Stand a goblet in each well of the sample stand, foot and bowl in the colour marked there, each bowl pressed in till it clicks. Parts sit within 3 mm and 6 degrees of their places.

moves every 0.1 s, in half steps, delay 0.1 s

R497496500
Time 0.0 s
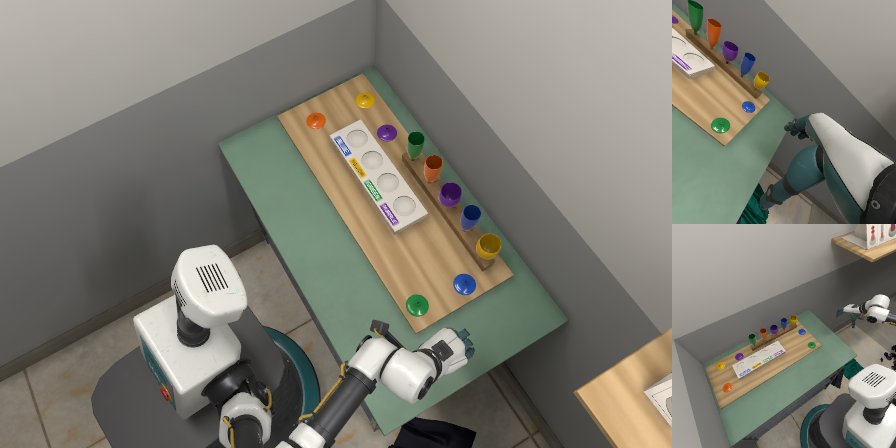C566 R537791300500600500580500560096t515488623i521606624m504606625r487607622l472604602e454741235

R497492500
R496480499e501488496
R494466498501500498500e499472492
R493452497e499458489
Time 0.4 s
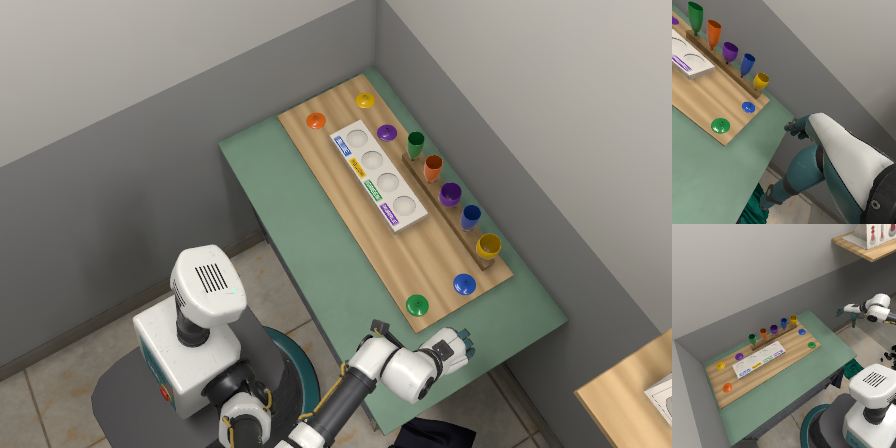C566 R536788300500600500580500560096t515488623i521606624m504606625r487607622l472604602e453738234

R485436493503500497500e490452487
R477410487505500494500e473448483
R474404484505500491500e469452478
R477414487505500491500e475454477
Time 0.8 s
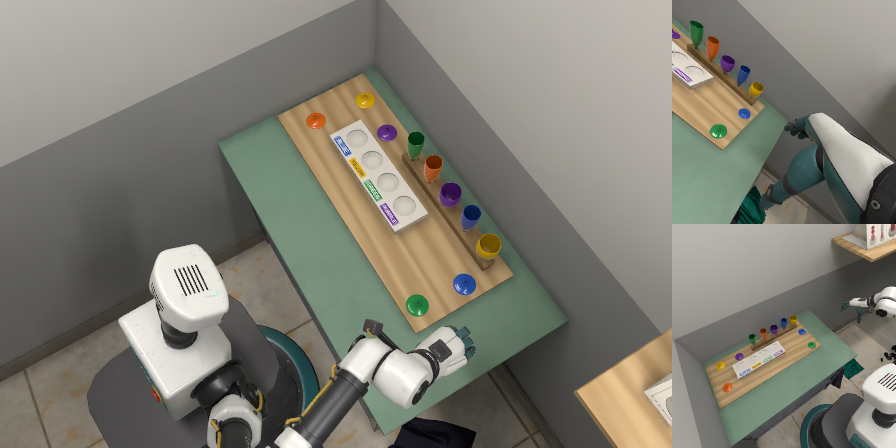C566 R533772298504600503579495560096t515488623i521606624m504606625r487607622l472604602e448727232

R480426489505500494500e480456476
R482426488504500495500e482458478
R480424486504500495500e480456476
R479424488504500495500e480458476
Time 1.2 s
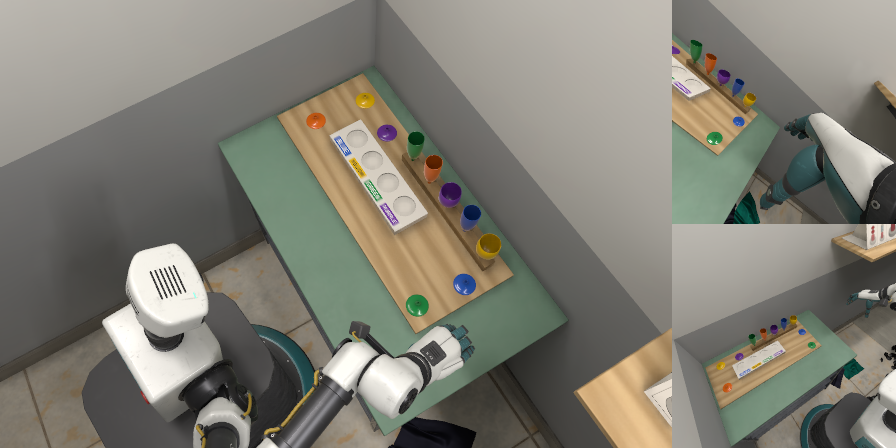C566 R530757295508599506579490560096t515488623i521606624m504606625r487607622l472604602e443717228

R479424488504500495500e480458476
R480426489504500495500e482458478
R480430489504500495500e483458476
R480430489502500494500e483460476
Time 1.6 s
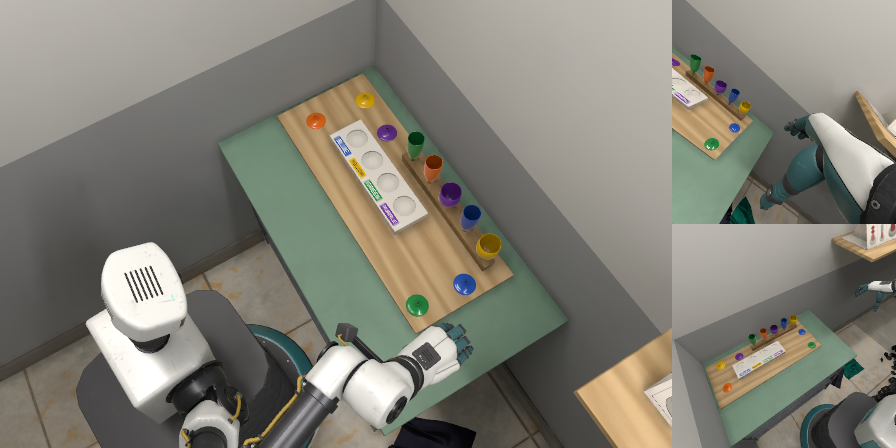C566 R526743292511599509579485560096t515488623i521606624m504606625r487607622l472604602e438707224

R482430491502500494500e484460479
R483430492504500495500e485458480
R485434493503500497500e489460481
R485436493503500497500e489460481
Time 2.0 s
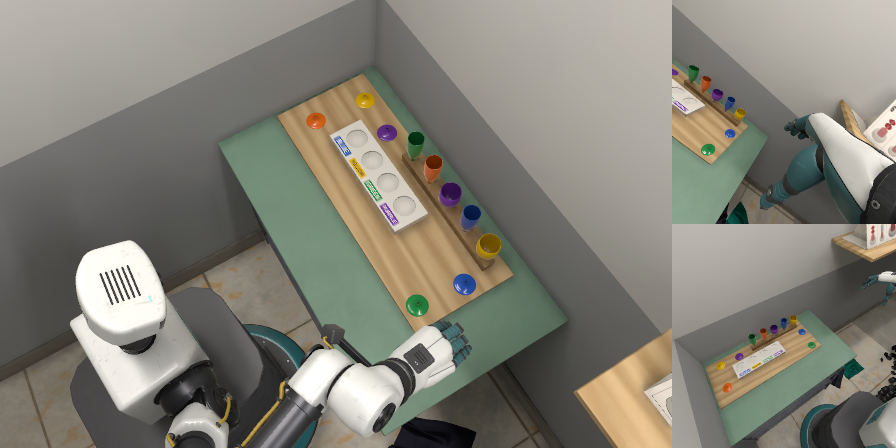C566 R523729290515598511578481560096t515488623i521606624m504606625r487607622l472604602e434698221

R487442494503500497500e492462478
R488454496e499468476
R494470498501500498500e502482481
hold
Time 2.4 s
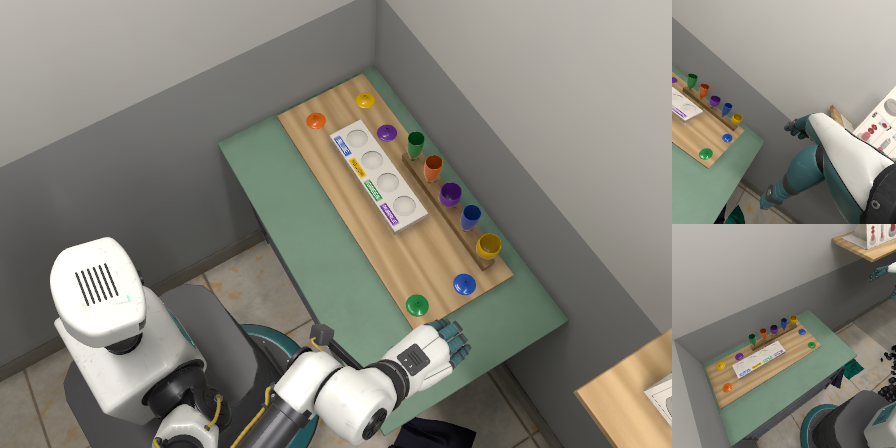C566 R521720288516598513578479559096t515488623i521606624m504606625r487607622l472604602e433691218

R499498504
hold
hold
hold
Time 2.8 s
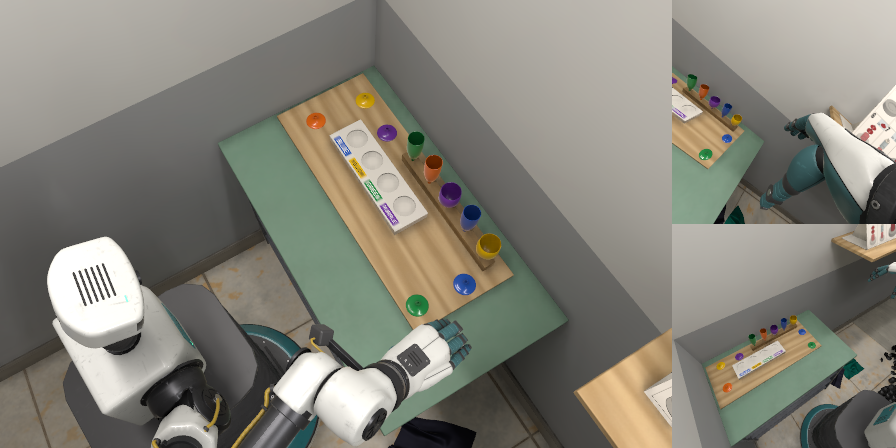C566 R521720289516598513578479559096t515488623i521606624m504606625r487607622l472604602e432691218

hold
B501504502
B503514508
B506527516
B509539523
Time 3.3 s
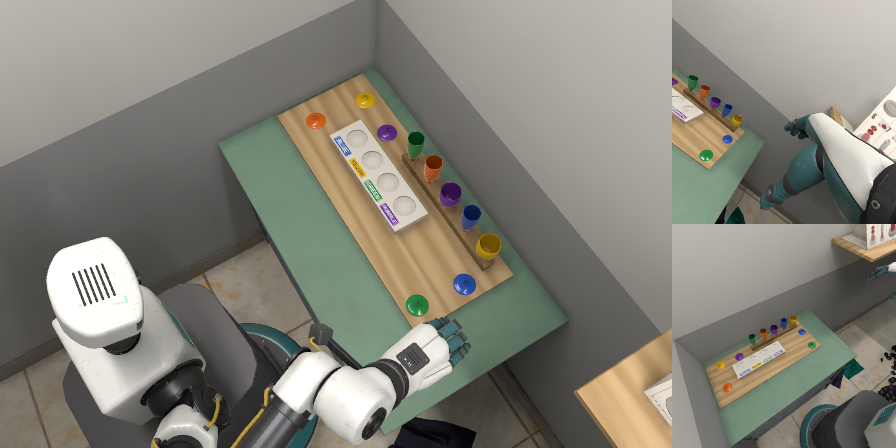C566 R520720292516598514577479560096t515488623i521606624m504606625r487607622l472604602e431690225

B512550529
B514558534
B514563537
B514566538
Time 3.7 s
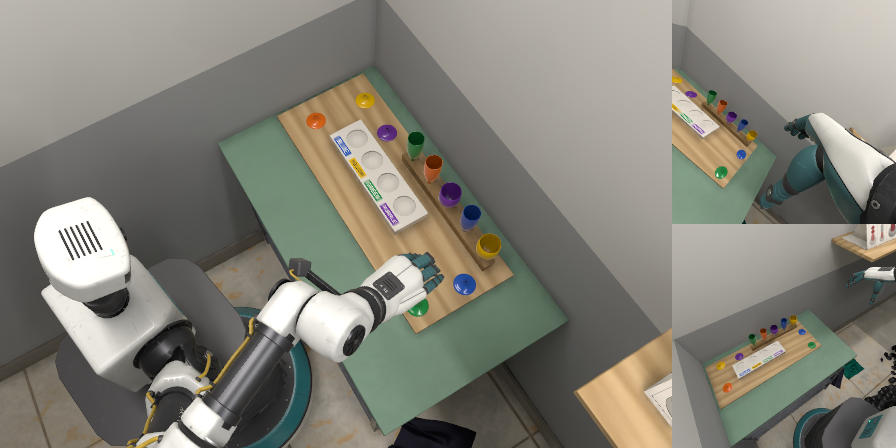C566 R510720325515598514572479567096t515488623i521606624m504606625r487607622l472604602e428690250

B514565538
B513561536
B512555533
B511546527
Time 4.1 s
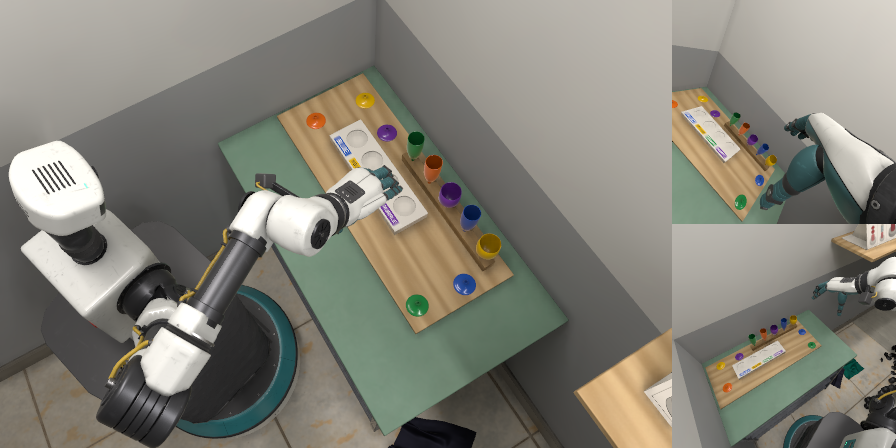C566 R495720362513598516564479574096t515488623i521606624m504606625r487607622l472604602e423691277

B509535521
B505523514
B502510506
hold
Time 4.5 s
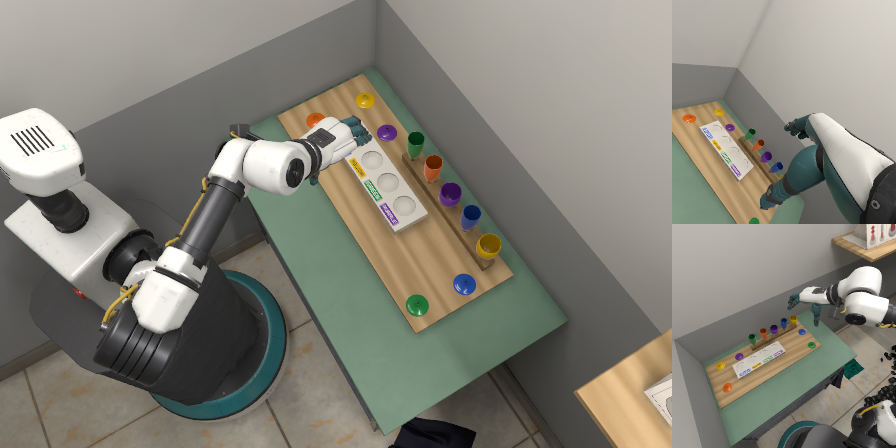C566 R486720380513598516560479577096t515488623i521606624m504606625r487607622l472604602e420691288

hold
hold
hold
hold
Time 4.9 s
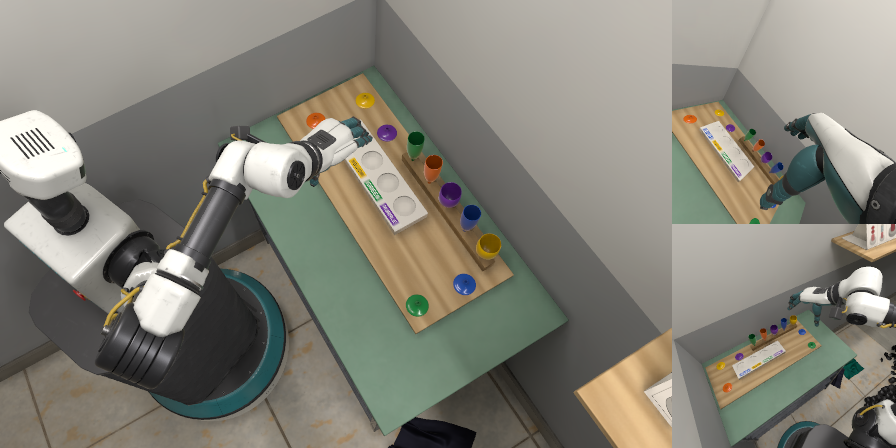C566 R487720378512598517560479577096t515488623i521606624m504606625r487607622l472604602e419691288

hold
hold
hold
hold
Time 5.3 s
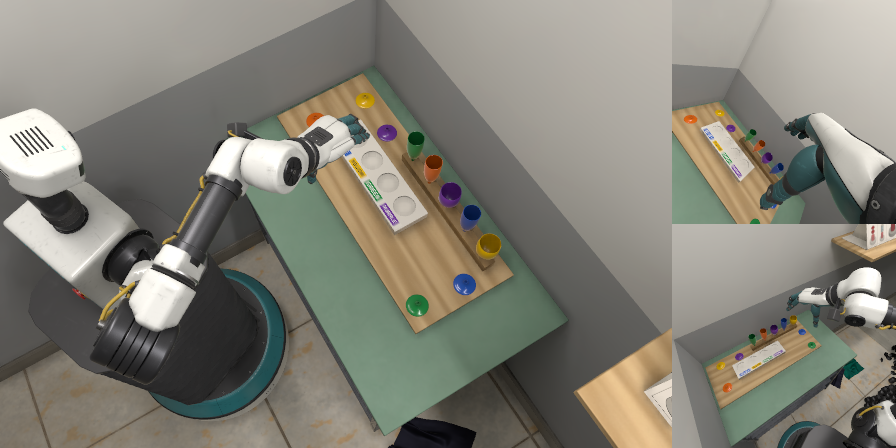C566 R486720379513598517560479577096t515488623i521606624m504606625r487607622l472604602e419691288

hold
hold
Ri501500500r500492501l500499501
Ri502500500m501500500r500462496l502480507
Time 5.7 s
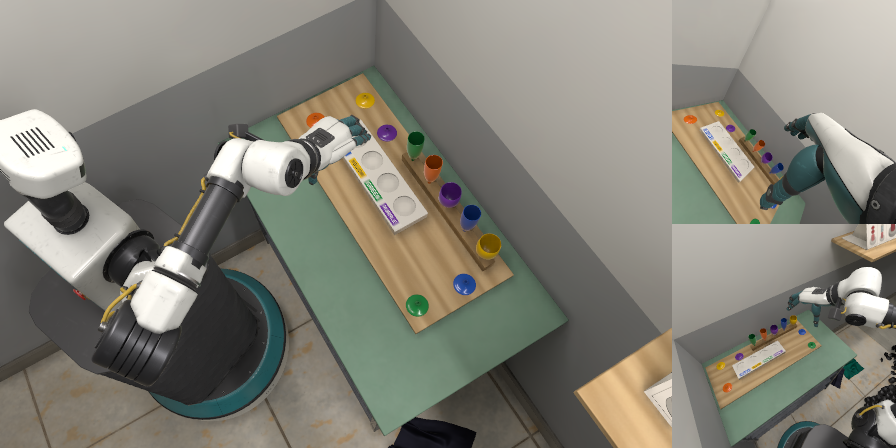C566 R487720379513598517560479577096t515488623i521606624m504606625r487607622l472604602e419691288

Rm502500500r502437471l505448499
Ri502500500m502500500r502445450l507437472
Rr502471450l505457453
Rr501494474l502484460
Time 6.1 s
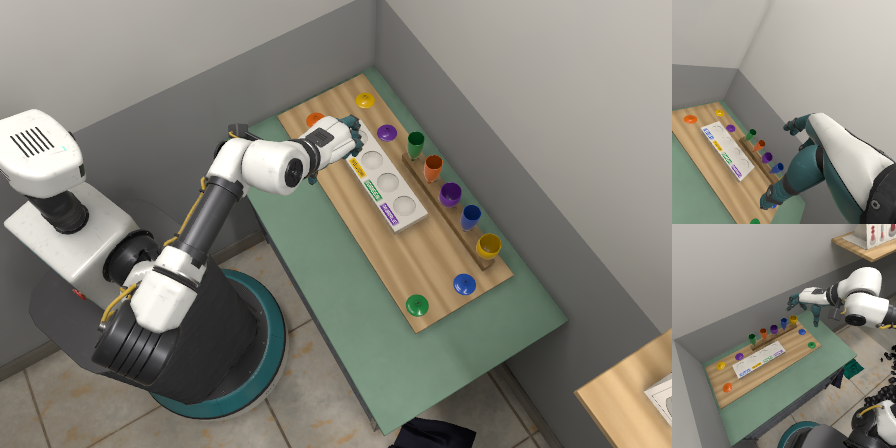C566 R487720379512598517560479577096t515488623i523605624m506606625r489541585l478544591e419691288

Rl500499483
Rr501500498l501500497
Rl501500498
R500500503
R504502501500502503500r500500498
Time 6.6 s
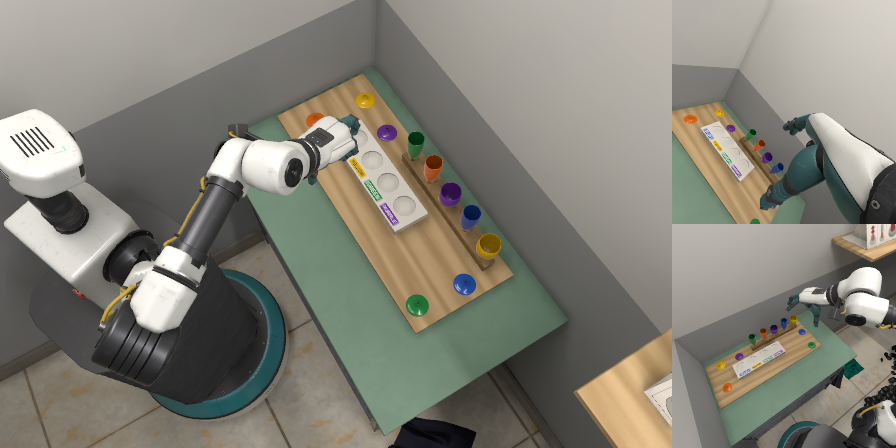C566 R487720379513598517560479577096t515488623i524605624m506606625r490540568l479538562e419691288

R510506500502504504500l500500498
R516508500502504507500
R520512501504506508500r500500499
R524516499504508508500
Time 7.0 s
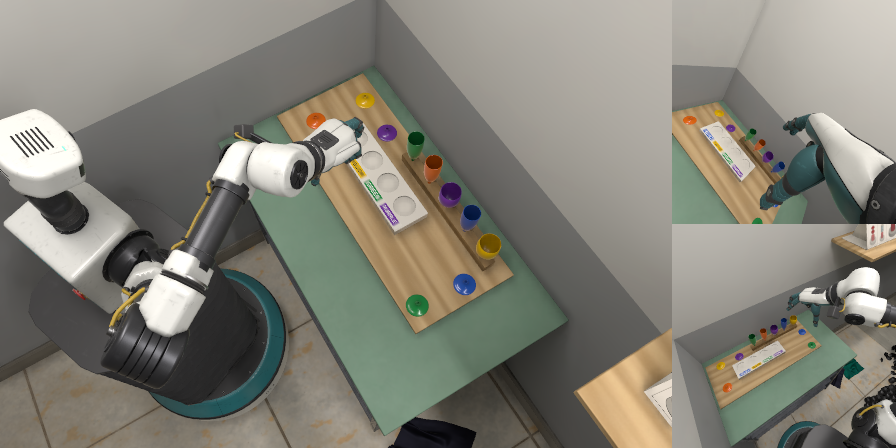C566 R489722378509598518563480576096t515488623i524605624m506606625r490540567l479539560e424694287

R528522500504510511500
R534526499506512512500
R538530500506514512500
R541534500507516513500
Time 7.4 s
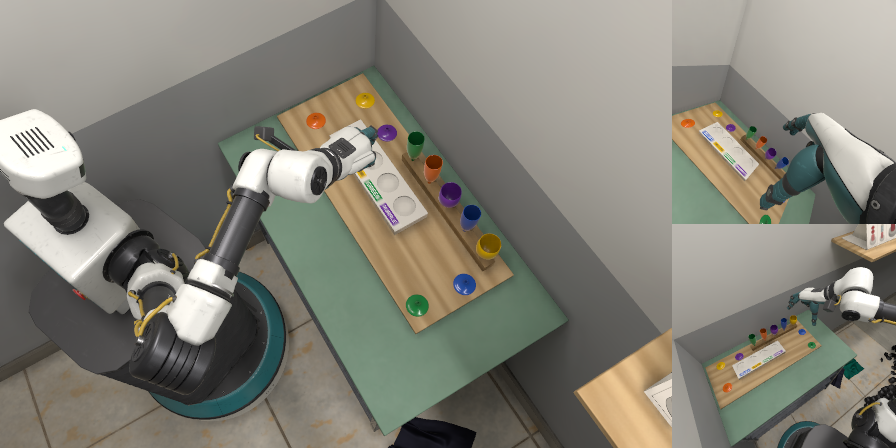C566 R495727378503598521569483570096t515488623i524605624m506606625r490540566l479538560e434701284

R544540500507518516500
R547546502509518518500
R549552503510520516500
R550556505510524516500
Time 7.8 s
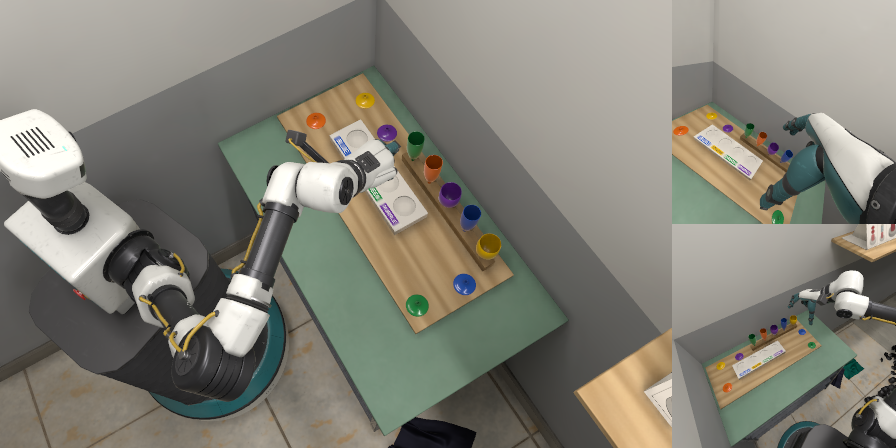C566 R505736378494596527579488560096t515488623i524605624m506606625r490540566l479538560e447714283

R549560506511526519500
R551566507511528519500
R548572511512530520500
R547576512513530518500
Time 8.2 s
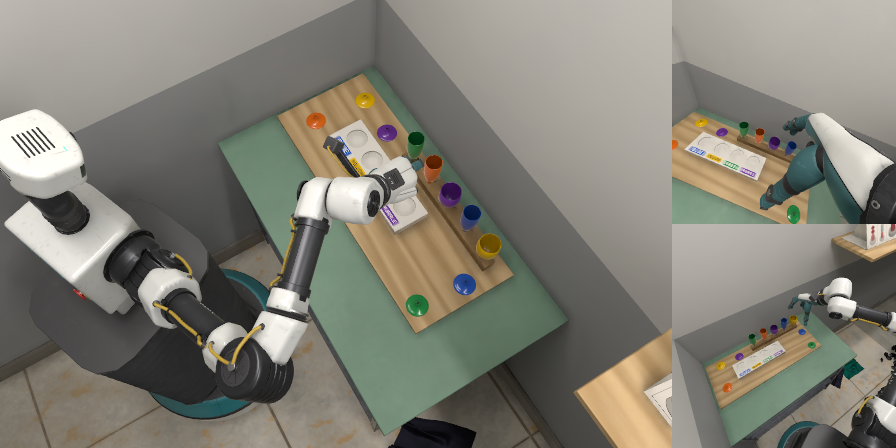C566 R515750379487592536590495544096t515488623i524605624m506606625r490540566l479538560e459731284

R544578512513532518500
R540580511512534520500
R536582513512534520500
R530582514513534518500e523608529
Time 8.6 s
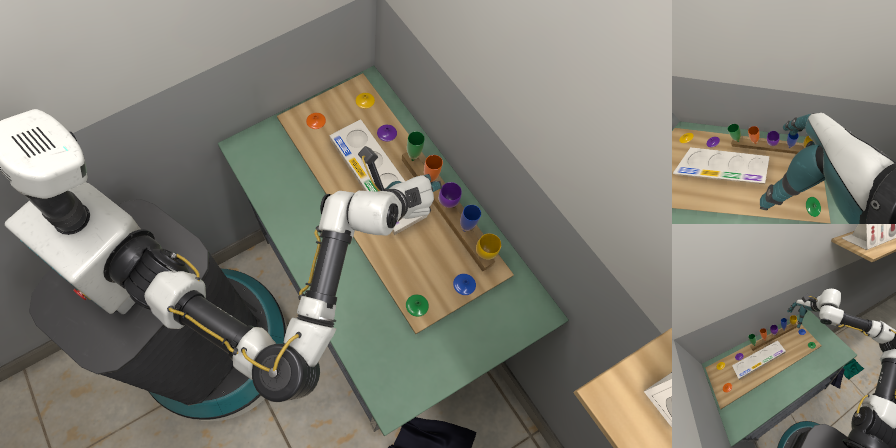C566 R524766381484586548597506522096t515488623i524605624m506606625r490540566l479538560e466751287

R527584514513534518500e516620531
R521582515513536518500
R517578514512534517500
R511578514512534517500
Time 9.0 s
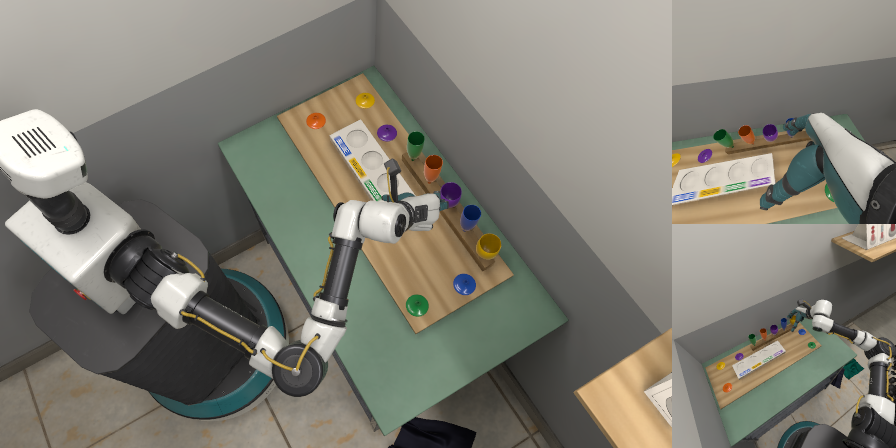C566 R530783384486579560598518499096t515488623i524605624m506606625r490540566l479538560e468772292

R507574513510532516500
R504568511509530515500
R500562510509528515500
R498556509507526513500
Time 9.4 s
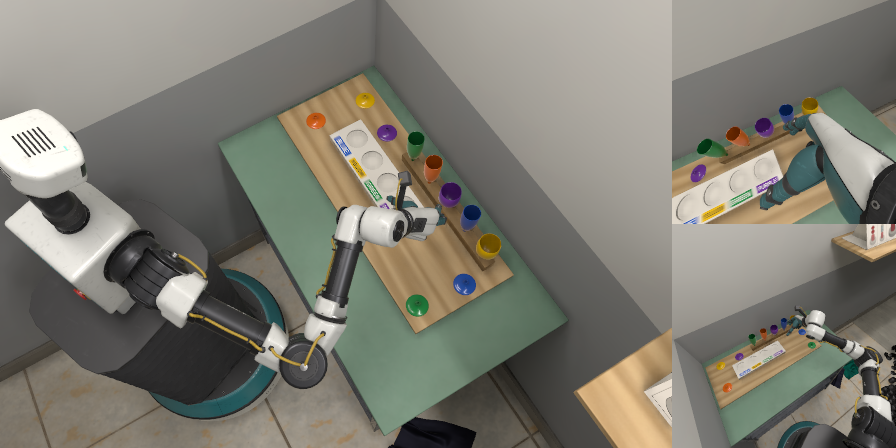C566 R532798387491573568593530480096t515488623i524605624m506606625r490540566l479538560e467788299

R497548507507524511500
R495542506505520509500
R493534505505516507500
R493526505503514505500
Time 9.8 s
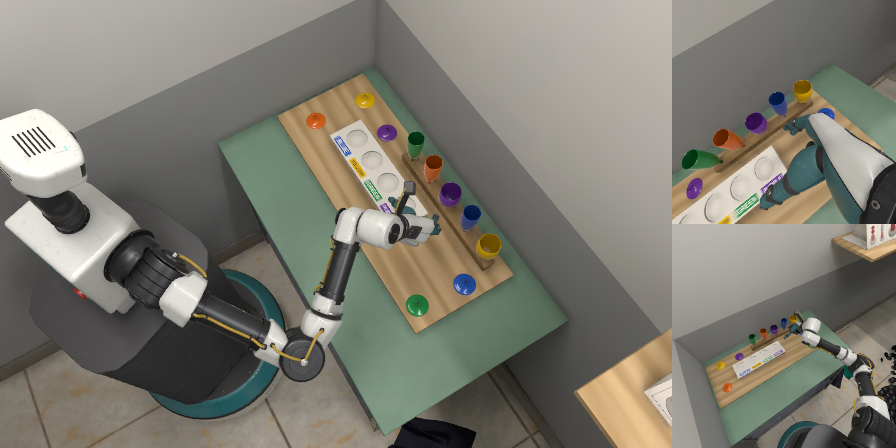C566 R532808389497569572586539467096t515488623i524605624m506606625r490540566l479538560e464798303

R493518505502510504500
R495510503502506504500
R497504500
hold
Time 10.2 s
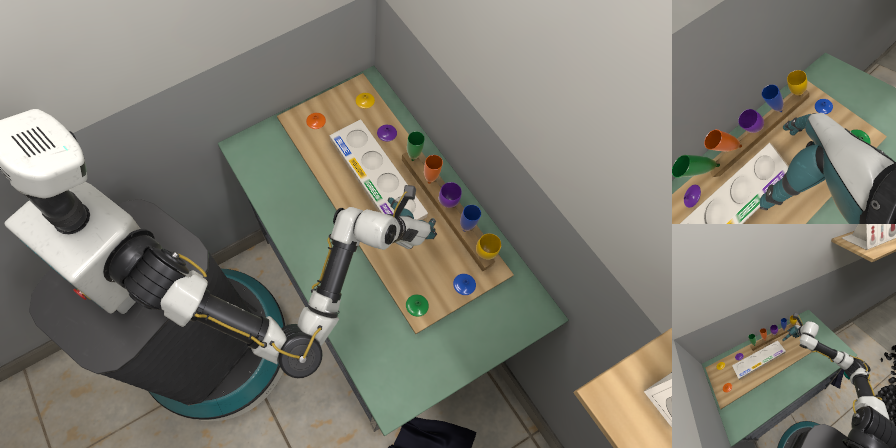C566 R531812389499568574583542462096t515488623i524605624m506606625r490540566l479538560e462801305

R497496500
hold
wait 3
R496494502
hold
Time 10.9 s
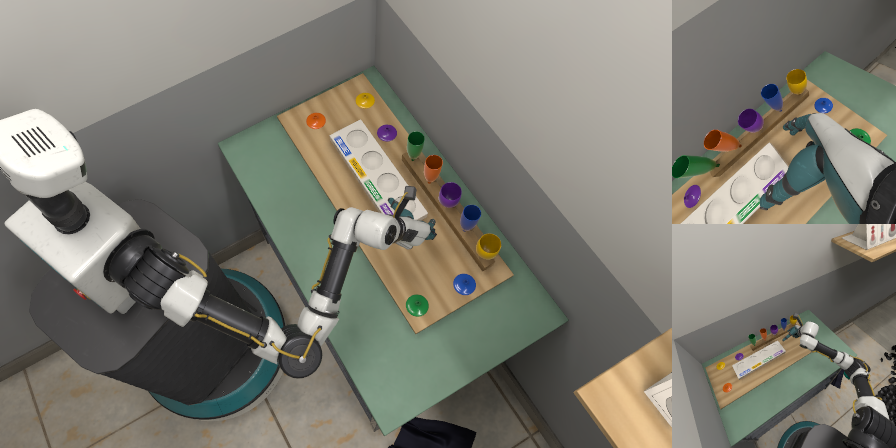C566 R531812389499568574583542463096t515488623i524605624m506606625r490540566l479538560e462801305

R496494502
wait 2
R497496500
Rt500504501i500494501m500495500
R495492509500502497500t500512501i500485501m500488500
R494488521498506496500t500511501i500486501m500488500
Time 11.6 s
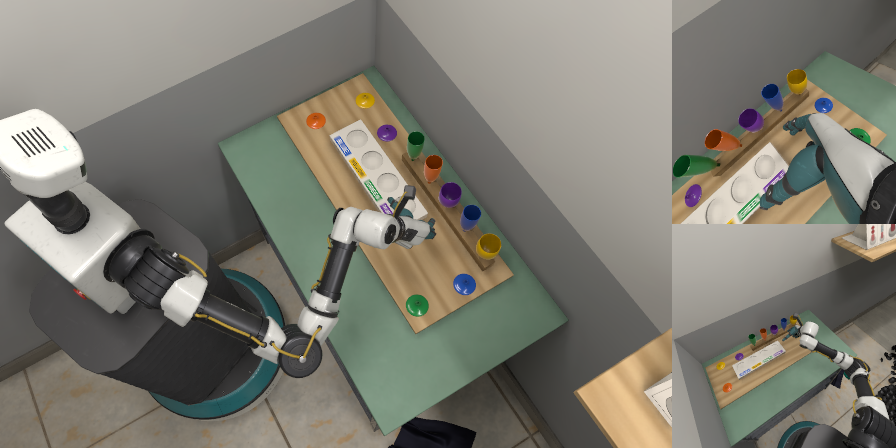C566 R531812390499568574583542462096t515490624i524602625m506604625r490540566l479538560e462802306

R492482542496512492500t500513500i500489500m500488500
R490478564493518489500t500512500i500491500m500488500
R489478581491522485500t500506500i500496500m500489500
R489480586491526482500t500507500i500496500m500495500
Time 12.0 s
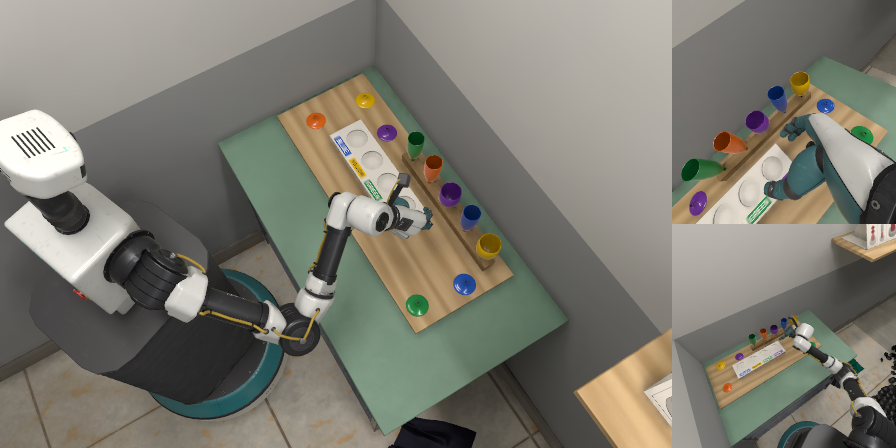C566 R530809399510570571581536454066t515506624i524586626m506588625r490540566l479538560e457815334

R492490586489528481500t500503500i500499500l500501500
R496500584488530480500t500512500i500495500m500497500r500501498l500501499
R497508583488530480500t500502500i500499500m500499500r500501500l500501500
R498510586488530480500i500499500
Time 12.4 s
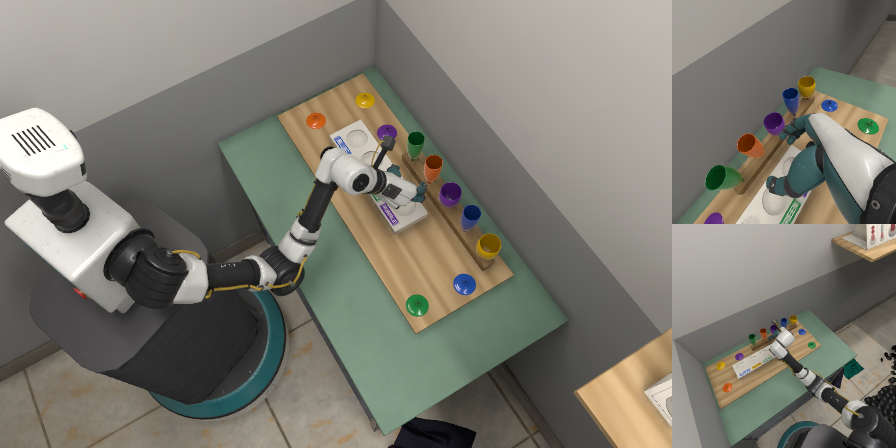C566 R530808416531572562574522437055t515514624i524583626m506583625r490540565l479539559e444818366

R498508588489532478500t500496500r500500501
R497506593489530478500
R498508588489526481500
R500508580493520484500
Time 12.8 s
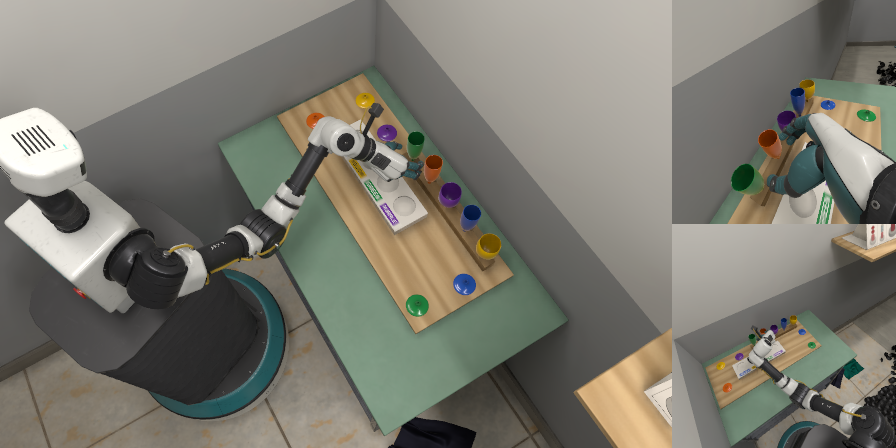C566 R531811433553571547561507421057t515511624i524583626m506583625r490541566l479540560e436810385

R502508558494514488500
R503506538498508493500
R502502517500504497500
R498500506
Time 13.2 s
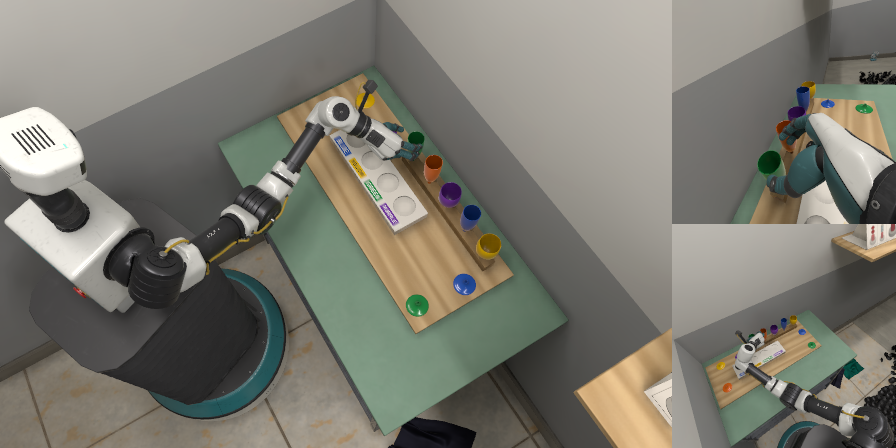C566 R533813444561568539554500416057t515511624i524583626m506583625r490541566l479540560e436802391

hold
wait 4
R497496497
hold
R497496497
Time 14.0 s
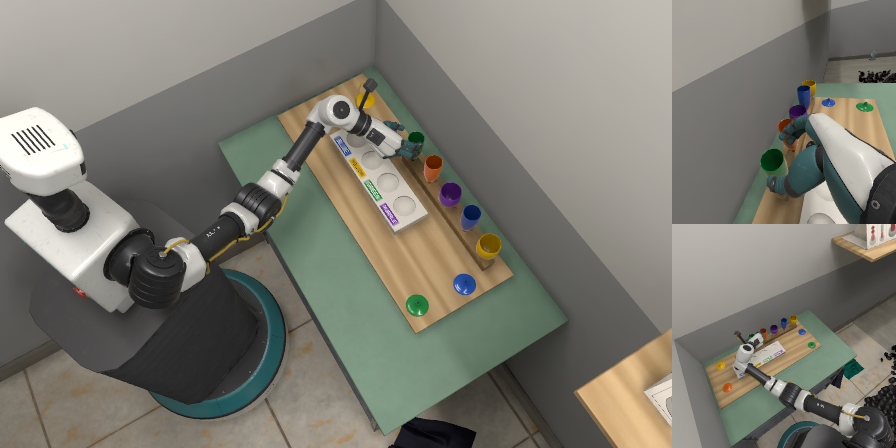C566 R533813444561568539554500416057t515511624i524583626m506583625r490541566l479540560e436802391

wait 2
R500502500
R503510503
R511520506
R514528508
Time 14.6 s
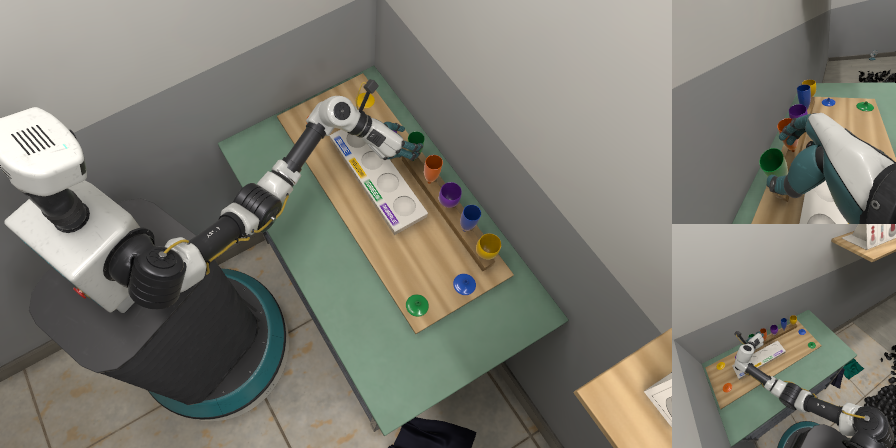C566 R533815444561568539554500416057t515511624i524583626m506583625r490541566l479540560e437802391

R515534510
R515534510
R512522507
R507516503
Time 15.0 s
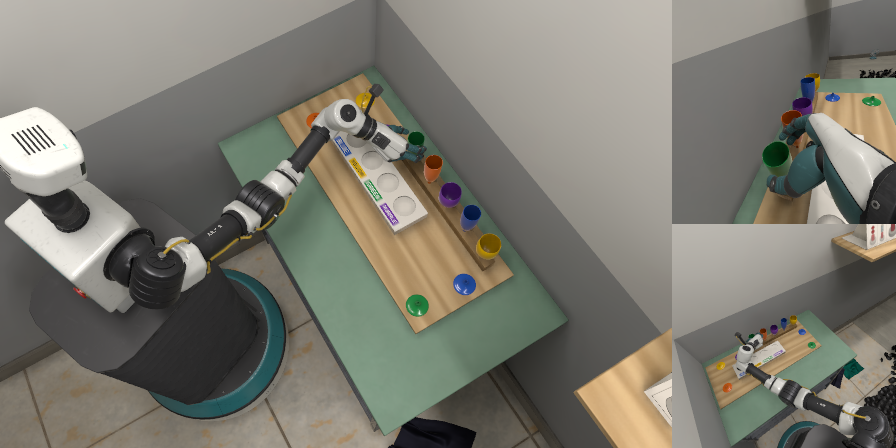C566 R537822447562568539554500416057t515511624i524583626m506583625r490541566l479540560e439798392

hold
hold
R496496499
hold
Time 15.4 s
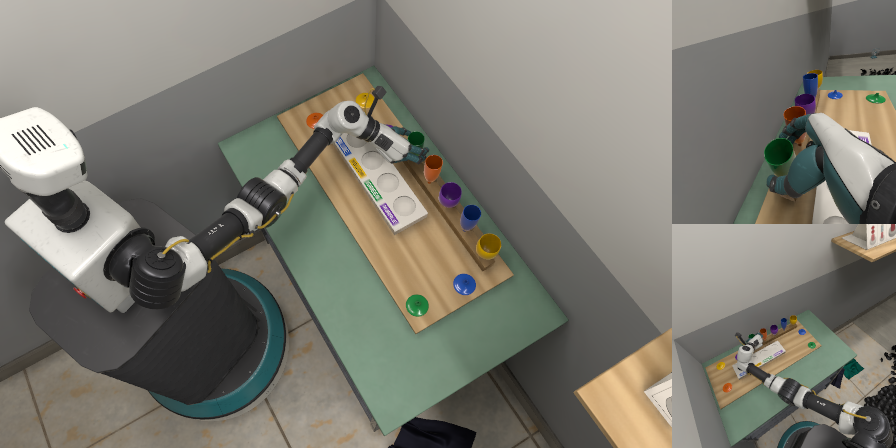C566 R538824447562568539554500416057t515511624i524583626m506583625r490541566l479540560e440798392

hold
Rt500505500i500495500m500495500
hold
Rt500505500i500495500m500495500
Rt500504500i500495500m500495500
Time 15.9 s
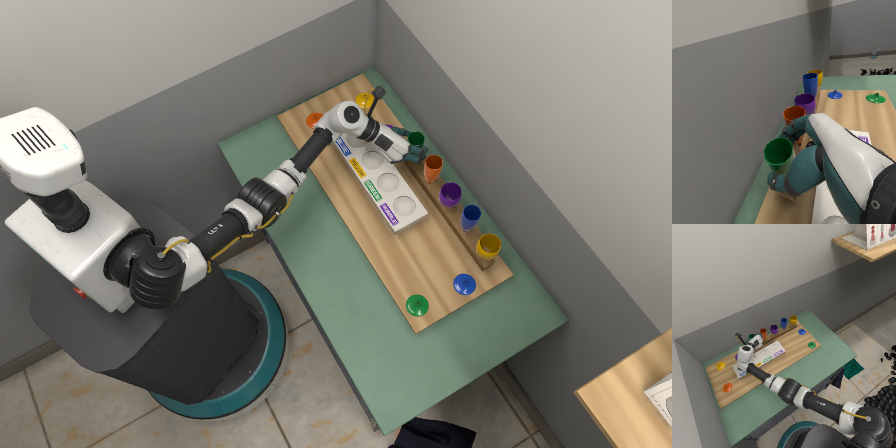C566 R538824447561568539554500416048t515515624i524578626m506579625r490541566l479540560e440798392

Rt500504500i500494500m500495500
Rt500504500i500494500m500495500
Rt500504500i500494500m500495500
Rt500499500i500499500m500495500
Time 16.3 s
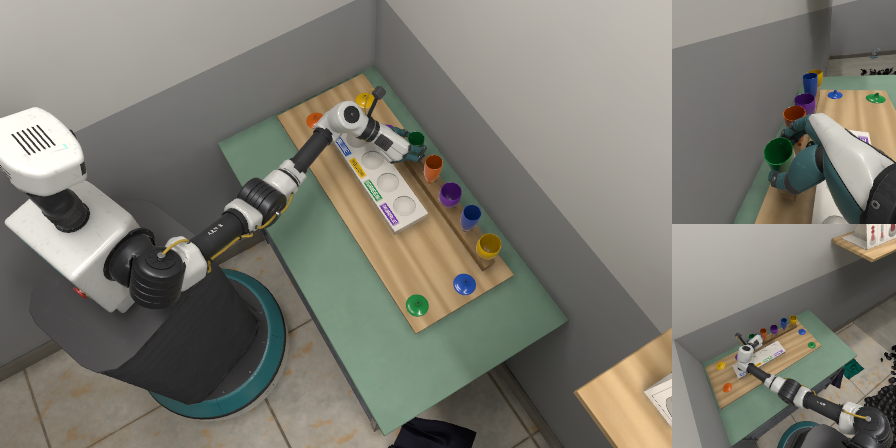C566 R538824447561568539554500416040t515518625i524572626m506574626r490541566l479540560e439798392

Rt500507499i499496499m500497499
Rt501520496i499491498m500493497r500500497l500500498
Rt503532491i498485496m500488495
Rt503533490i498484496m500486495l501500497
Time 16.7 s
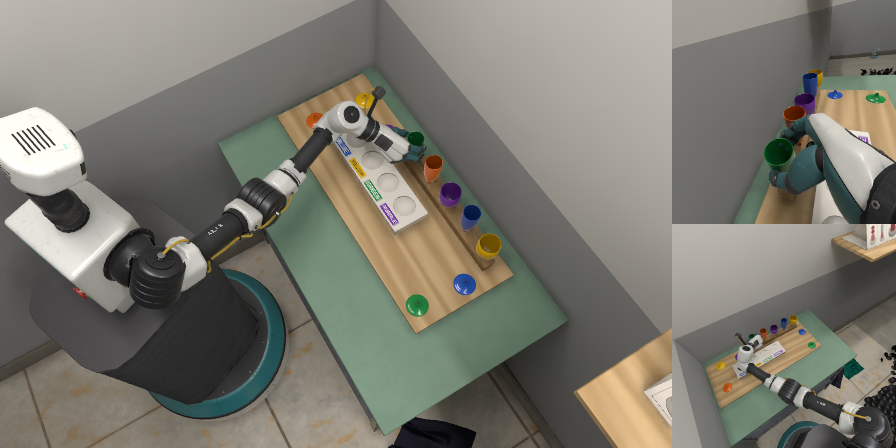C566 R538824447561568539554500416036t515520624i524571625m506572625r490541564l478540558e439798392

R497490500t503533489i498482495m500484494r500500497
R496480499t503531490m499483494l501501498
R496462499r499500497l500500498
R495448496i498482495r499500497l500500498
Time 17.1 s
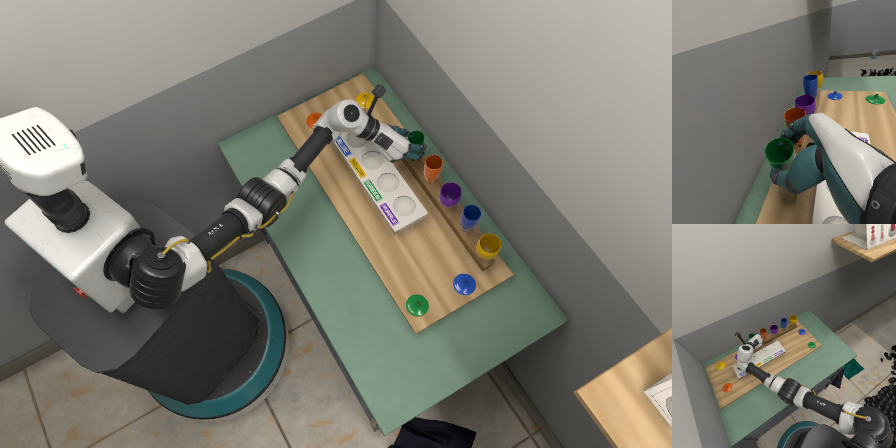C566 R538821447561568539554500416035t515522624i524571625m506572625r490541561l479540556e439797392

R489440488500502497500
R478448470498504499500m500484495r500501497l500501498
R466456447500506500500
R462456423500508500500
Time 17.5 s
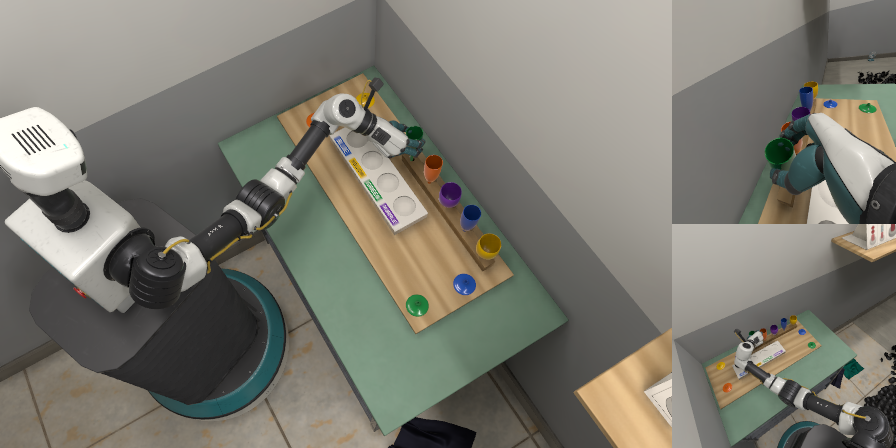C566 R535811441563568538552500415034t515522624i524570625m506571625r490541558l478541553e437802390

R466460406500508500500r500501498l500501498
R473468393498510499500
R482480388498512499500
R491490387500512500500
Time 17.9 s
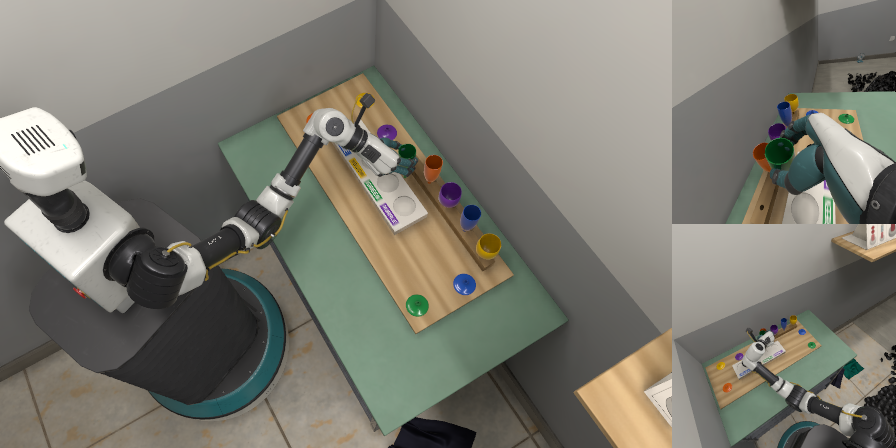C566 R529805421565568534547500412034t515522624i524570625m506571625r490542556l478542551e435814381

R499496386500512500500t504532490r500501499
R505498386500514500500
R508502385498514499500
R509504387500514500500
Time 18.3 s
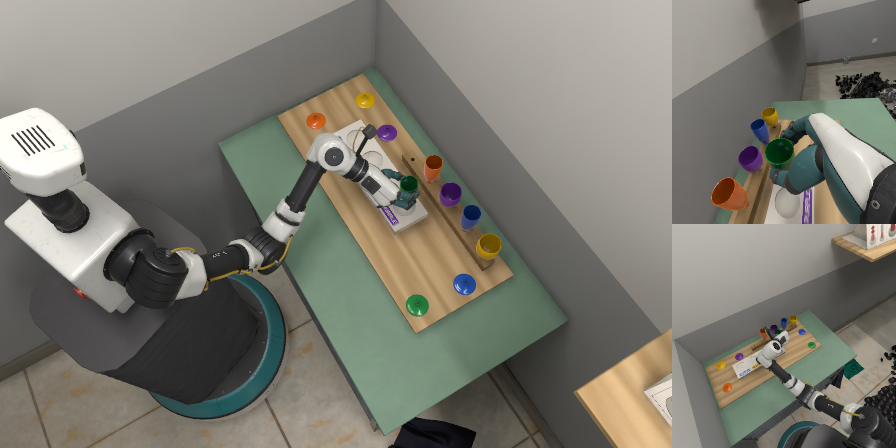C566 R530805398568568529539500408034t515521624i524570625m506571625r490543556l478542551e439821366

R510506389499514502500
R511502388499514502500
R510502389498512499500
R509502387498512499500
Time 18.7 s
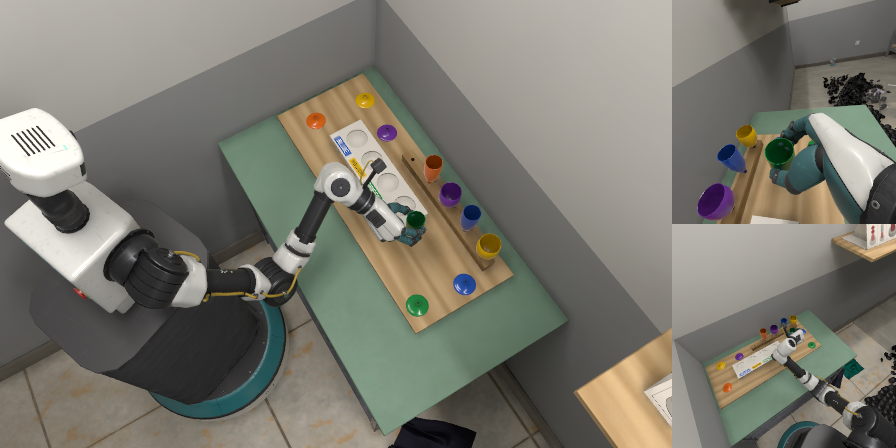C566 R533807375570568522531500405034t515521624i524570625m506571625r490543556l478542551e446824345

R508504388500512500500
R507500390500510500500
R504498400500508500500
R501498413499506502500
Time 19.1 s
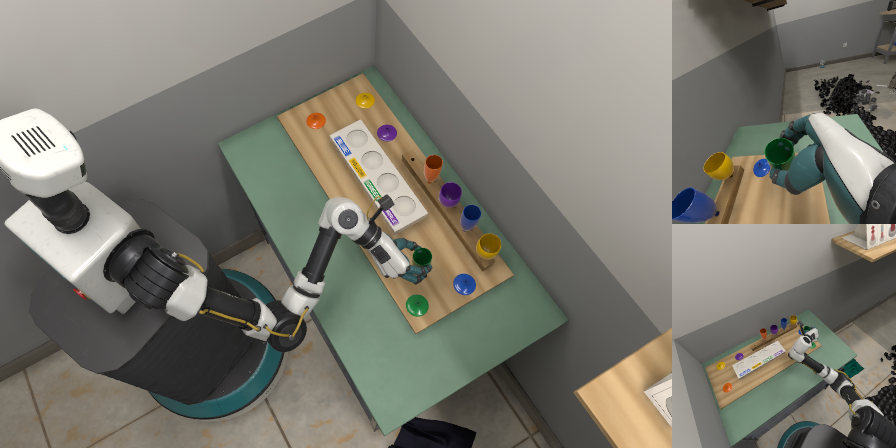C566 R535808352572567518524500403034t515521624i524570625m506571625r490543556l478542551e452817315

R500498436499506502500
R497498459
R496500479
hold
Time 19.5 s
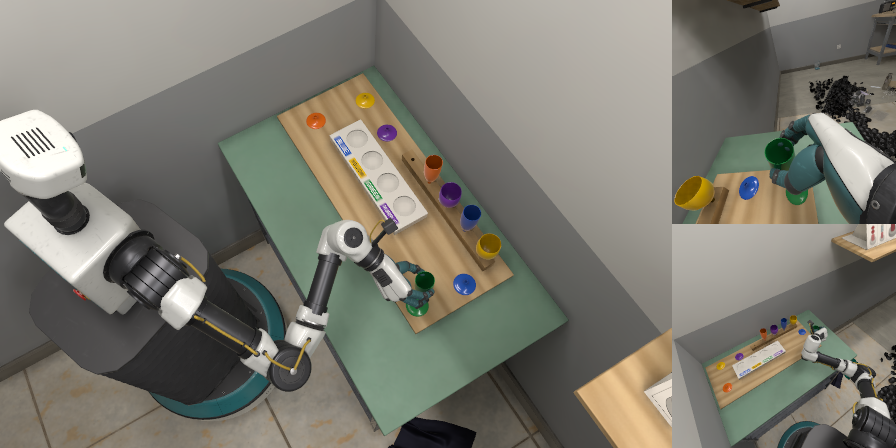C566 R535809342572568516522500402034t515521624i524570625m506571625r490543556l478542551e456803296

hold
hold
hold
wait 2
R499496504
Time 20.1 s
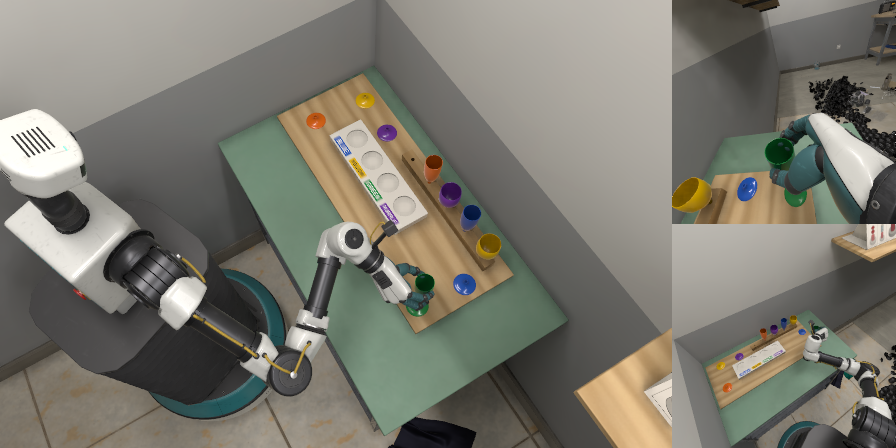C566 R535809342572568516522500402034t515521624i524570625m506571625r490543556l478542551e457802295

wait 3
Rr500497502
hold
Rr500497502
Rr500497502
hold
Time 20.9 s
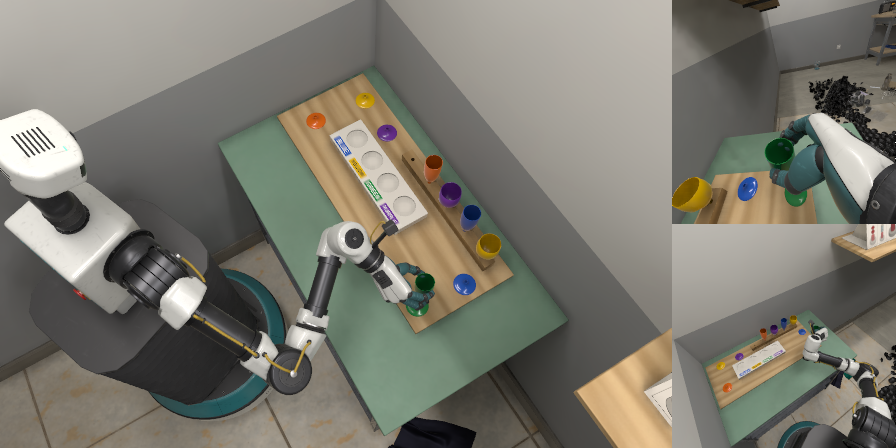C566 R535809342572568516522500402034t515521624i524570625m506571625r490537559l478542551e456803296

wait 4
R497506503
R499514502502500501500
R499522502500500503500
R499526502499500504500
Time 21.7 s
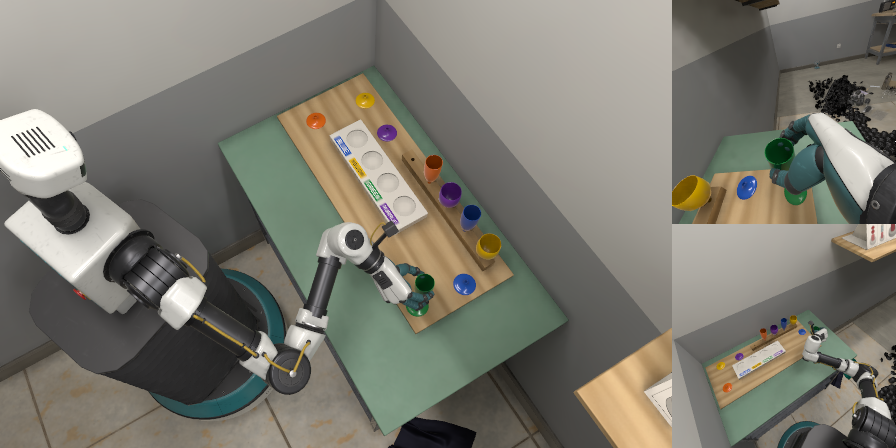C566 R536811342571569516522500402034t515521624i524570625m506571625r490537559l478542551e455804296

R497528503
R499524502500500503500
R497518500
R497514500
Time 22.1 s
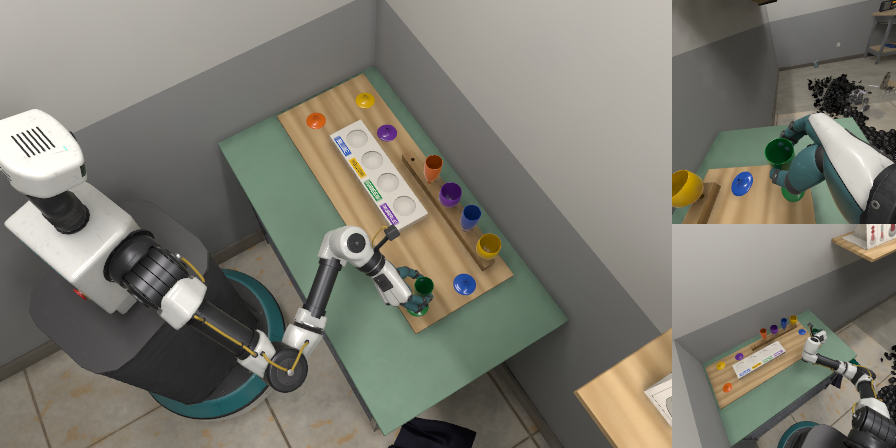C566 R536817342569570516522501402034t515521624i524570625m506571625r490537559l478542551e453808298

R499510502
R499508502
hold
hold
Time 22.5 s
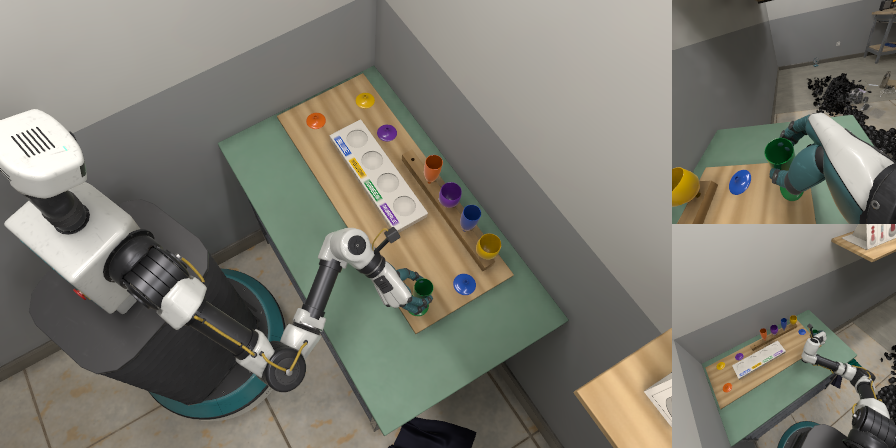C566 R536819342569570516522501402034t515521624i524570625m506571625r490537559l478542551e452810298

hold
R499504502
R499510502
R497518503
R497526500
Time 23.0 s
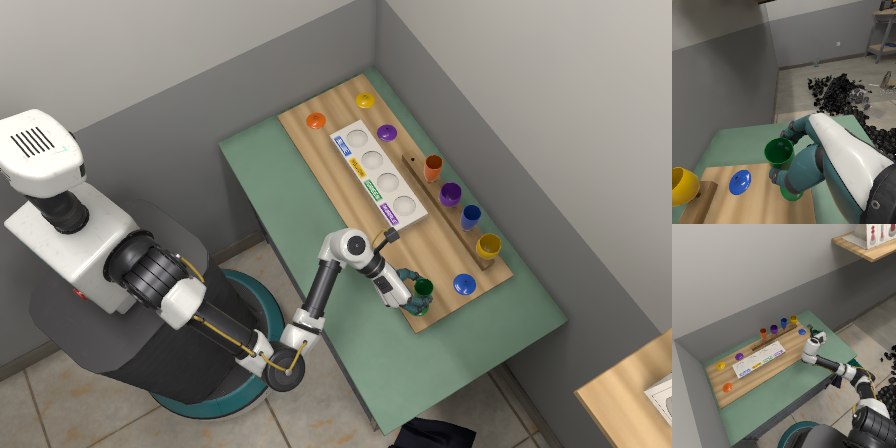C566 R535820342570570516522500402034t516521624i524570625m506571625r490537559l478542551e451811299

R499530502
R502532501
R502530501
R502522501
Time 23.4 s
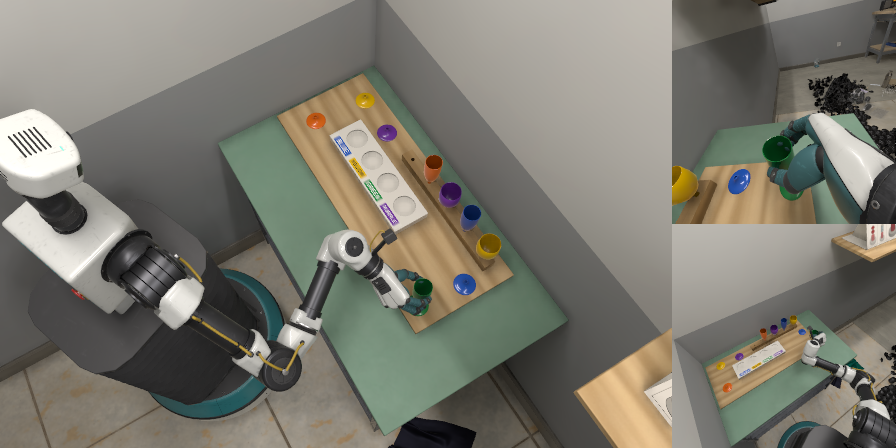C566 R535821342571569516522500402034t520522624i525570625m507571624r490537559l478542551e450812299

R502514501
R502500501
R500478503
R500458503
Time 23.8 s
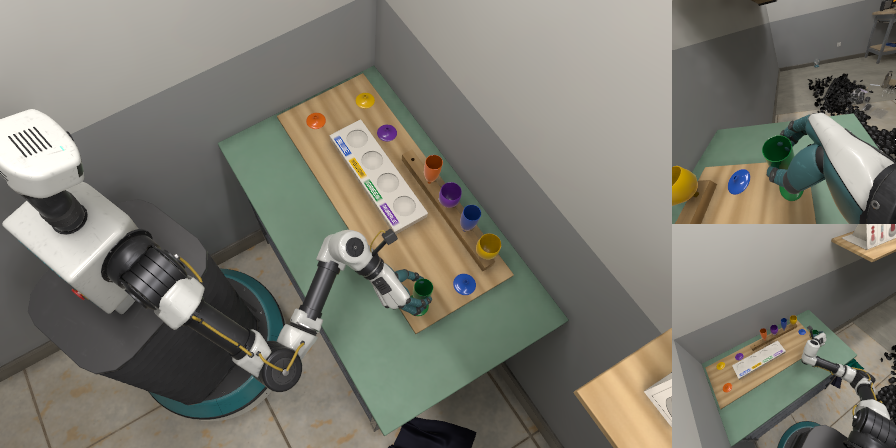C566 R535821342570570516522500402034t519522624i524570625m506571625r490537559l478542551e452810298

R499450504
R495458503
R496476502
hold
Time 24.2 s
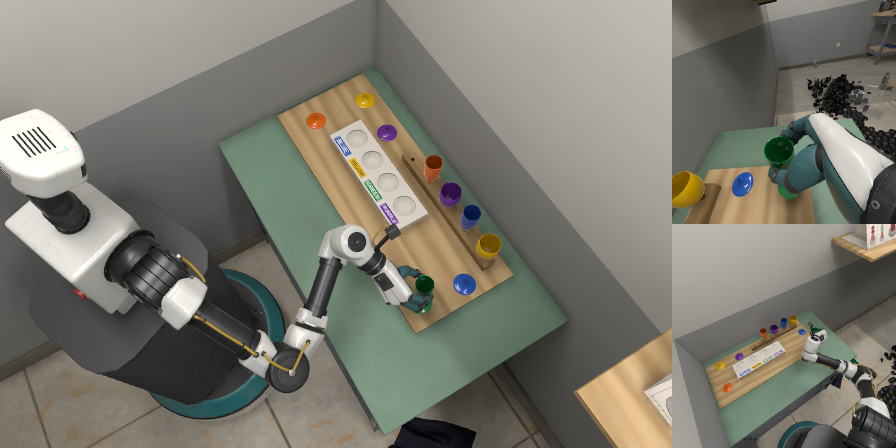C566 R535813343569570516522501402034t518522624i524570625m506571625r490537559l478542551e455805297

hold
hold
hold
R496494512
R493490525
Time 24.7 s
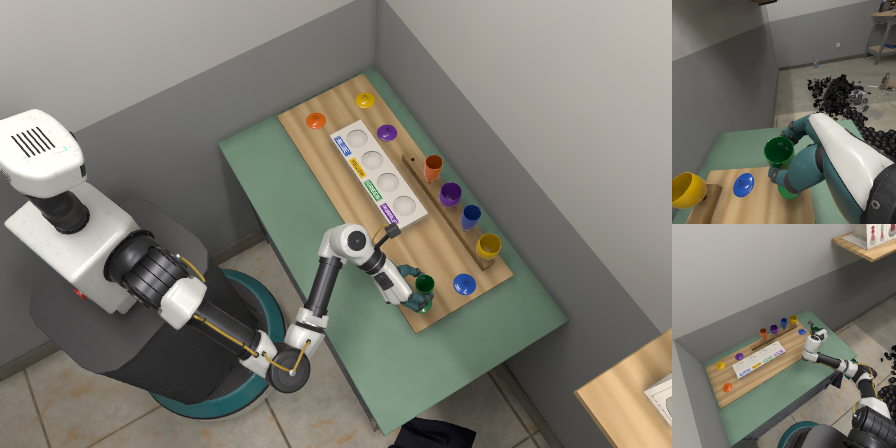C566 R536813342569570516522500402034t518522624i524570625m506571625r490537559l478542551e455806298

R488490547
R484490567500498500500
R481490590
R479488606500496500500
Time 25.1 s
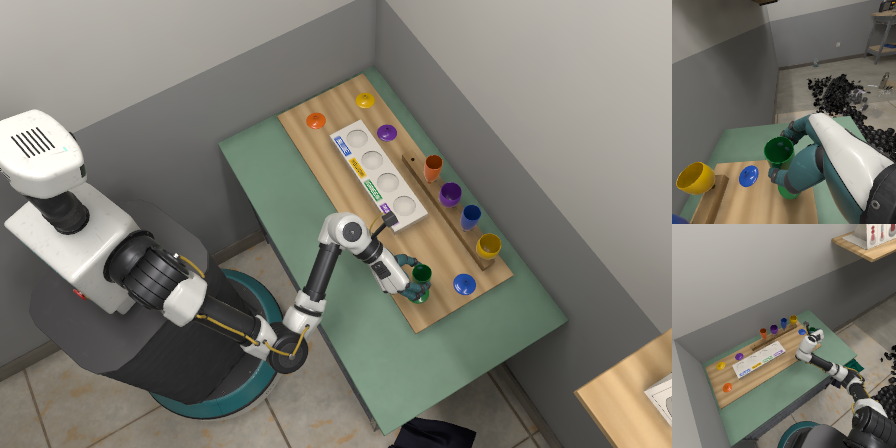C566 R533811353569571517522501403034t518522624i524570625m506571625r490537559l478542551e450820321

R478488613500496500500
R479488612500494500500
R479486612500494500500
R480486610500492500500
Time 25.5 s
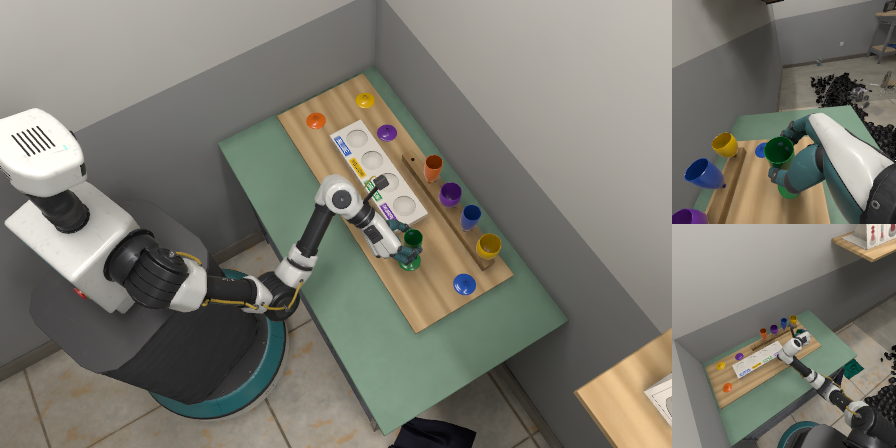C566 R529810376568571518526501403034t517522624i524570625m506571625r490537559l478542551e443824352

R483488610500492500500
R483492610500492500500
R480494610500492500500
R478498610500490500500
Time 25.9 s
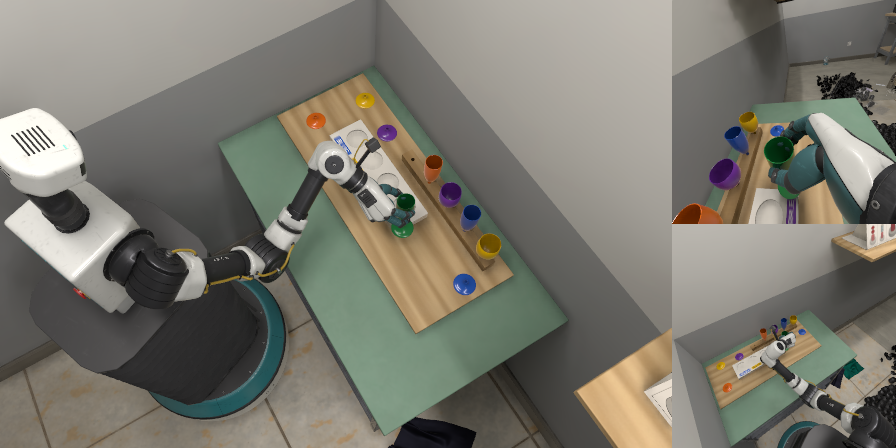C566 R526808398566572521530500405034t517522624i524570625m506571625r490537559l478542551e437819372

R477500608502490501500
R475504601502492501500
R476506586502494501500
R481506572501494498500
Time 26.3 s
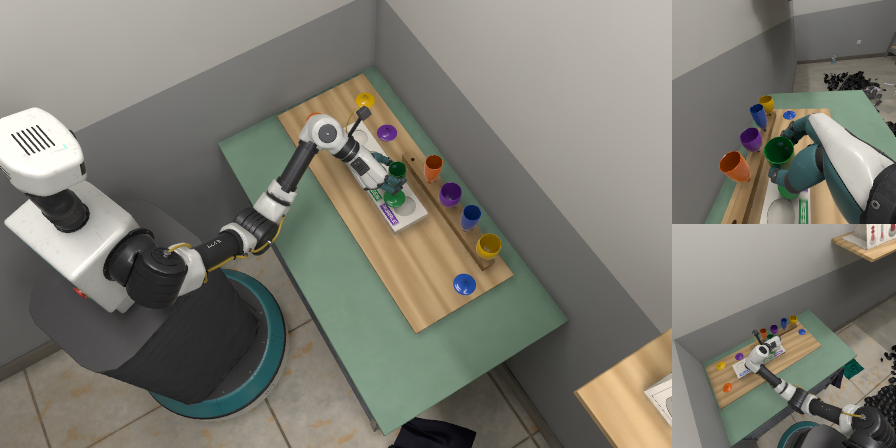C566 R522809420564573525536501407034t517522624i524570625m506571625r490537559l478542551e431813385

R485506550
R489506530500496500500
R494502513
hold
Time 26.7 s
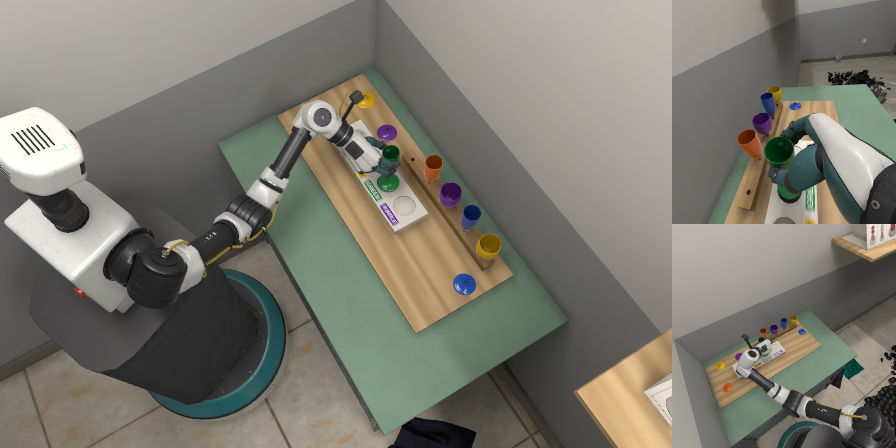C566 R519811430564572527538501408034t517522624i524570625m506571625r490537559l478542551e429810389

hold
hold
R496496499
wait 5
R497496497
hold
hold
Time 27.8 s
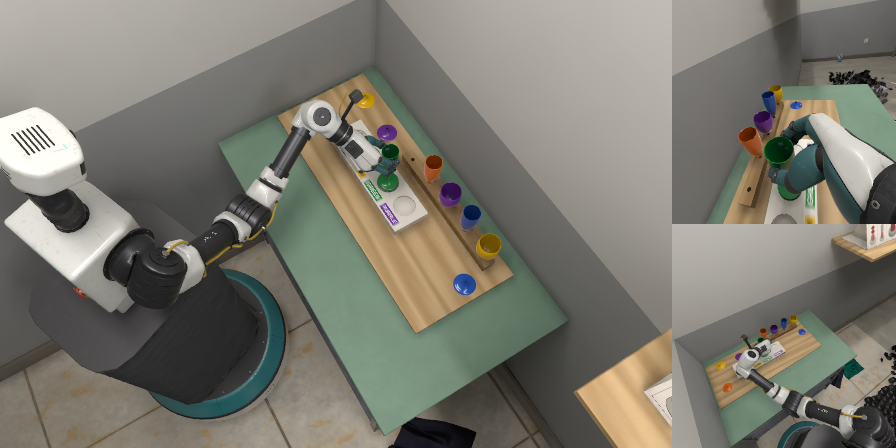C566 R519811429563572527538501408034t517522624i524570625m506571625r490537559l478542551e429811388

hold
R497500500
R497506500
R497510500
R498510499
R498510499
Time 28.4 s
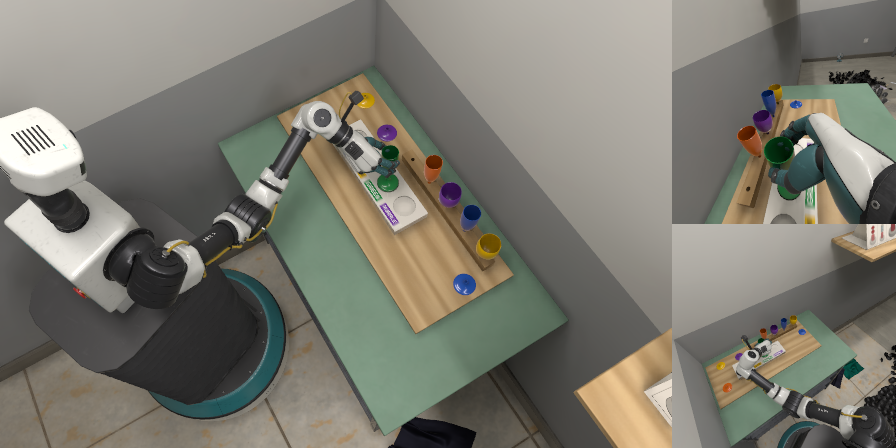C566 R519813430563572527538501408034t517522624i524570625m506571625r490537559l478542551e429811388

R497508500
R497504500
hold
hold
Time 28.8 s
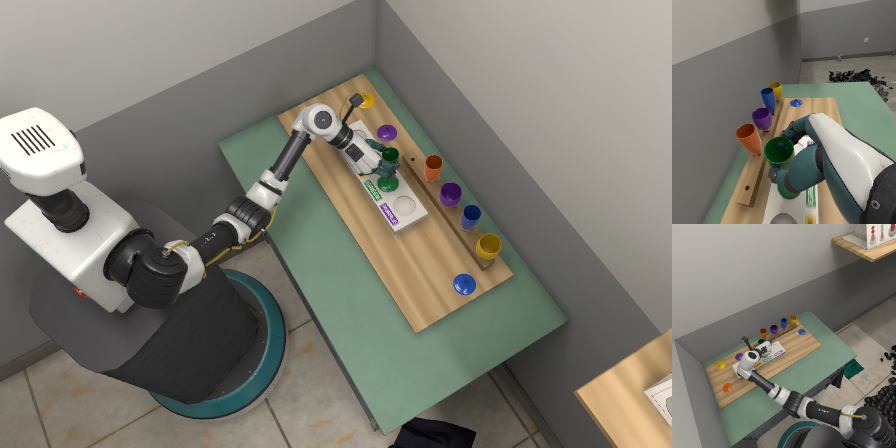C566 R520815430564572527538501408034t517522624i524570625m506571625r490537559l478542551e428812387

hold
Rt501524493i498487496m500488496
Rt500508499i499495499m500496499
Rt500499500i500501500m500501500
Rt500497500i500503500m500503500
Rt500496500i500505500m500505500
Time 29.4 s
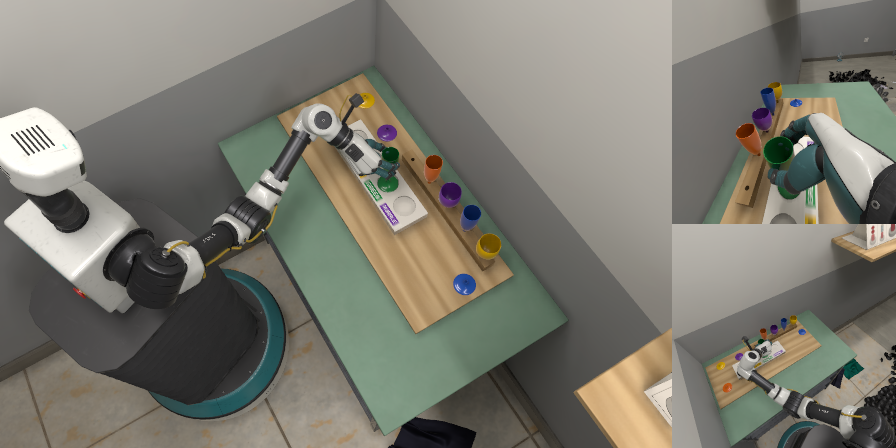C566 R520815430563572527538501408039t518519624i524573626m506573625r490537559l478542551e428812387

Rt498489500i500512500m500512500r500501503l501498502
Rm500512500l500499503
Rt498494500i500507500m500506500r500502506l500498506
hold
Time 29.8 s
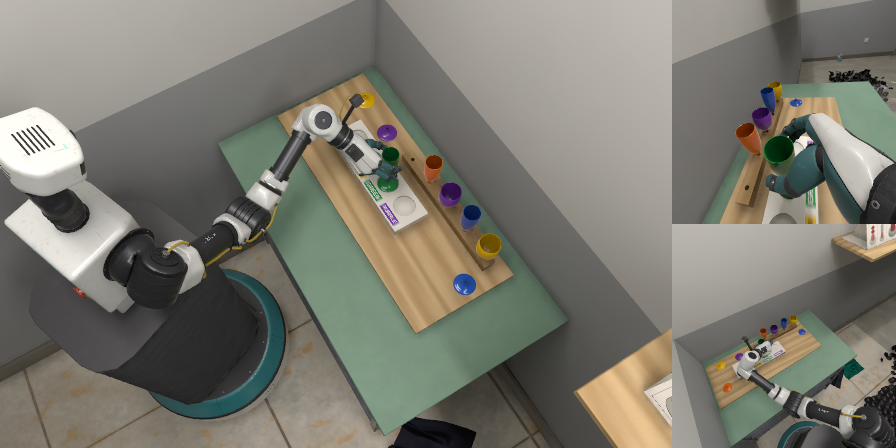C566 R520815430563572527538501408060t516509625i524584626m506585625r490538562l478540554e428812387

Rt499501500i500499500l500500503
R496494499l501500502
R494488498r500501501l501500502
R488480496
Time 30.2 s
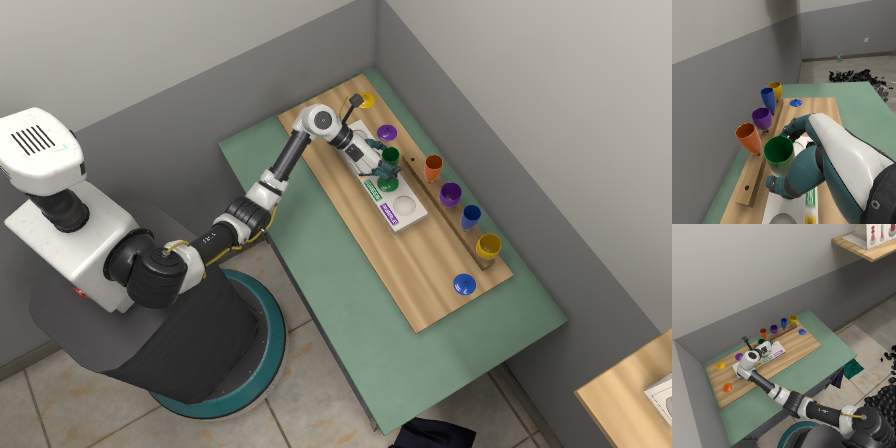C566 R519815429563573527538501408058t515510625i524583626m506584625r490539565l479540558e428812387

R485464490
R483448483
R494436469
R507434457
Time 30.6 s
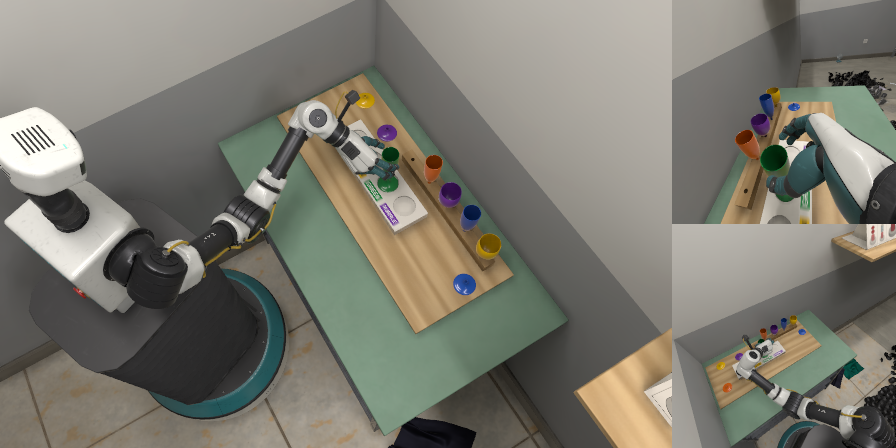C566 R517806426563572527539501408058t515510625i524583626m506584625r490540566l479540559e428812388

R525438440
R538442431
R547448430
R548452434
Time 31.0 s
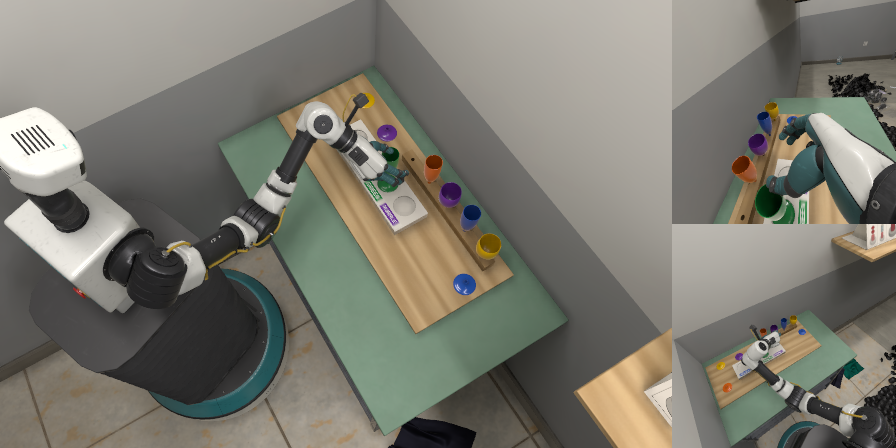C566 R525795413563572527539501408058t515510625i524583626m506584625r490540566l479540559e438810383

R543458447
R534466458
R521474471
R512482482
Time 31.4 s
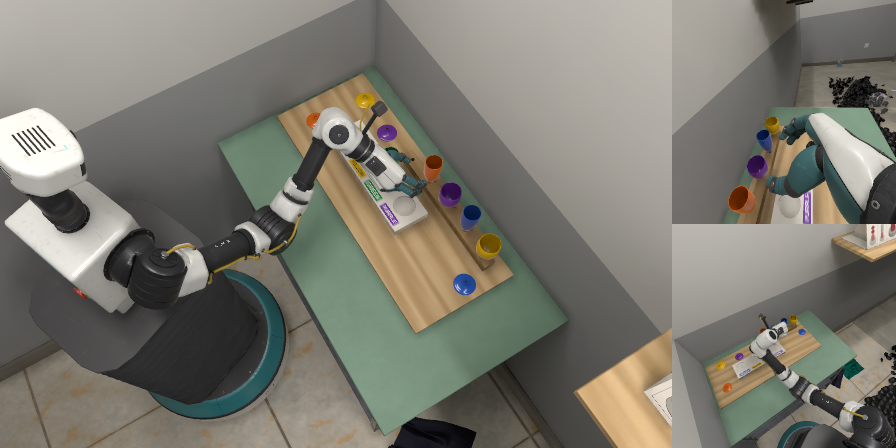C566 R533788404563573527539501408058t515510625i524583626m506584625r490540566l479540559e446808378

R505490491
R500494497
hold
hold
hold
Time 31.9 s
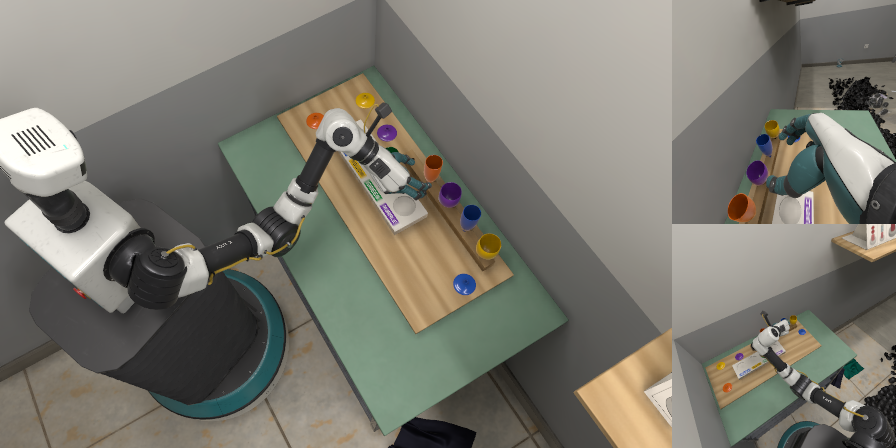C566 R533788403563572527538501408058t515510625i524583626m506584625r490540566l479540559e447807377

B500500501
B500499510
B499497527
B498496545
B497494557
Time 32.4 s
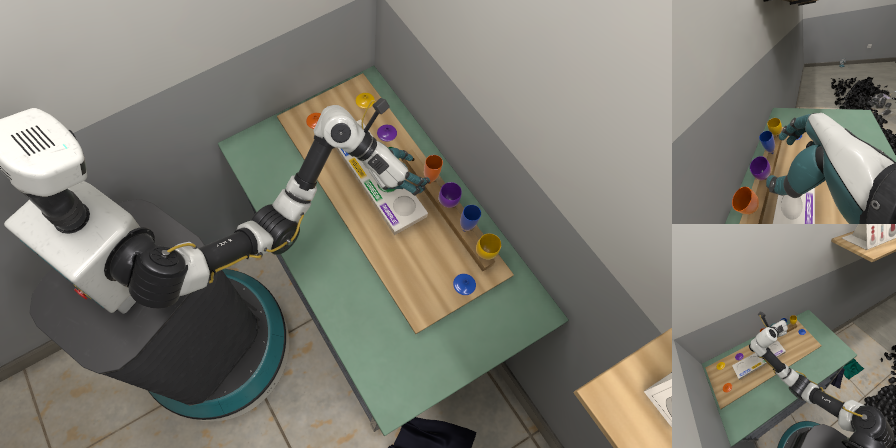C566 R531788411562572530543501410058t515510625i524583626m506584625r490540566l479540559e446807382

B497494562
B497494561
B498495553
B498496538
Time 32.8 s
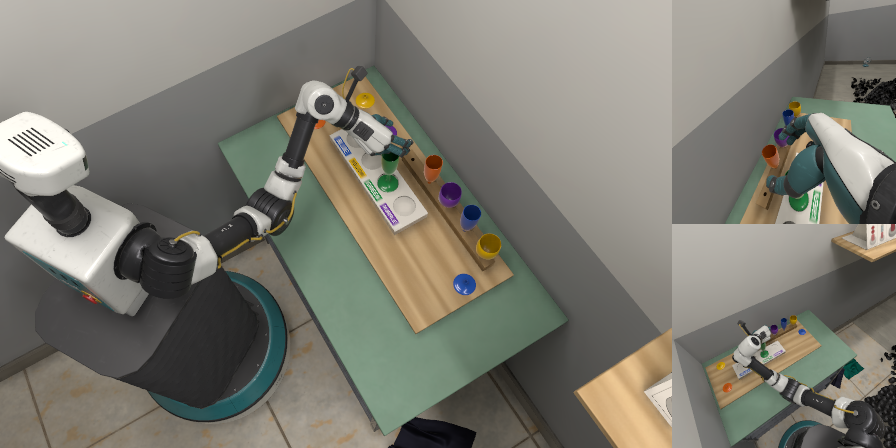C566 R520788437556572540558501418058t515510625i524583626m506584625r490540566l479540559e441807395

B499498518
hold
hold
hold
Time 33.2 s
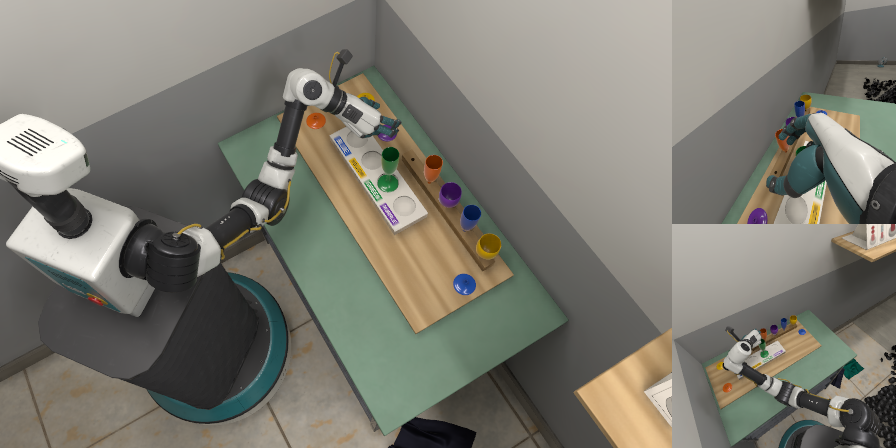C566 R517788445554572543562501421058t515510625i524583626m506584625r490540566l479540559e440807397

hold
R503498490
R510498478500502500500
R521500458500504500500
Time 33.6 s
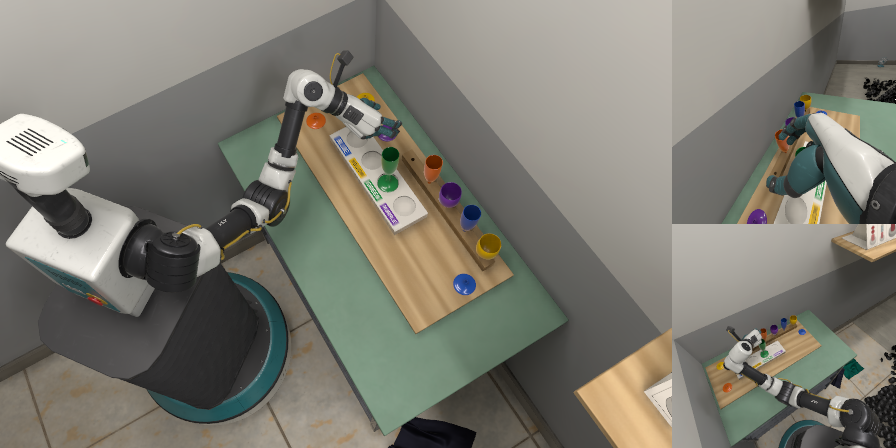C566 R518788443554572543561501421058t515510625i524583626m506584625r490540566l479540559e442808395

R535504441501504498500
R547510422501506498500
R556516414500508500500
R562524411498510499500
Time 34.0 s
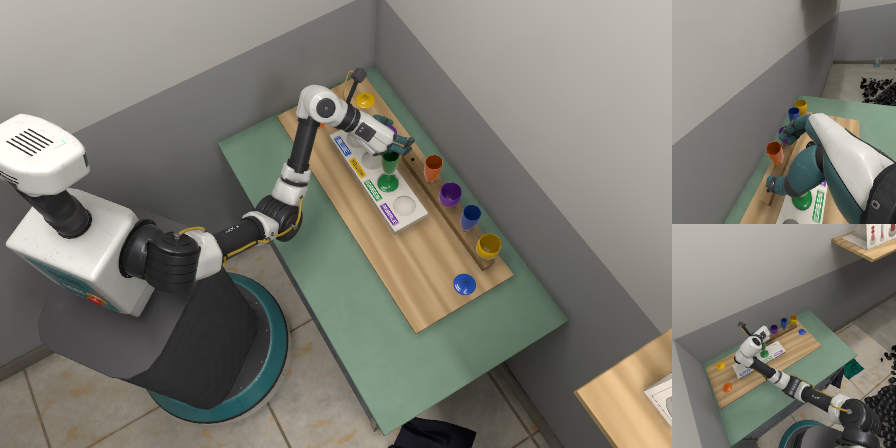C566 R527790429556572541558501419058t515510625i524583626m506584625r490540566l479540559e451811383

R565534416500510497500
R566540422500510497500
R569540424501510498500
R570536423500508500500
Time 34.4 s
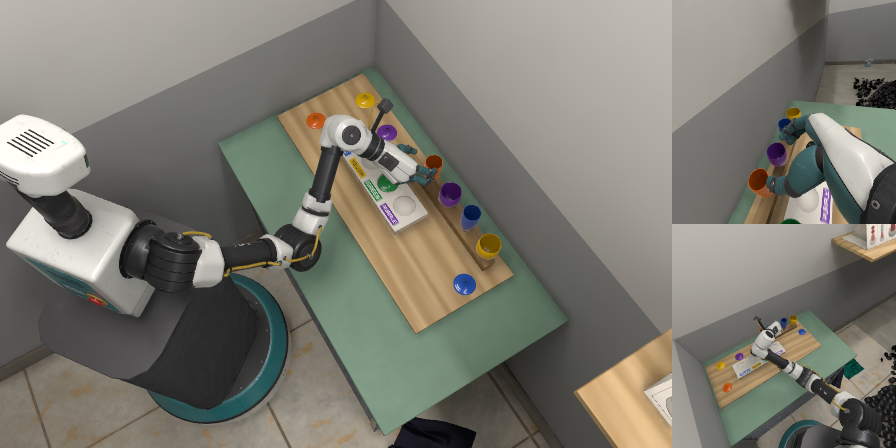C566 R542799412560571537552500415058t515510625i524583626m506584625r490540566l479540559e462813364

R570534423500508500500
R568534422
R565534426501506498500
R556534437
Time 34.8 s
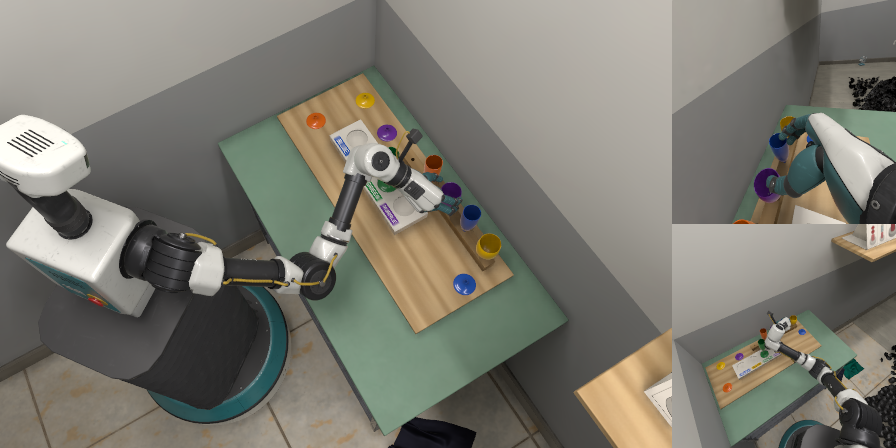C566 R557807397561571535549501413058t515510625i524583626m506584625r490540566l479540559e470808345

R546532452498504499500
R530524470
R517516483500502500500
R506506492
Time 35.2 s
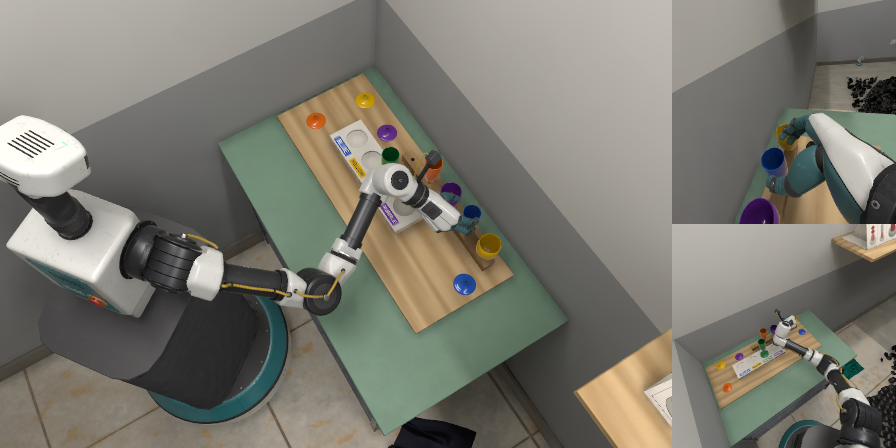C566 R564813390562571533547500412058t515510625i524583626m506584625r490540566l479540559e472806339

R501500496
hold
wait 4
R497494503
hold
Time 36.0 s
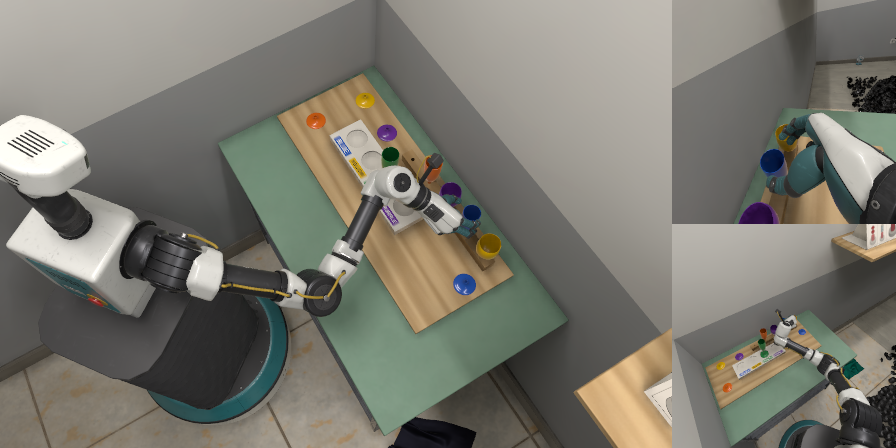C566 R565813389562571533547500412058t515510625i524583626m506584625r490540566l479540559e472806339

hold
hold
R500502500
R503510503
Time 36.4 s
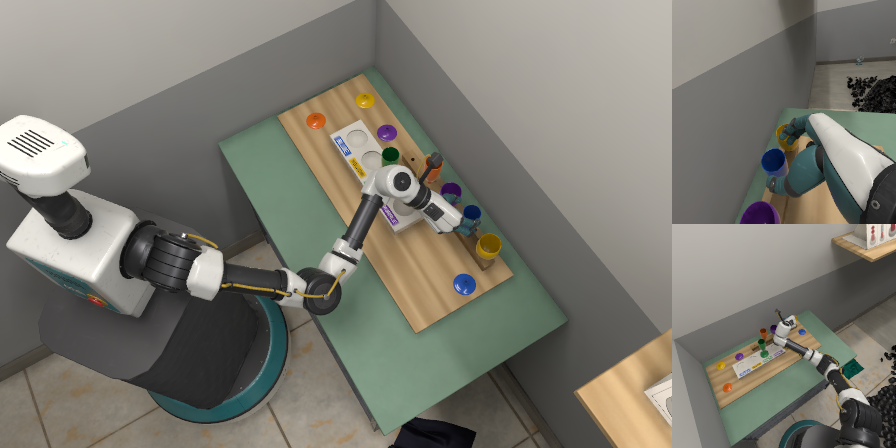C566 R565813390562571533547500412058t515510625i524583626m506584625r490540566l479540559e472806340

R507522503
R512528507
R515534507
R515534507
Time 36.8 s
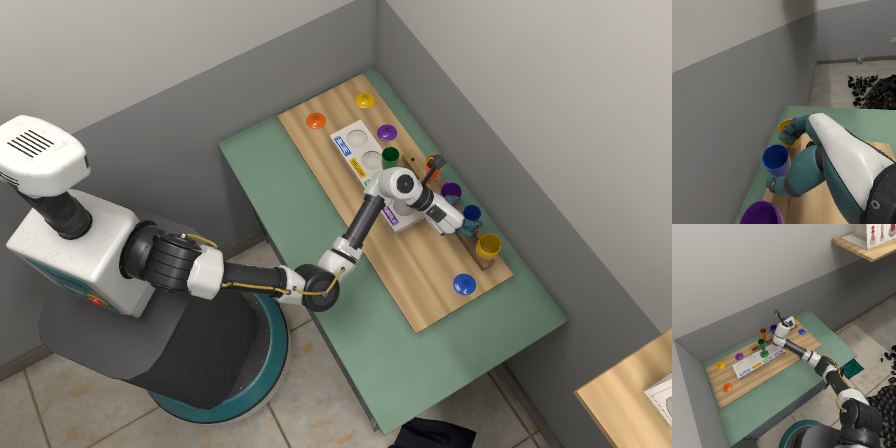C566 R568819391562571533547500412058t515510625i524583626m506584625r490540566l479540559e470808343

R509526505
R505516504
R502504501
hold
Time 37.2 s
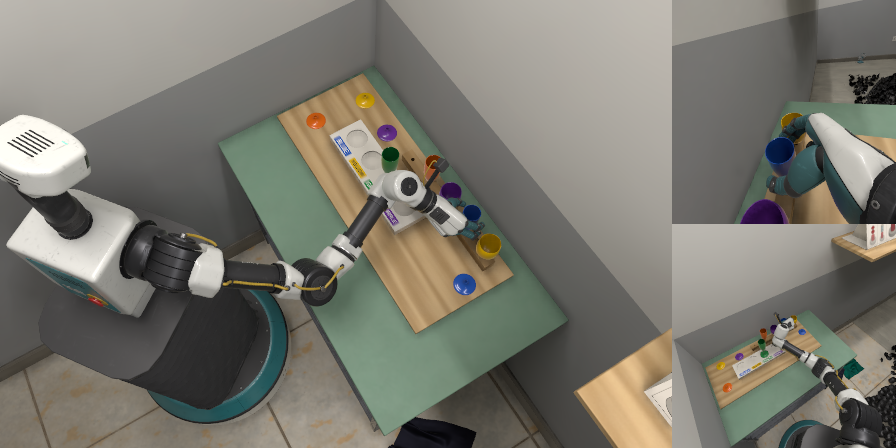C566 R570824392562571533547500412058t515510625i524583626m506584625r490540566l479540559e469809346

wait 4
R497496497
hold
R497494497
hold
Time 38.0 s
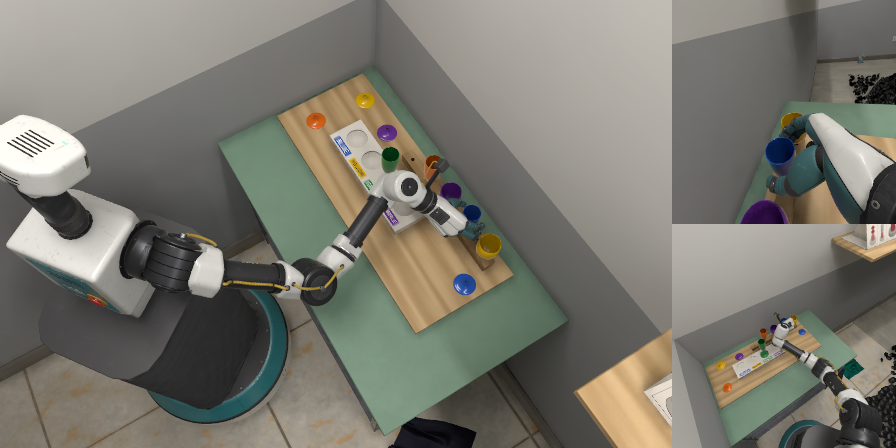C566 R570824392562571533547500412058t515510625i524583626m506584625r490540566l479540559e469809346

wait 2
Rt500505500i500495500m500495500
hold
Ri500495500m500495500
Rt500504500i500495500m500495500
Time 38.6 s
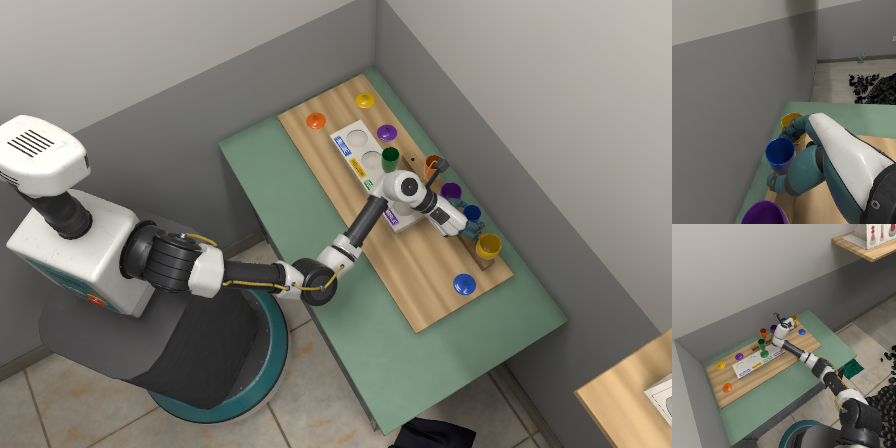C566 R570824392562571533547500412050t515514625i524579626m506579625r490540566l479540559e469809346

Rt500504500i500494500m500495500
Rt500504500i500494500m500495500
Rt500504500i500494500m500495500
Rt500504500i500494500m500495500
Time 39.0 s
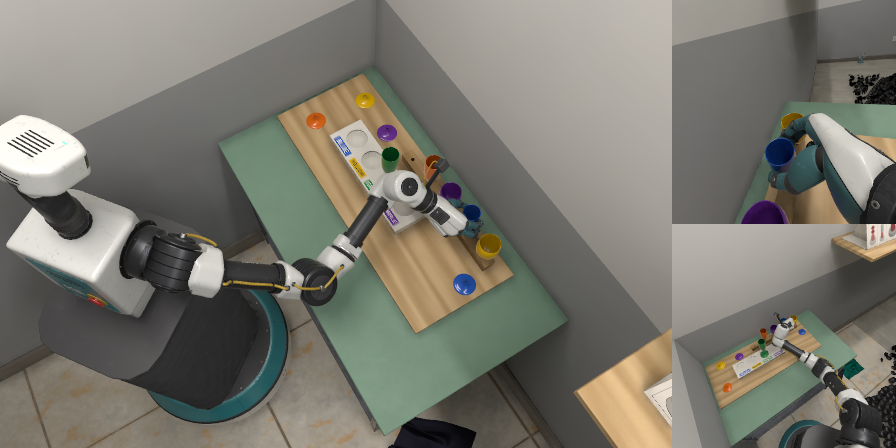C566 R570824392562571533547500412041t515518625i524572626m506574625r490540566l479540559e469809346

Rt500501500i499499500m500499500
Rt501513497i499494498m500495498r500500499l500500499
Rt502526494i498489497m500490496r500500497l500500497
Rt503534489i498484495m500485494
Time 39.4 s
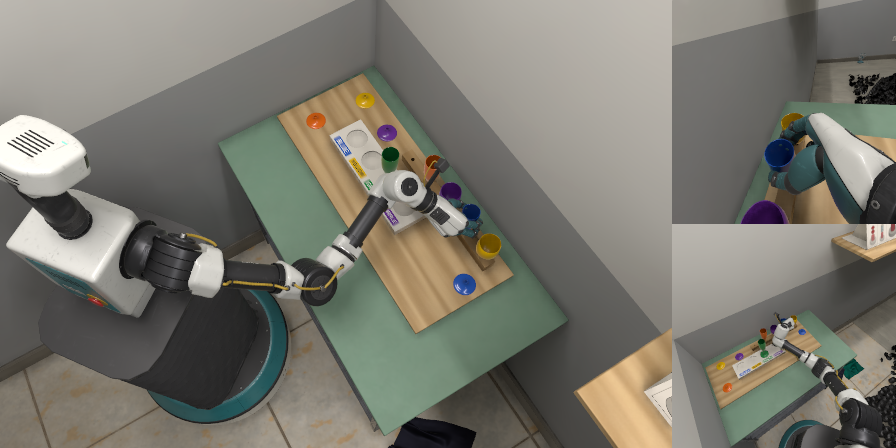C566 R570824392562571533547500412037t515519624i524570625m506572625r490540566l479540559e469809346

R498490499t503532490r500500497
R497480497t503532490i498482495m500483494r500500497l501501498
R495462496t502531490l501501498
R492442494498502499500r500500497l500501498
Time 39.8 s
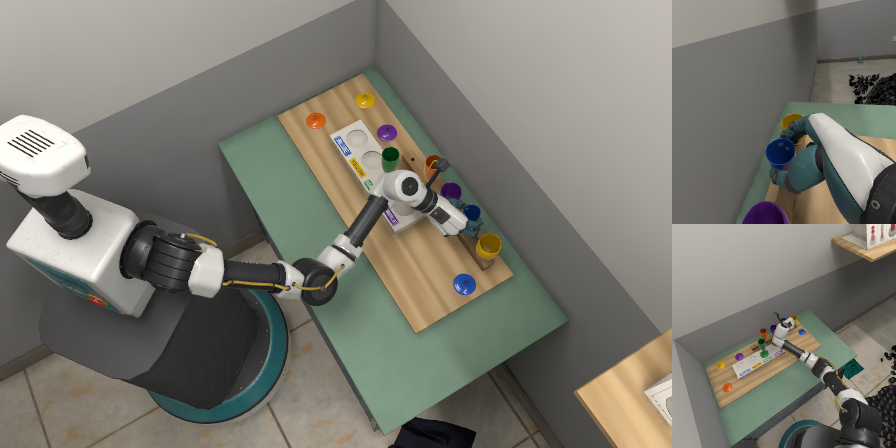C566 R570822392562571533547500412034t515522624i524569625m506571625r491540562l479540556e470808345

R485428483498510499500
R473426460500520500500r499500497l500500498
R469436439500528500500
R477442420500534500500
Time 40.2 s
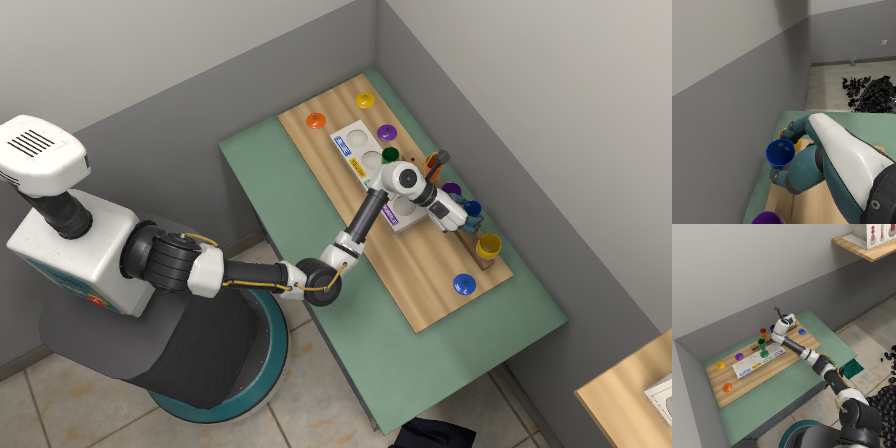C566 R566809387565571527539500408034t515521624i524569625m507571625r490540559l479541553e473804341

R491460406500536500500t504532490r500501498l500501498
R506482400500534500500
R513504405500530500500
R510518421500524500500
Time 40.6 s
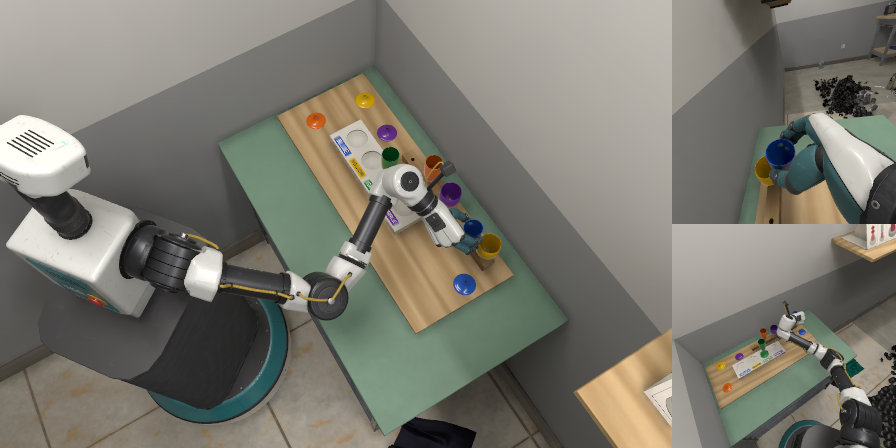C566 R566803367570570511516500401034t515521624i524569625m507571625r490541557l478542551e478795330

R505524443500516500500r500502499
R500520464499510502500
R497512482
R495504493500502500500
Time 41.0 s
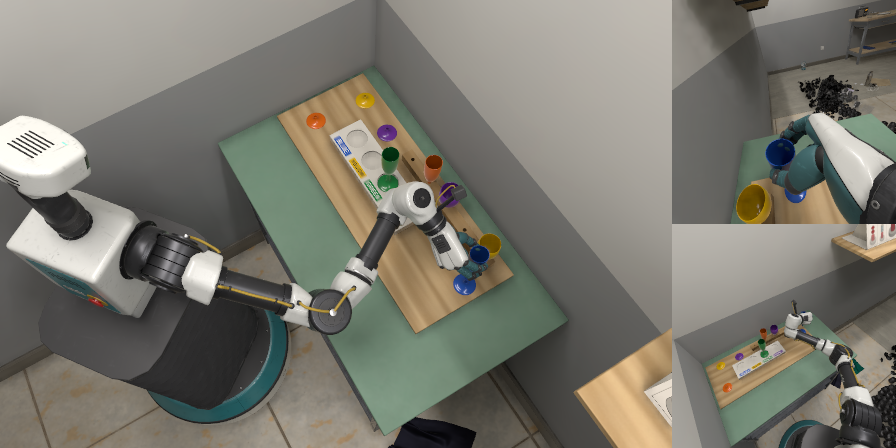C566 R568808357571571504505500400034t515521624i524569625m507571625r490542556l478542551e478791323

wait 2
Rr500497502
hold
Rr500497502
Rr500498501
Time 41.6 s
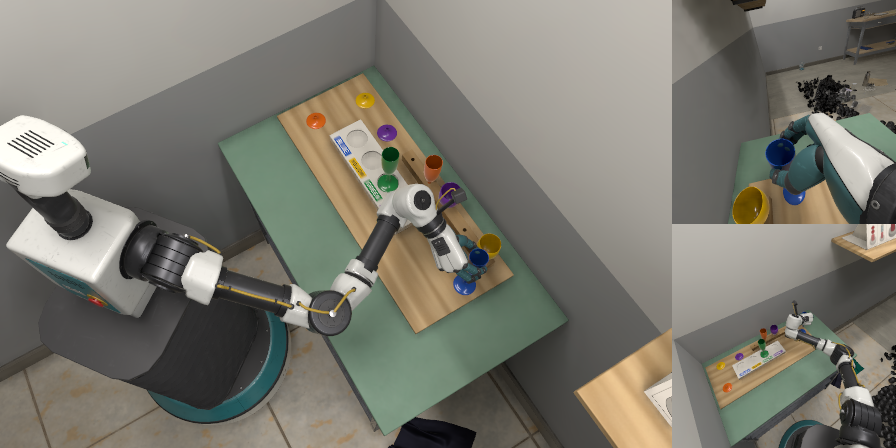C566 R568809356571570504505500400034t515521624i524569625m507571625r490539558l478542551e478791323

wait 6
R498506499502500501500
R497514497
R497522497503500503500
R497524497
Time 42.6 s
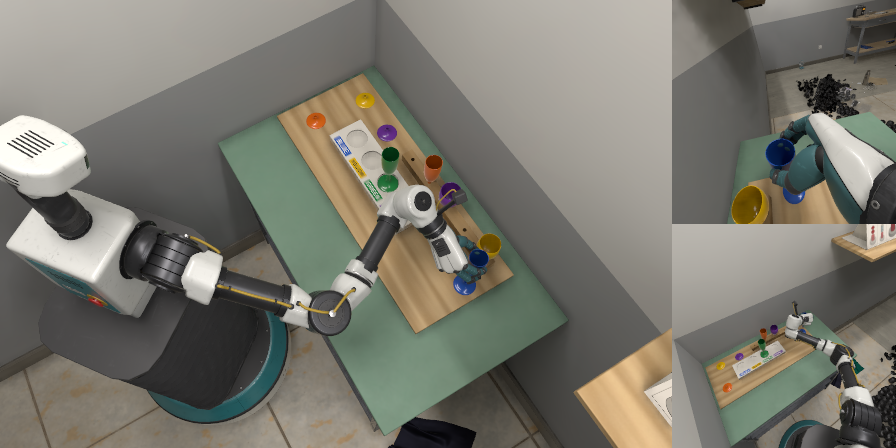C566 R568811356570571504505501400034t515521624i524569625m507571625r491538558l478542551e478792323

R497526497503500503500
R497524497
R497516497
R498512499
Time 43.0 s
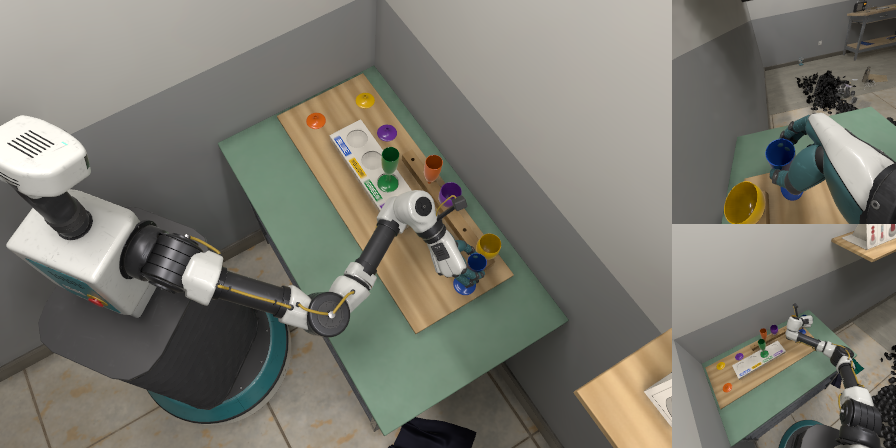C566 R568817356569572505505503400034t515521624i524569625m507571625r491538558l478542551e477794323

R497508500
R497508500
hold
hold
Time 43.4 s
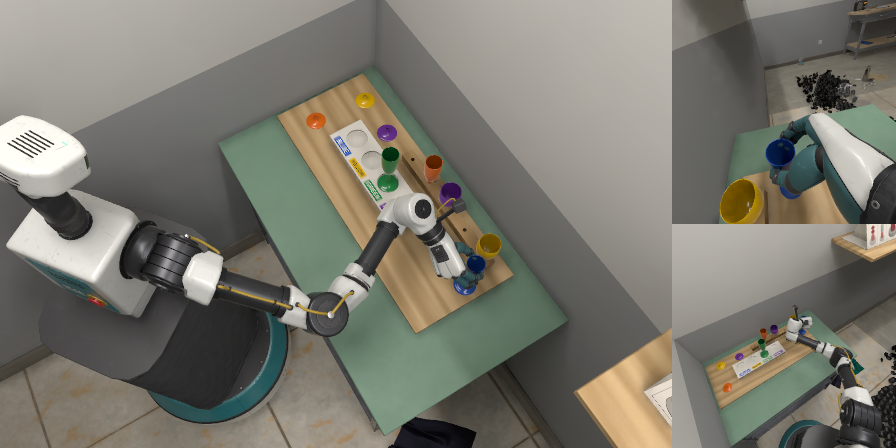C566 R568819356569572505505502400034t515521624i524569625m507571625r491538558l478542551e476795323

hold
R497504497
R497510497
R497518500
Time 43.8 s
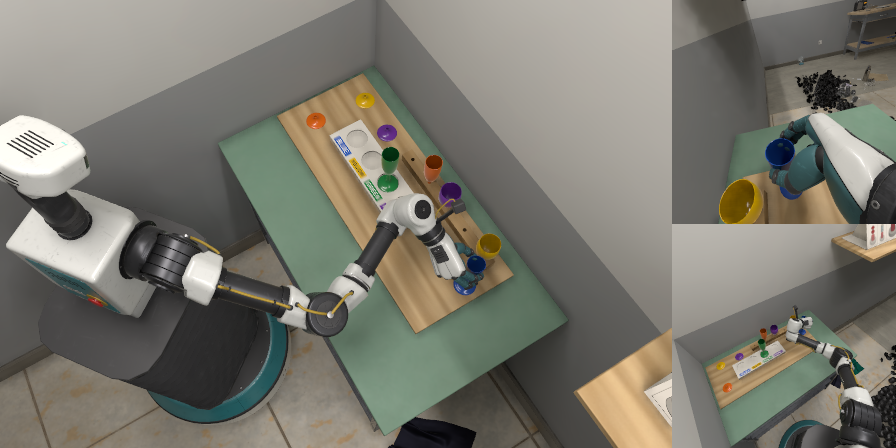C566 R568819356570571505505502400034t516521624i524569625m507571625r491538558l478542551e476795323

R497526500
R497530500
R498534499
hold
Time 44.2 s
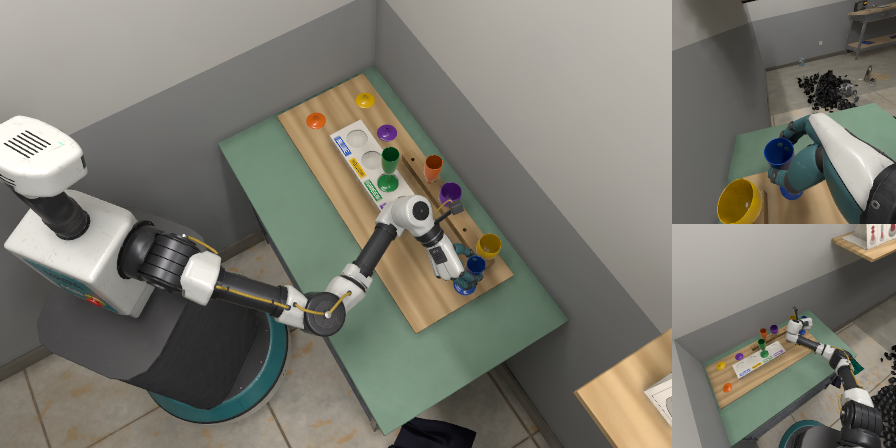C566 R568820356571570505505502400034t519521624i525569625m508570624r491538558l478542551e475797324

R500528500
R499508502
R496494502
R497474500
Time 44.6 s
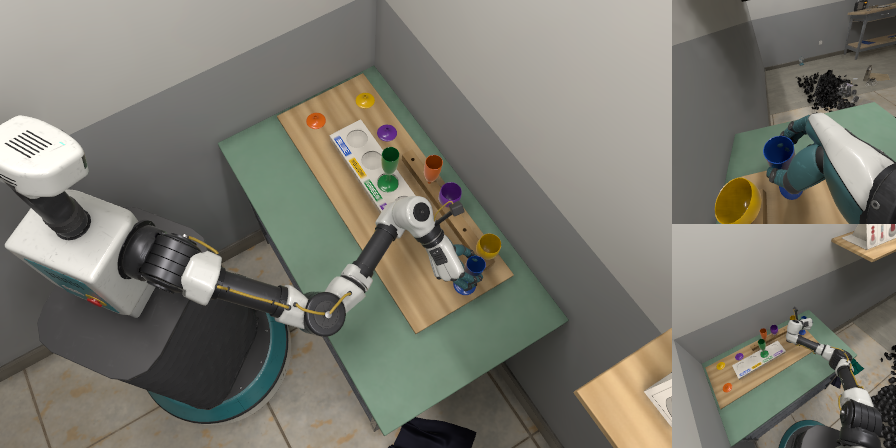C566 R568821356570572505505502400033t520521624i524568625m507570624r491538558l478542551e475797324

R499454502
R496446502
R494456501
hold
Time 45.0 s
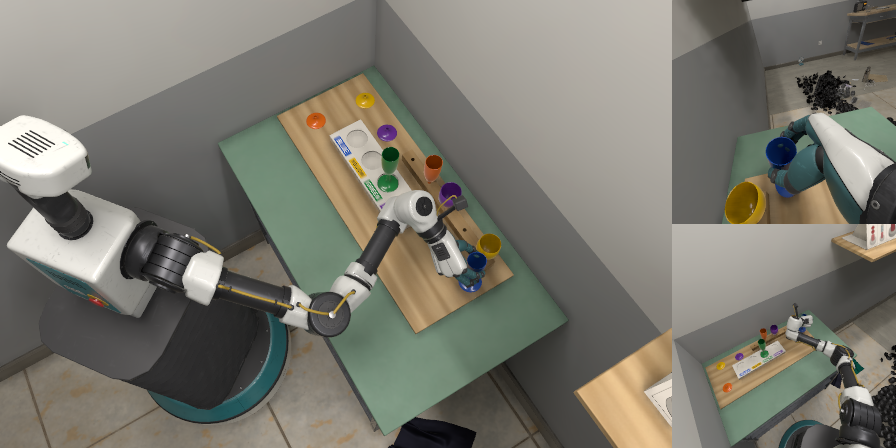C566 R568814356569572505505502400033t518521624i524568625m507570624r491538558l478542551e478792322

R497490497
hold
hold
hold
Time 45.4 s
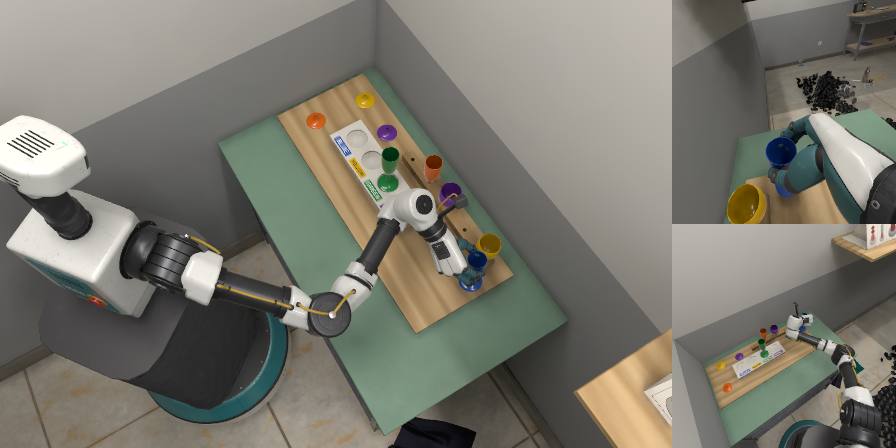C566 R568813356569572505505503400033t518521624i524568625m507570624r491538558l478542551e478791322

R497484500500500503500
R497470500501498508500
R499444502500494516500
R499424504498492522500
R501414514496492520500
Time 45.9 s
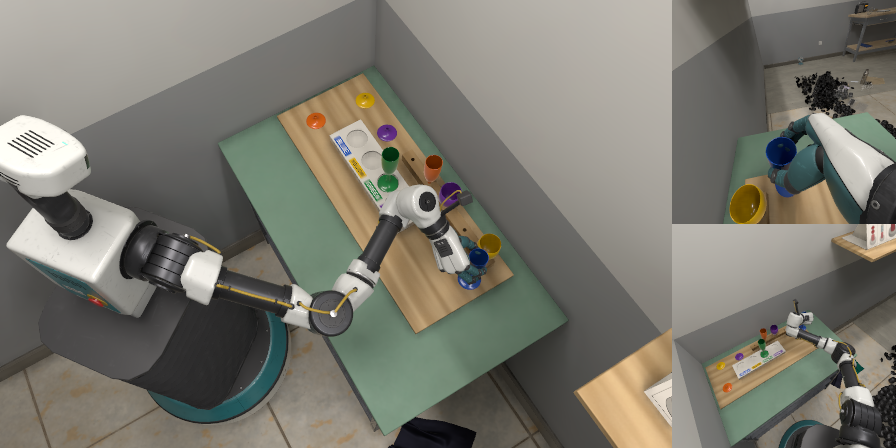C566 R568806356564577507507503400033t518521624i524568625m507570624r491538558l478542551e481786323

R501422524498492519500
R499428533497492516500
R498434547497490513500
R495442563496490512500
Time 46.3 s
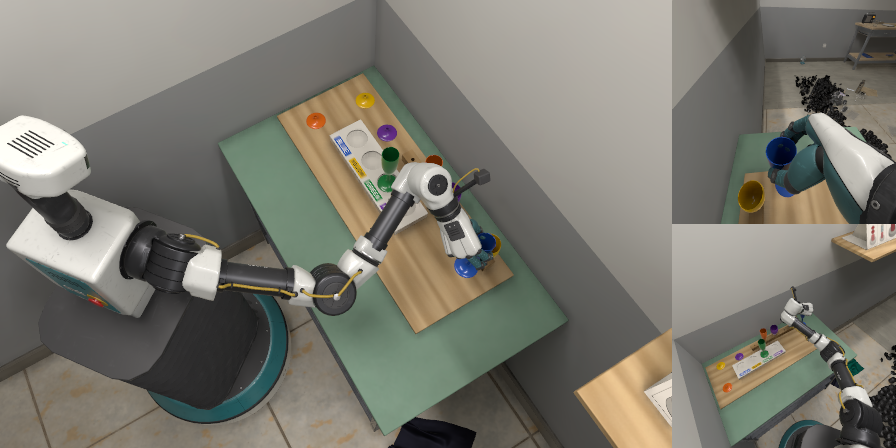C566 R568791361552585509513503401033t518521624i524568625m507570624r491538558l478542551e482788344

R493448579495490509500
R487456595497488507500
R481462606497488503500
R475468611499488502500
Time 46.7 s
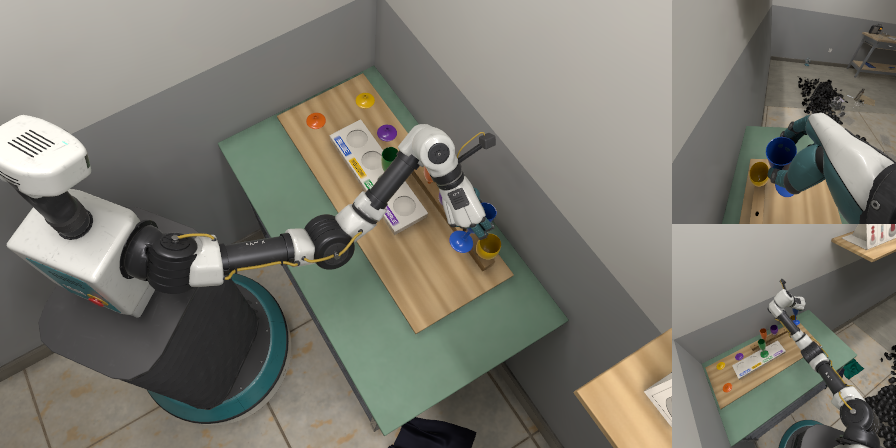C566 R567782379545589511521502402033t518521624i524568625m507570624r491538558l478542551e478781370

R470474610500490497500
R466482609501490496500
R460486607503490493500
R454490604502490491500
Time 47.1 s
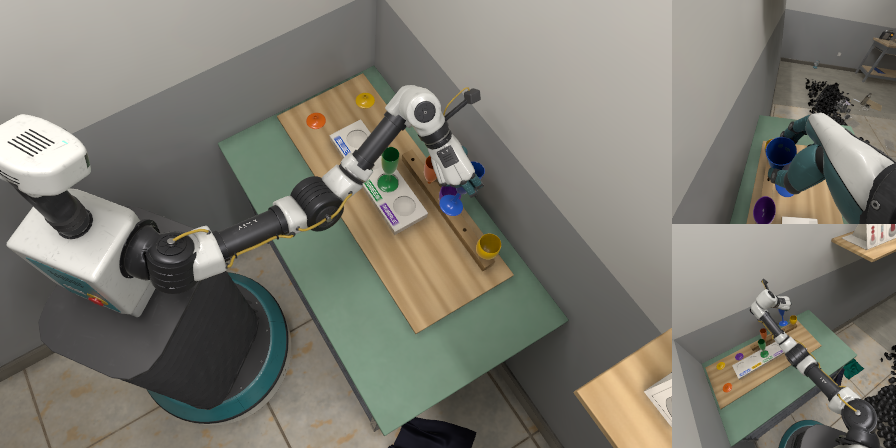C566 R561778402545588514528501404033t518521624i524568625m507570624r491538558l478542551e471776386

R449492605503492490500
R443496603504492488500
R438500599507492488500
R435504594507492488500
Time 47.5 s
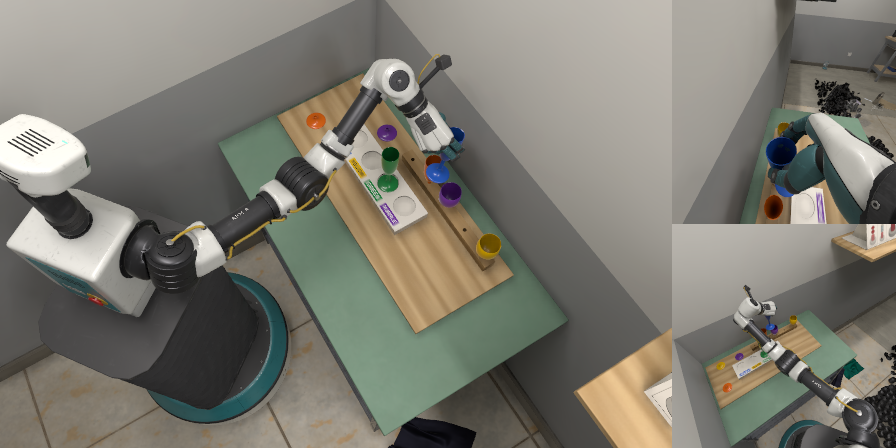C566 R551777423550584519534501406033t518521624i524568625m507570624r491538558l478542551e462778397

R430508590507492488500
R424512588506492489500
R419518584506490489500
R414520577506490489500
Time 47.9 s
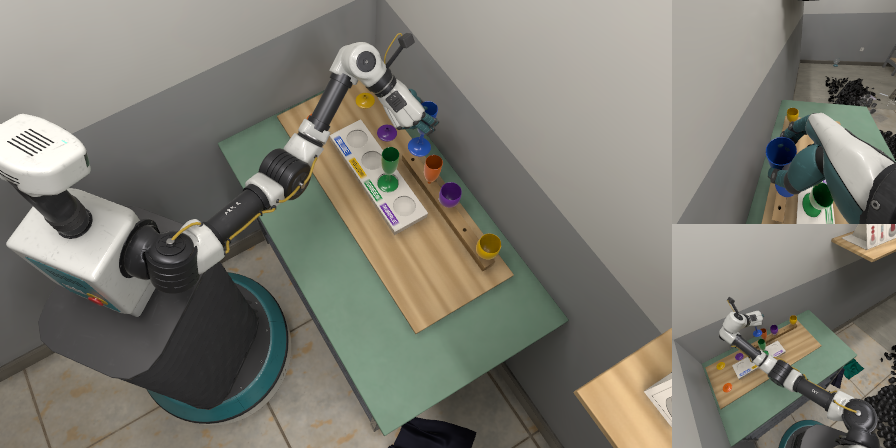C566 R537779442556579526539503408033t518521624i524568625m507570624r491538558l478542551e451783404

R412530570505490491500
R410534564506490492500
R411544556505488494500
R411552549503486497500
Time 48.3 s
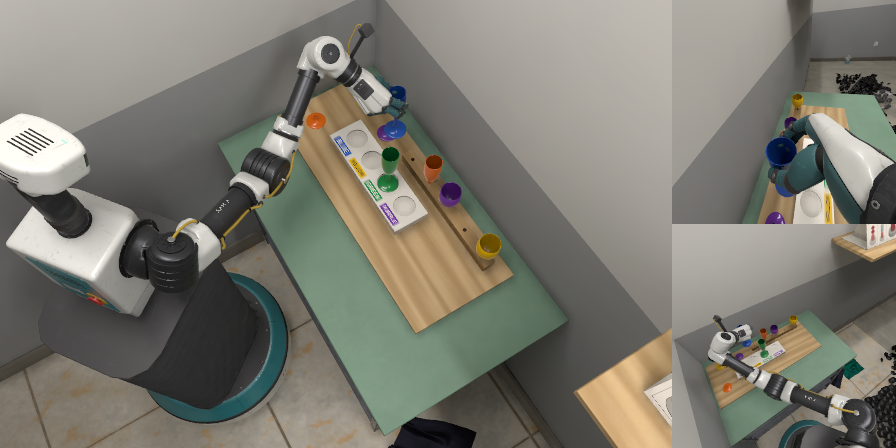C566 R520786457558574533546504411033t518521624i524568625m507570624r491538558l478542551e438792408

R416562540500486500500
R425570529499484502500
R440574521497484503500
R460568511496486505500
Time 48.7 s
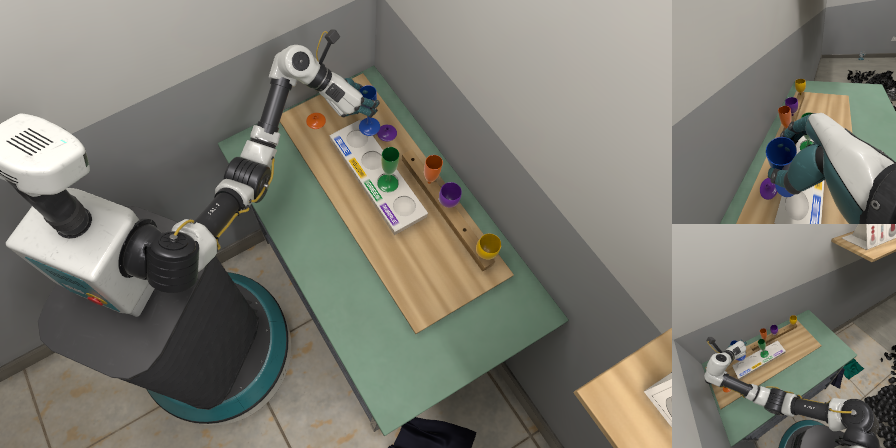C566 R504800465555574539555503416033t518521624i524568625m507570624r491538558l478542551e427803407

R476556504496488505500
R489540501499492504500
R493524499500494503500
hold
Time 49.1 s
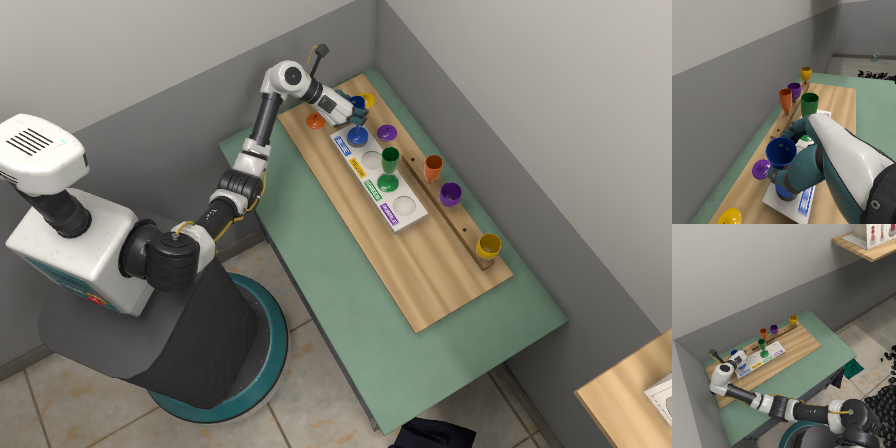C566 R500811466549577541560504420033t518521624i524568625m507570624r491538558l478542551e424808404

hold
hold
R498496499
hold
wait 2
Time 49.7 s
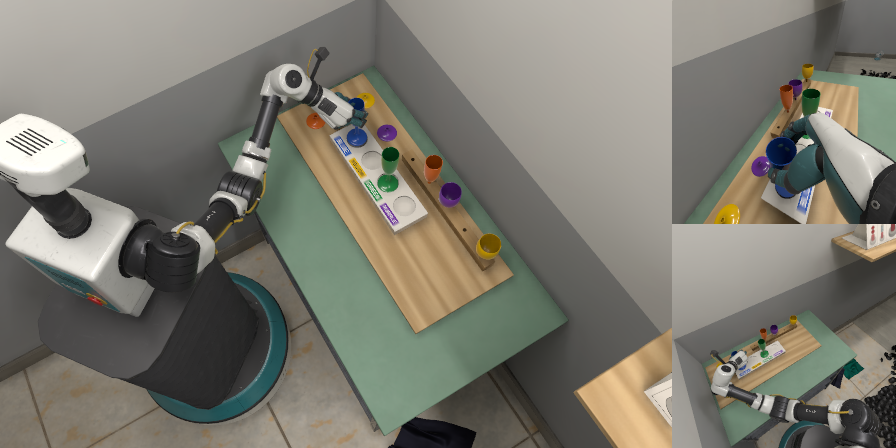C566 R499812466549577542561504421033t518521624i524568625m507570624r491538558l478542551e424808404

R497502500
R499508502
R497512500
R498510499
R497510497
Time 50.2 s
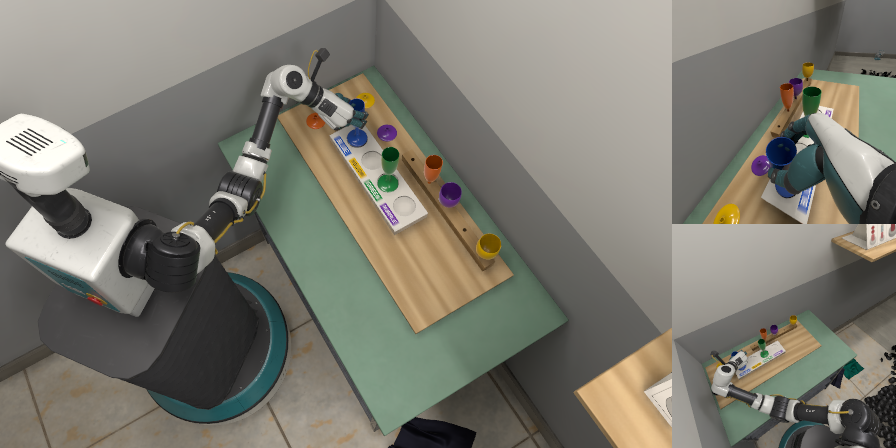C566 R500814466549577542561504421033t518521624i524568625m507570624r491538558l478542551e424809403

R498508499
hold
hold
hold
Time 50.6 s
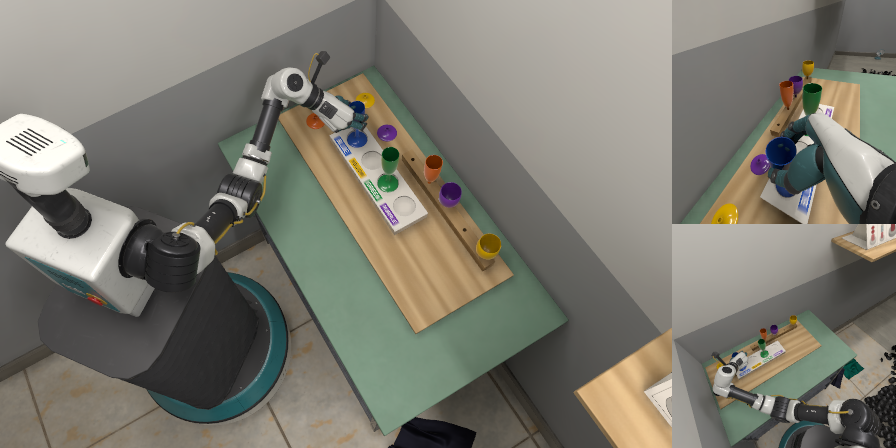C566 R500816466549577542561504421033t518521624i524568625m507570624r491538558l478542551e424809403

Rt500517496i499492498m500492498
Rt499500500i500499500m500499500
Rt500498500i500502500m500502500
Rt500497500i500504500m500504500
Rt499492499i500512500m500511500r500500502l500499501
Rt498483499i500522499m500521500r500501505l500498504
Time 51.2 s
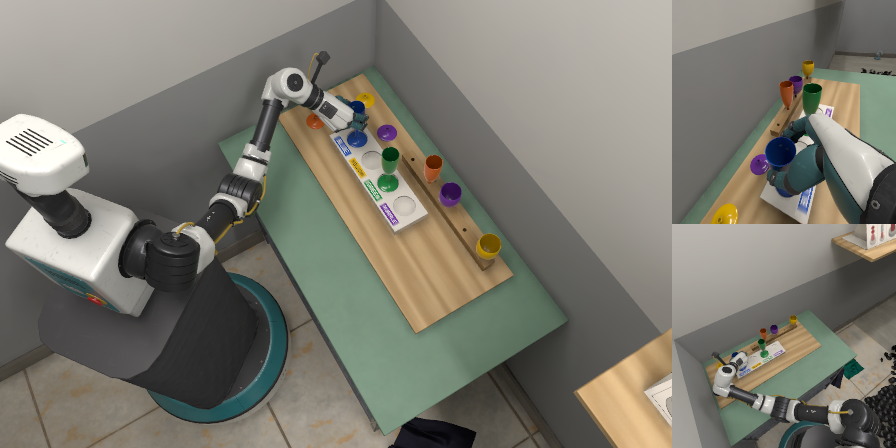C566 R500816466549577542561504421040t518517625i524571625m507573624r491538558l478542551e424809403

Rt498486500i500517500m499515501r500501504l500499503
Rt498493500i500509500m499508500r500500503l501499505
Rr500500502
Rm500499500l500499504
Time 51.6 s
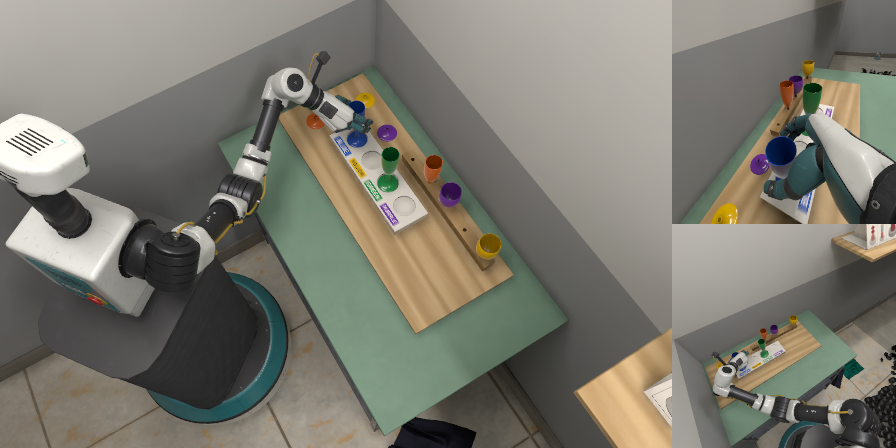C566 R500816466549577542561504421071t516503624i524589625m506590625r491539563l479540556e424809403

R495492496l500499502
R491482492t500501500r500501501l500500502
R487464487
R485446480
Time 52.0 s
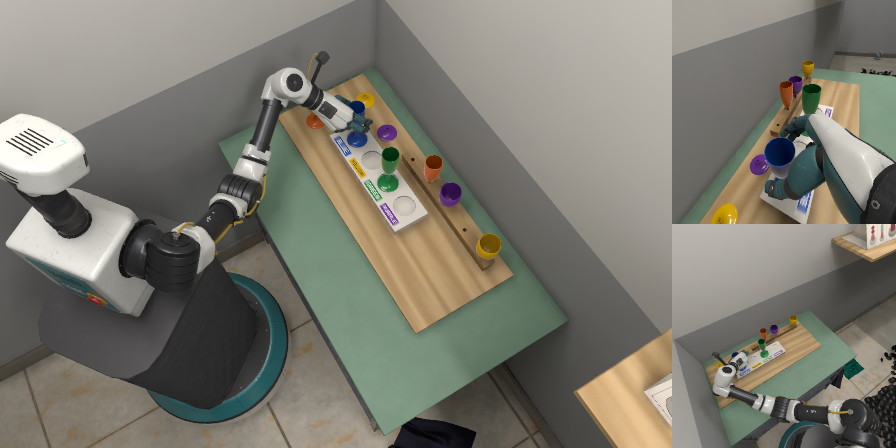C566 R499814466549577542561504421070t515504624i524589625m506589625r491539564l479539559e423809403

R500434472498498499500r499501501
R524428460
R556432450501496498500
R576446444501494498500r500500501
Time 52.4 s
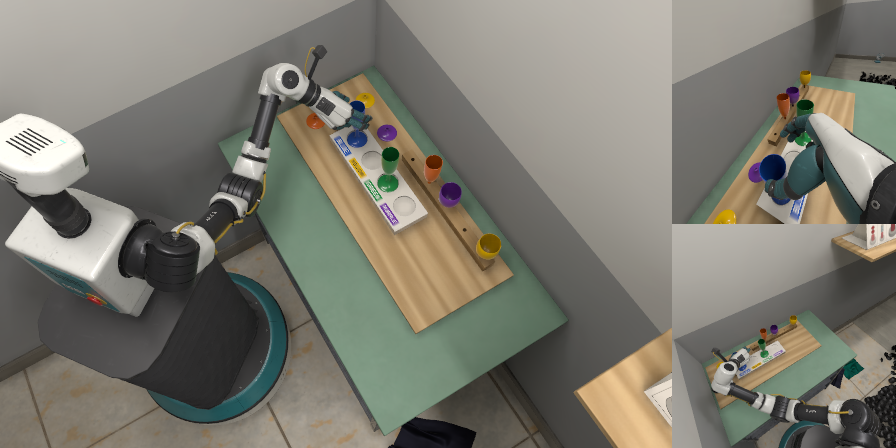C566 R501801459549577542562503422070t515505624i524589625m506589625r490540565l479539559e428808402

R588464435501490498500
R592478430500490497500
R592496428501488496500
R589510425503486497500
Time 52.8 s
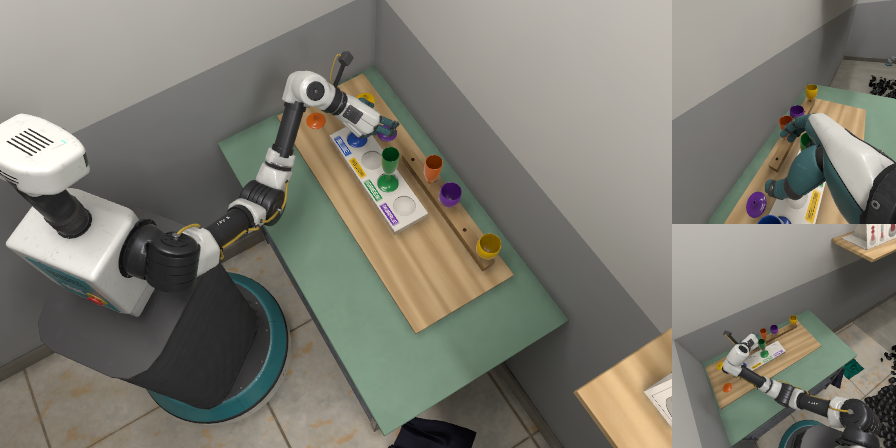C566 R520796447547576546567503426070t515505624i524589625m506589625r490540566l479539559e444809392

R586522423503484497500
R581530419502482494500
R575538417502480494500
R569542414504478495500
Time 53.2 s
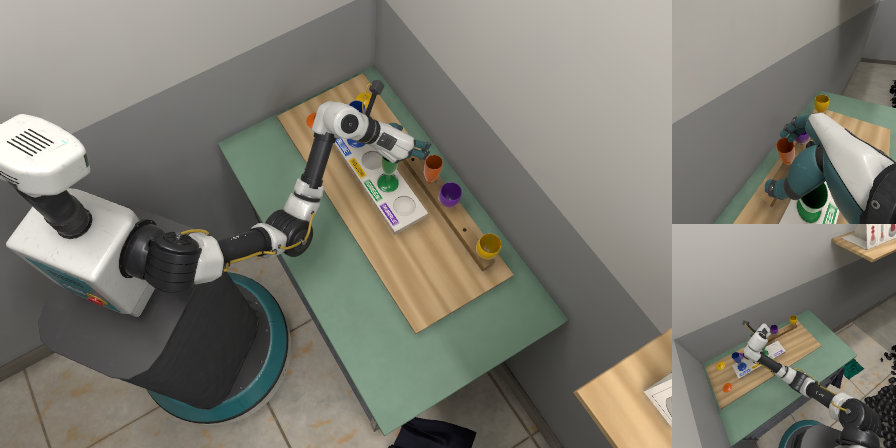C566 R537801431543574552576502435069t515505624i524589625m506589625r490540566l479539559e460814367

R565546413504478495500
R559548414504478495500
R550548419504480495500
R538540431504484495500
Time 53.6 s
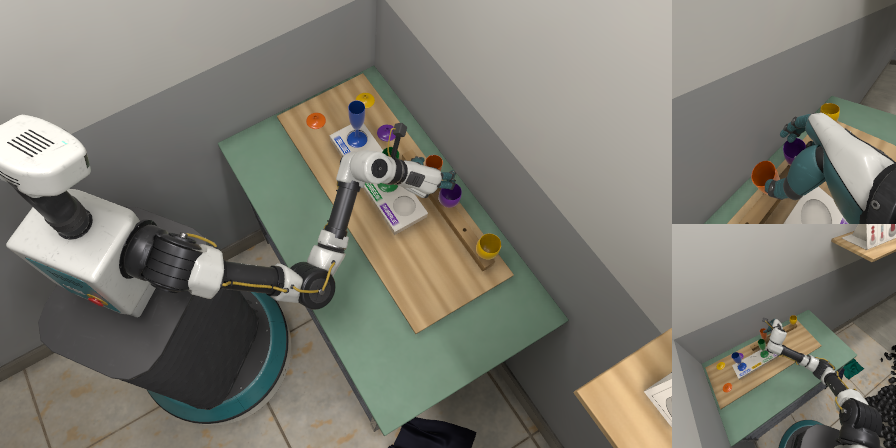C566 R551812414536571560585501447069t515505624i524589625m506589625r490540566l479539559e472805331

R527534447503488497500
R516524467501492498500
R508514483
R503504493
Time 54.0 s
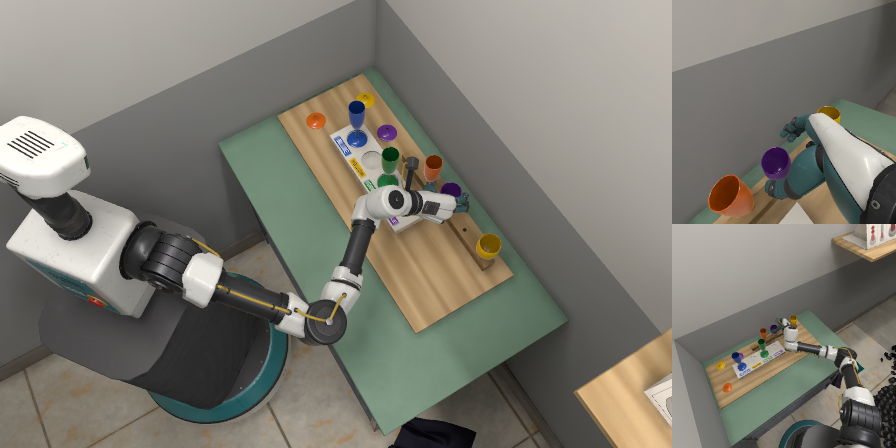C566 R556818405533569564589500454069t515505624i524589625m506589625r490540566l479539559e476793317

hold
hold
hold
R500502503
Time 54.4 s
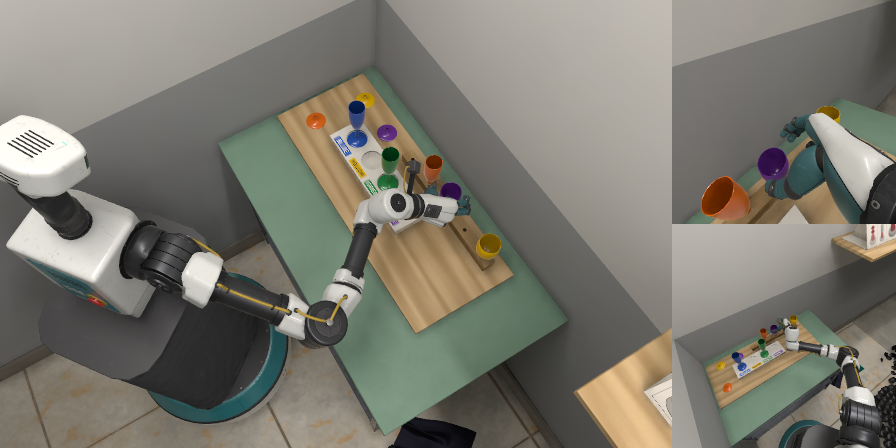C566 R557819405533569564589500454069t515505624i524589625m506589625r490540566l479539559e476792316

R502510507
R503522513
R506530515
R506536518
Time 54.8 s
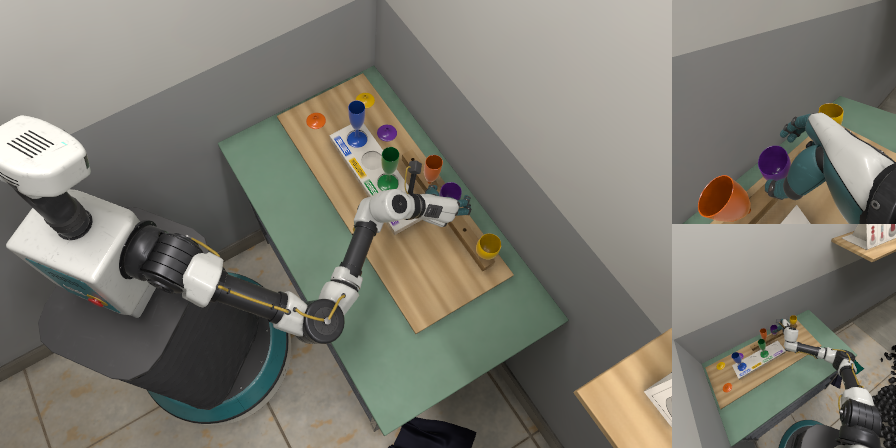C566 R558823407533570564589500454069t515505624i524589625m506589625r490540566l479539559e473801322

R506536518
R504528514
R502518510498500499500
hold
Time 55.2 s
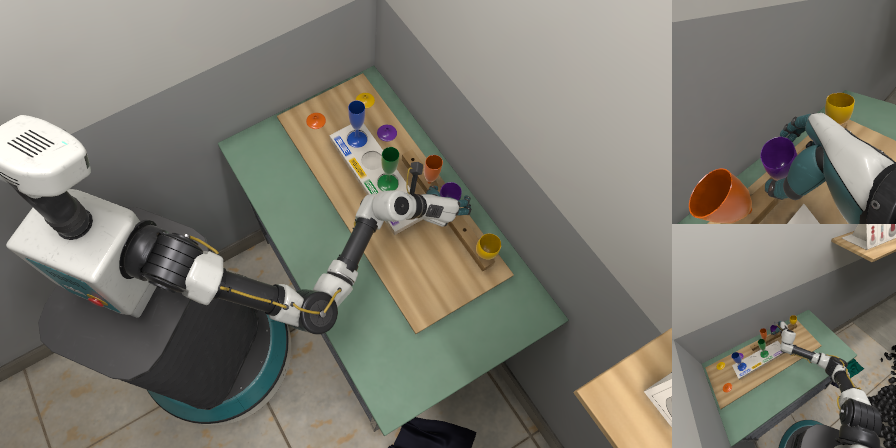C566 R559830410533570564589500454069t515505624i524589625m506589625r490540566l479539559e469808329

R499498502
hold
hold
Rt500506500i500495500m500495500
hold
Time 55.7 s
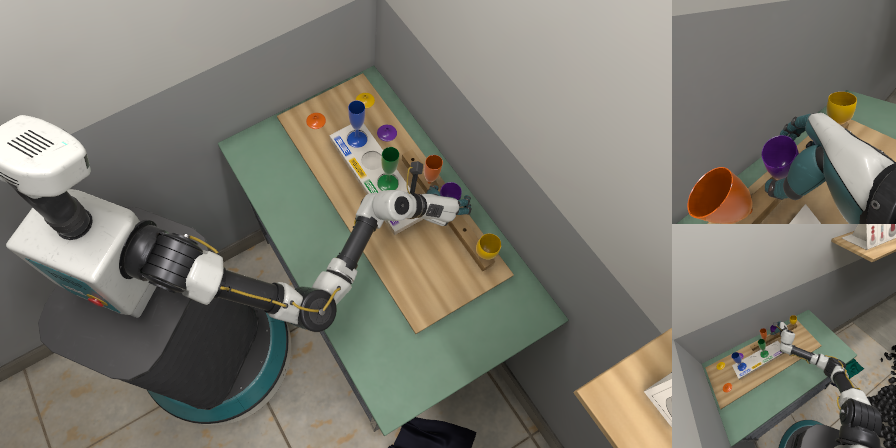C566 R559830410533570563589499454068t515506624i524588625m506588625r490540566l479539559e469809330

Rt500506500i500495500m500495500
Rt500505500i500495500m500495500
Rt500504500i500495500m500495500
Rt500504500i500495500m500495500
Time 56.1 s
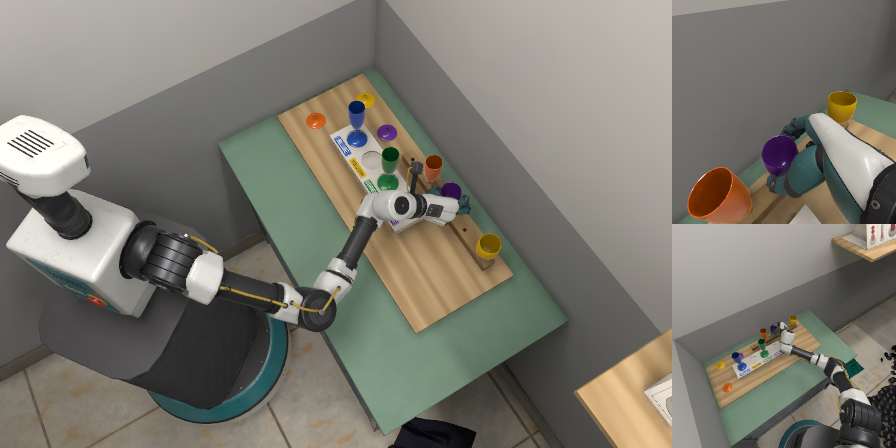C566 R559830410533570563589500454054t515513624i524581625m506582625r490540566l479539559e469809330

Rt500504500i500495500m500495500
Rt500499500i500495500m500501500
Rt500501500i500499500m500499500
Rt500513499i499495500m500494499r500501499l500500499
Rt502527495i499490498m500488497r500500497l500500497
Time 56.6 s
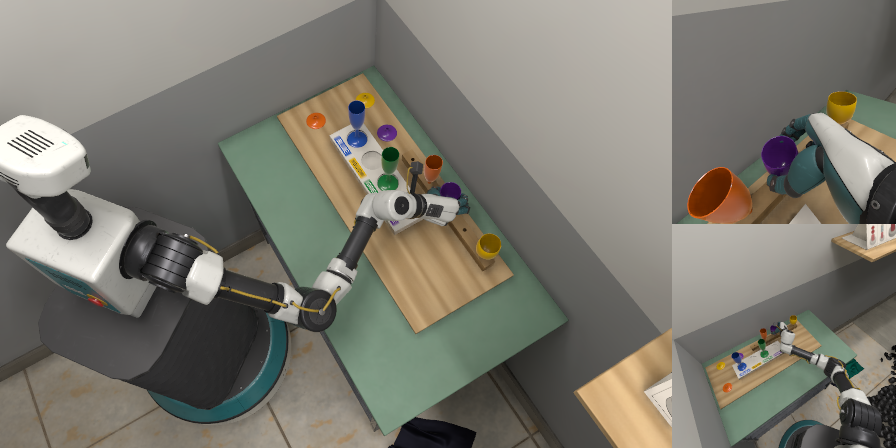C566 R559830410533570563589500454052t515512624i524578625m506580625r490540566l479539559e469809330

Rt503535492i498484497m500484496l501500497
Rt502532492r500500497
R497484500t502533491i498482496m499482495r500500497l501501498
R497470500l500500498
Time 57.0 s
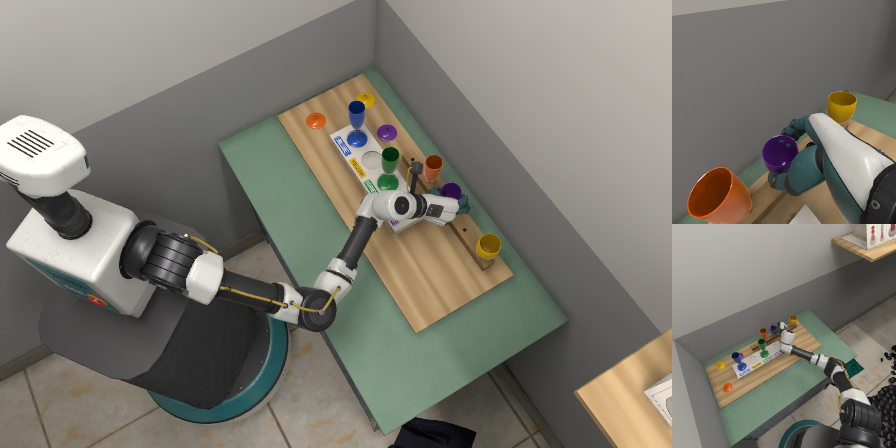C566 R559830410533570563589500454046t516517624i524577625m506578625r490540563l479540556e469809330

R497444500500498500500r500500497l500500498
R497422500i499483497r500500497l500500498
R497398503500494500500
R495386509500492500500r500501497l500501498
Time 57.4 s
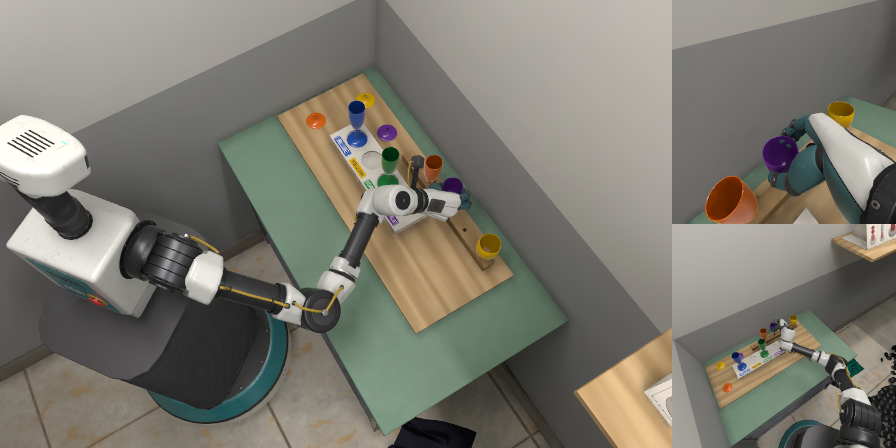C566 R559819410532570564589500455045t516517624i524576625m506577625r490540559l479540554e474801327

R491380521500490500500
R485384534500488500500
R474398554500486500500r500501499l500501499
R465418572500486500500
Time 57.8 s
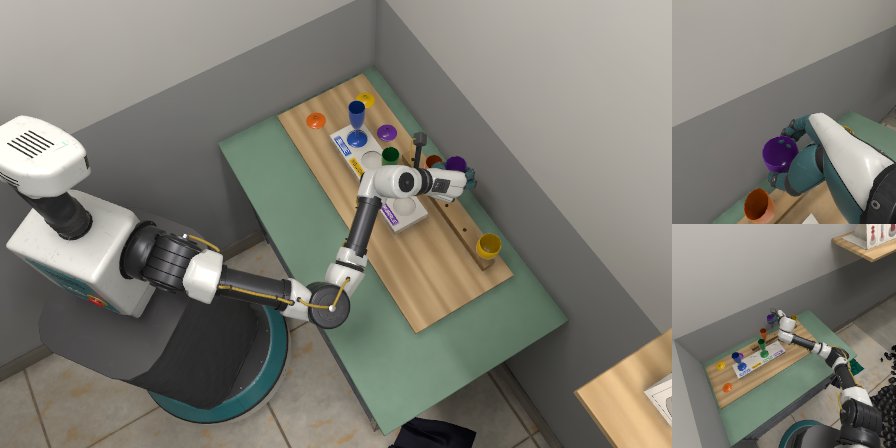C566 R558796415527570566593500462045t516517624i524576625m506577625r490541557l478541552e478796334

R456452590500486500500
R448482599500484500500r499501499l500500499
R441510602501484498500
R439526597501484498500
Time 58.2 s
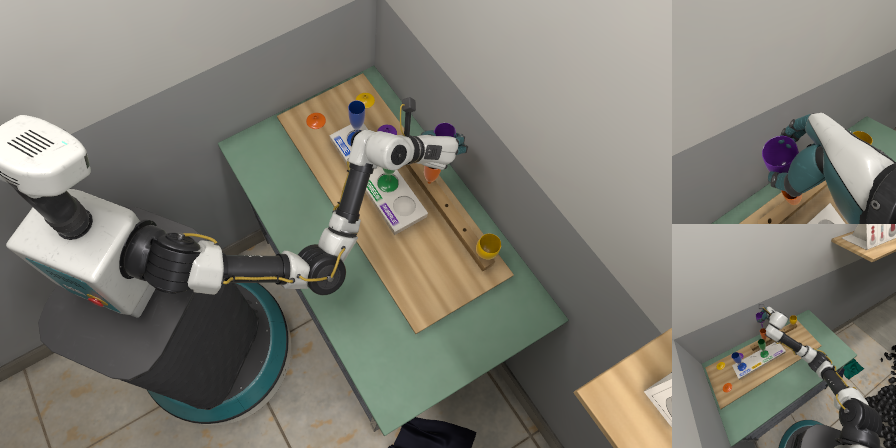C566 R548788434520570569596500472045t516517624i524576625m506577625r490542556l478542551e471803359

R441542592500484500500
R442550587500484500500
R442558584501484498500
R445562581501486498500
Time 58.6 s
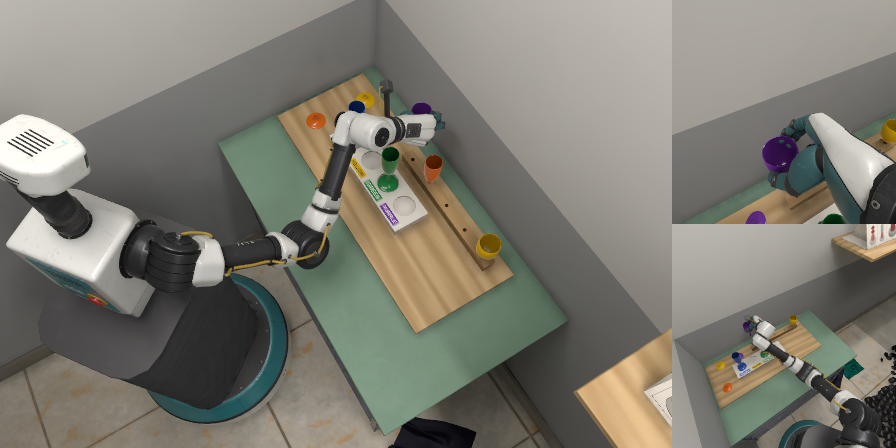C566 R536798453512570570599500483045t516517624i524576625m506577625r490542556l478542551e460810373

R446566577500486500500
R447566573500488500500
R454562560500490500500
R464552545503492500500
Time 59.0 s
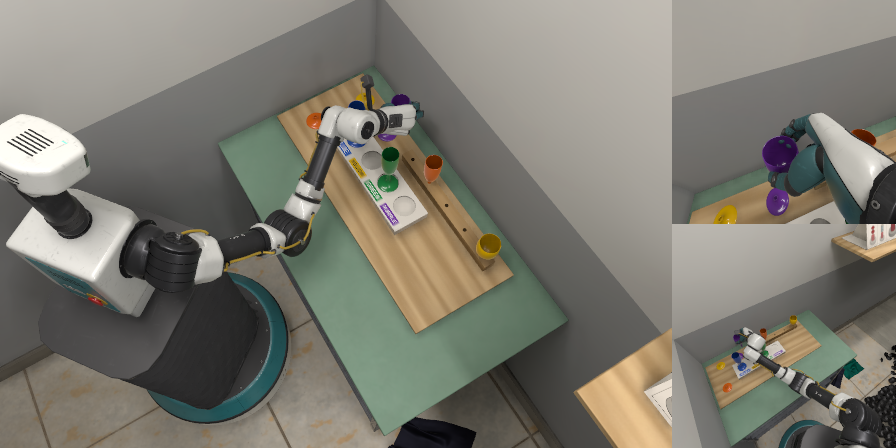C566 R526812469505570571600500493045t516517624i524576625m506577625r490542556l478542551e450814381

R476538530503494500500
R485526516
R492510507500498500500
hold
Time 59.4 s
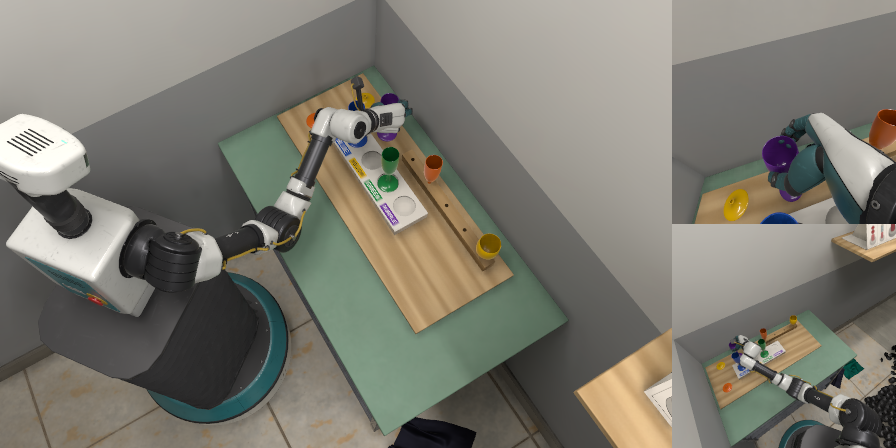C566 R522820474503570572600500496045t516517624i524576625m506577625r490542556l478542551e447816382

hold
hold
Rt501533491m500484496r500497502
hold
hold
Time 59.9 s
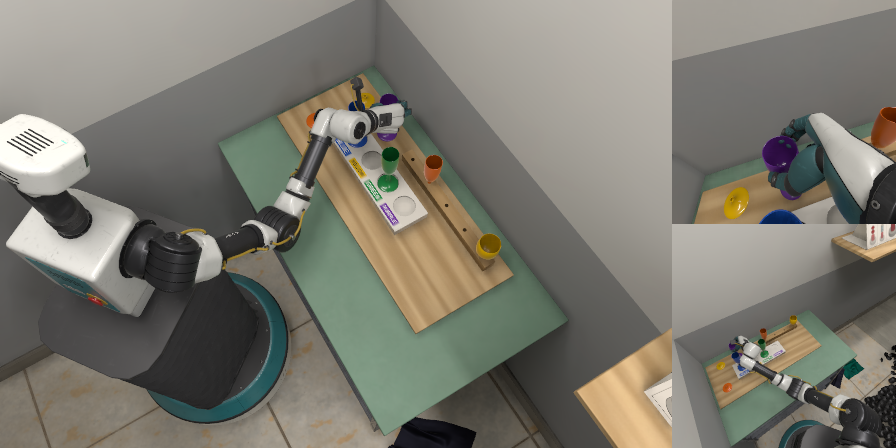C566 R521820475502570572600500497045t515517624i524576625m506578625r490540557l478542551e447816382

Rr500498501
hold
Rt503532491
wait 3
R497504500497500500500
R499510502
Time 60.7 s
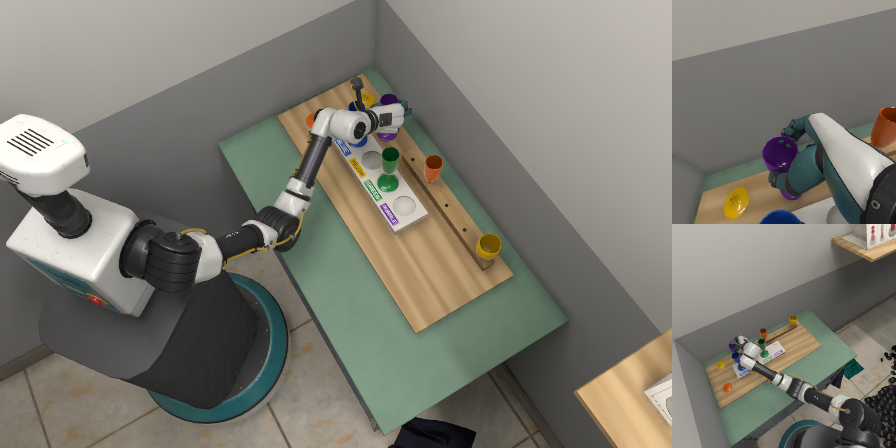C566 R521820475502570572600500497045t515517624i524576625m506578625r490538558l478542551e447815383

R499514502497500500500
R499512502497500500500
R497512500
R497508500
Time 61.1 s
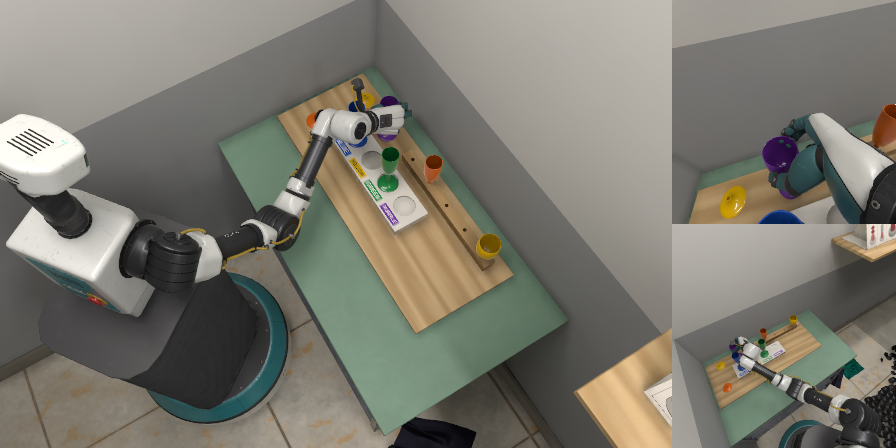C566 R522823475502571570600500497045t515517624i524576625m506578625r490538558l478542551e446815383

R497508497
R497506497
hold
hold
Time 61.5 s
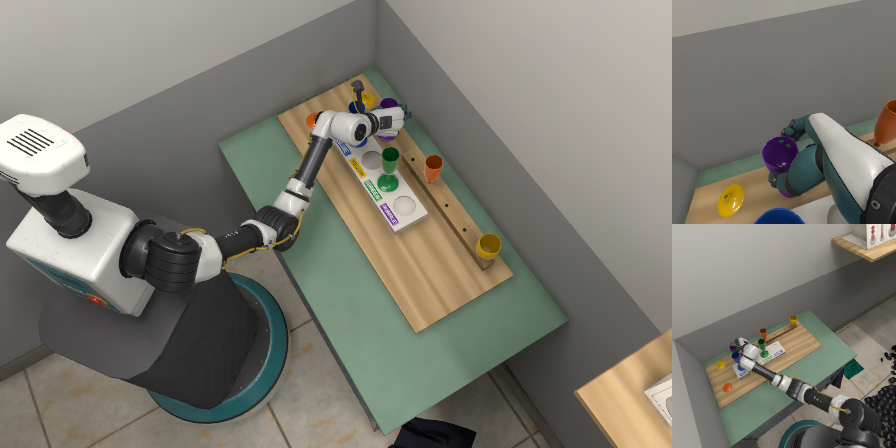C566 R522825475502571570600500497045t515517624i524576625m506577625r490538558l478542551e446816383

R497504500
R497510500
R498518499
R498526499
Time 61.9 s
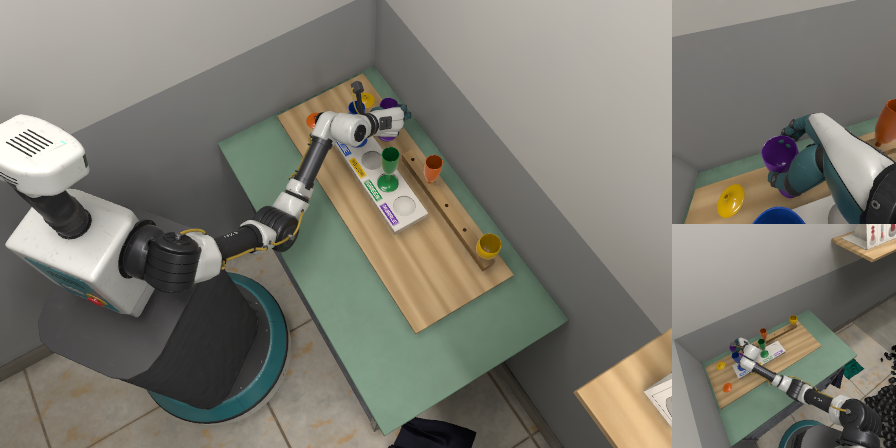C566 R522826475503571571600500497045t517517624i525576625m507577625r490538558l478542551e446816383

R498530499
R496534499
hold
R496530499
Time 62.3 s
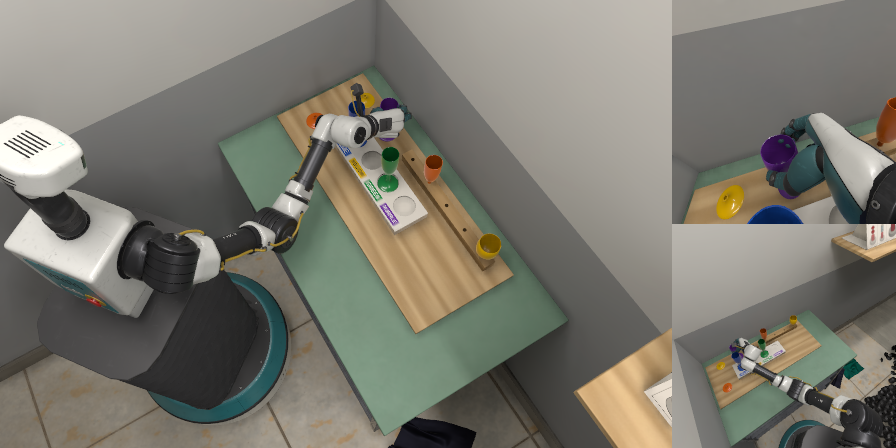C566 R522827475503570571600499497045t519517624i525576625m507577625r490538558l478542551e446816382

R497520500
R497508500
R496486502
R496464502
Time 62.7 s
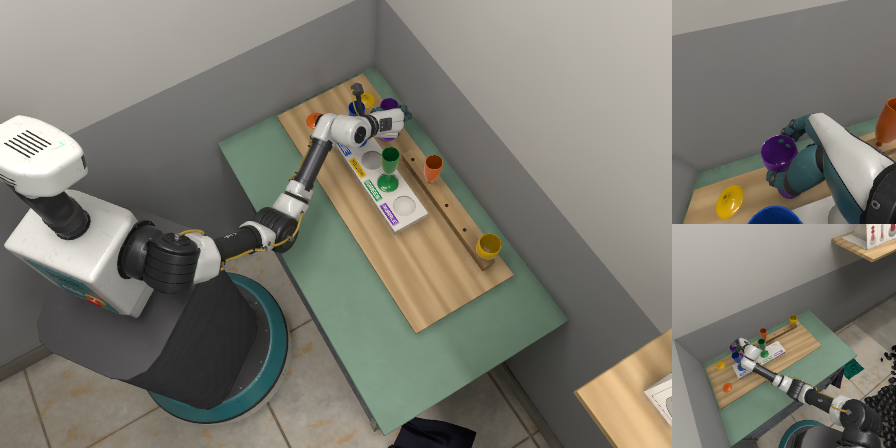C566 R522826475502571570600500497045t517517624i525576625m507577625r490538558l478542551e446816383

R496454502
R496456499
R495474496
hold
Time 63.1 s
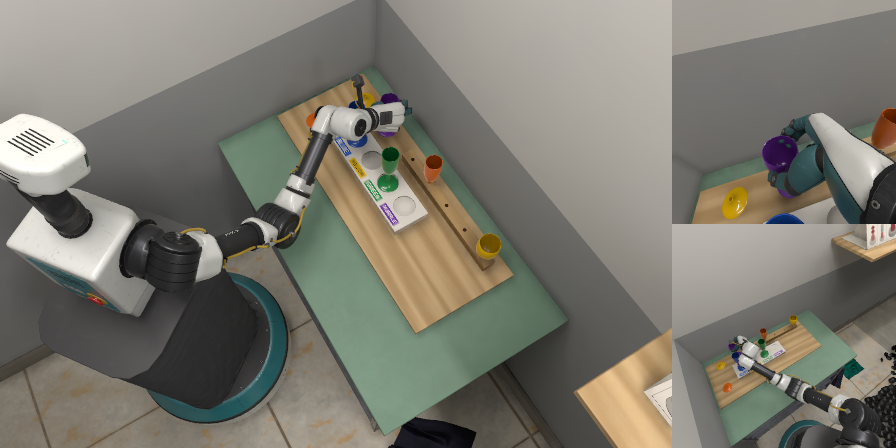C566 R522819475502571570600500497045t516517624i524576625m506577625r490538558l478542551e447814384

hold
hold
hold
R497494497
R497486497500502500500
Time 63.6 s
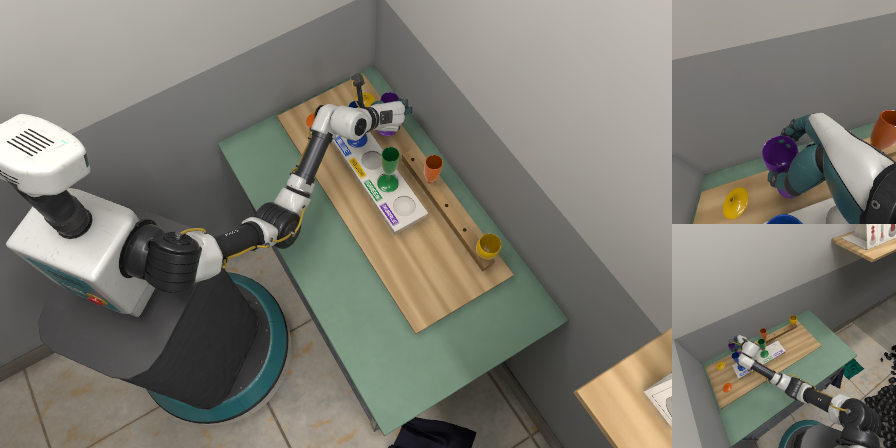C566 R522819475502571570600500497045t516517624i524576625m506577625r490538558l478542551e447814384

R498472496500504500500
R499448492500506500500
R501428486500508500500
R507408472500514500500
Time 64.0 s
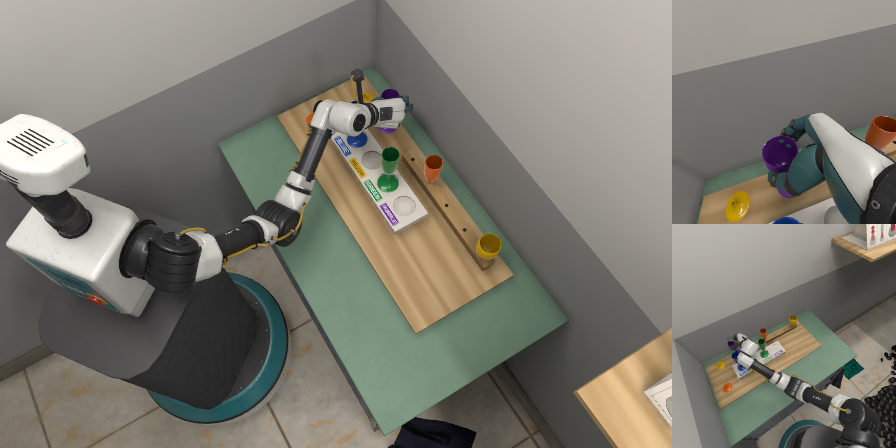C566 R522811474505571570600501493045t516517624i524576625m506577625r490538558l478542551e448812386

R514398457500516500500
R519400441498518499500
R525408430498518499500
R529418423498518499500
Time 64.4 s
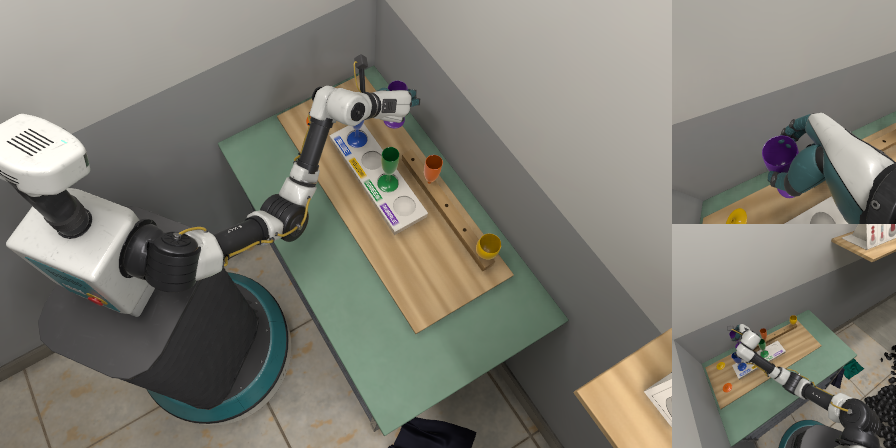C566 R527792463514572568598500480045t516517624i524576625m506577625r490538558l478542551e454807386

R531426417500518500500
R532434410500520500500
R530442406500518500500
R526454400498518499500
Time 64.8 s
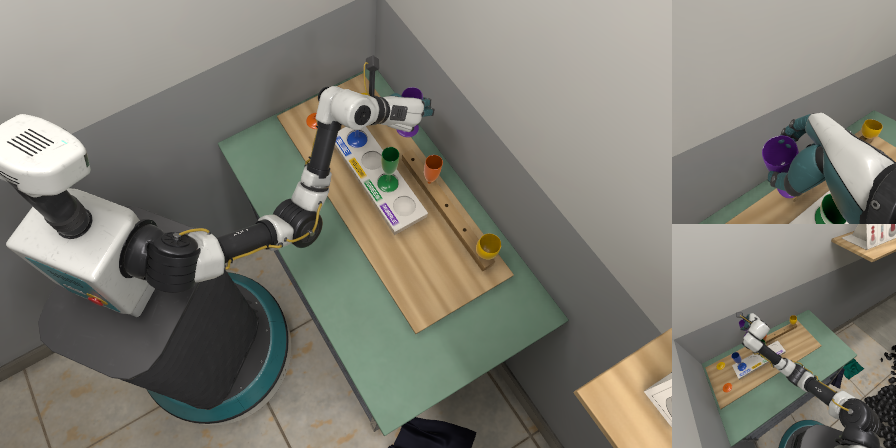C566 R534779445522571566595500468045t516517624i524576625m506577625r490538558l478542551e463803378

R523468395498516499500
R514492393498516499500
R505514399500514500500
R491542416500512500500
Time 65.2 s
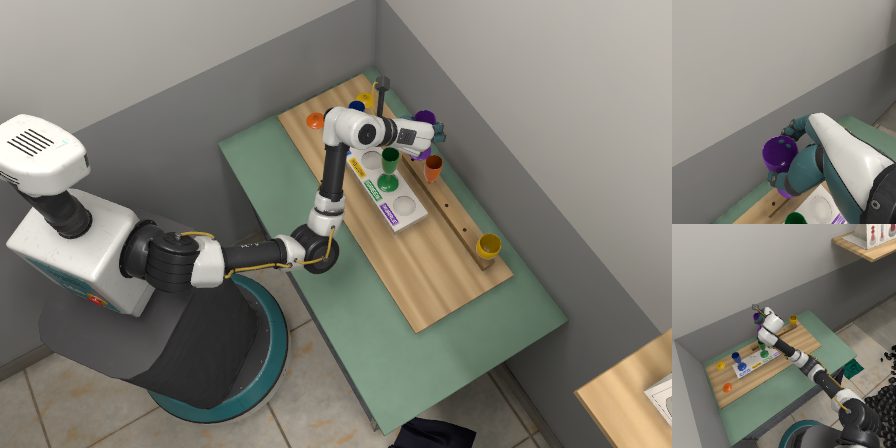C566 R538777424530572563590499457045t516517624i524576625m506577625r490538558l478542551e473802356

R480562435500510500500
R471584453499510502500
R468596466499508502500
R472598480500508500500
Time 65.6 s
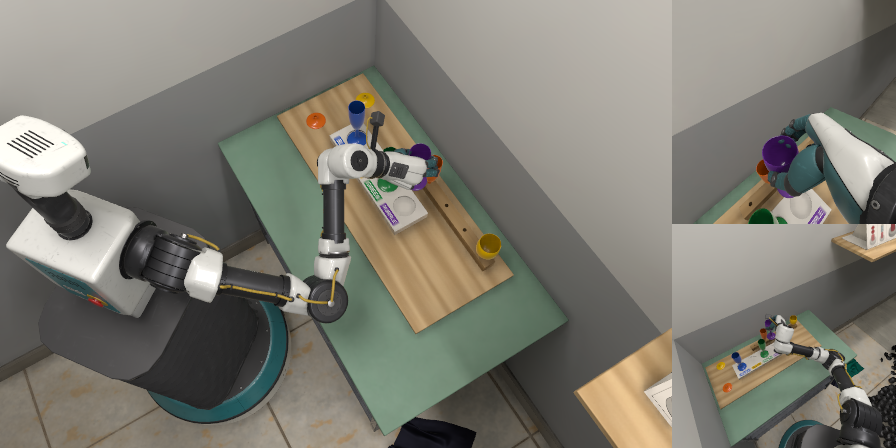C566 R534793413535572560587499451045t516517624i524576625m506577625r490538558l478541551e476798328

R479596488500506500500
R484586495499506502500
R490572497
R493552499
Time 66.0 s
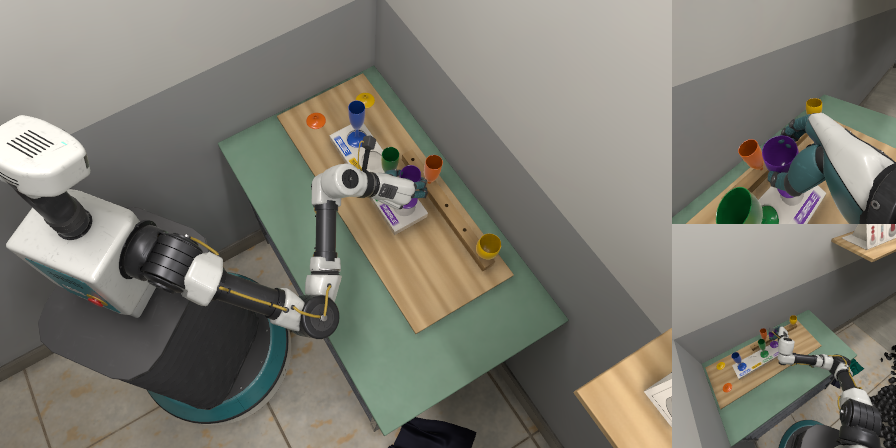C566 R531811411537572559585499447045t516517624i524576625m506577625r490538558l478541551e469808325

R496534499500502500500
R496516499
R497504500
hold
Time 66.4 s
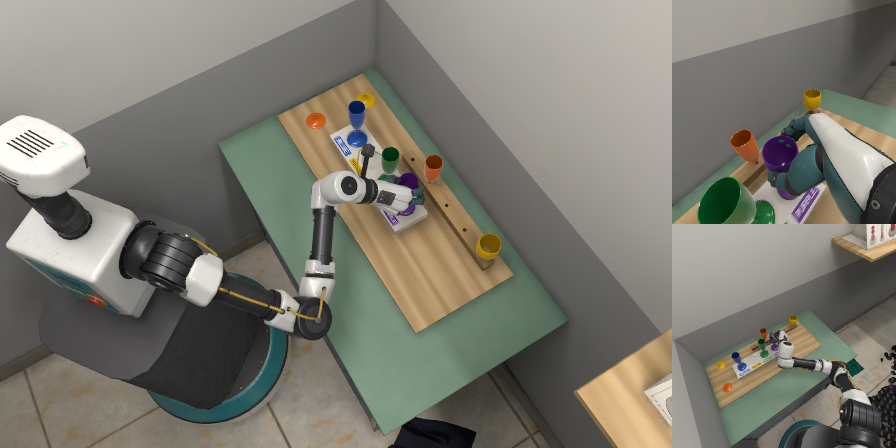C566 R531817411537572558585499447045t516517624i524576625m506577625r490538558l478542551e466811325

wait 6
R497496503
hold
hold
hold
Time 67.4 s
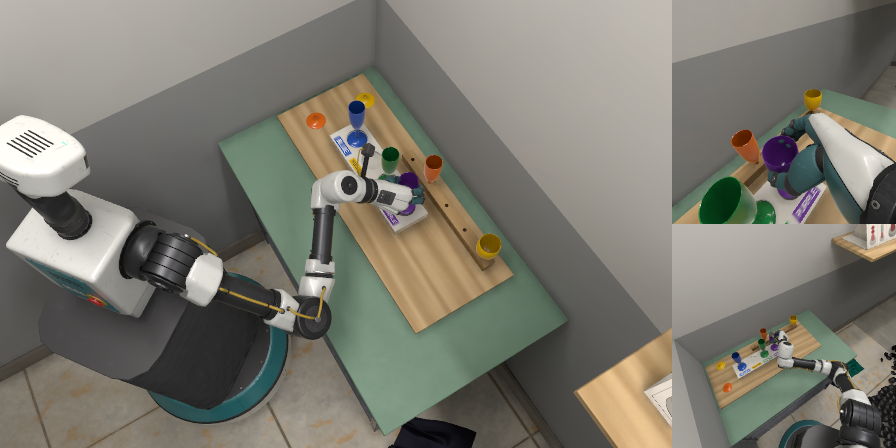C566 R531816411537572558585499447045t516517624i524576625m506577625r490538558l478542551e466812326

R497502500
R497508500
R497512500
R497512500
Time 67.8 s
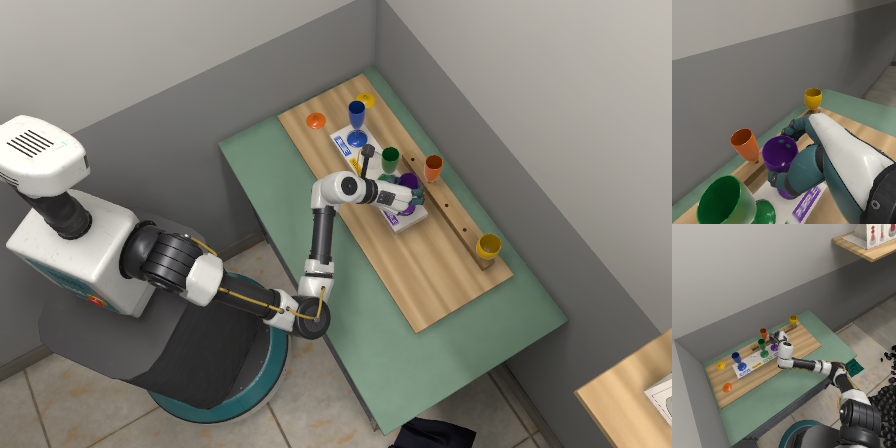C566 R531818411537572558585499447045t516517624i524576625m506577625r490538558l478542551e465813326

R497510500
R497506500
R497502500
hold
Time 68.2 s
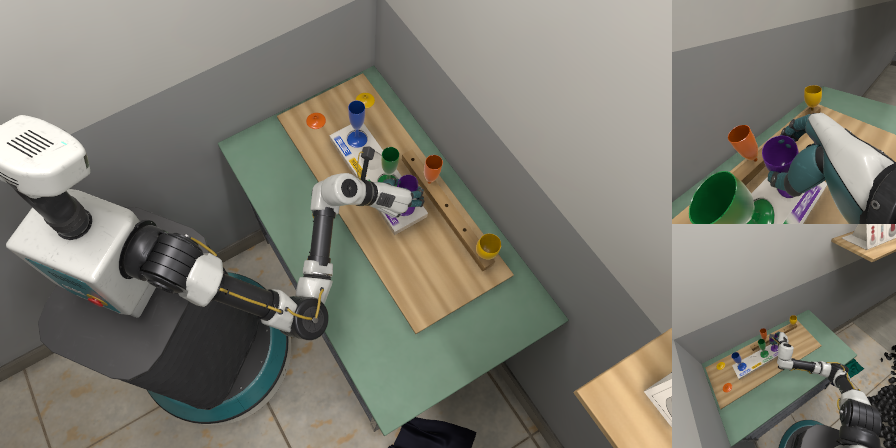C566 R530820411538572558585499447045t516517624i524576625m506577625r490538558l478542551e464814326

hold
Rt500517497i499491499m500492498
Rt499500500i500499500m500499500
Rt500498500i500502500m500502500
Rt500497500i500504500m500504500
Rt500491500i500510500m500510500r500500502l500499501
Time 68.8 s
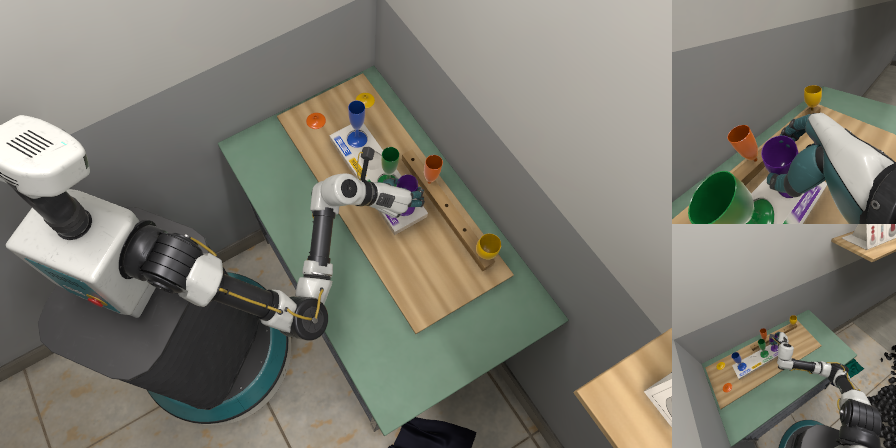C566 R531820411537572558585499447051t516513624i525579626m506580625r490538558l478542551e464814326

Rt499487500i499514500m500514500r500501505l501497503
Rt499490500i499509500m500509500l501498505
Rt499497500i499503500m500502500
R497490497
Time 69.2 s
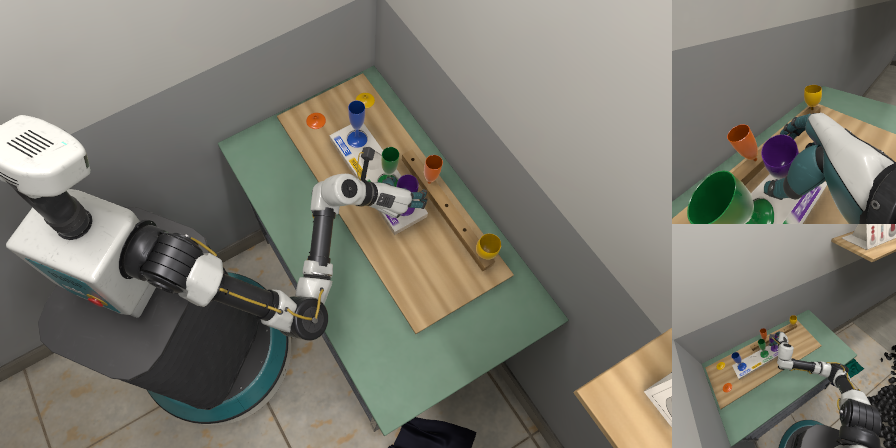C566 R531821411537572558585499447074t515502625i524590626m507591625r490539563l479539555e464814326

R493482492t500502500r500501501l500501503
R493468487m500499500r500501501
R495454481501502498500r500501501l500500503
R512446479501506498500r500501502
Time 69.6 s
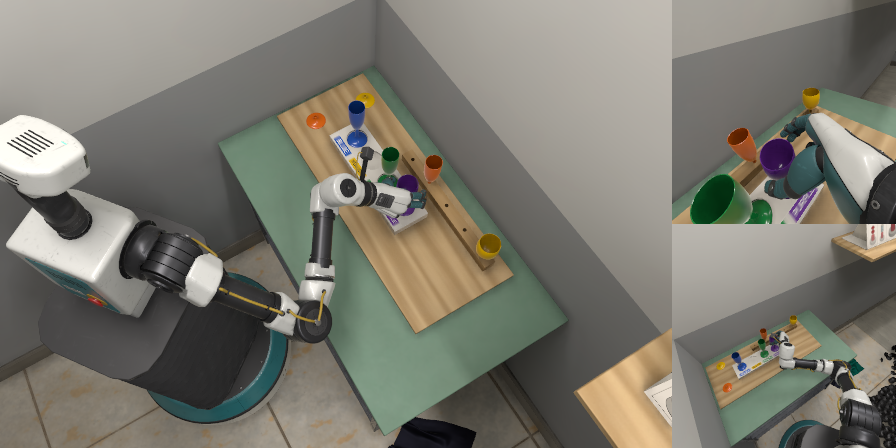C566 R530815409538572559584499446070t515504625i523589626m506589625r490539564l478540558e468806321

R535450479501510498500
R560456477500516500500
R584462470501522498500
R597470460503526497500
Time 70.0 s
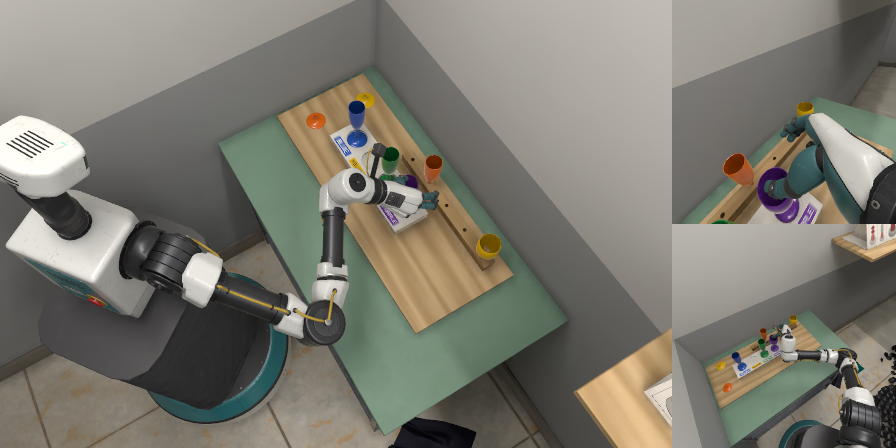C566 R542807403544571555578499438070t515504625i523589626m506589625r490540566l478539559e476794319

R600482450503528497500
R595496440503530497500
R587510431503532497500
R574526421502530494500
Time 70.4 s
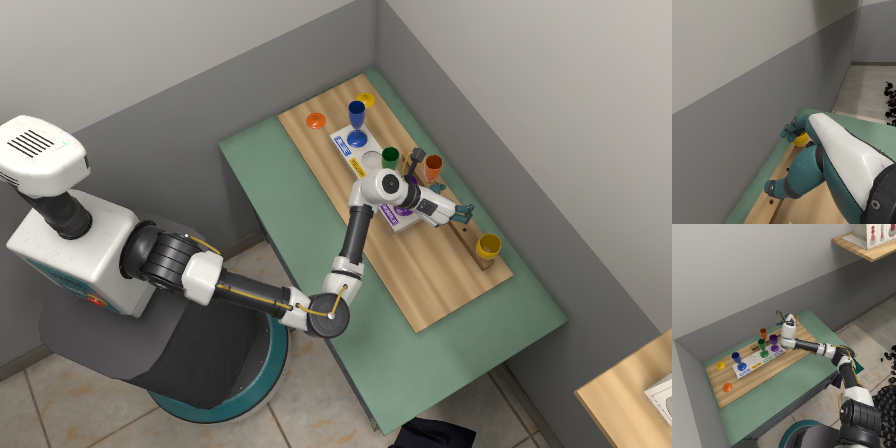C566 R562806391556569546564500423070t515504625i523589626m506589625r490540566l478539559e477793322

R562538417502528494500
R547542420503524497500
R531542430501518498500
R518536445501514498500
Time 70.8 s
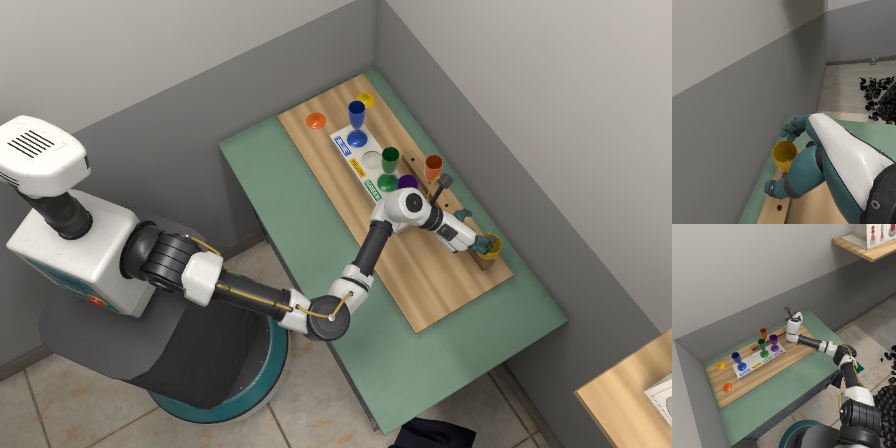C566 R573815375564567537550500414070t515504625i523589626m506589625r490540566l478539559e477790318

R508528465
R504516483500504500500
hold
hold
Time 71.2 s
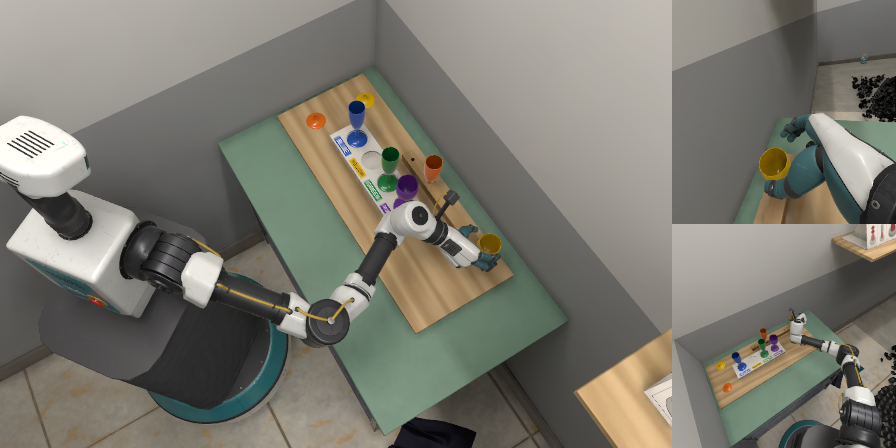C566 R575819371566567535547500412070t515504625i523589626m506589625r490540566l478539559e477790317

hold
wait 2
R500502500
R504510501
R509522505
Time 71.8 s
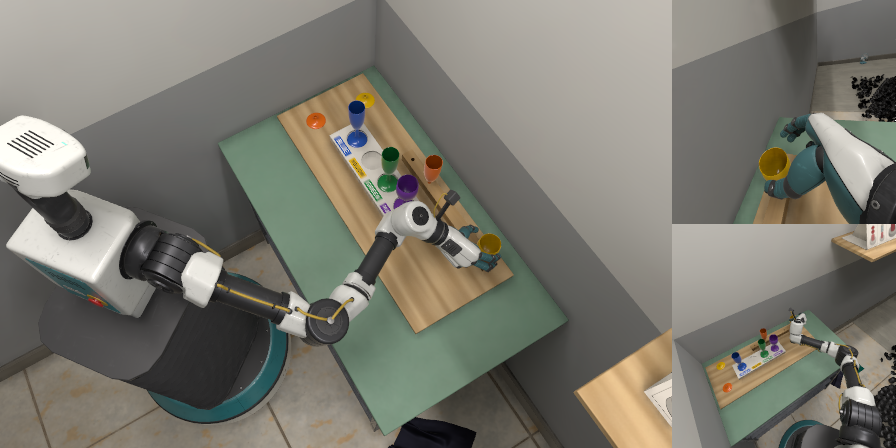C566 R576821371566567535547500412070t515504625i523589626m506589625r490540566l478539559e476793318

R512528507501500498500
R515534510
R515534510
R509526508
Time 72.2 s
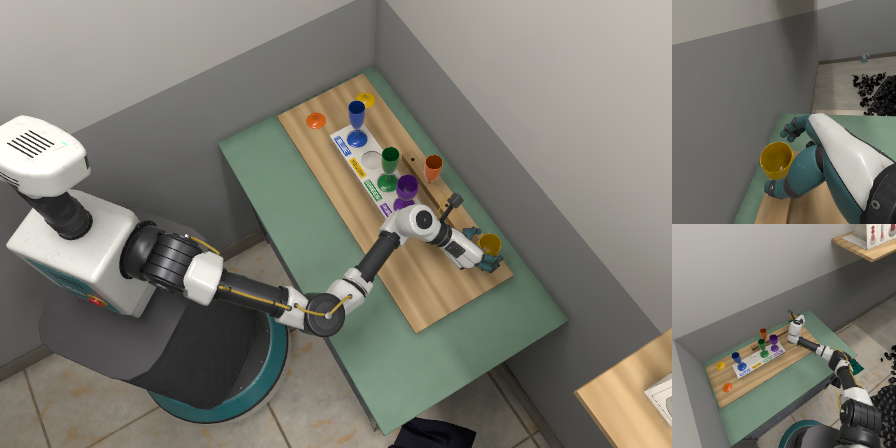C566 R579828373566567535547500412070t515504625i523589626m506589625r490540566l478539559e473802327

R505516504
R502506501
hold
hold
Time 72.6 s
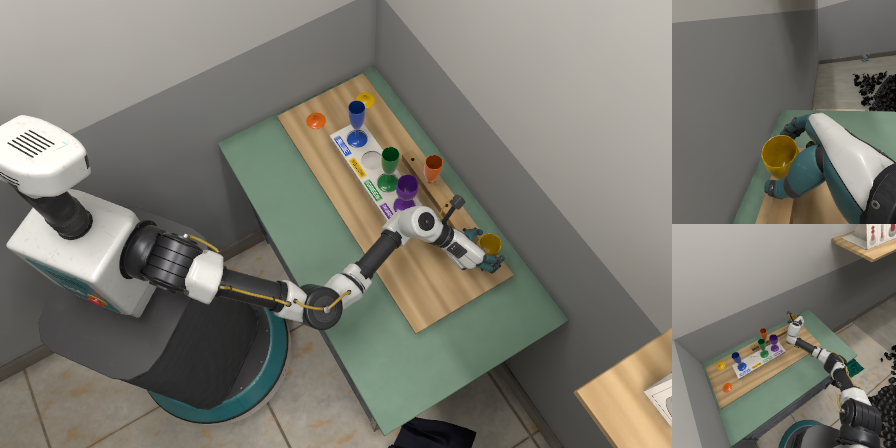C566 R580830373566567535547500412070t515504625i523589626m506589625r490540566l478539559e472804330

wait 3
R496494499
hold
R497496497
R497496497
hold
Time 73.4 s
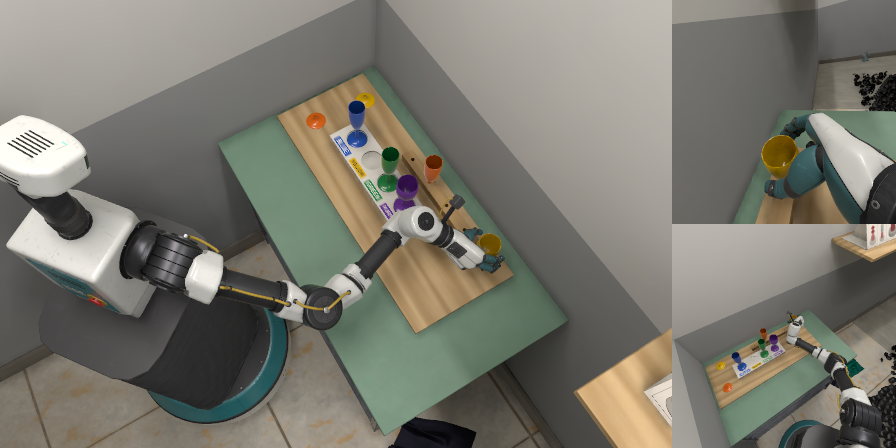C566 R580830373566567535547500412070t515504625i523589626m506589625r490540566l478539559e472804329

hold
Rt500504500i500497500m500495500
hold
Rt500504500i500497500m500495500
Rt500504500i500497500m500495500
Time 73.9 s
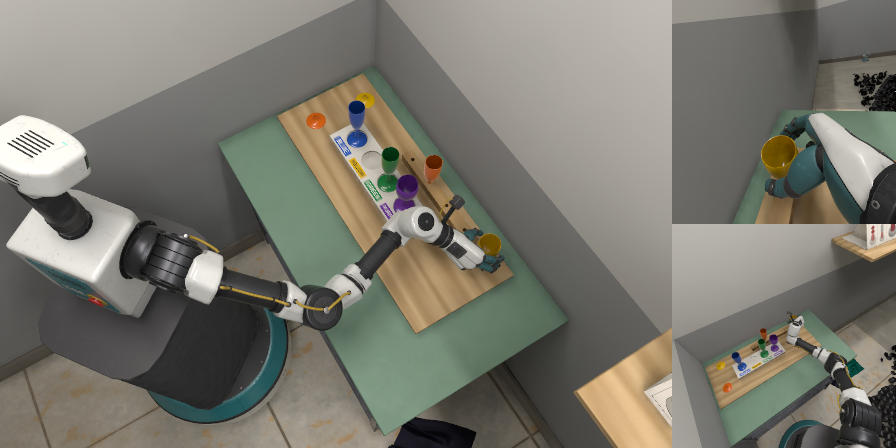C566 R580830373566567535547500412064t515507625i523587626m506585625r490540566l478539559e472804329

Rt500504500i500496500m500495500
Rt499504500m500495500
Rt499504500i500496500m500495500
Rt500504500i500496500m500495500
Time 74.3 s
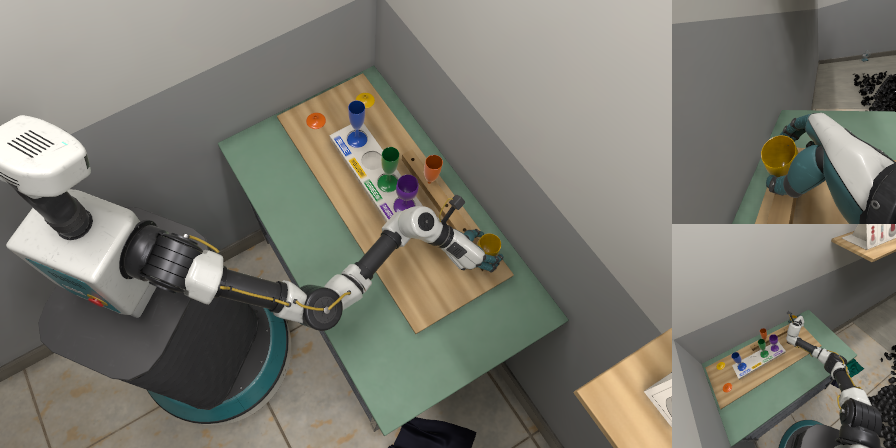C566 R580830373566567535547500412055t515511625i523583626m506580625r490540566l478539559e472804329

Rt500499500i500496500m500499500
Ri500495500
Ri500495500
Ri500494500
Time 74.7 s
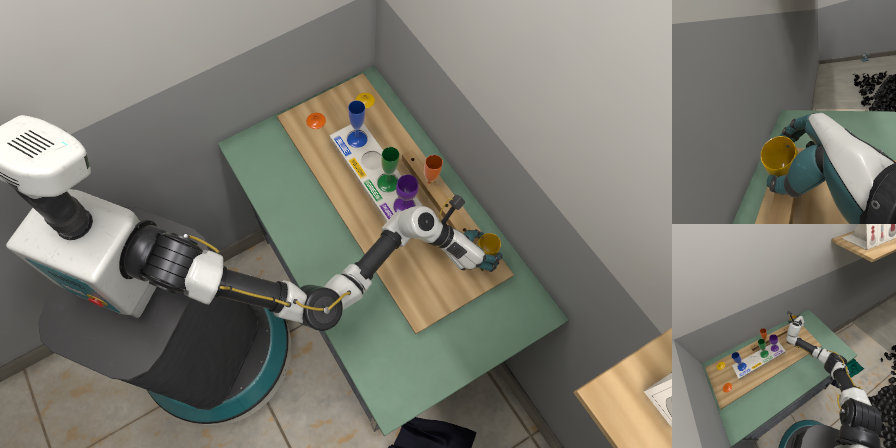C566 R580830373566567535547500412053t515511625i523578626m506579626r490540566l478539559e472804329

Ri500494500
Rt500506499i500497499m500497499
Rt501520498i499492498m500491498r500500498l501500499
Rt503532494i499487497m499486496r500500497l501500497
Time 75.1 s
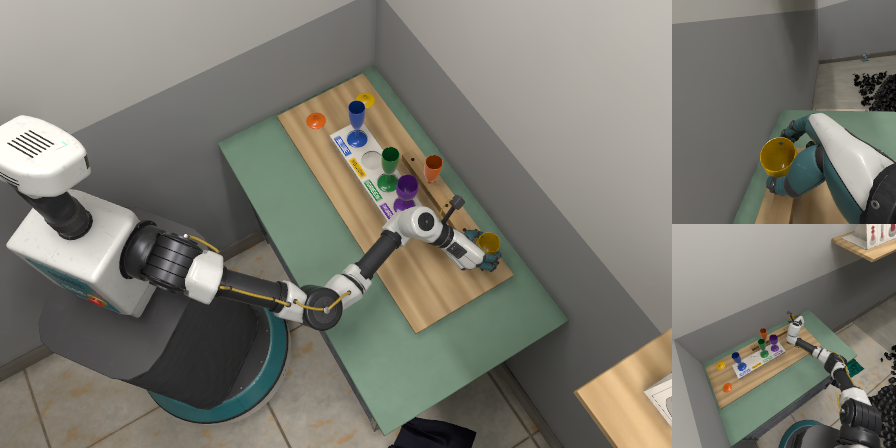C566 R580830373566567535547500412050t515511624i524574626m506577625r490540566l478539559e472804329

R497490500t503534492i498484496m499485495
R496480499t503534492i498482496m499483495r500500497
R496458499i498481495m500482495r500500497l501501498
R496436499l501501498
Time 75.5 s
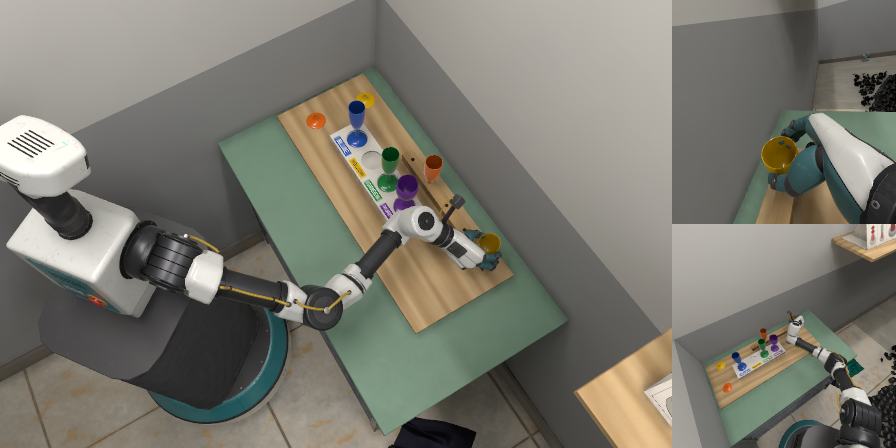C566 R580828373566567535547500412045t515515624i523574625m506576625r490540562l479539556e473802328

R491414508500498500500r500500497l500501498
R482400522500494500500
R473398540500492500500i498483496m499484495r500501497l500500498
R462406557500490500500
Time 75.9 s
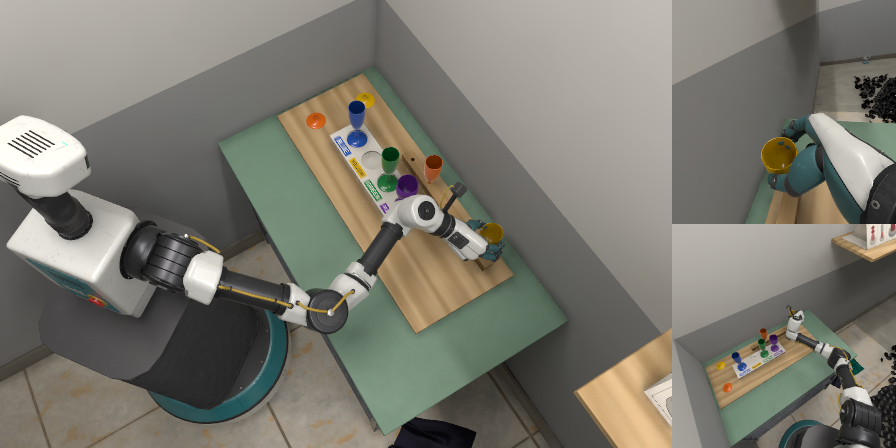C566 R578811376565566537549500413044t515515624i524573625m506575625r490540559l479541554e477794325

R452418572500490500500r500501498l500501498
R447432581500488500500
R445444587500488500500
R444452591500486500500r500501499l500501499
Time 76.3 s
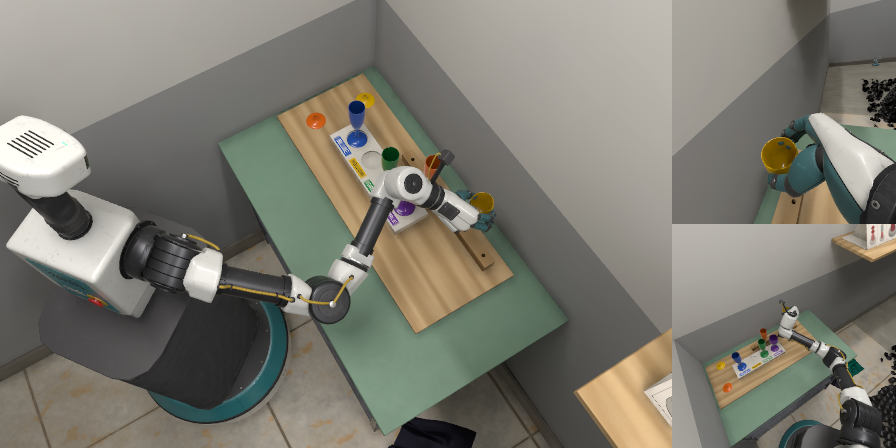C566 R569796391562567541555500417044t515515624i523573625m506575625r490541557l478541552e476799338

R443462596500486500500
R442468597500484500500
R441474599501484498500t502533491r499502499
R442480597500482497500
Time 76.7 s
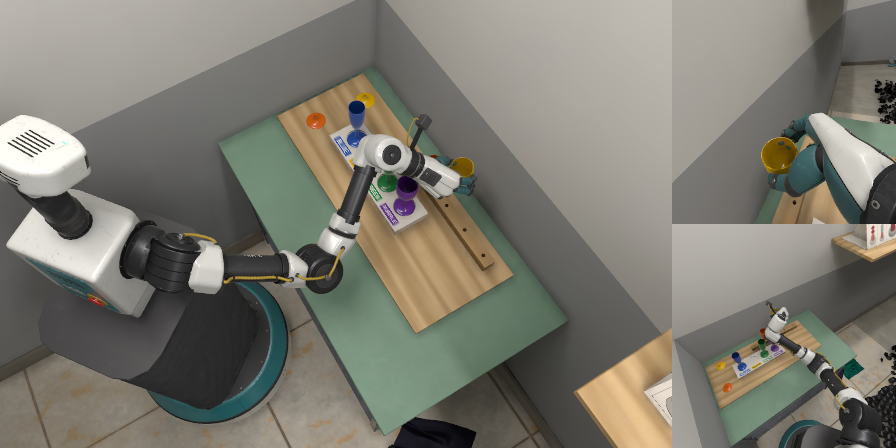C566 R557789411557567547564500423044t515515624i523573625m506575625r490542556l478542551e470805360

R444486598501482498500
R444490601500480500500
R444494601500480500500
R442498600500478500500
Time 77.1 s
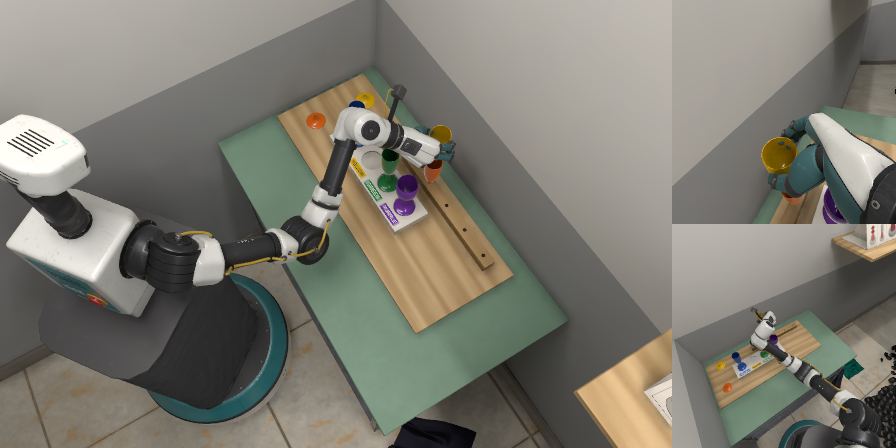C566 R546787432551567554573500432044t515515624i523573625m506575625r490543556l478542551e461806377

R444504598501478498500
R442506600501476498500
R445510600500476500500
R445514600500476500500
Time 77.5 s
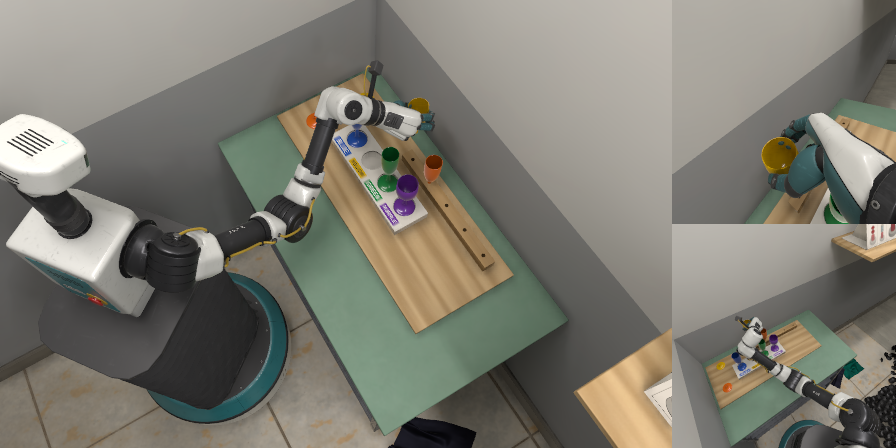C566 R535789453542567562583499444044t515515624i523573625m506575625r490543556l478542551e451806389

R446518598500476500500
R445522597502476501500
R445524597503476500500
R446530595501476498500
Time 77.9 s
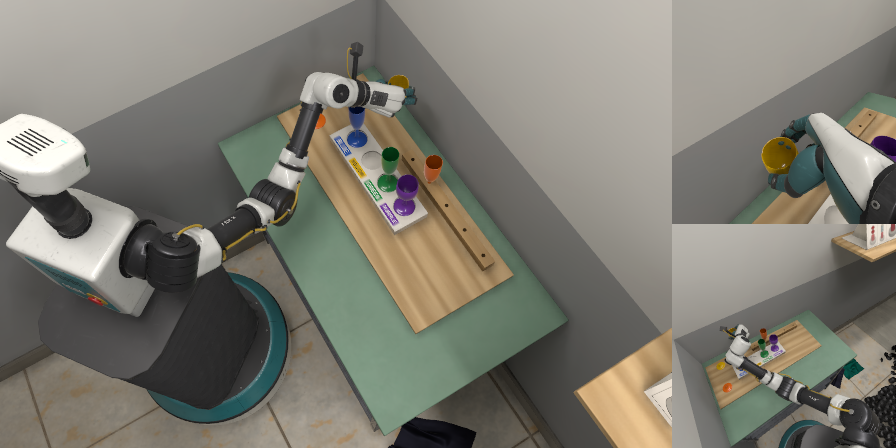C566 R524793473531567567591500459044t515515624i523573625m506575625r490543556l478542551e442804398

R447536594501476498500
R447544591500478500500
R449554585500478500500
R455562574500480500500
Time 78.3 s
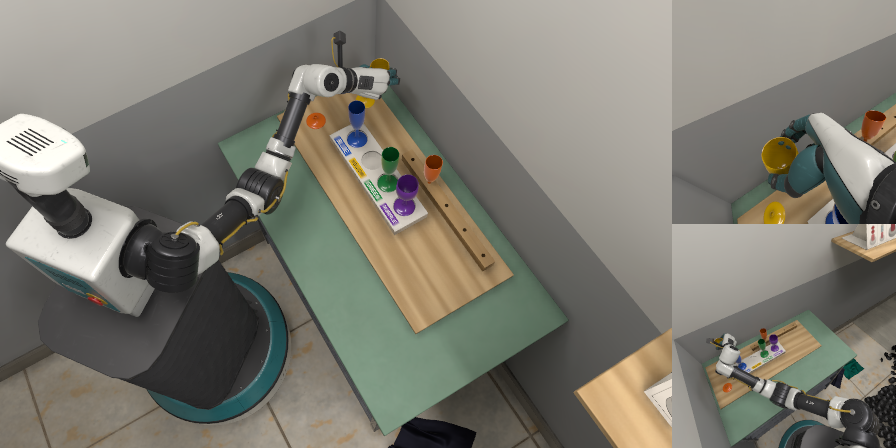C566 R513802493520567571596500474044t515515624i523573625m506575625r490543556l478542551e435801404

R463568558502482501500
R474564538503486500500
R485554519501490498500
R492542507500494500500
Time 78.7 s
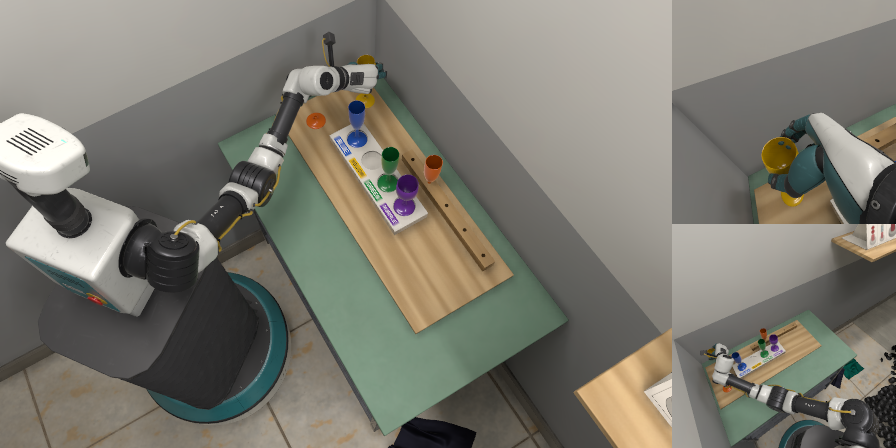C566 R506816504511567574599500485044t515515624i523573625m506575625r490543556l478542551e433801406

R497522500
hold
hold
hold
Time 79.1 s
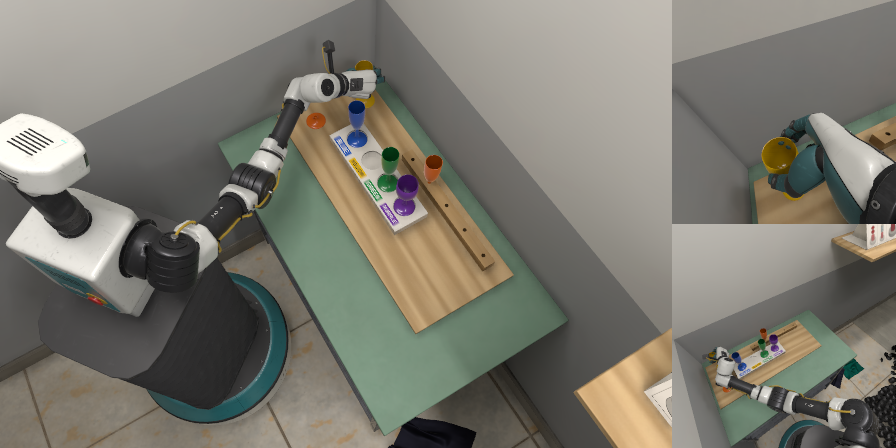C566 R506821505510567574599500487044t515515624i523573625m506575625r490543556l478542551e433801405

hold
Rt502533492m500484495r500497501
hold
Rr500497502
Rr500497502
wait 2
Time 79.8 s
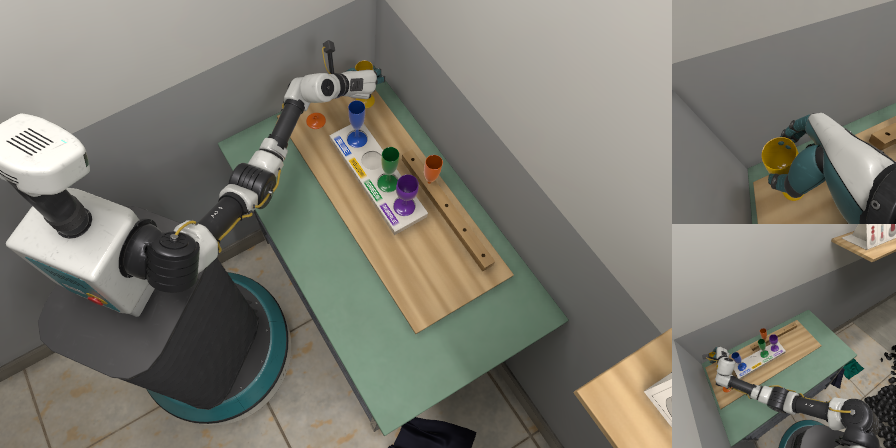C566 R506821504510567574599500487044t514515624i523573625m506575625r490538558l478542551e433801405

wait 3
R500502500499498502500
R502506501497498503500
R503508503496500505500
R500508503
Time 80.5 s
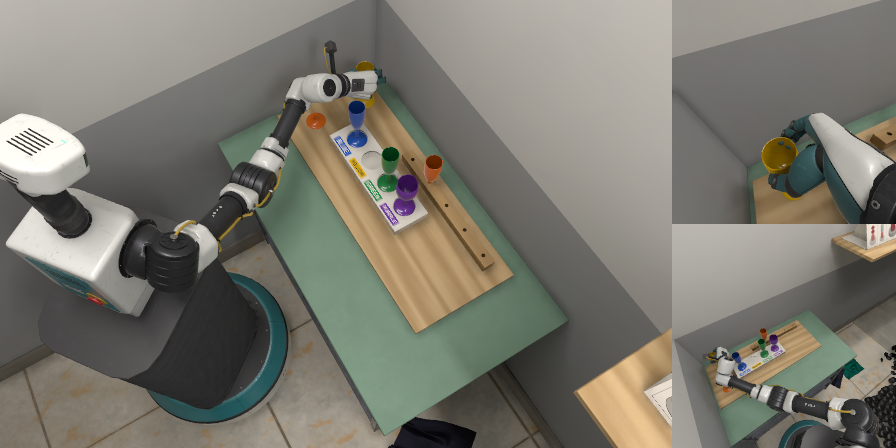C566 R507822505508568573599502488044t514515624i523573625m506575625r490538558l478542551e434799406

R498510499
R497508497
R497506497500500500500
R497504500
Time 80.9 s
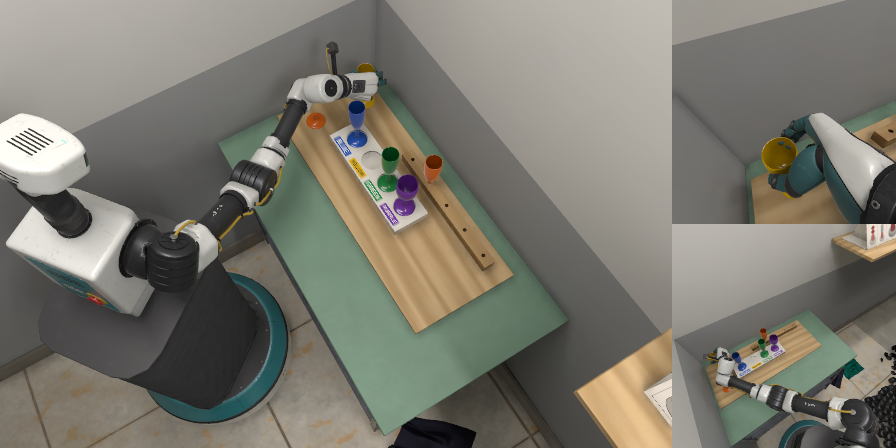C566 R507825505508569572599502487044t514515624i523573625m506575625r490538558l478542551e434799406

R497502497
R497498497
hold
hold
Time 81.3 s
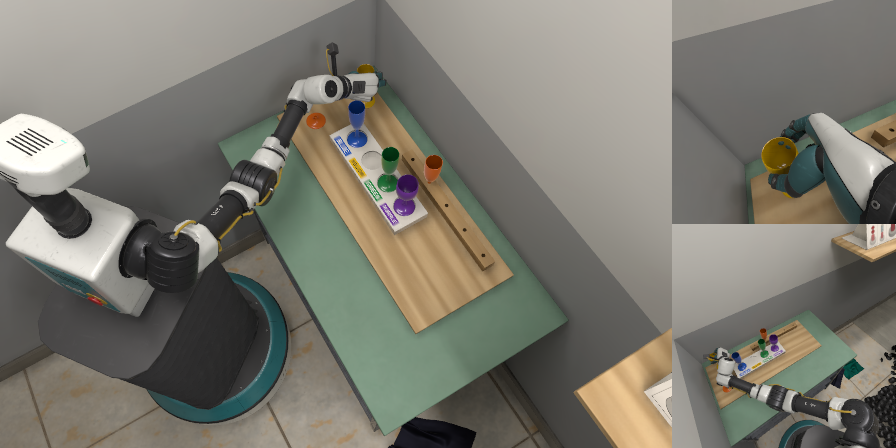C566 R507825505508569572599502487044t514515624i523573625m506575625r490538558l478542551e434799406

R497504497
R497510497
R497518497
R496526499
R496530499
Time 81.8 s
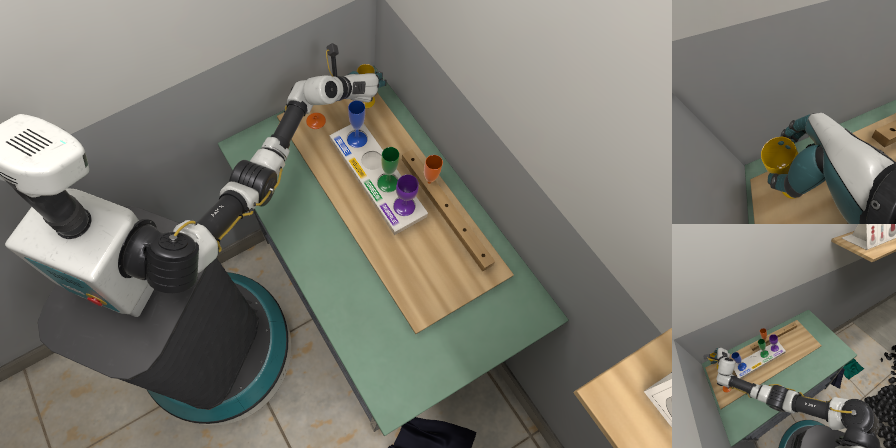C566 R507826505508568573599502487044t516515624i524573625m507575625r490538558l478542551e434799406

R497534497
R497534497
R497530497
R495520496
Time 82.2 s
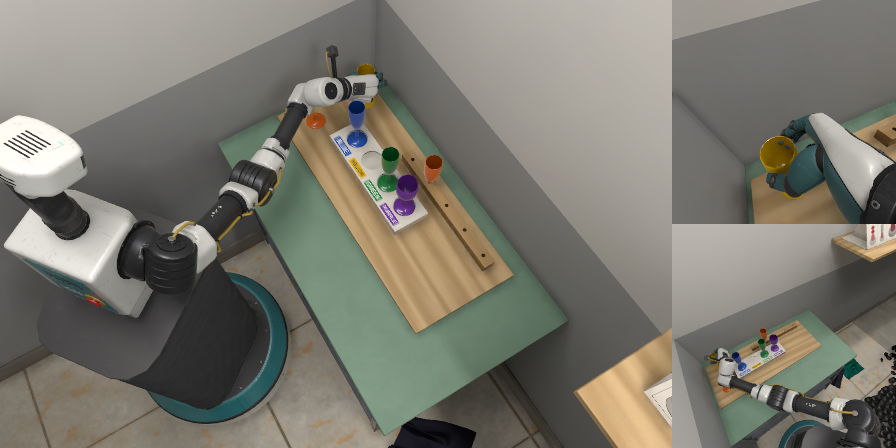C566 R507826505508567574599501488044t518515624i524573625m507574624r490538558l478542551e434798406

R494508498
R496486499
R496464499
R494454501
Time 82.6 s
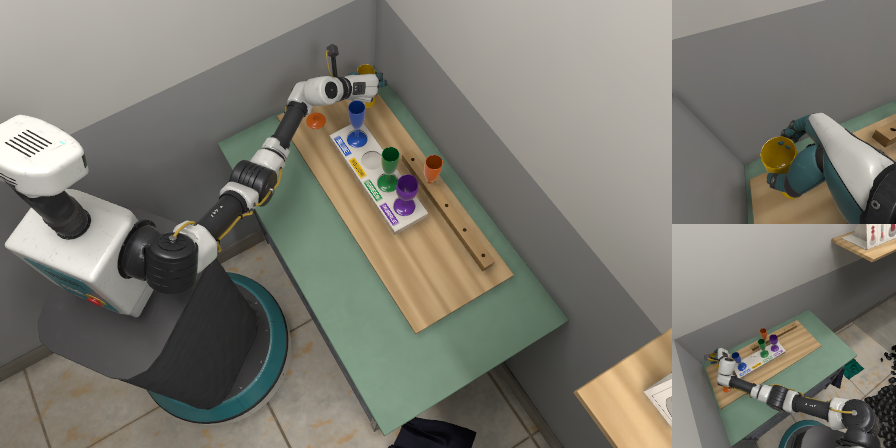C566 R507826505508569572599502487044t515515624i523573625m506575625r490538558l478542551e434799406

R494456498
R495474496
hold
hold
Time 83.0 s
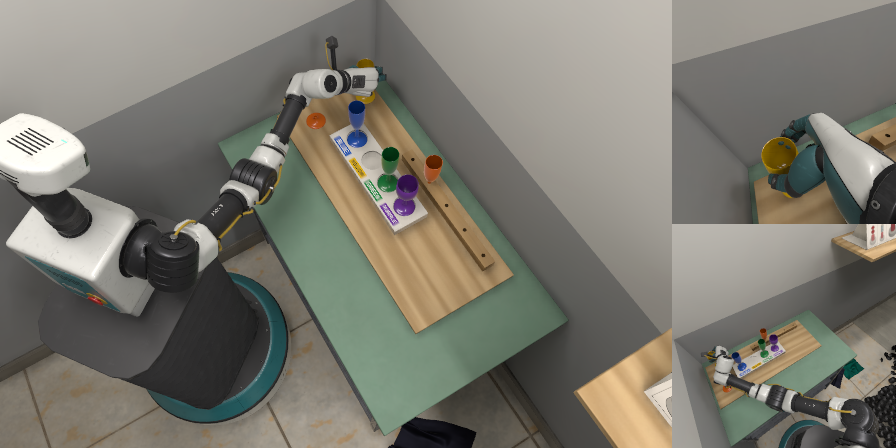C566 R507819505508569572599502487044t514515624i523573625m506575625r490538558l478542551e434798407

hold
hold
hold
R497486497500504500500
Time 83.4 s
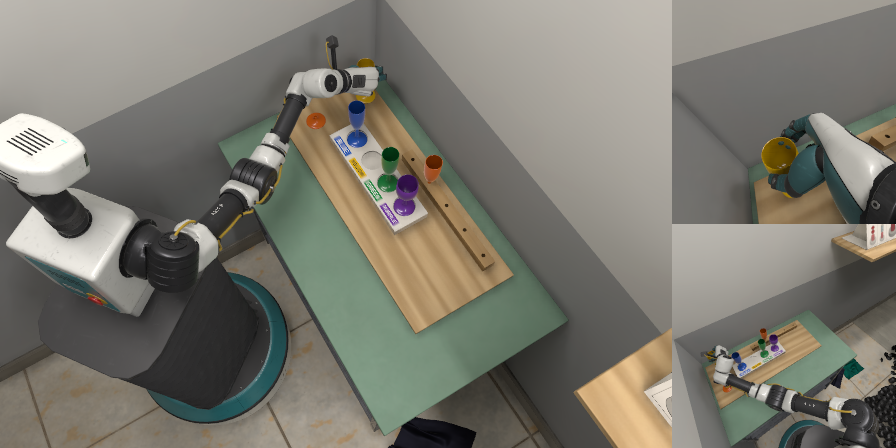C566 R507819505508569572599502487044t514515624i523573625m506575625r490538558l478542551e434798407

R497472495500510500500
R499450489500518500500
R502438481500526500500
R512432469500532500500
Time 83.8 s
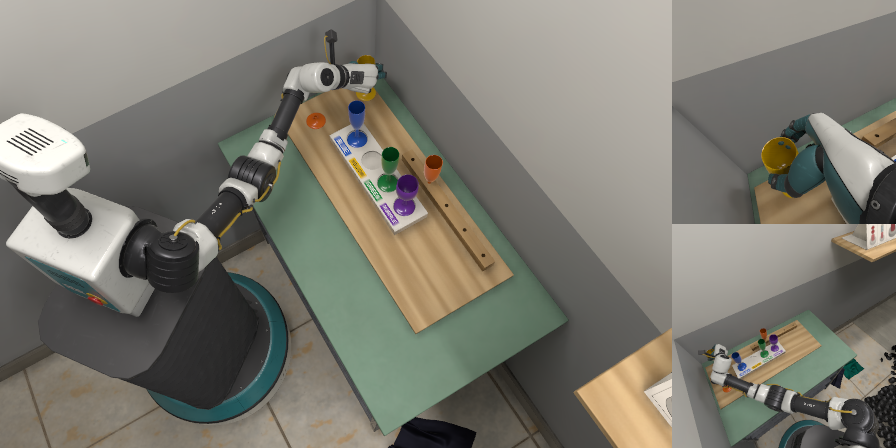C566 R508811503516569571597503476044t514515624i523573625m506575625r490538558l478542551e433796409

R520440457500536500500
R527452447500538500500
R532458444500538500500
R533462440500538500500
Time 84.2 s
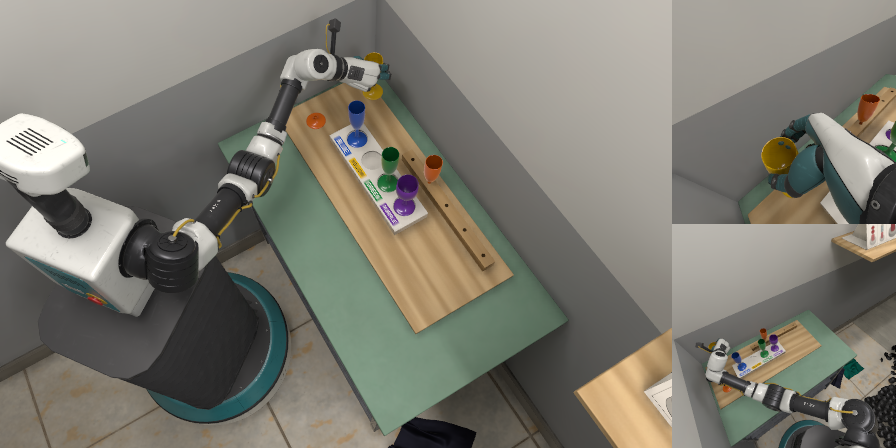C566 R514801493533569565588503452044t514515624i523573625m506575625r490538558l478542551e434793410

R533466434500536500500
R529468426500538500500
R523472418500538500500
R510482405498536499500
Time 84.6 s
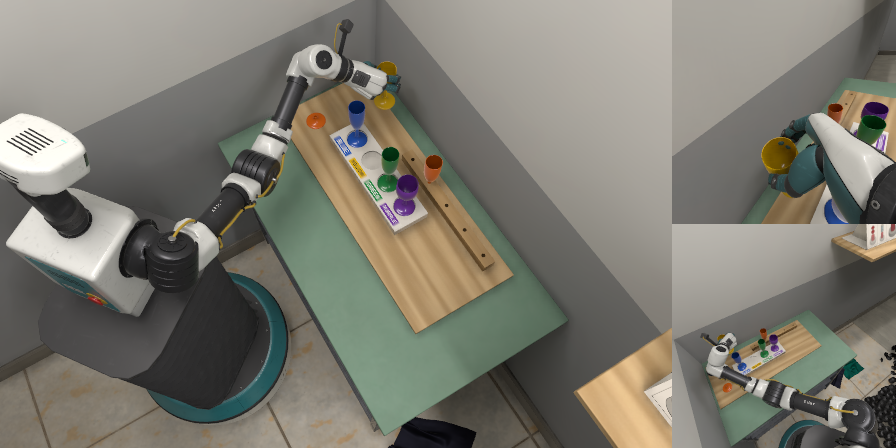C566 R521795479549568554572503431044t514515624i523573625m506575625r490538558l478542551e437792409

R495498398498534499500
R474518399500530500500
R460538406500528500500
R453558421500522500500
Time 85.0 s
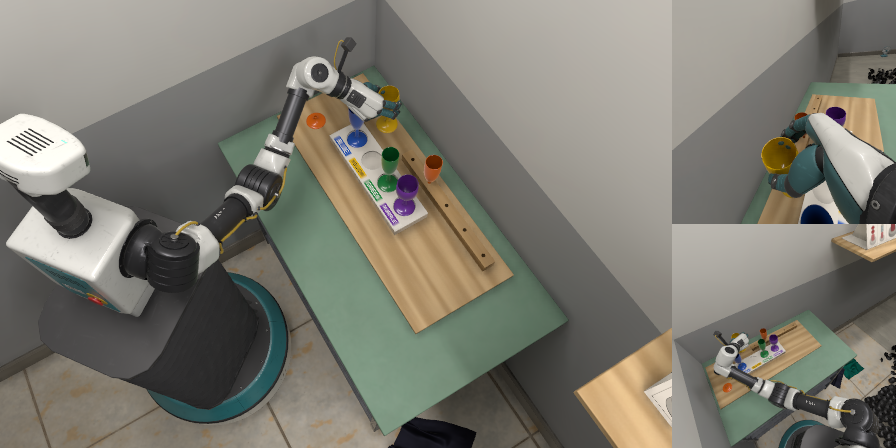C566 R518799458559568543556503417044t514515624i523573625m506575625r490538558l478542551e436805401

R455566438500516500500
R463566457499512502500
R473560470497508500500
R483544483498506499500
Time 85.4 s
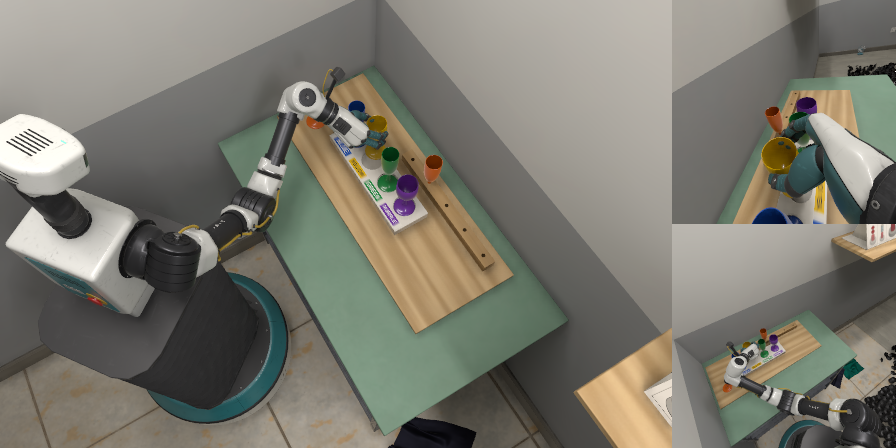C566 R511812448563568537548503412044t514515624i523573625m506575625r490538558l478542551e430816394

R491530492
R495512496
R497504497
hold
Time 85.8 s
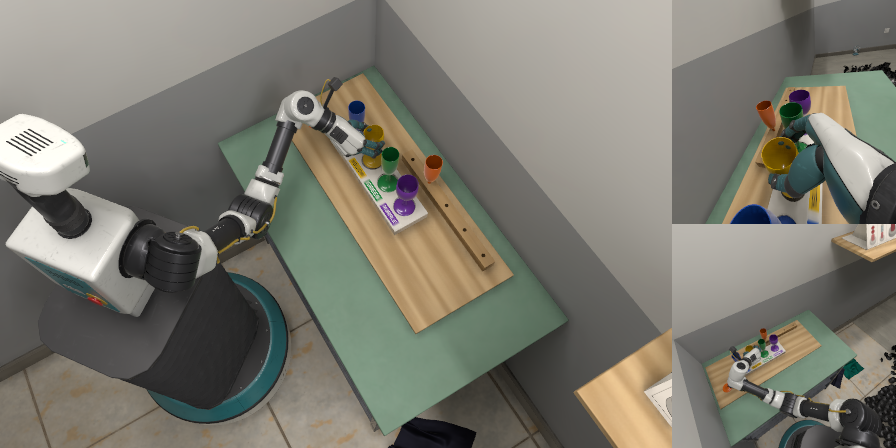C566 R510816447564568536547503412044t514515624i523573625m506575625r490538558l478542551e429818392

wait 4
R496500502
R493506502
R493510502
R494510501
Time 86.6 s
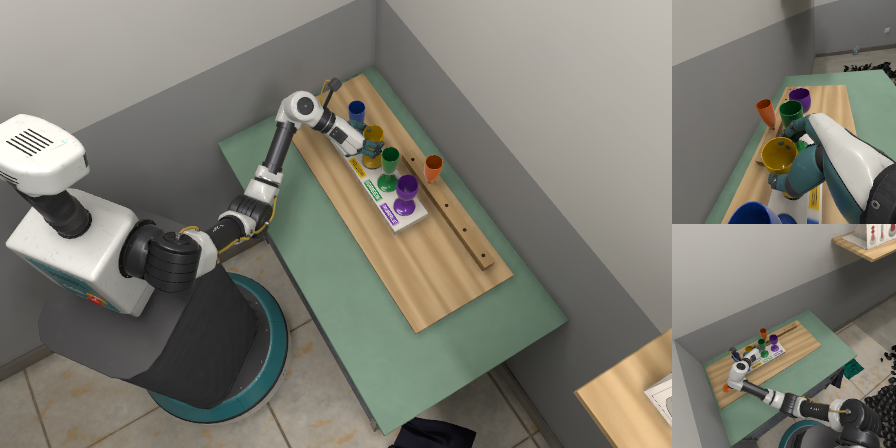C566 R510818448564568536547503412044t514515624i523573625m506575625r490538558l478542551e428818392

R497510500
R497508500
R497504497
hold
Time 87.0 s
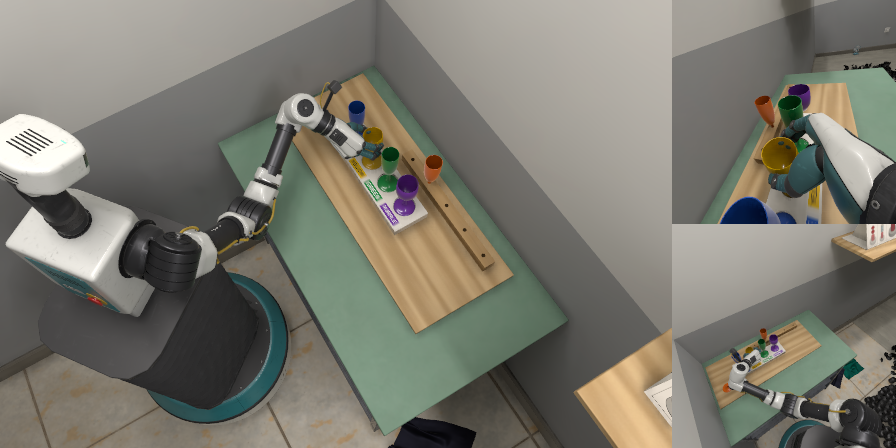C566 R510820448564568536547503412044t514515624i523573625m506575625r490538558l478542551e428819391

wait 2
Rt501525495i499487497m500488496
Rt500509499i499496499m500496499
Rt500499500i500501500m500501500
Rt500497500i500503500m500503500
Rt500496500i500505500m500505500
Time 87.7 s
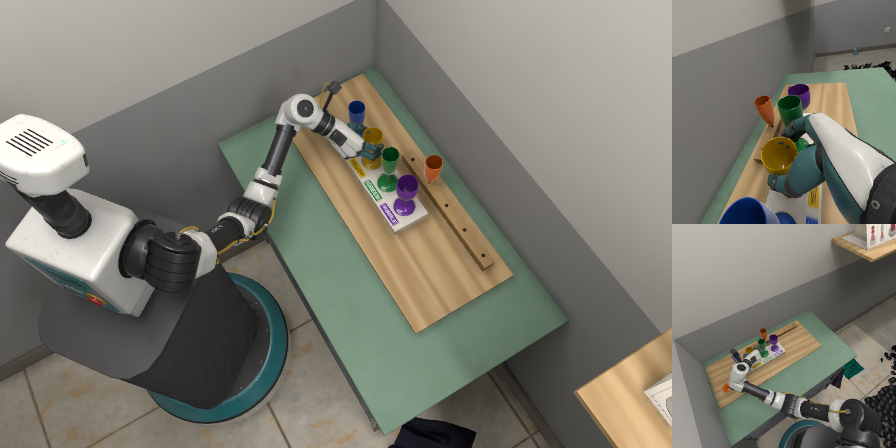C566 R510820448564568536547503412050t515512624i524575625m507577625r490538558l478542551e428819391

Rt500489500i500516500m500514500r500501503l501498502
R497496500m500513500l500499503
Rt500495500i500509500m500508500r500502506l500499504
Rt500501500m500501500l500499503
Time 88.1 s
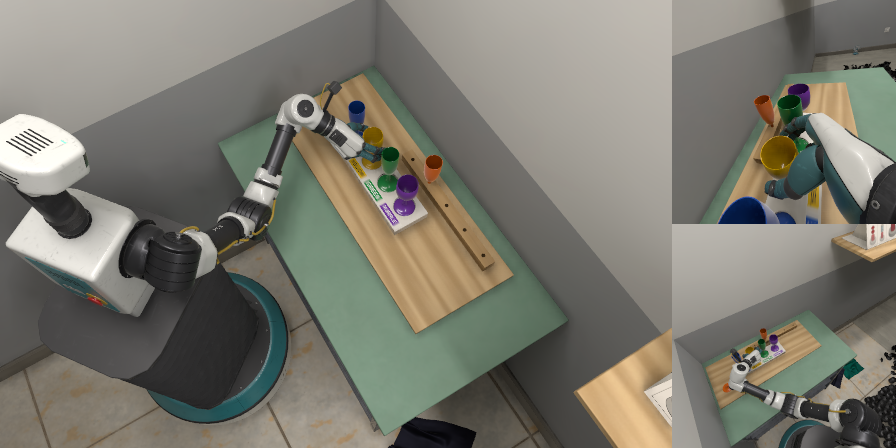C566 R510821448564568536547503412073t515502624i524590625m507590625r490539562l478541554e428819391

Rl501497504
R497494497r500500502l501498503
R493486497l501499503
R488474493r500500501
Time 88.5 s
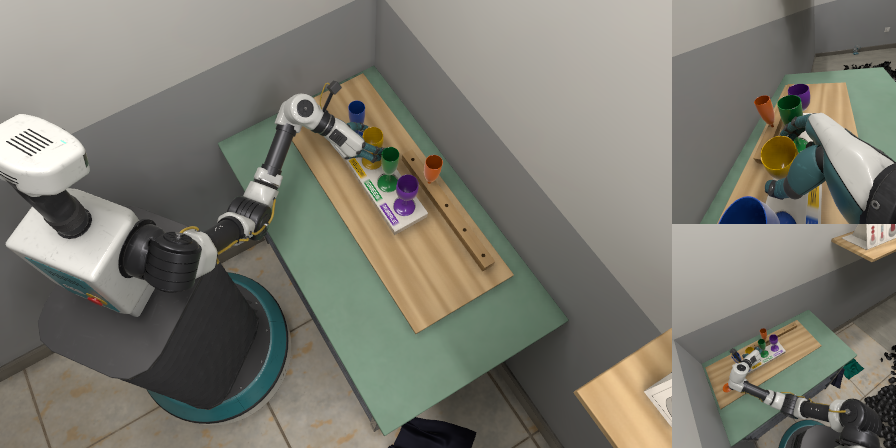C566 R509820448564568536547503412070t515504624i524589625m507589625r490540565l479539558e428819391

R478454490500498500500
R468434489500492500500l500500501
R457414499500484500500
R452404512500478500500
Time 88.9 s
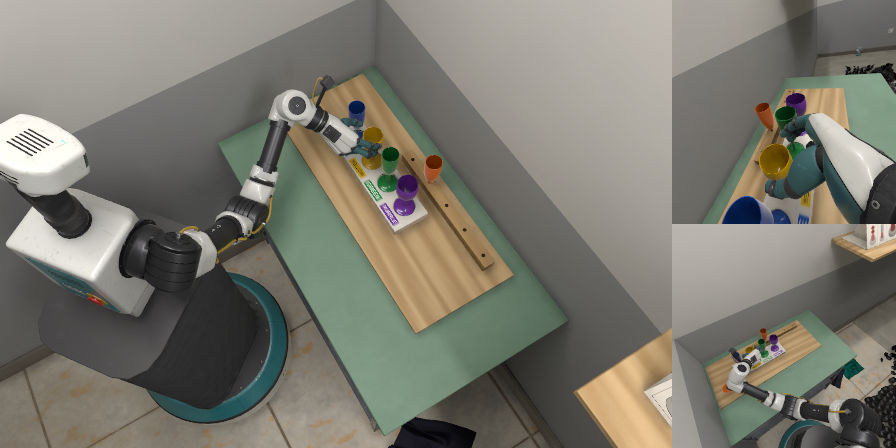C566 R504808446561568539552503414070t515504624i524589625m507589625r490540566l479539559e425819393

R447400521500476500500
R447406527500476500500
R454416525500480500500
R462430518500486500500
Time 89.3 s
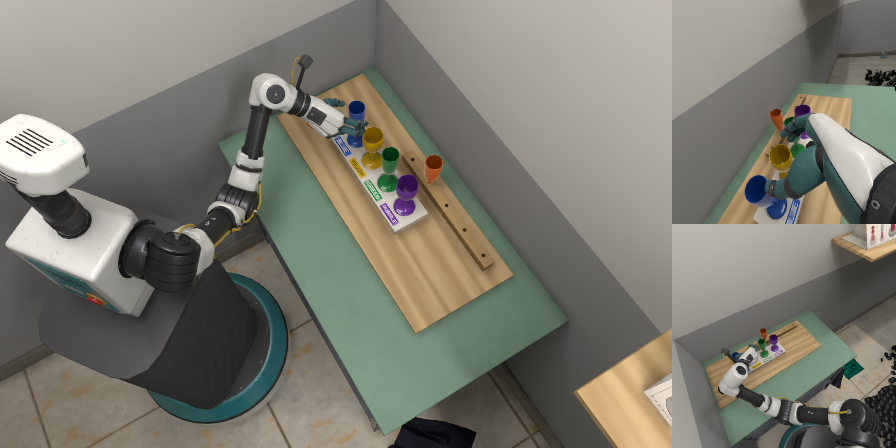C566 R493790452554569549565503424070t515504624i524589625m507589625r490540566l479539559e420813401

R473452511500492500500
R481468508501496498500
R489484504
R494492501
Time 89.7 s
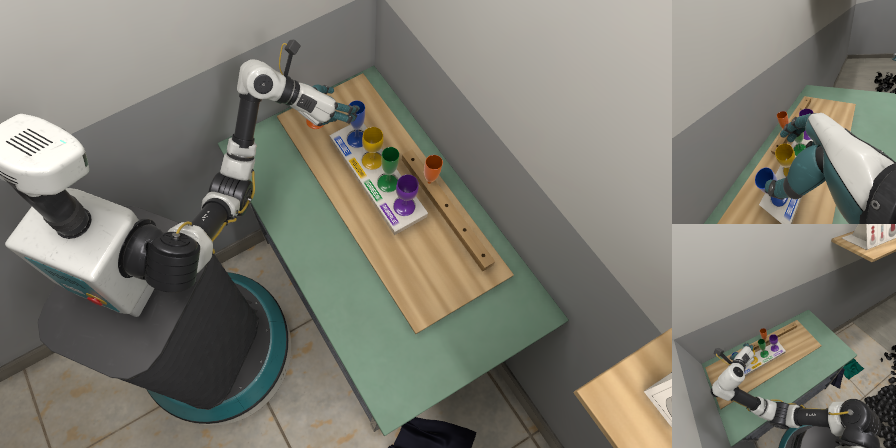C566 R489783454552568551568503426070t515504624i524589625m507589625r490540566l479539559e417809404

hold
hold
hold
hold
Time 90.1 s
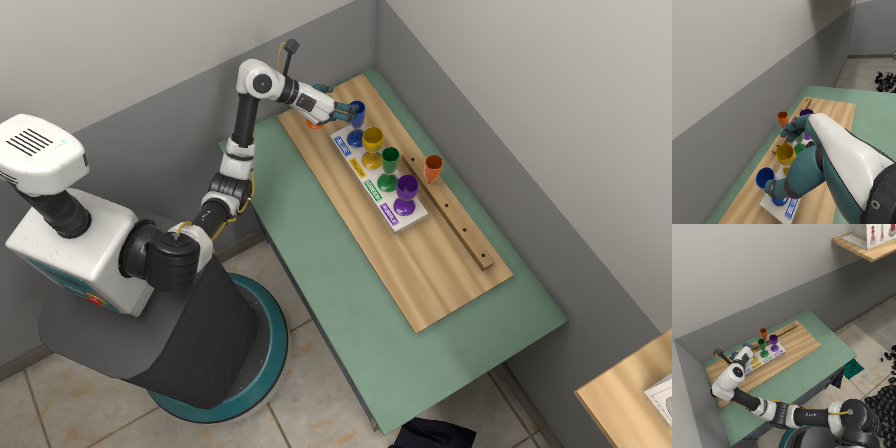C566 R490783454552568551568503426070t515504624i524589625m507589625r490540566l479539559e417809404

hold
hold
hold
hold
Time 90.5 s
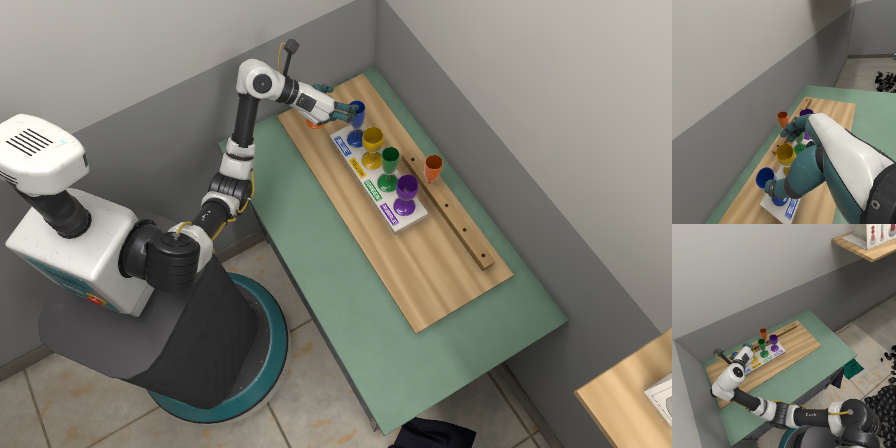C566 R489783454552568551568503426070t515504624i524589625m507589625r490540566l479539559e417809404

done
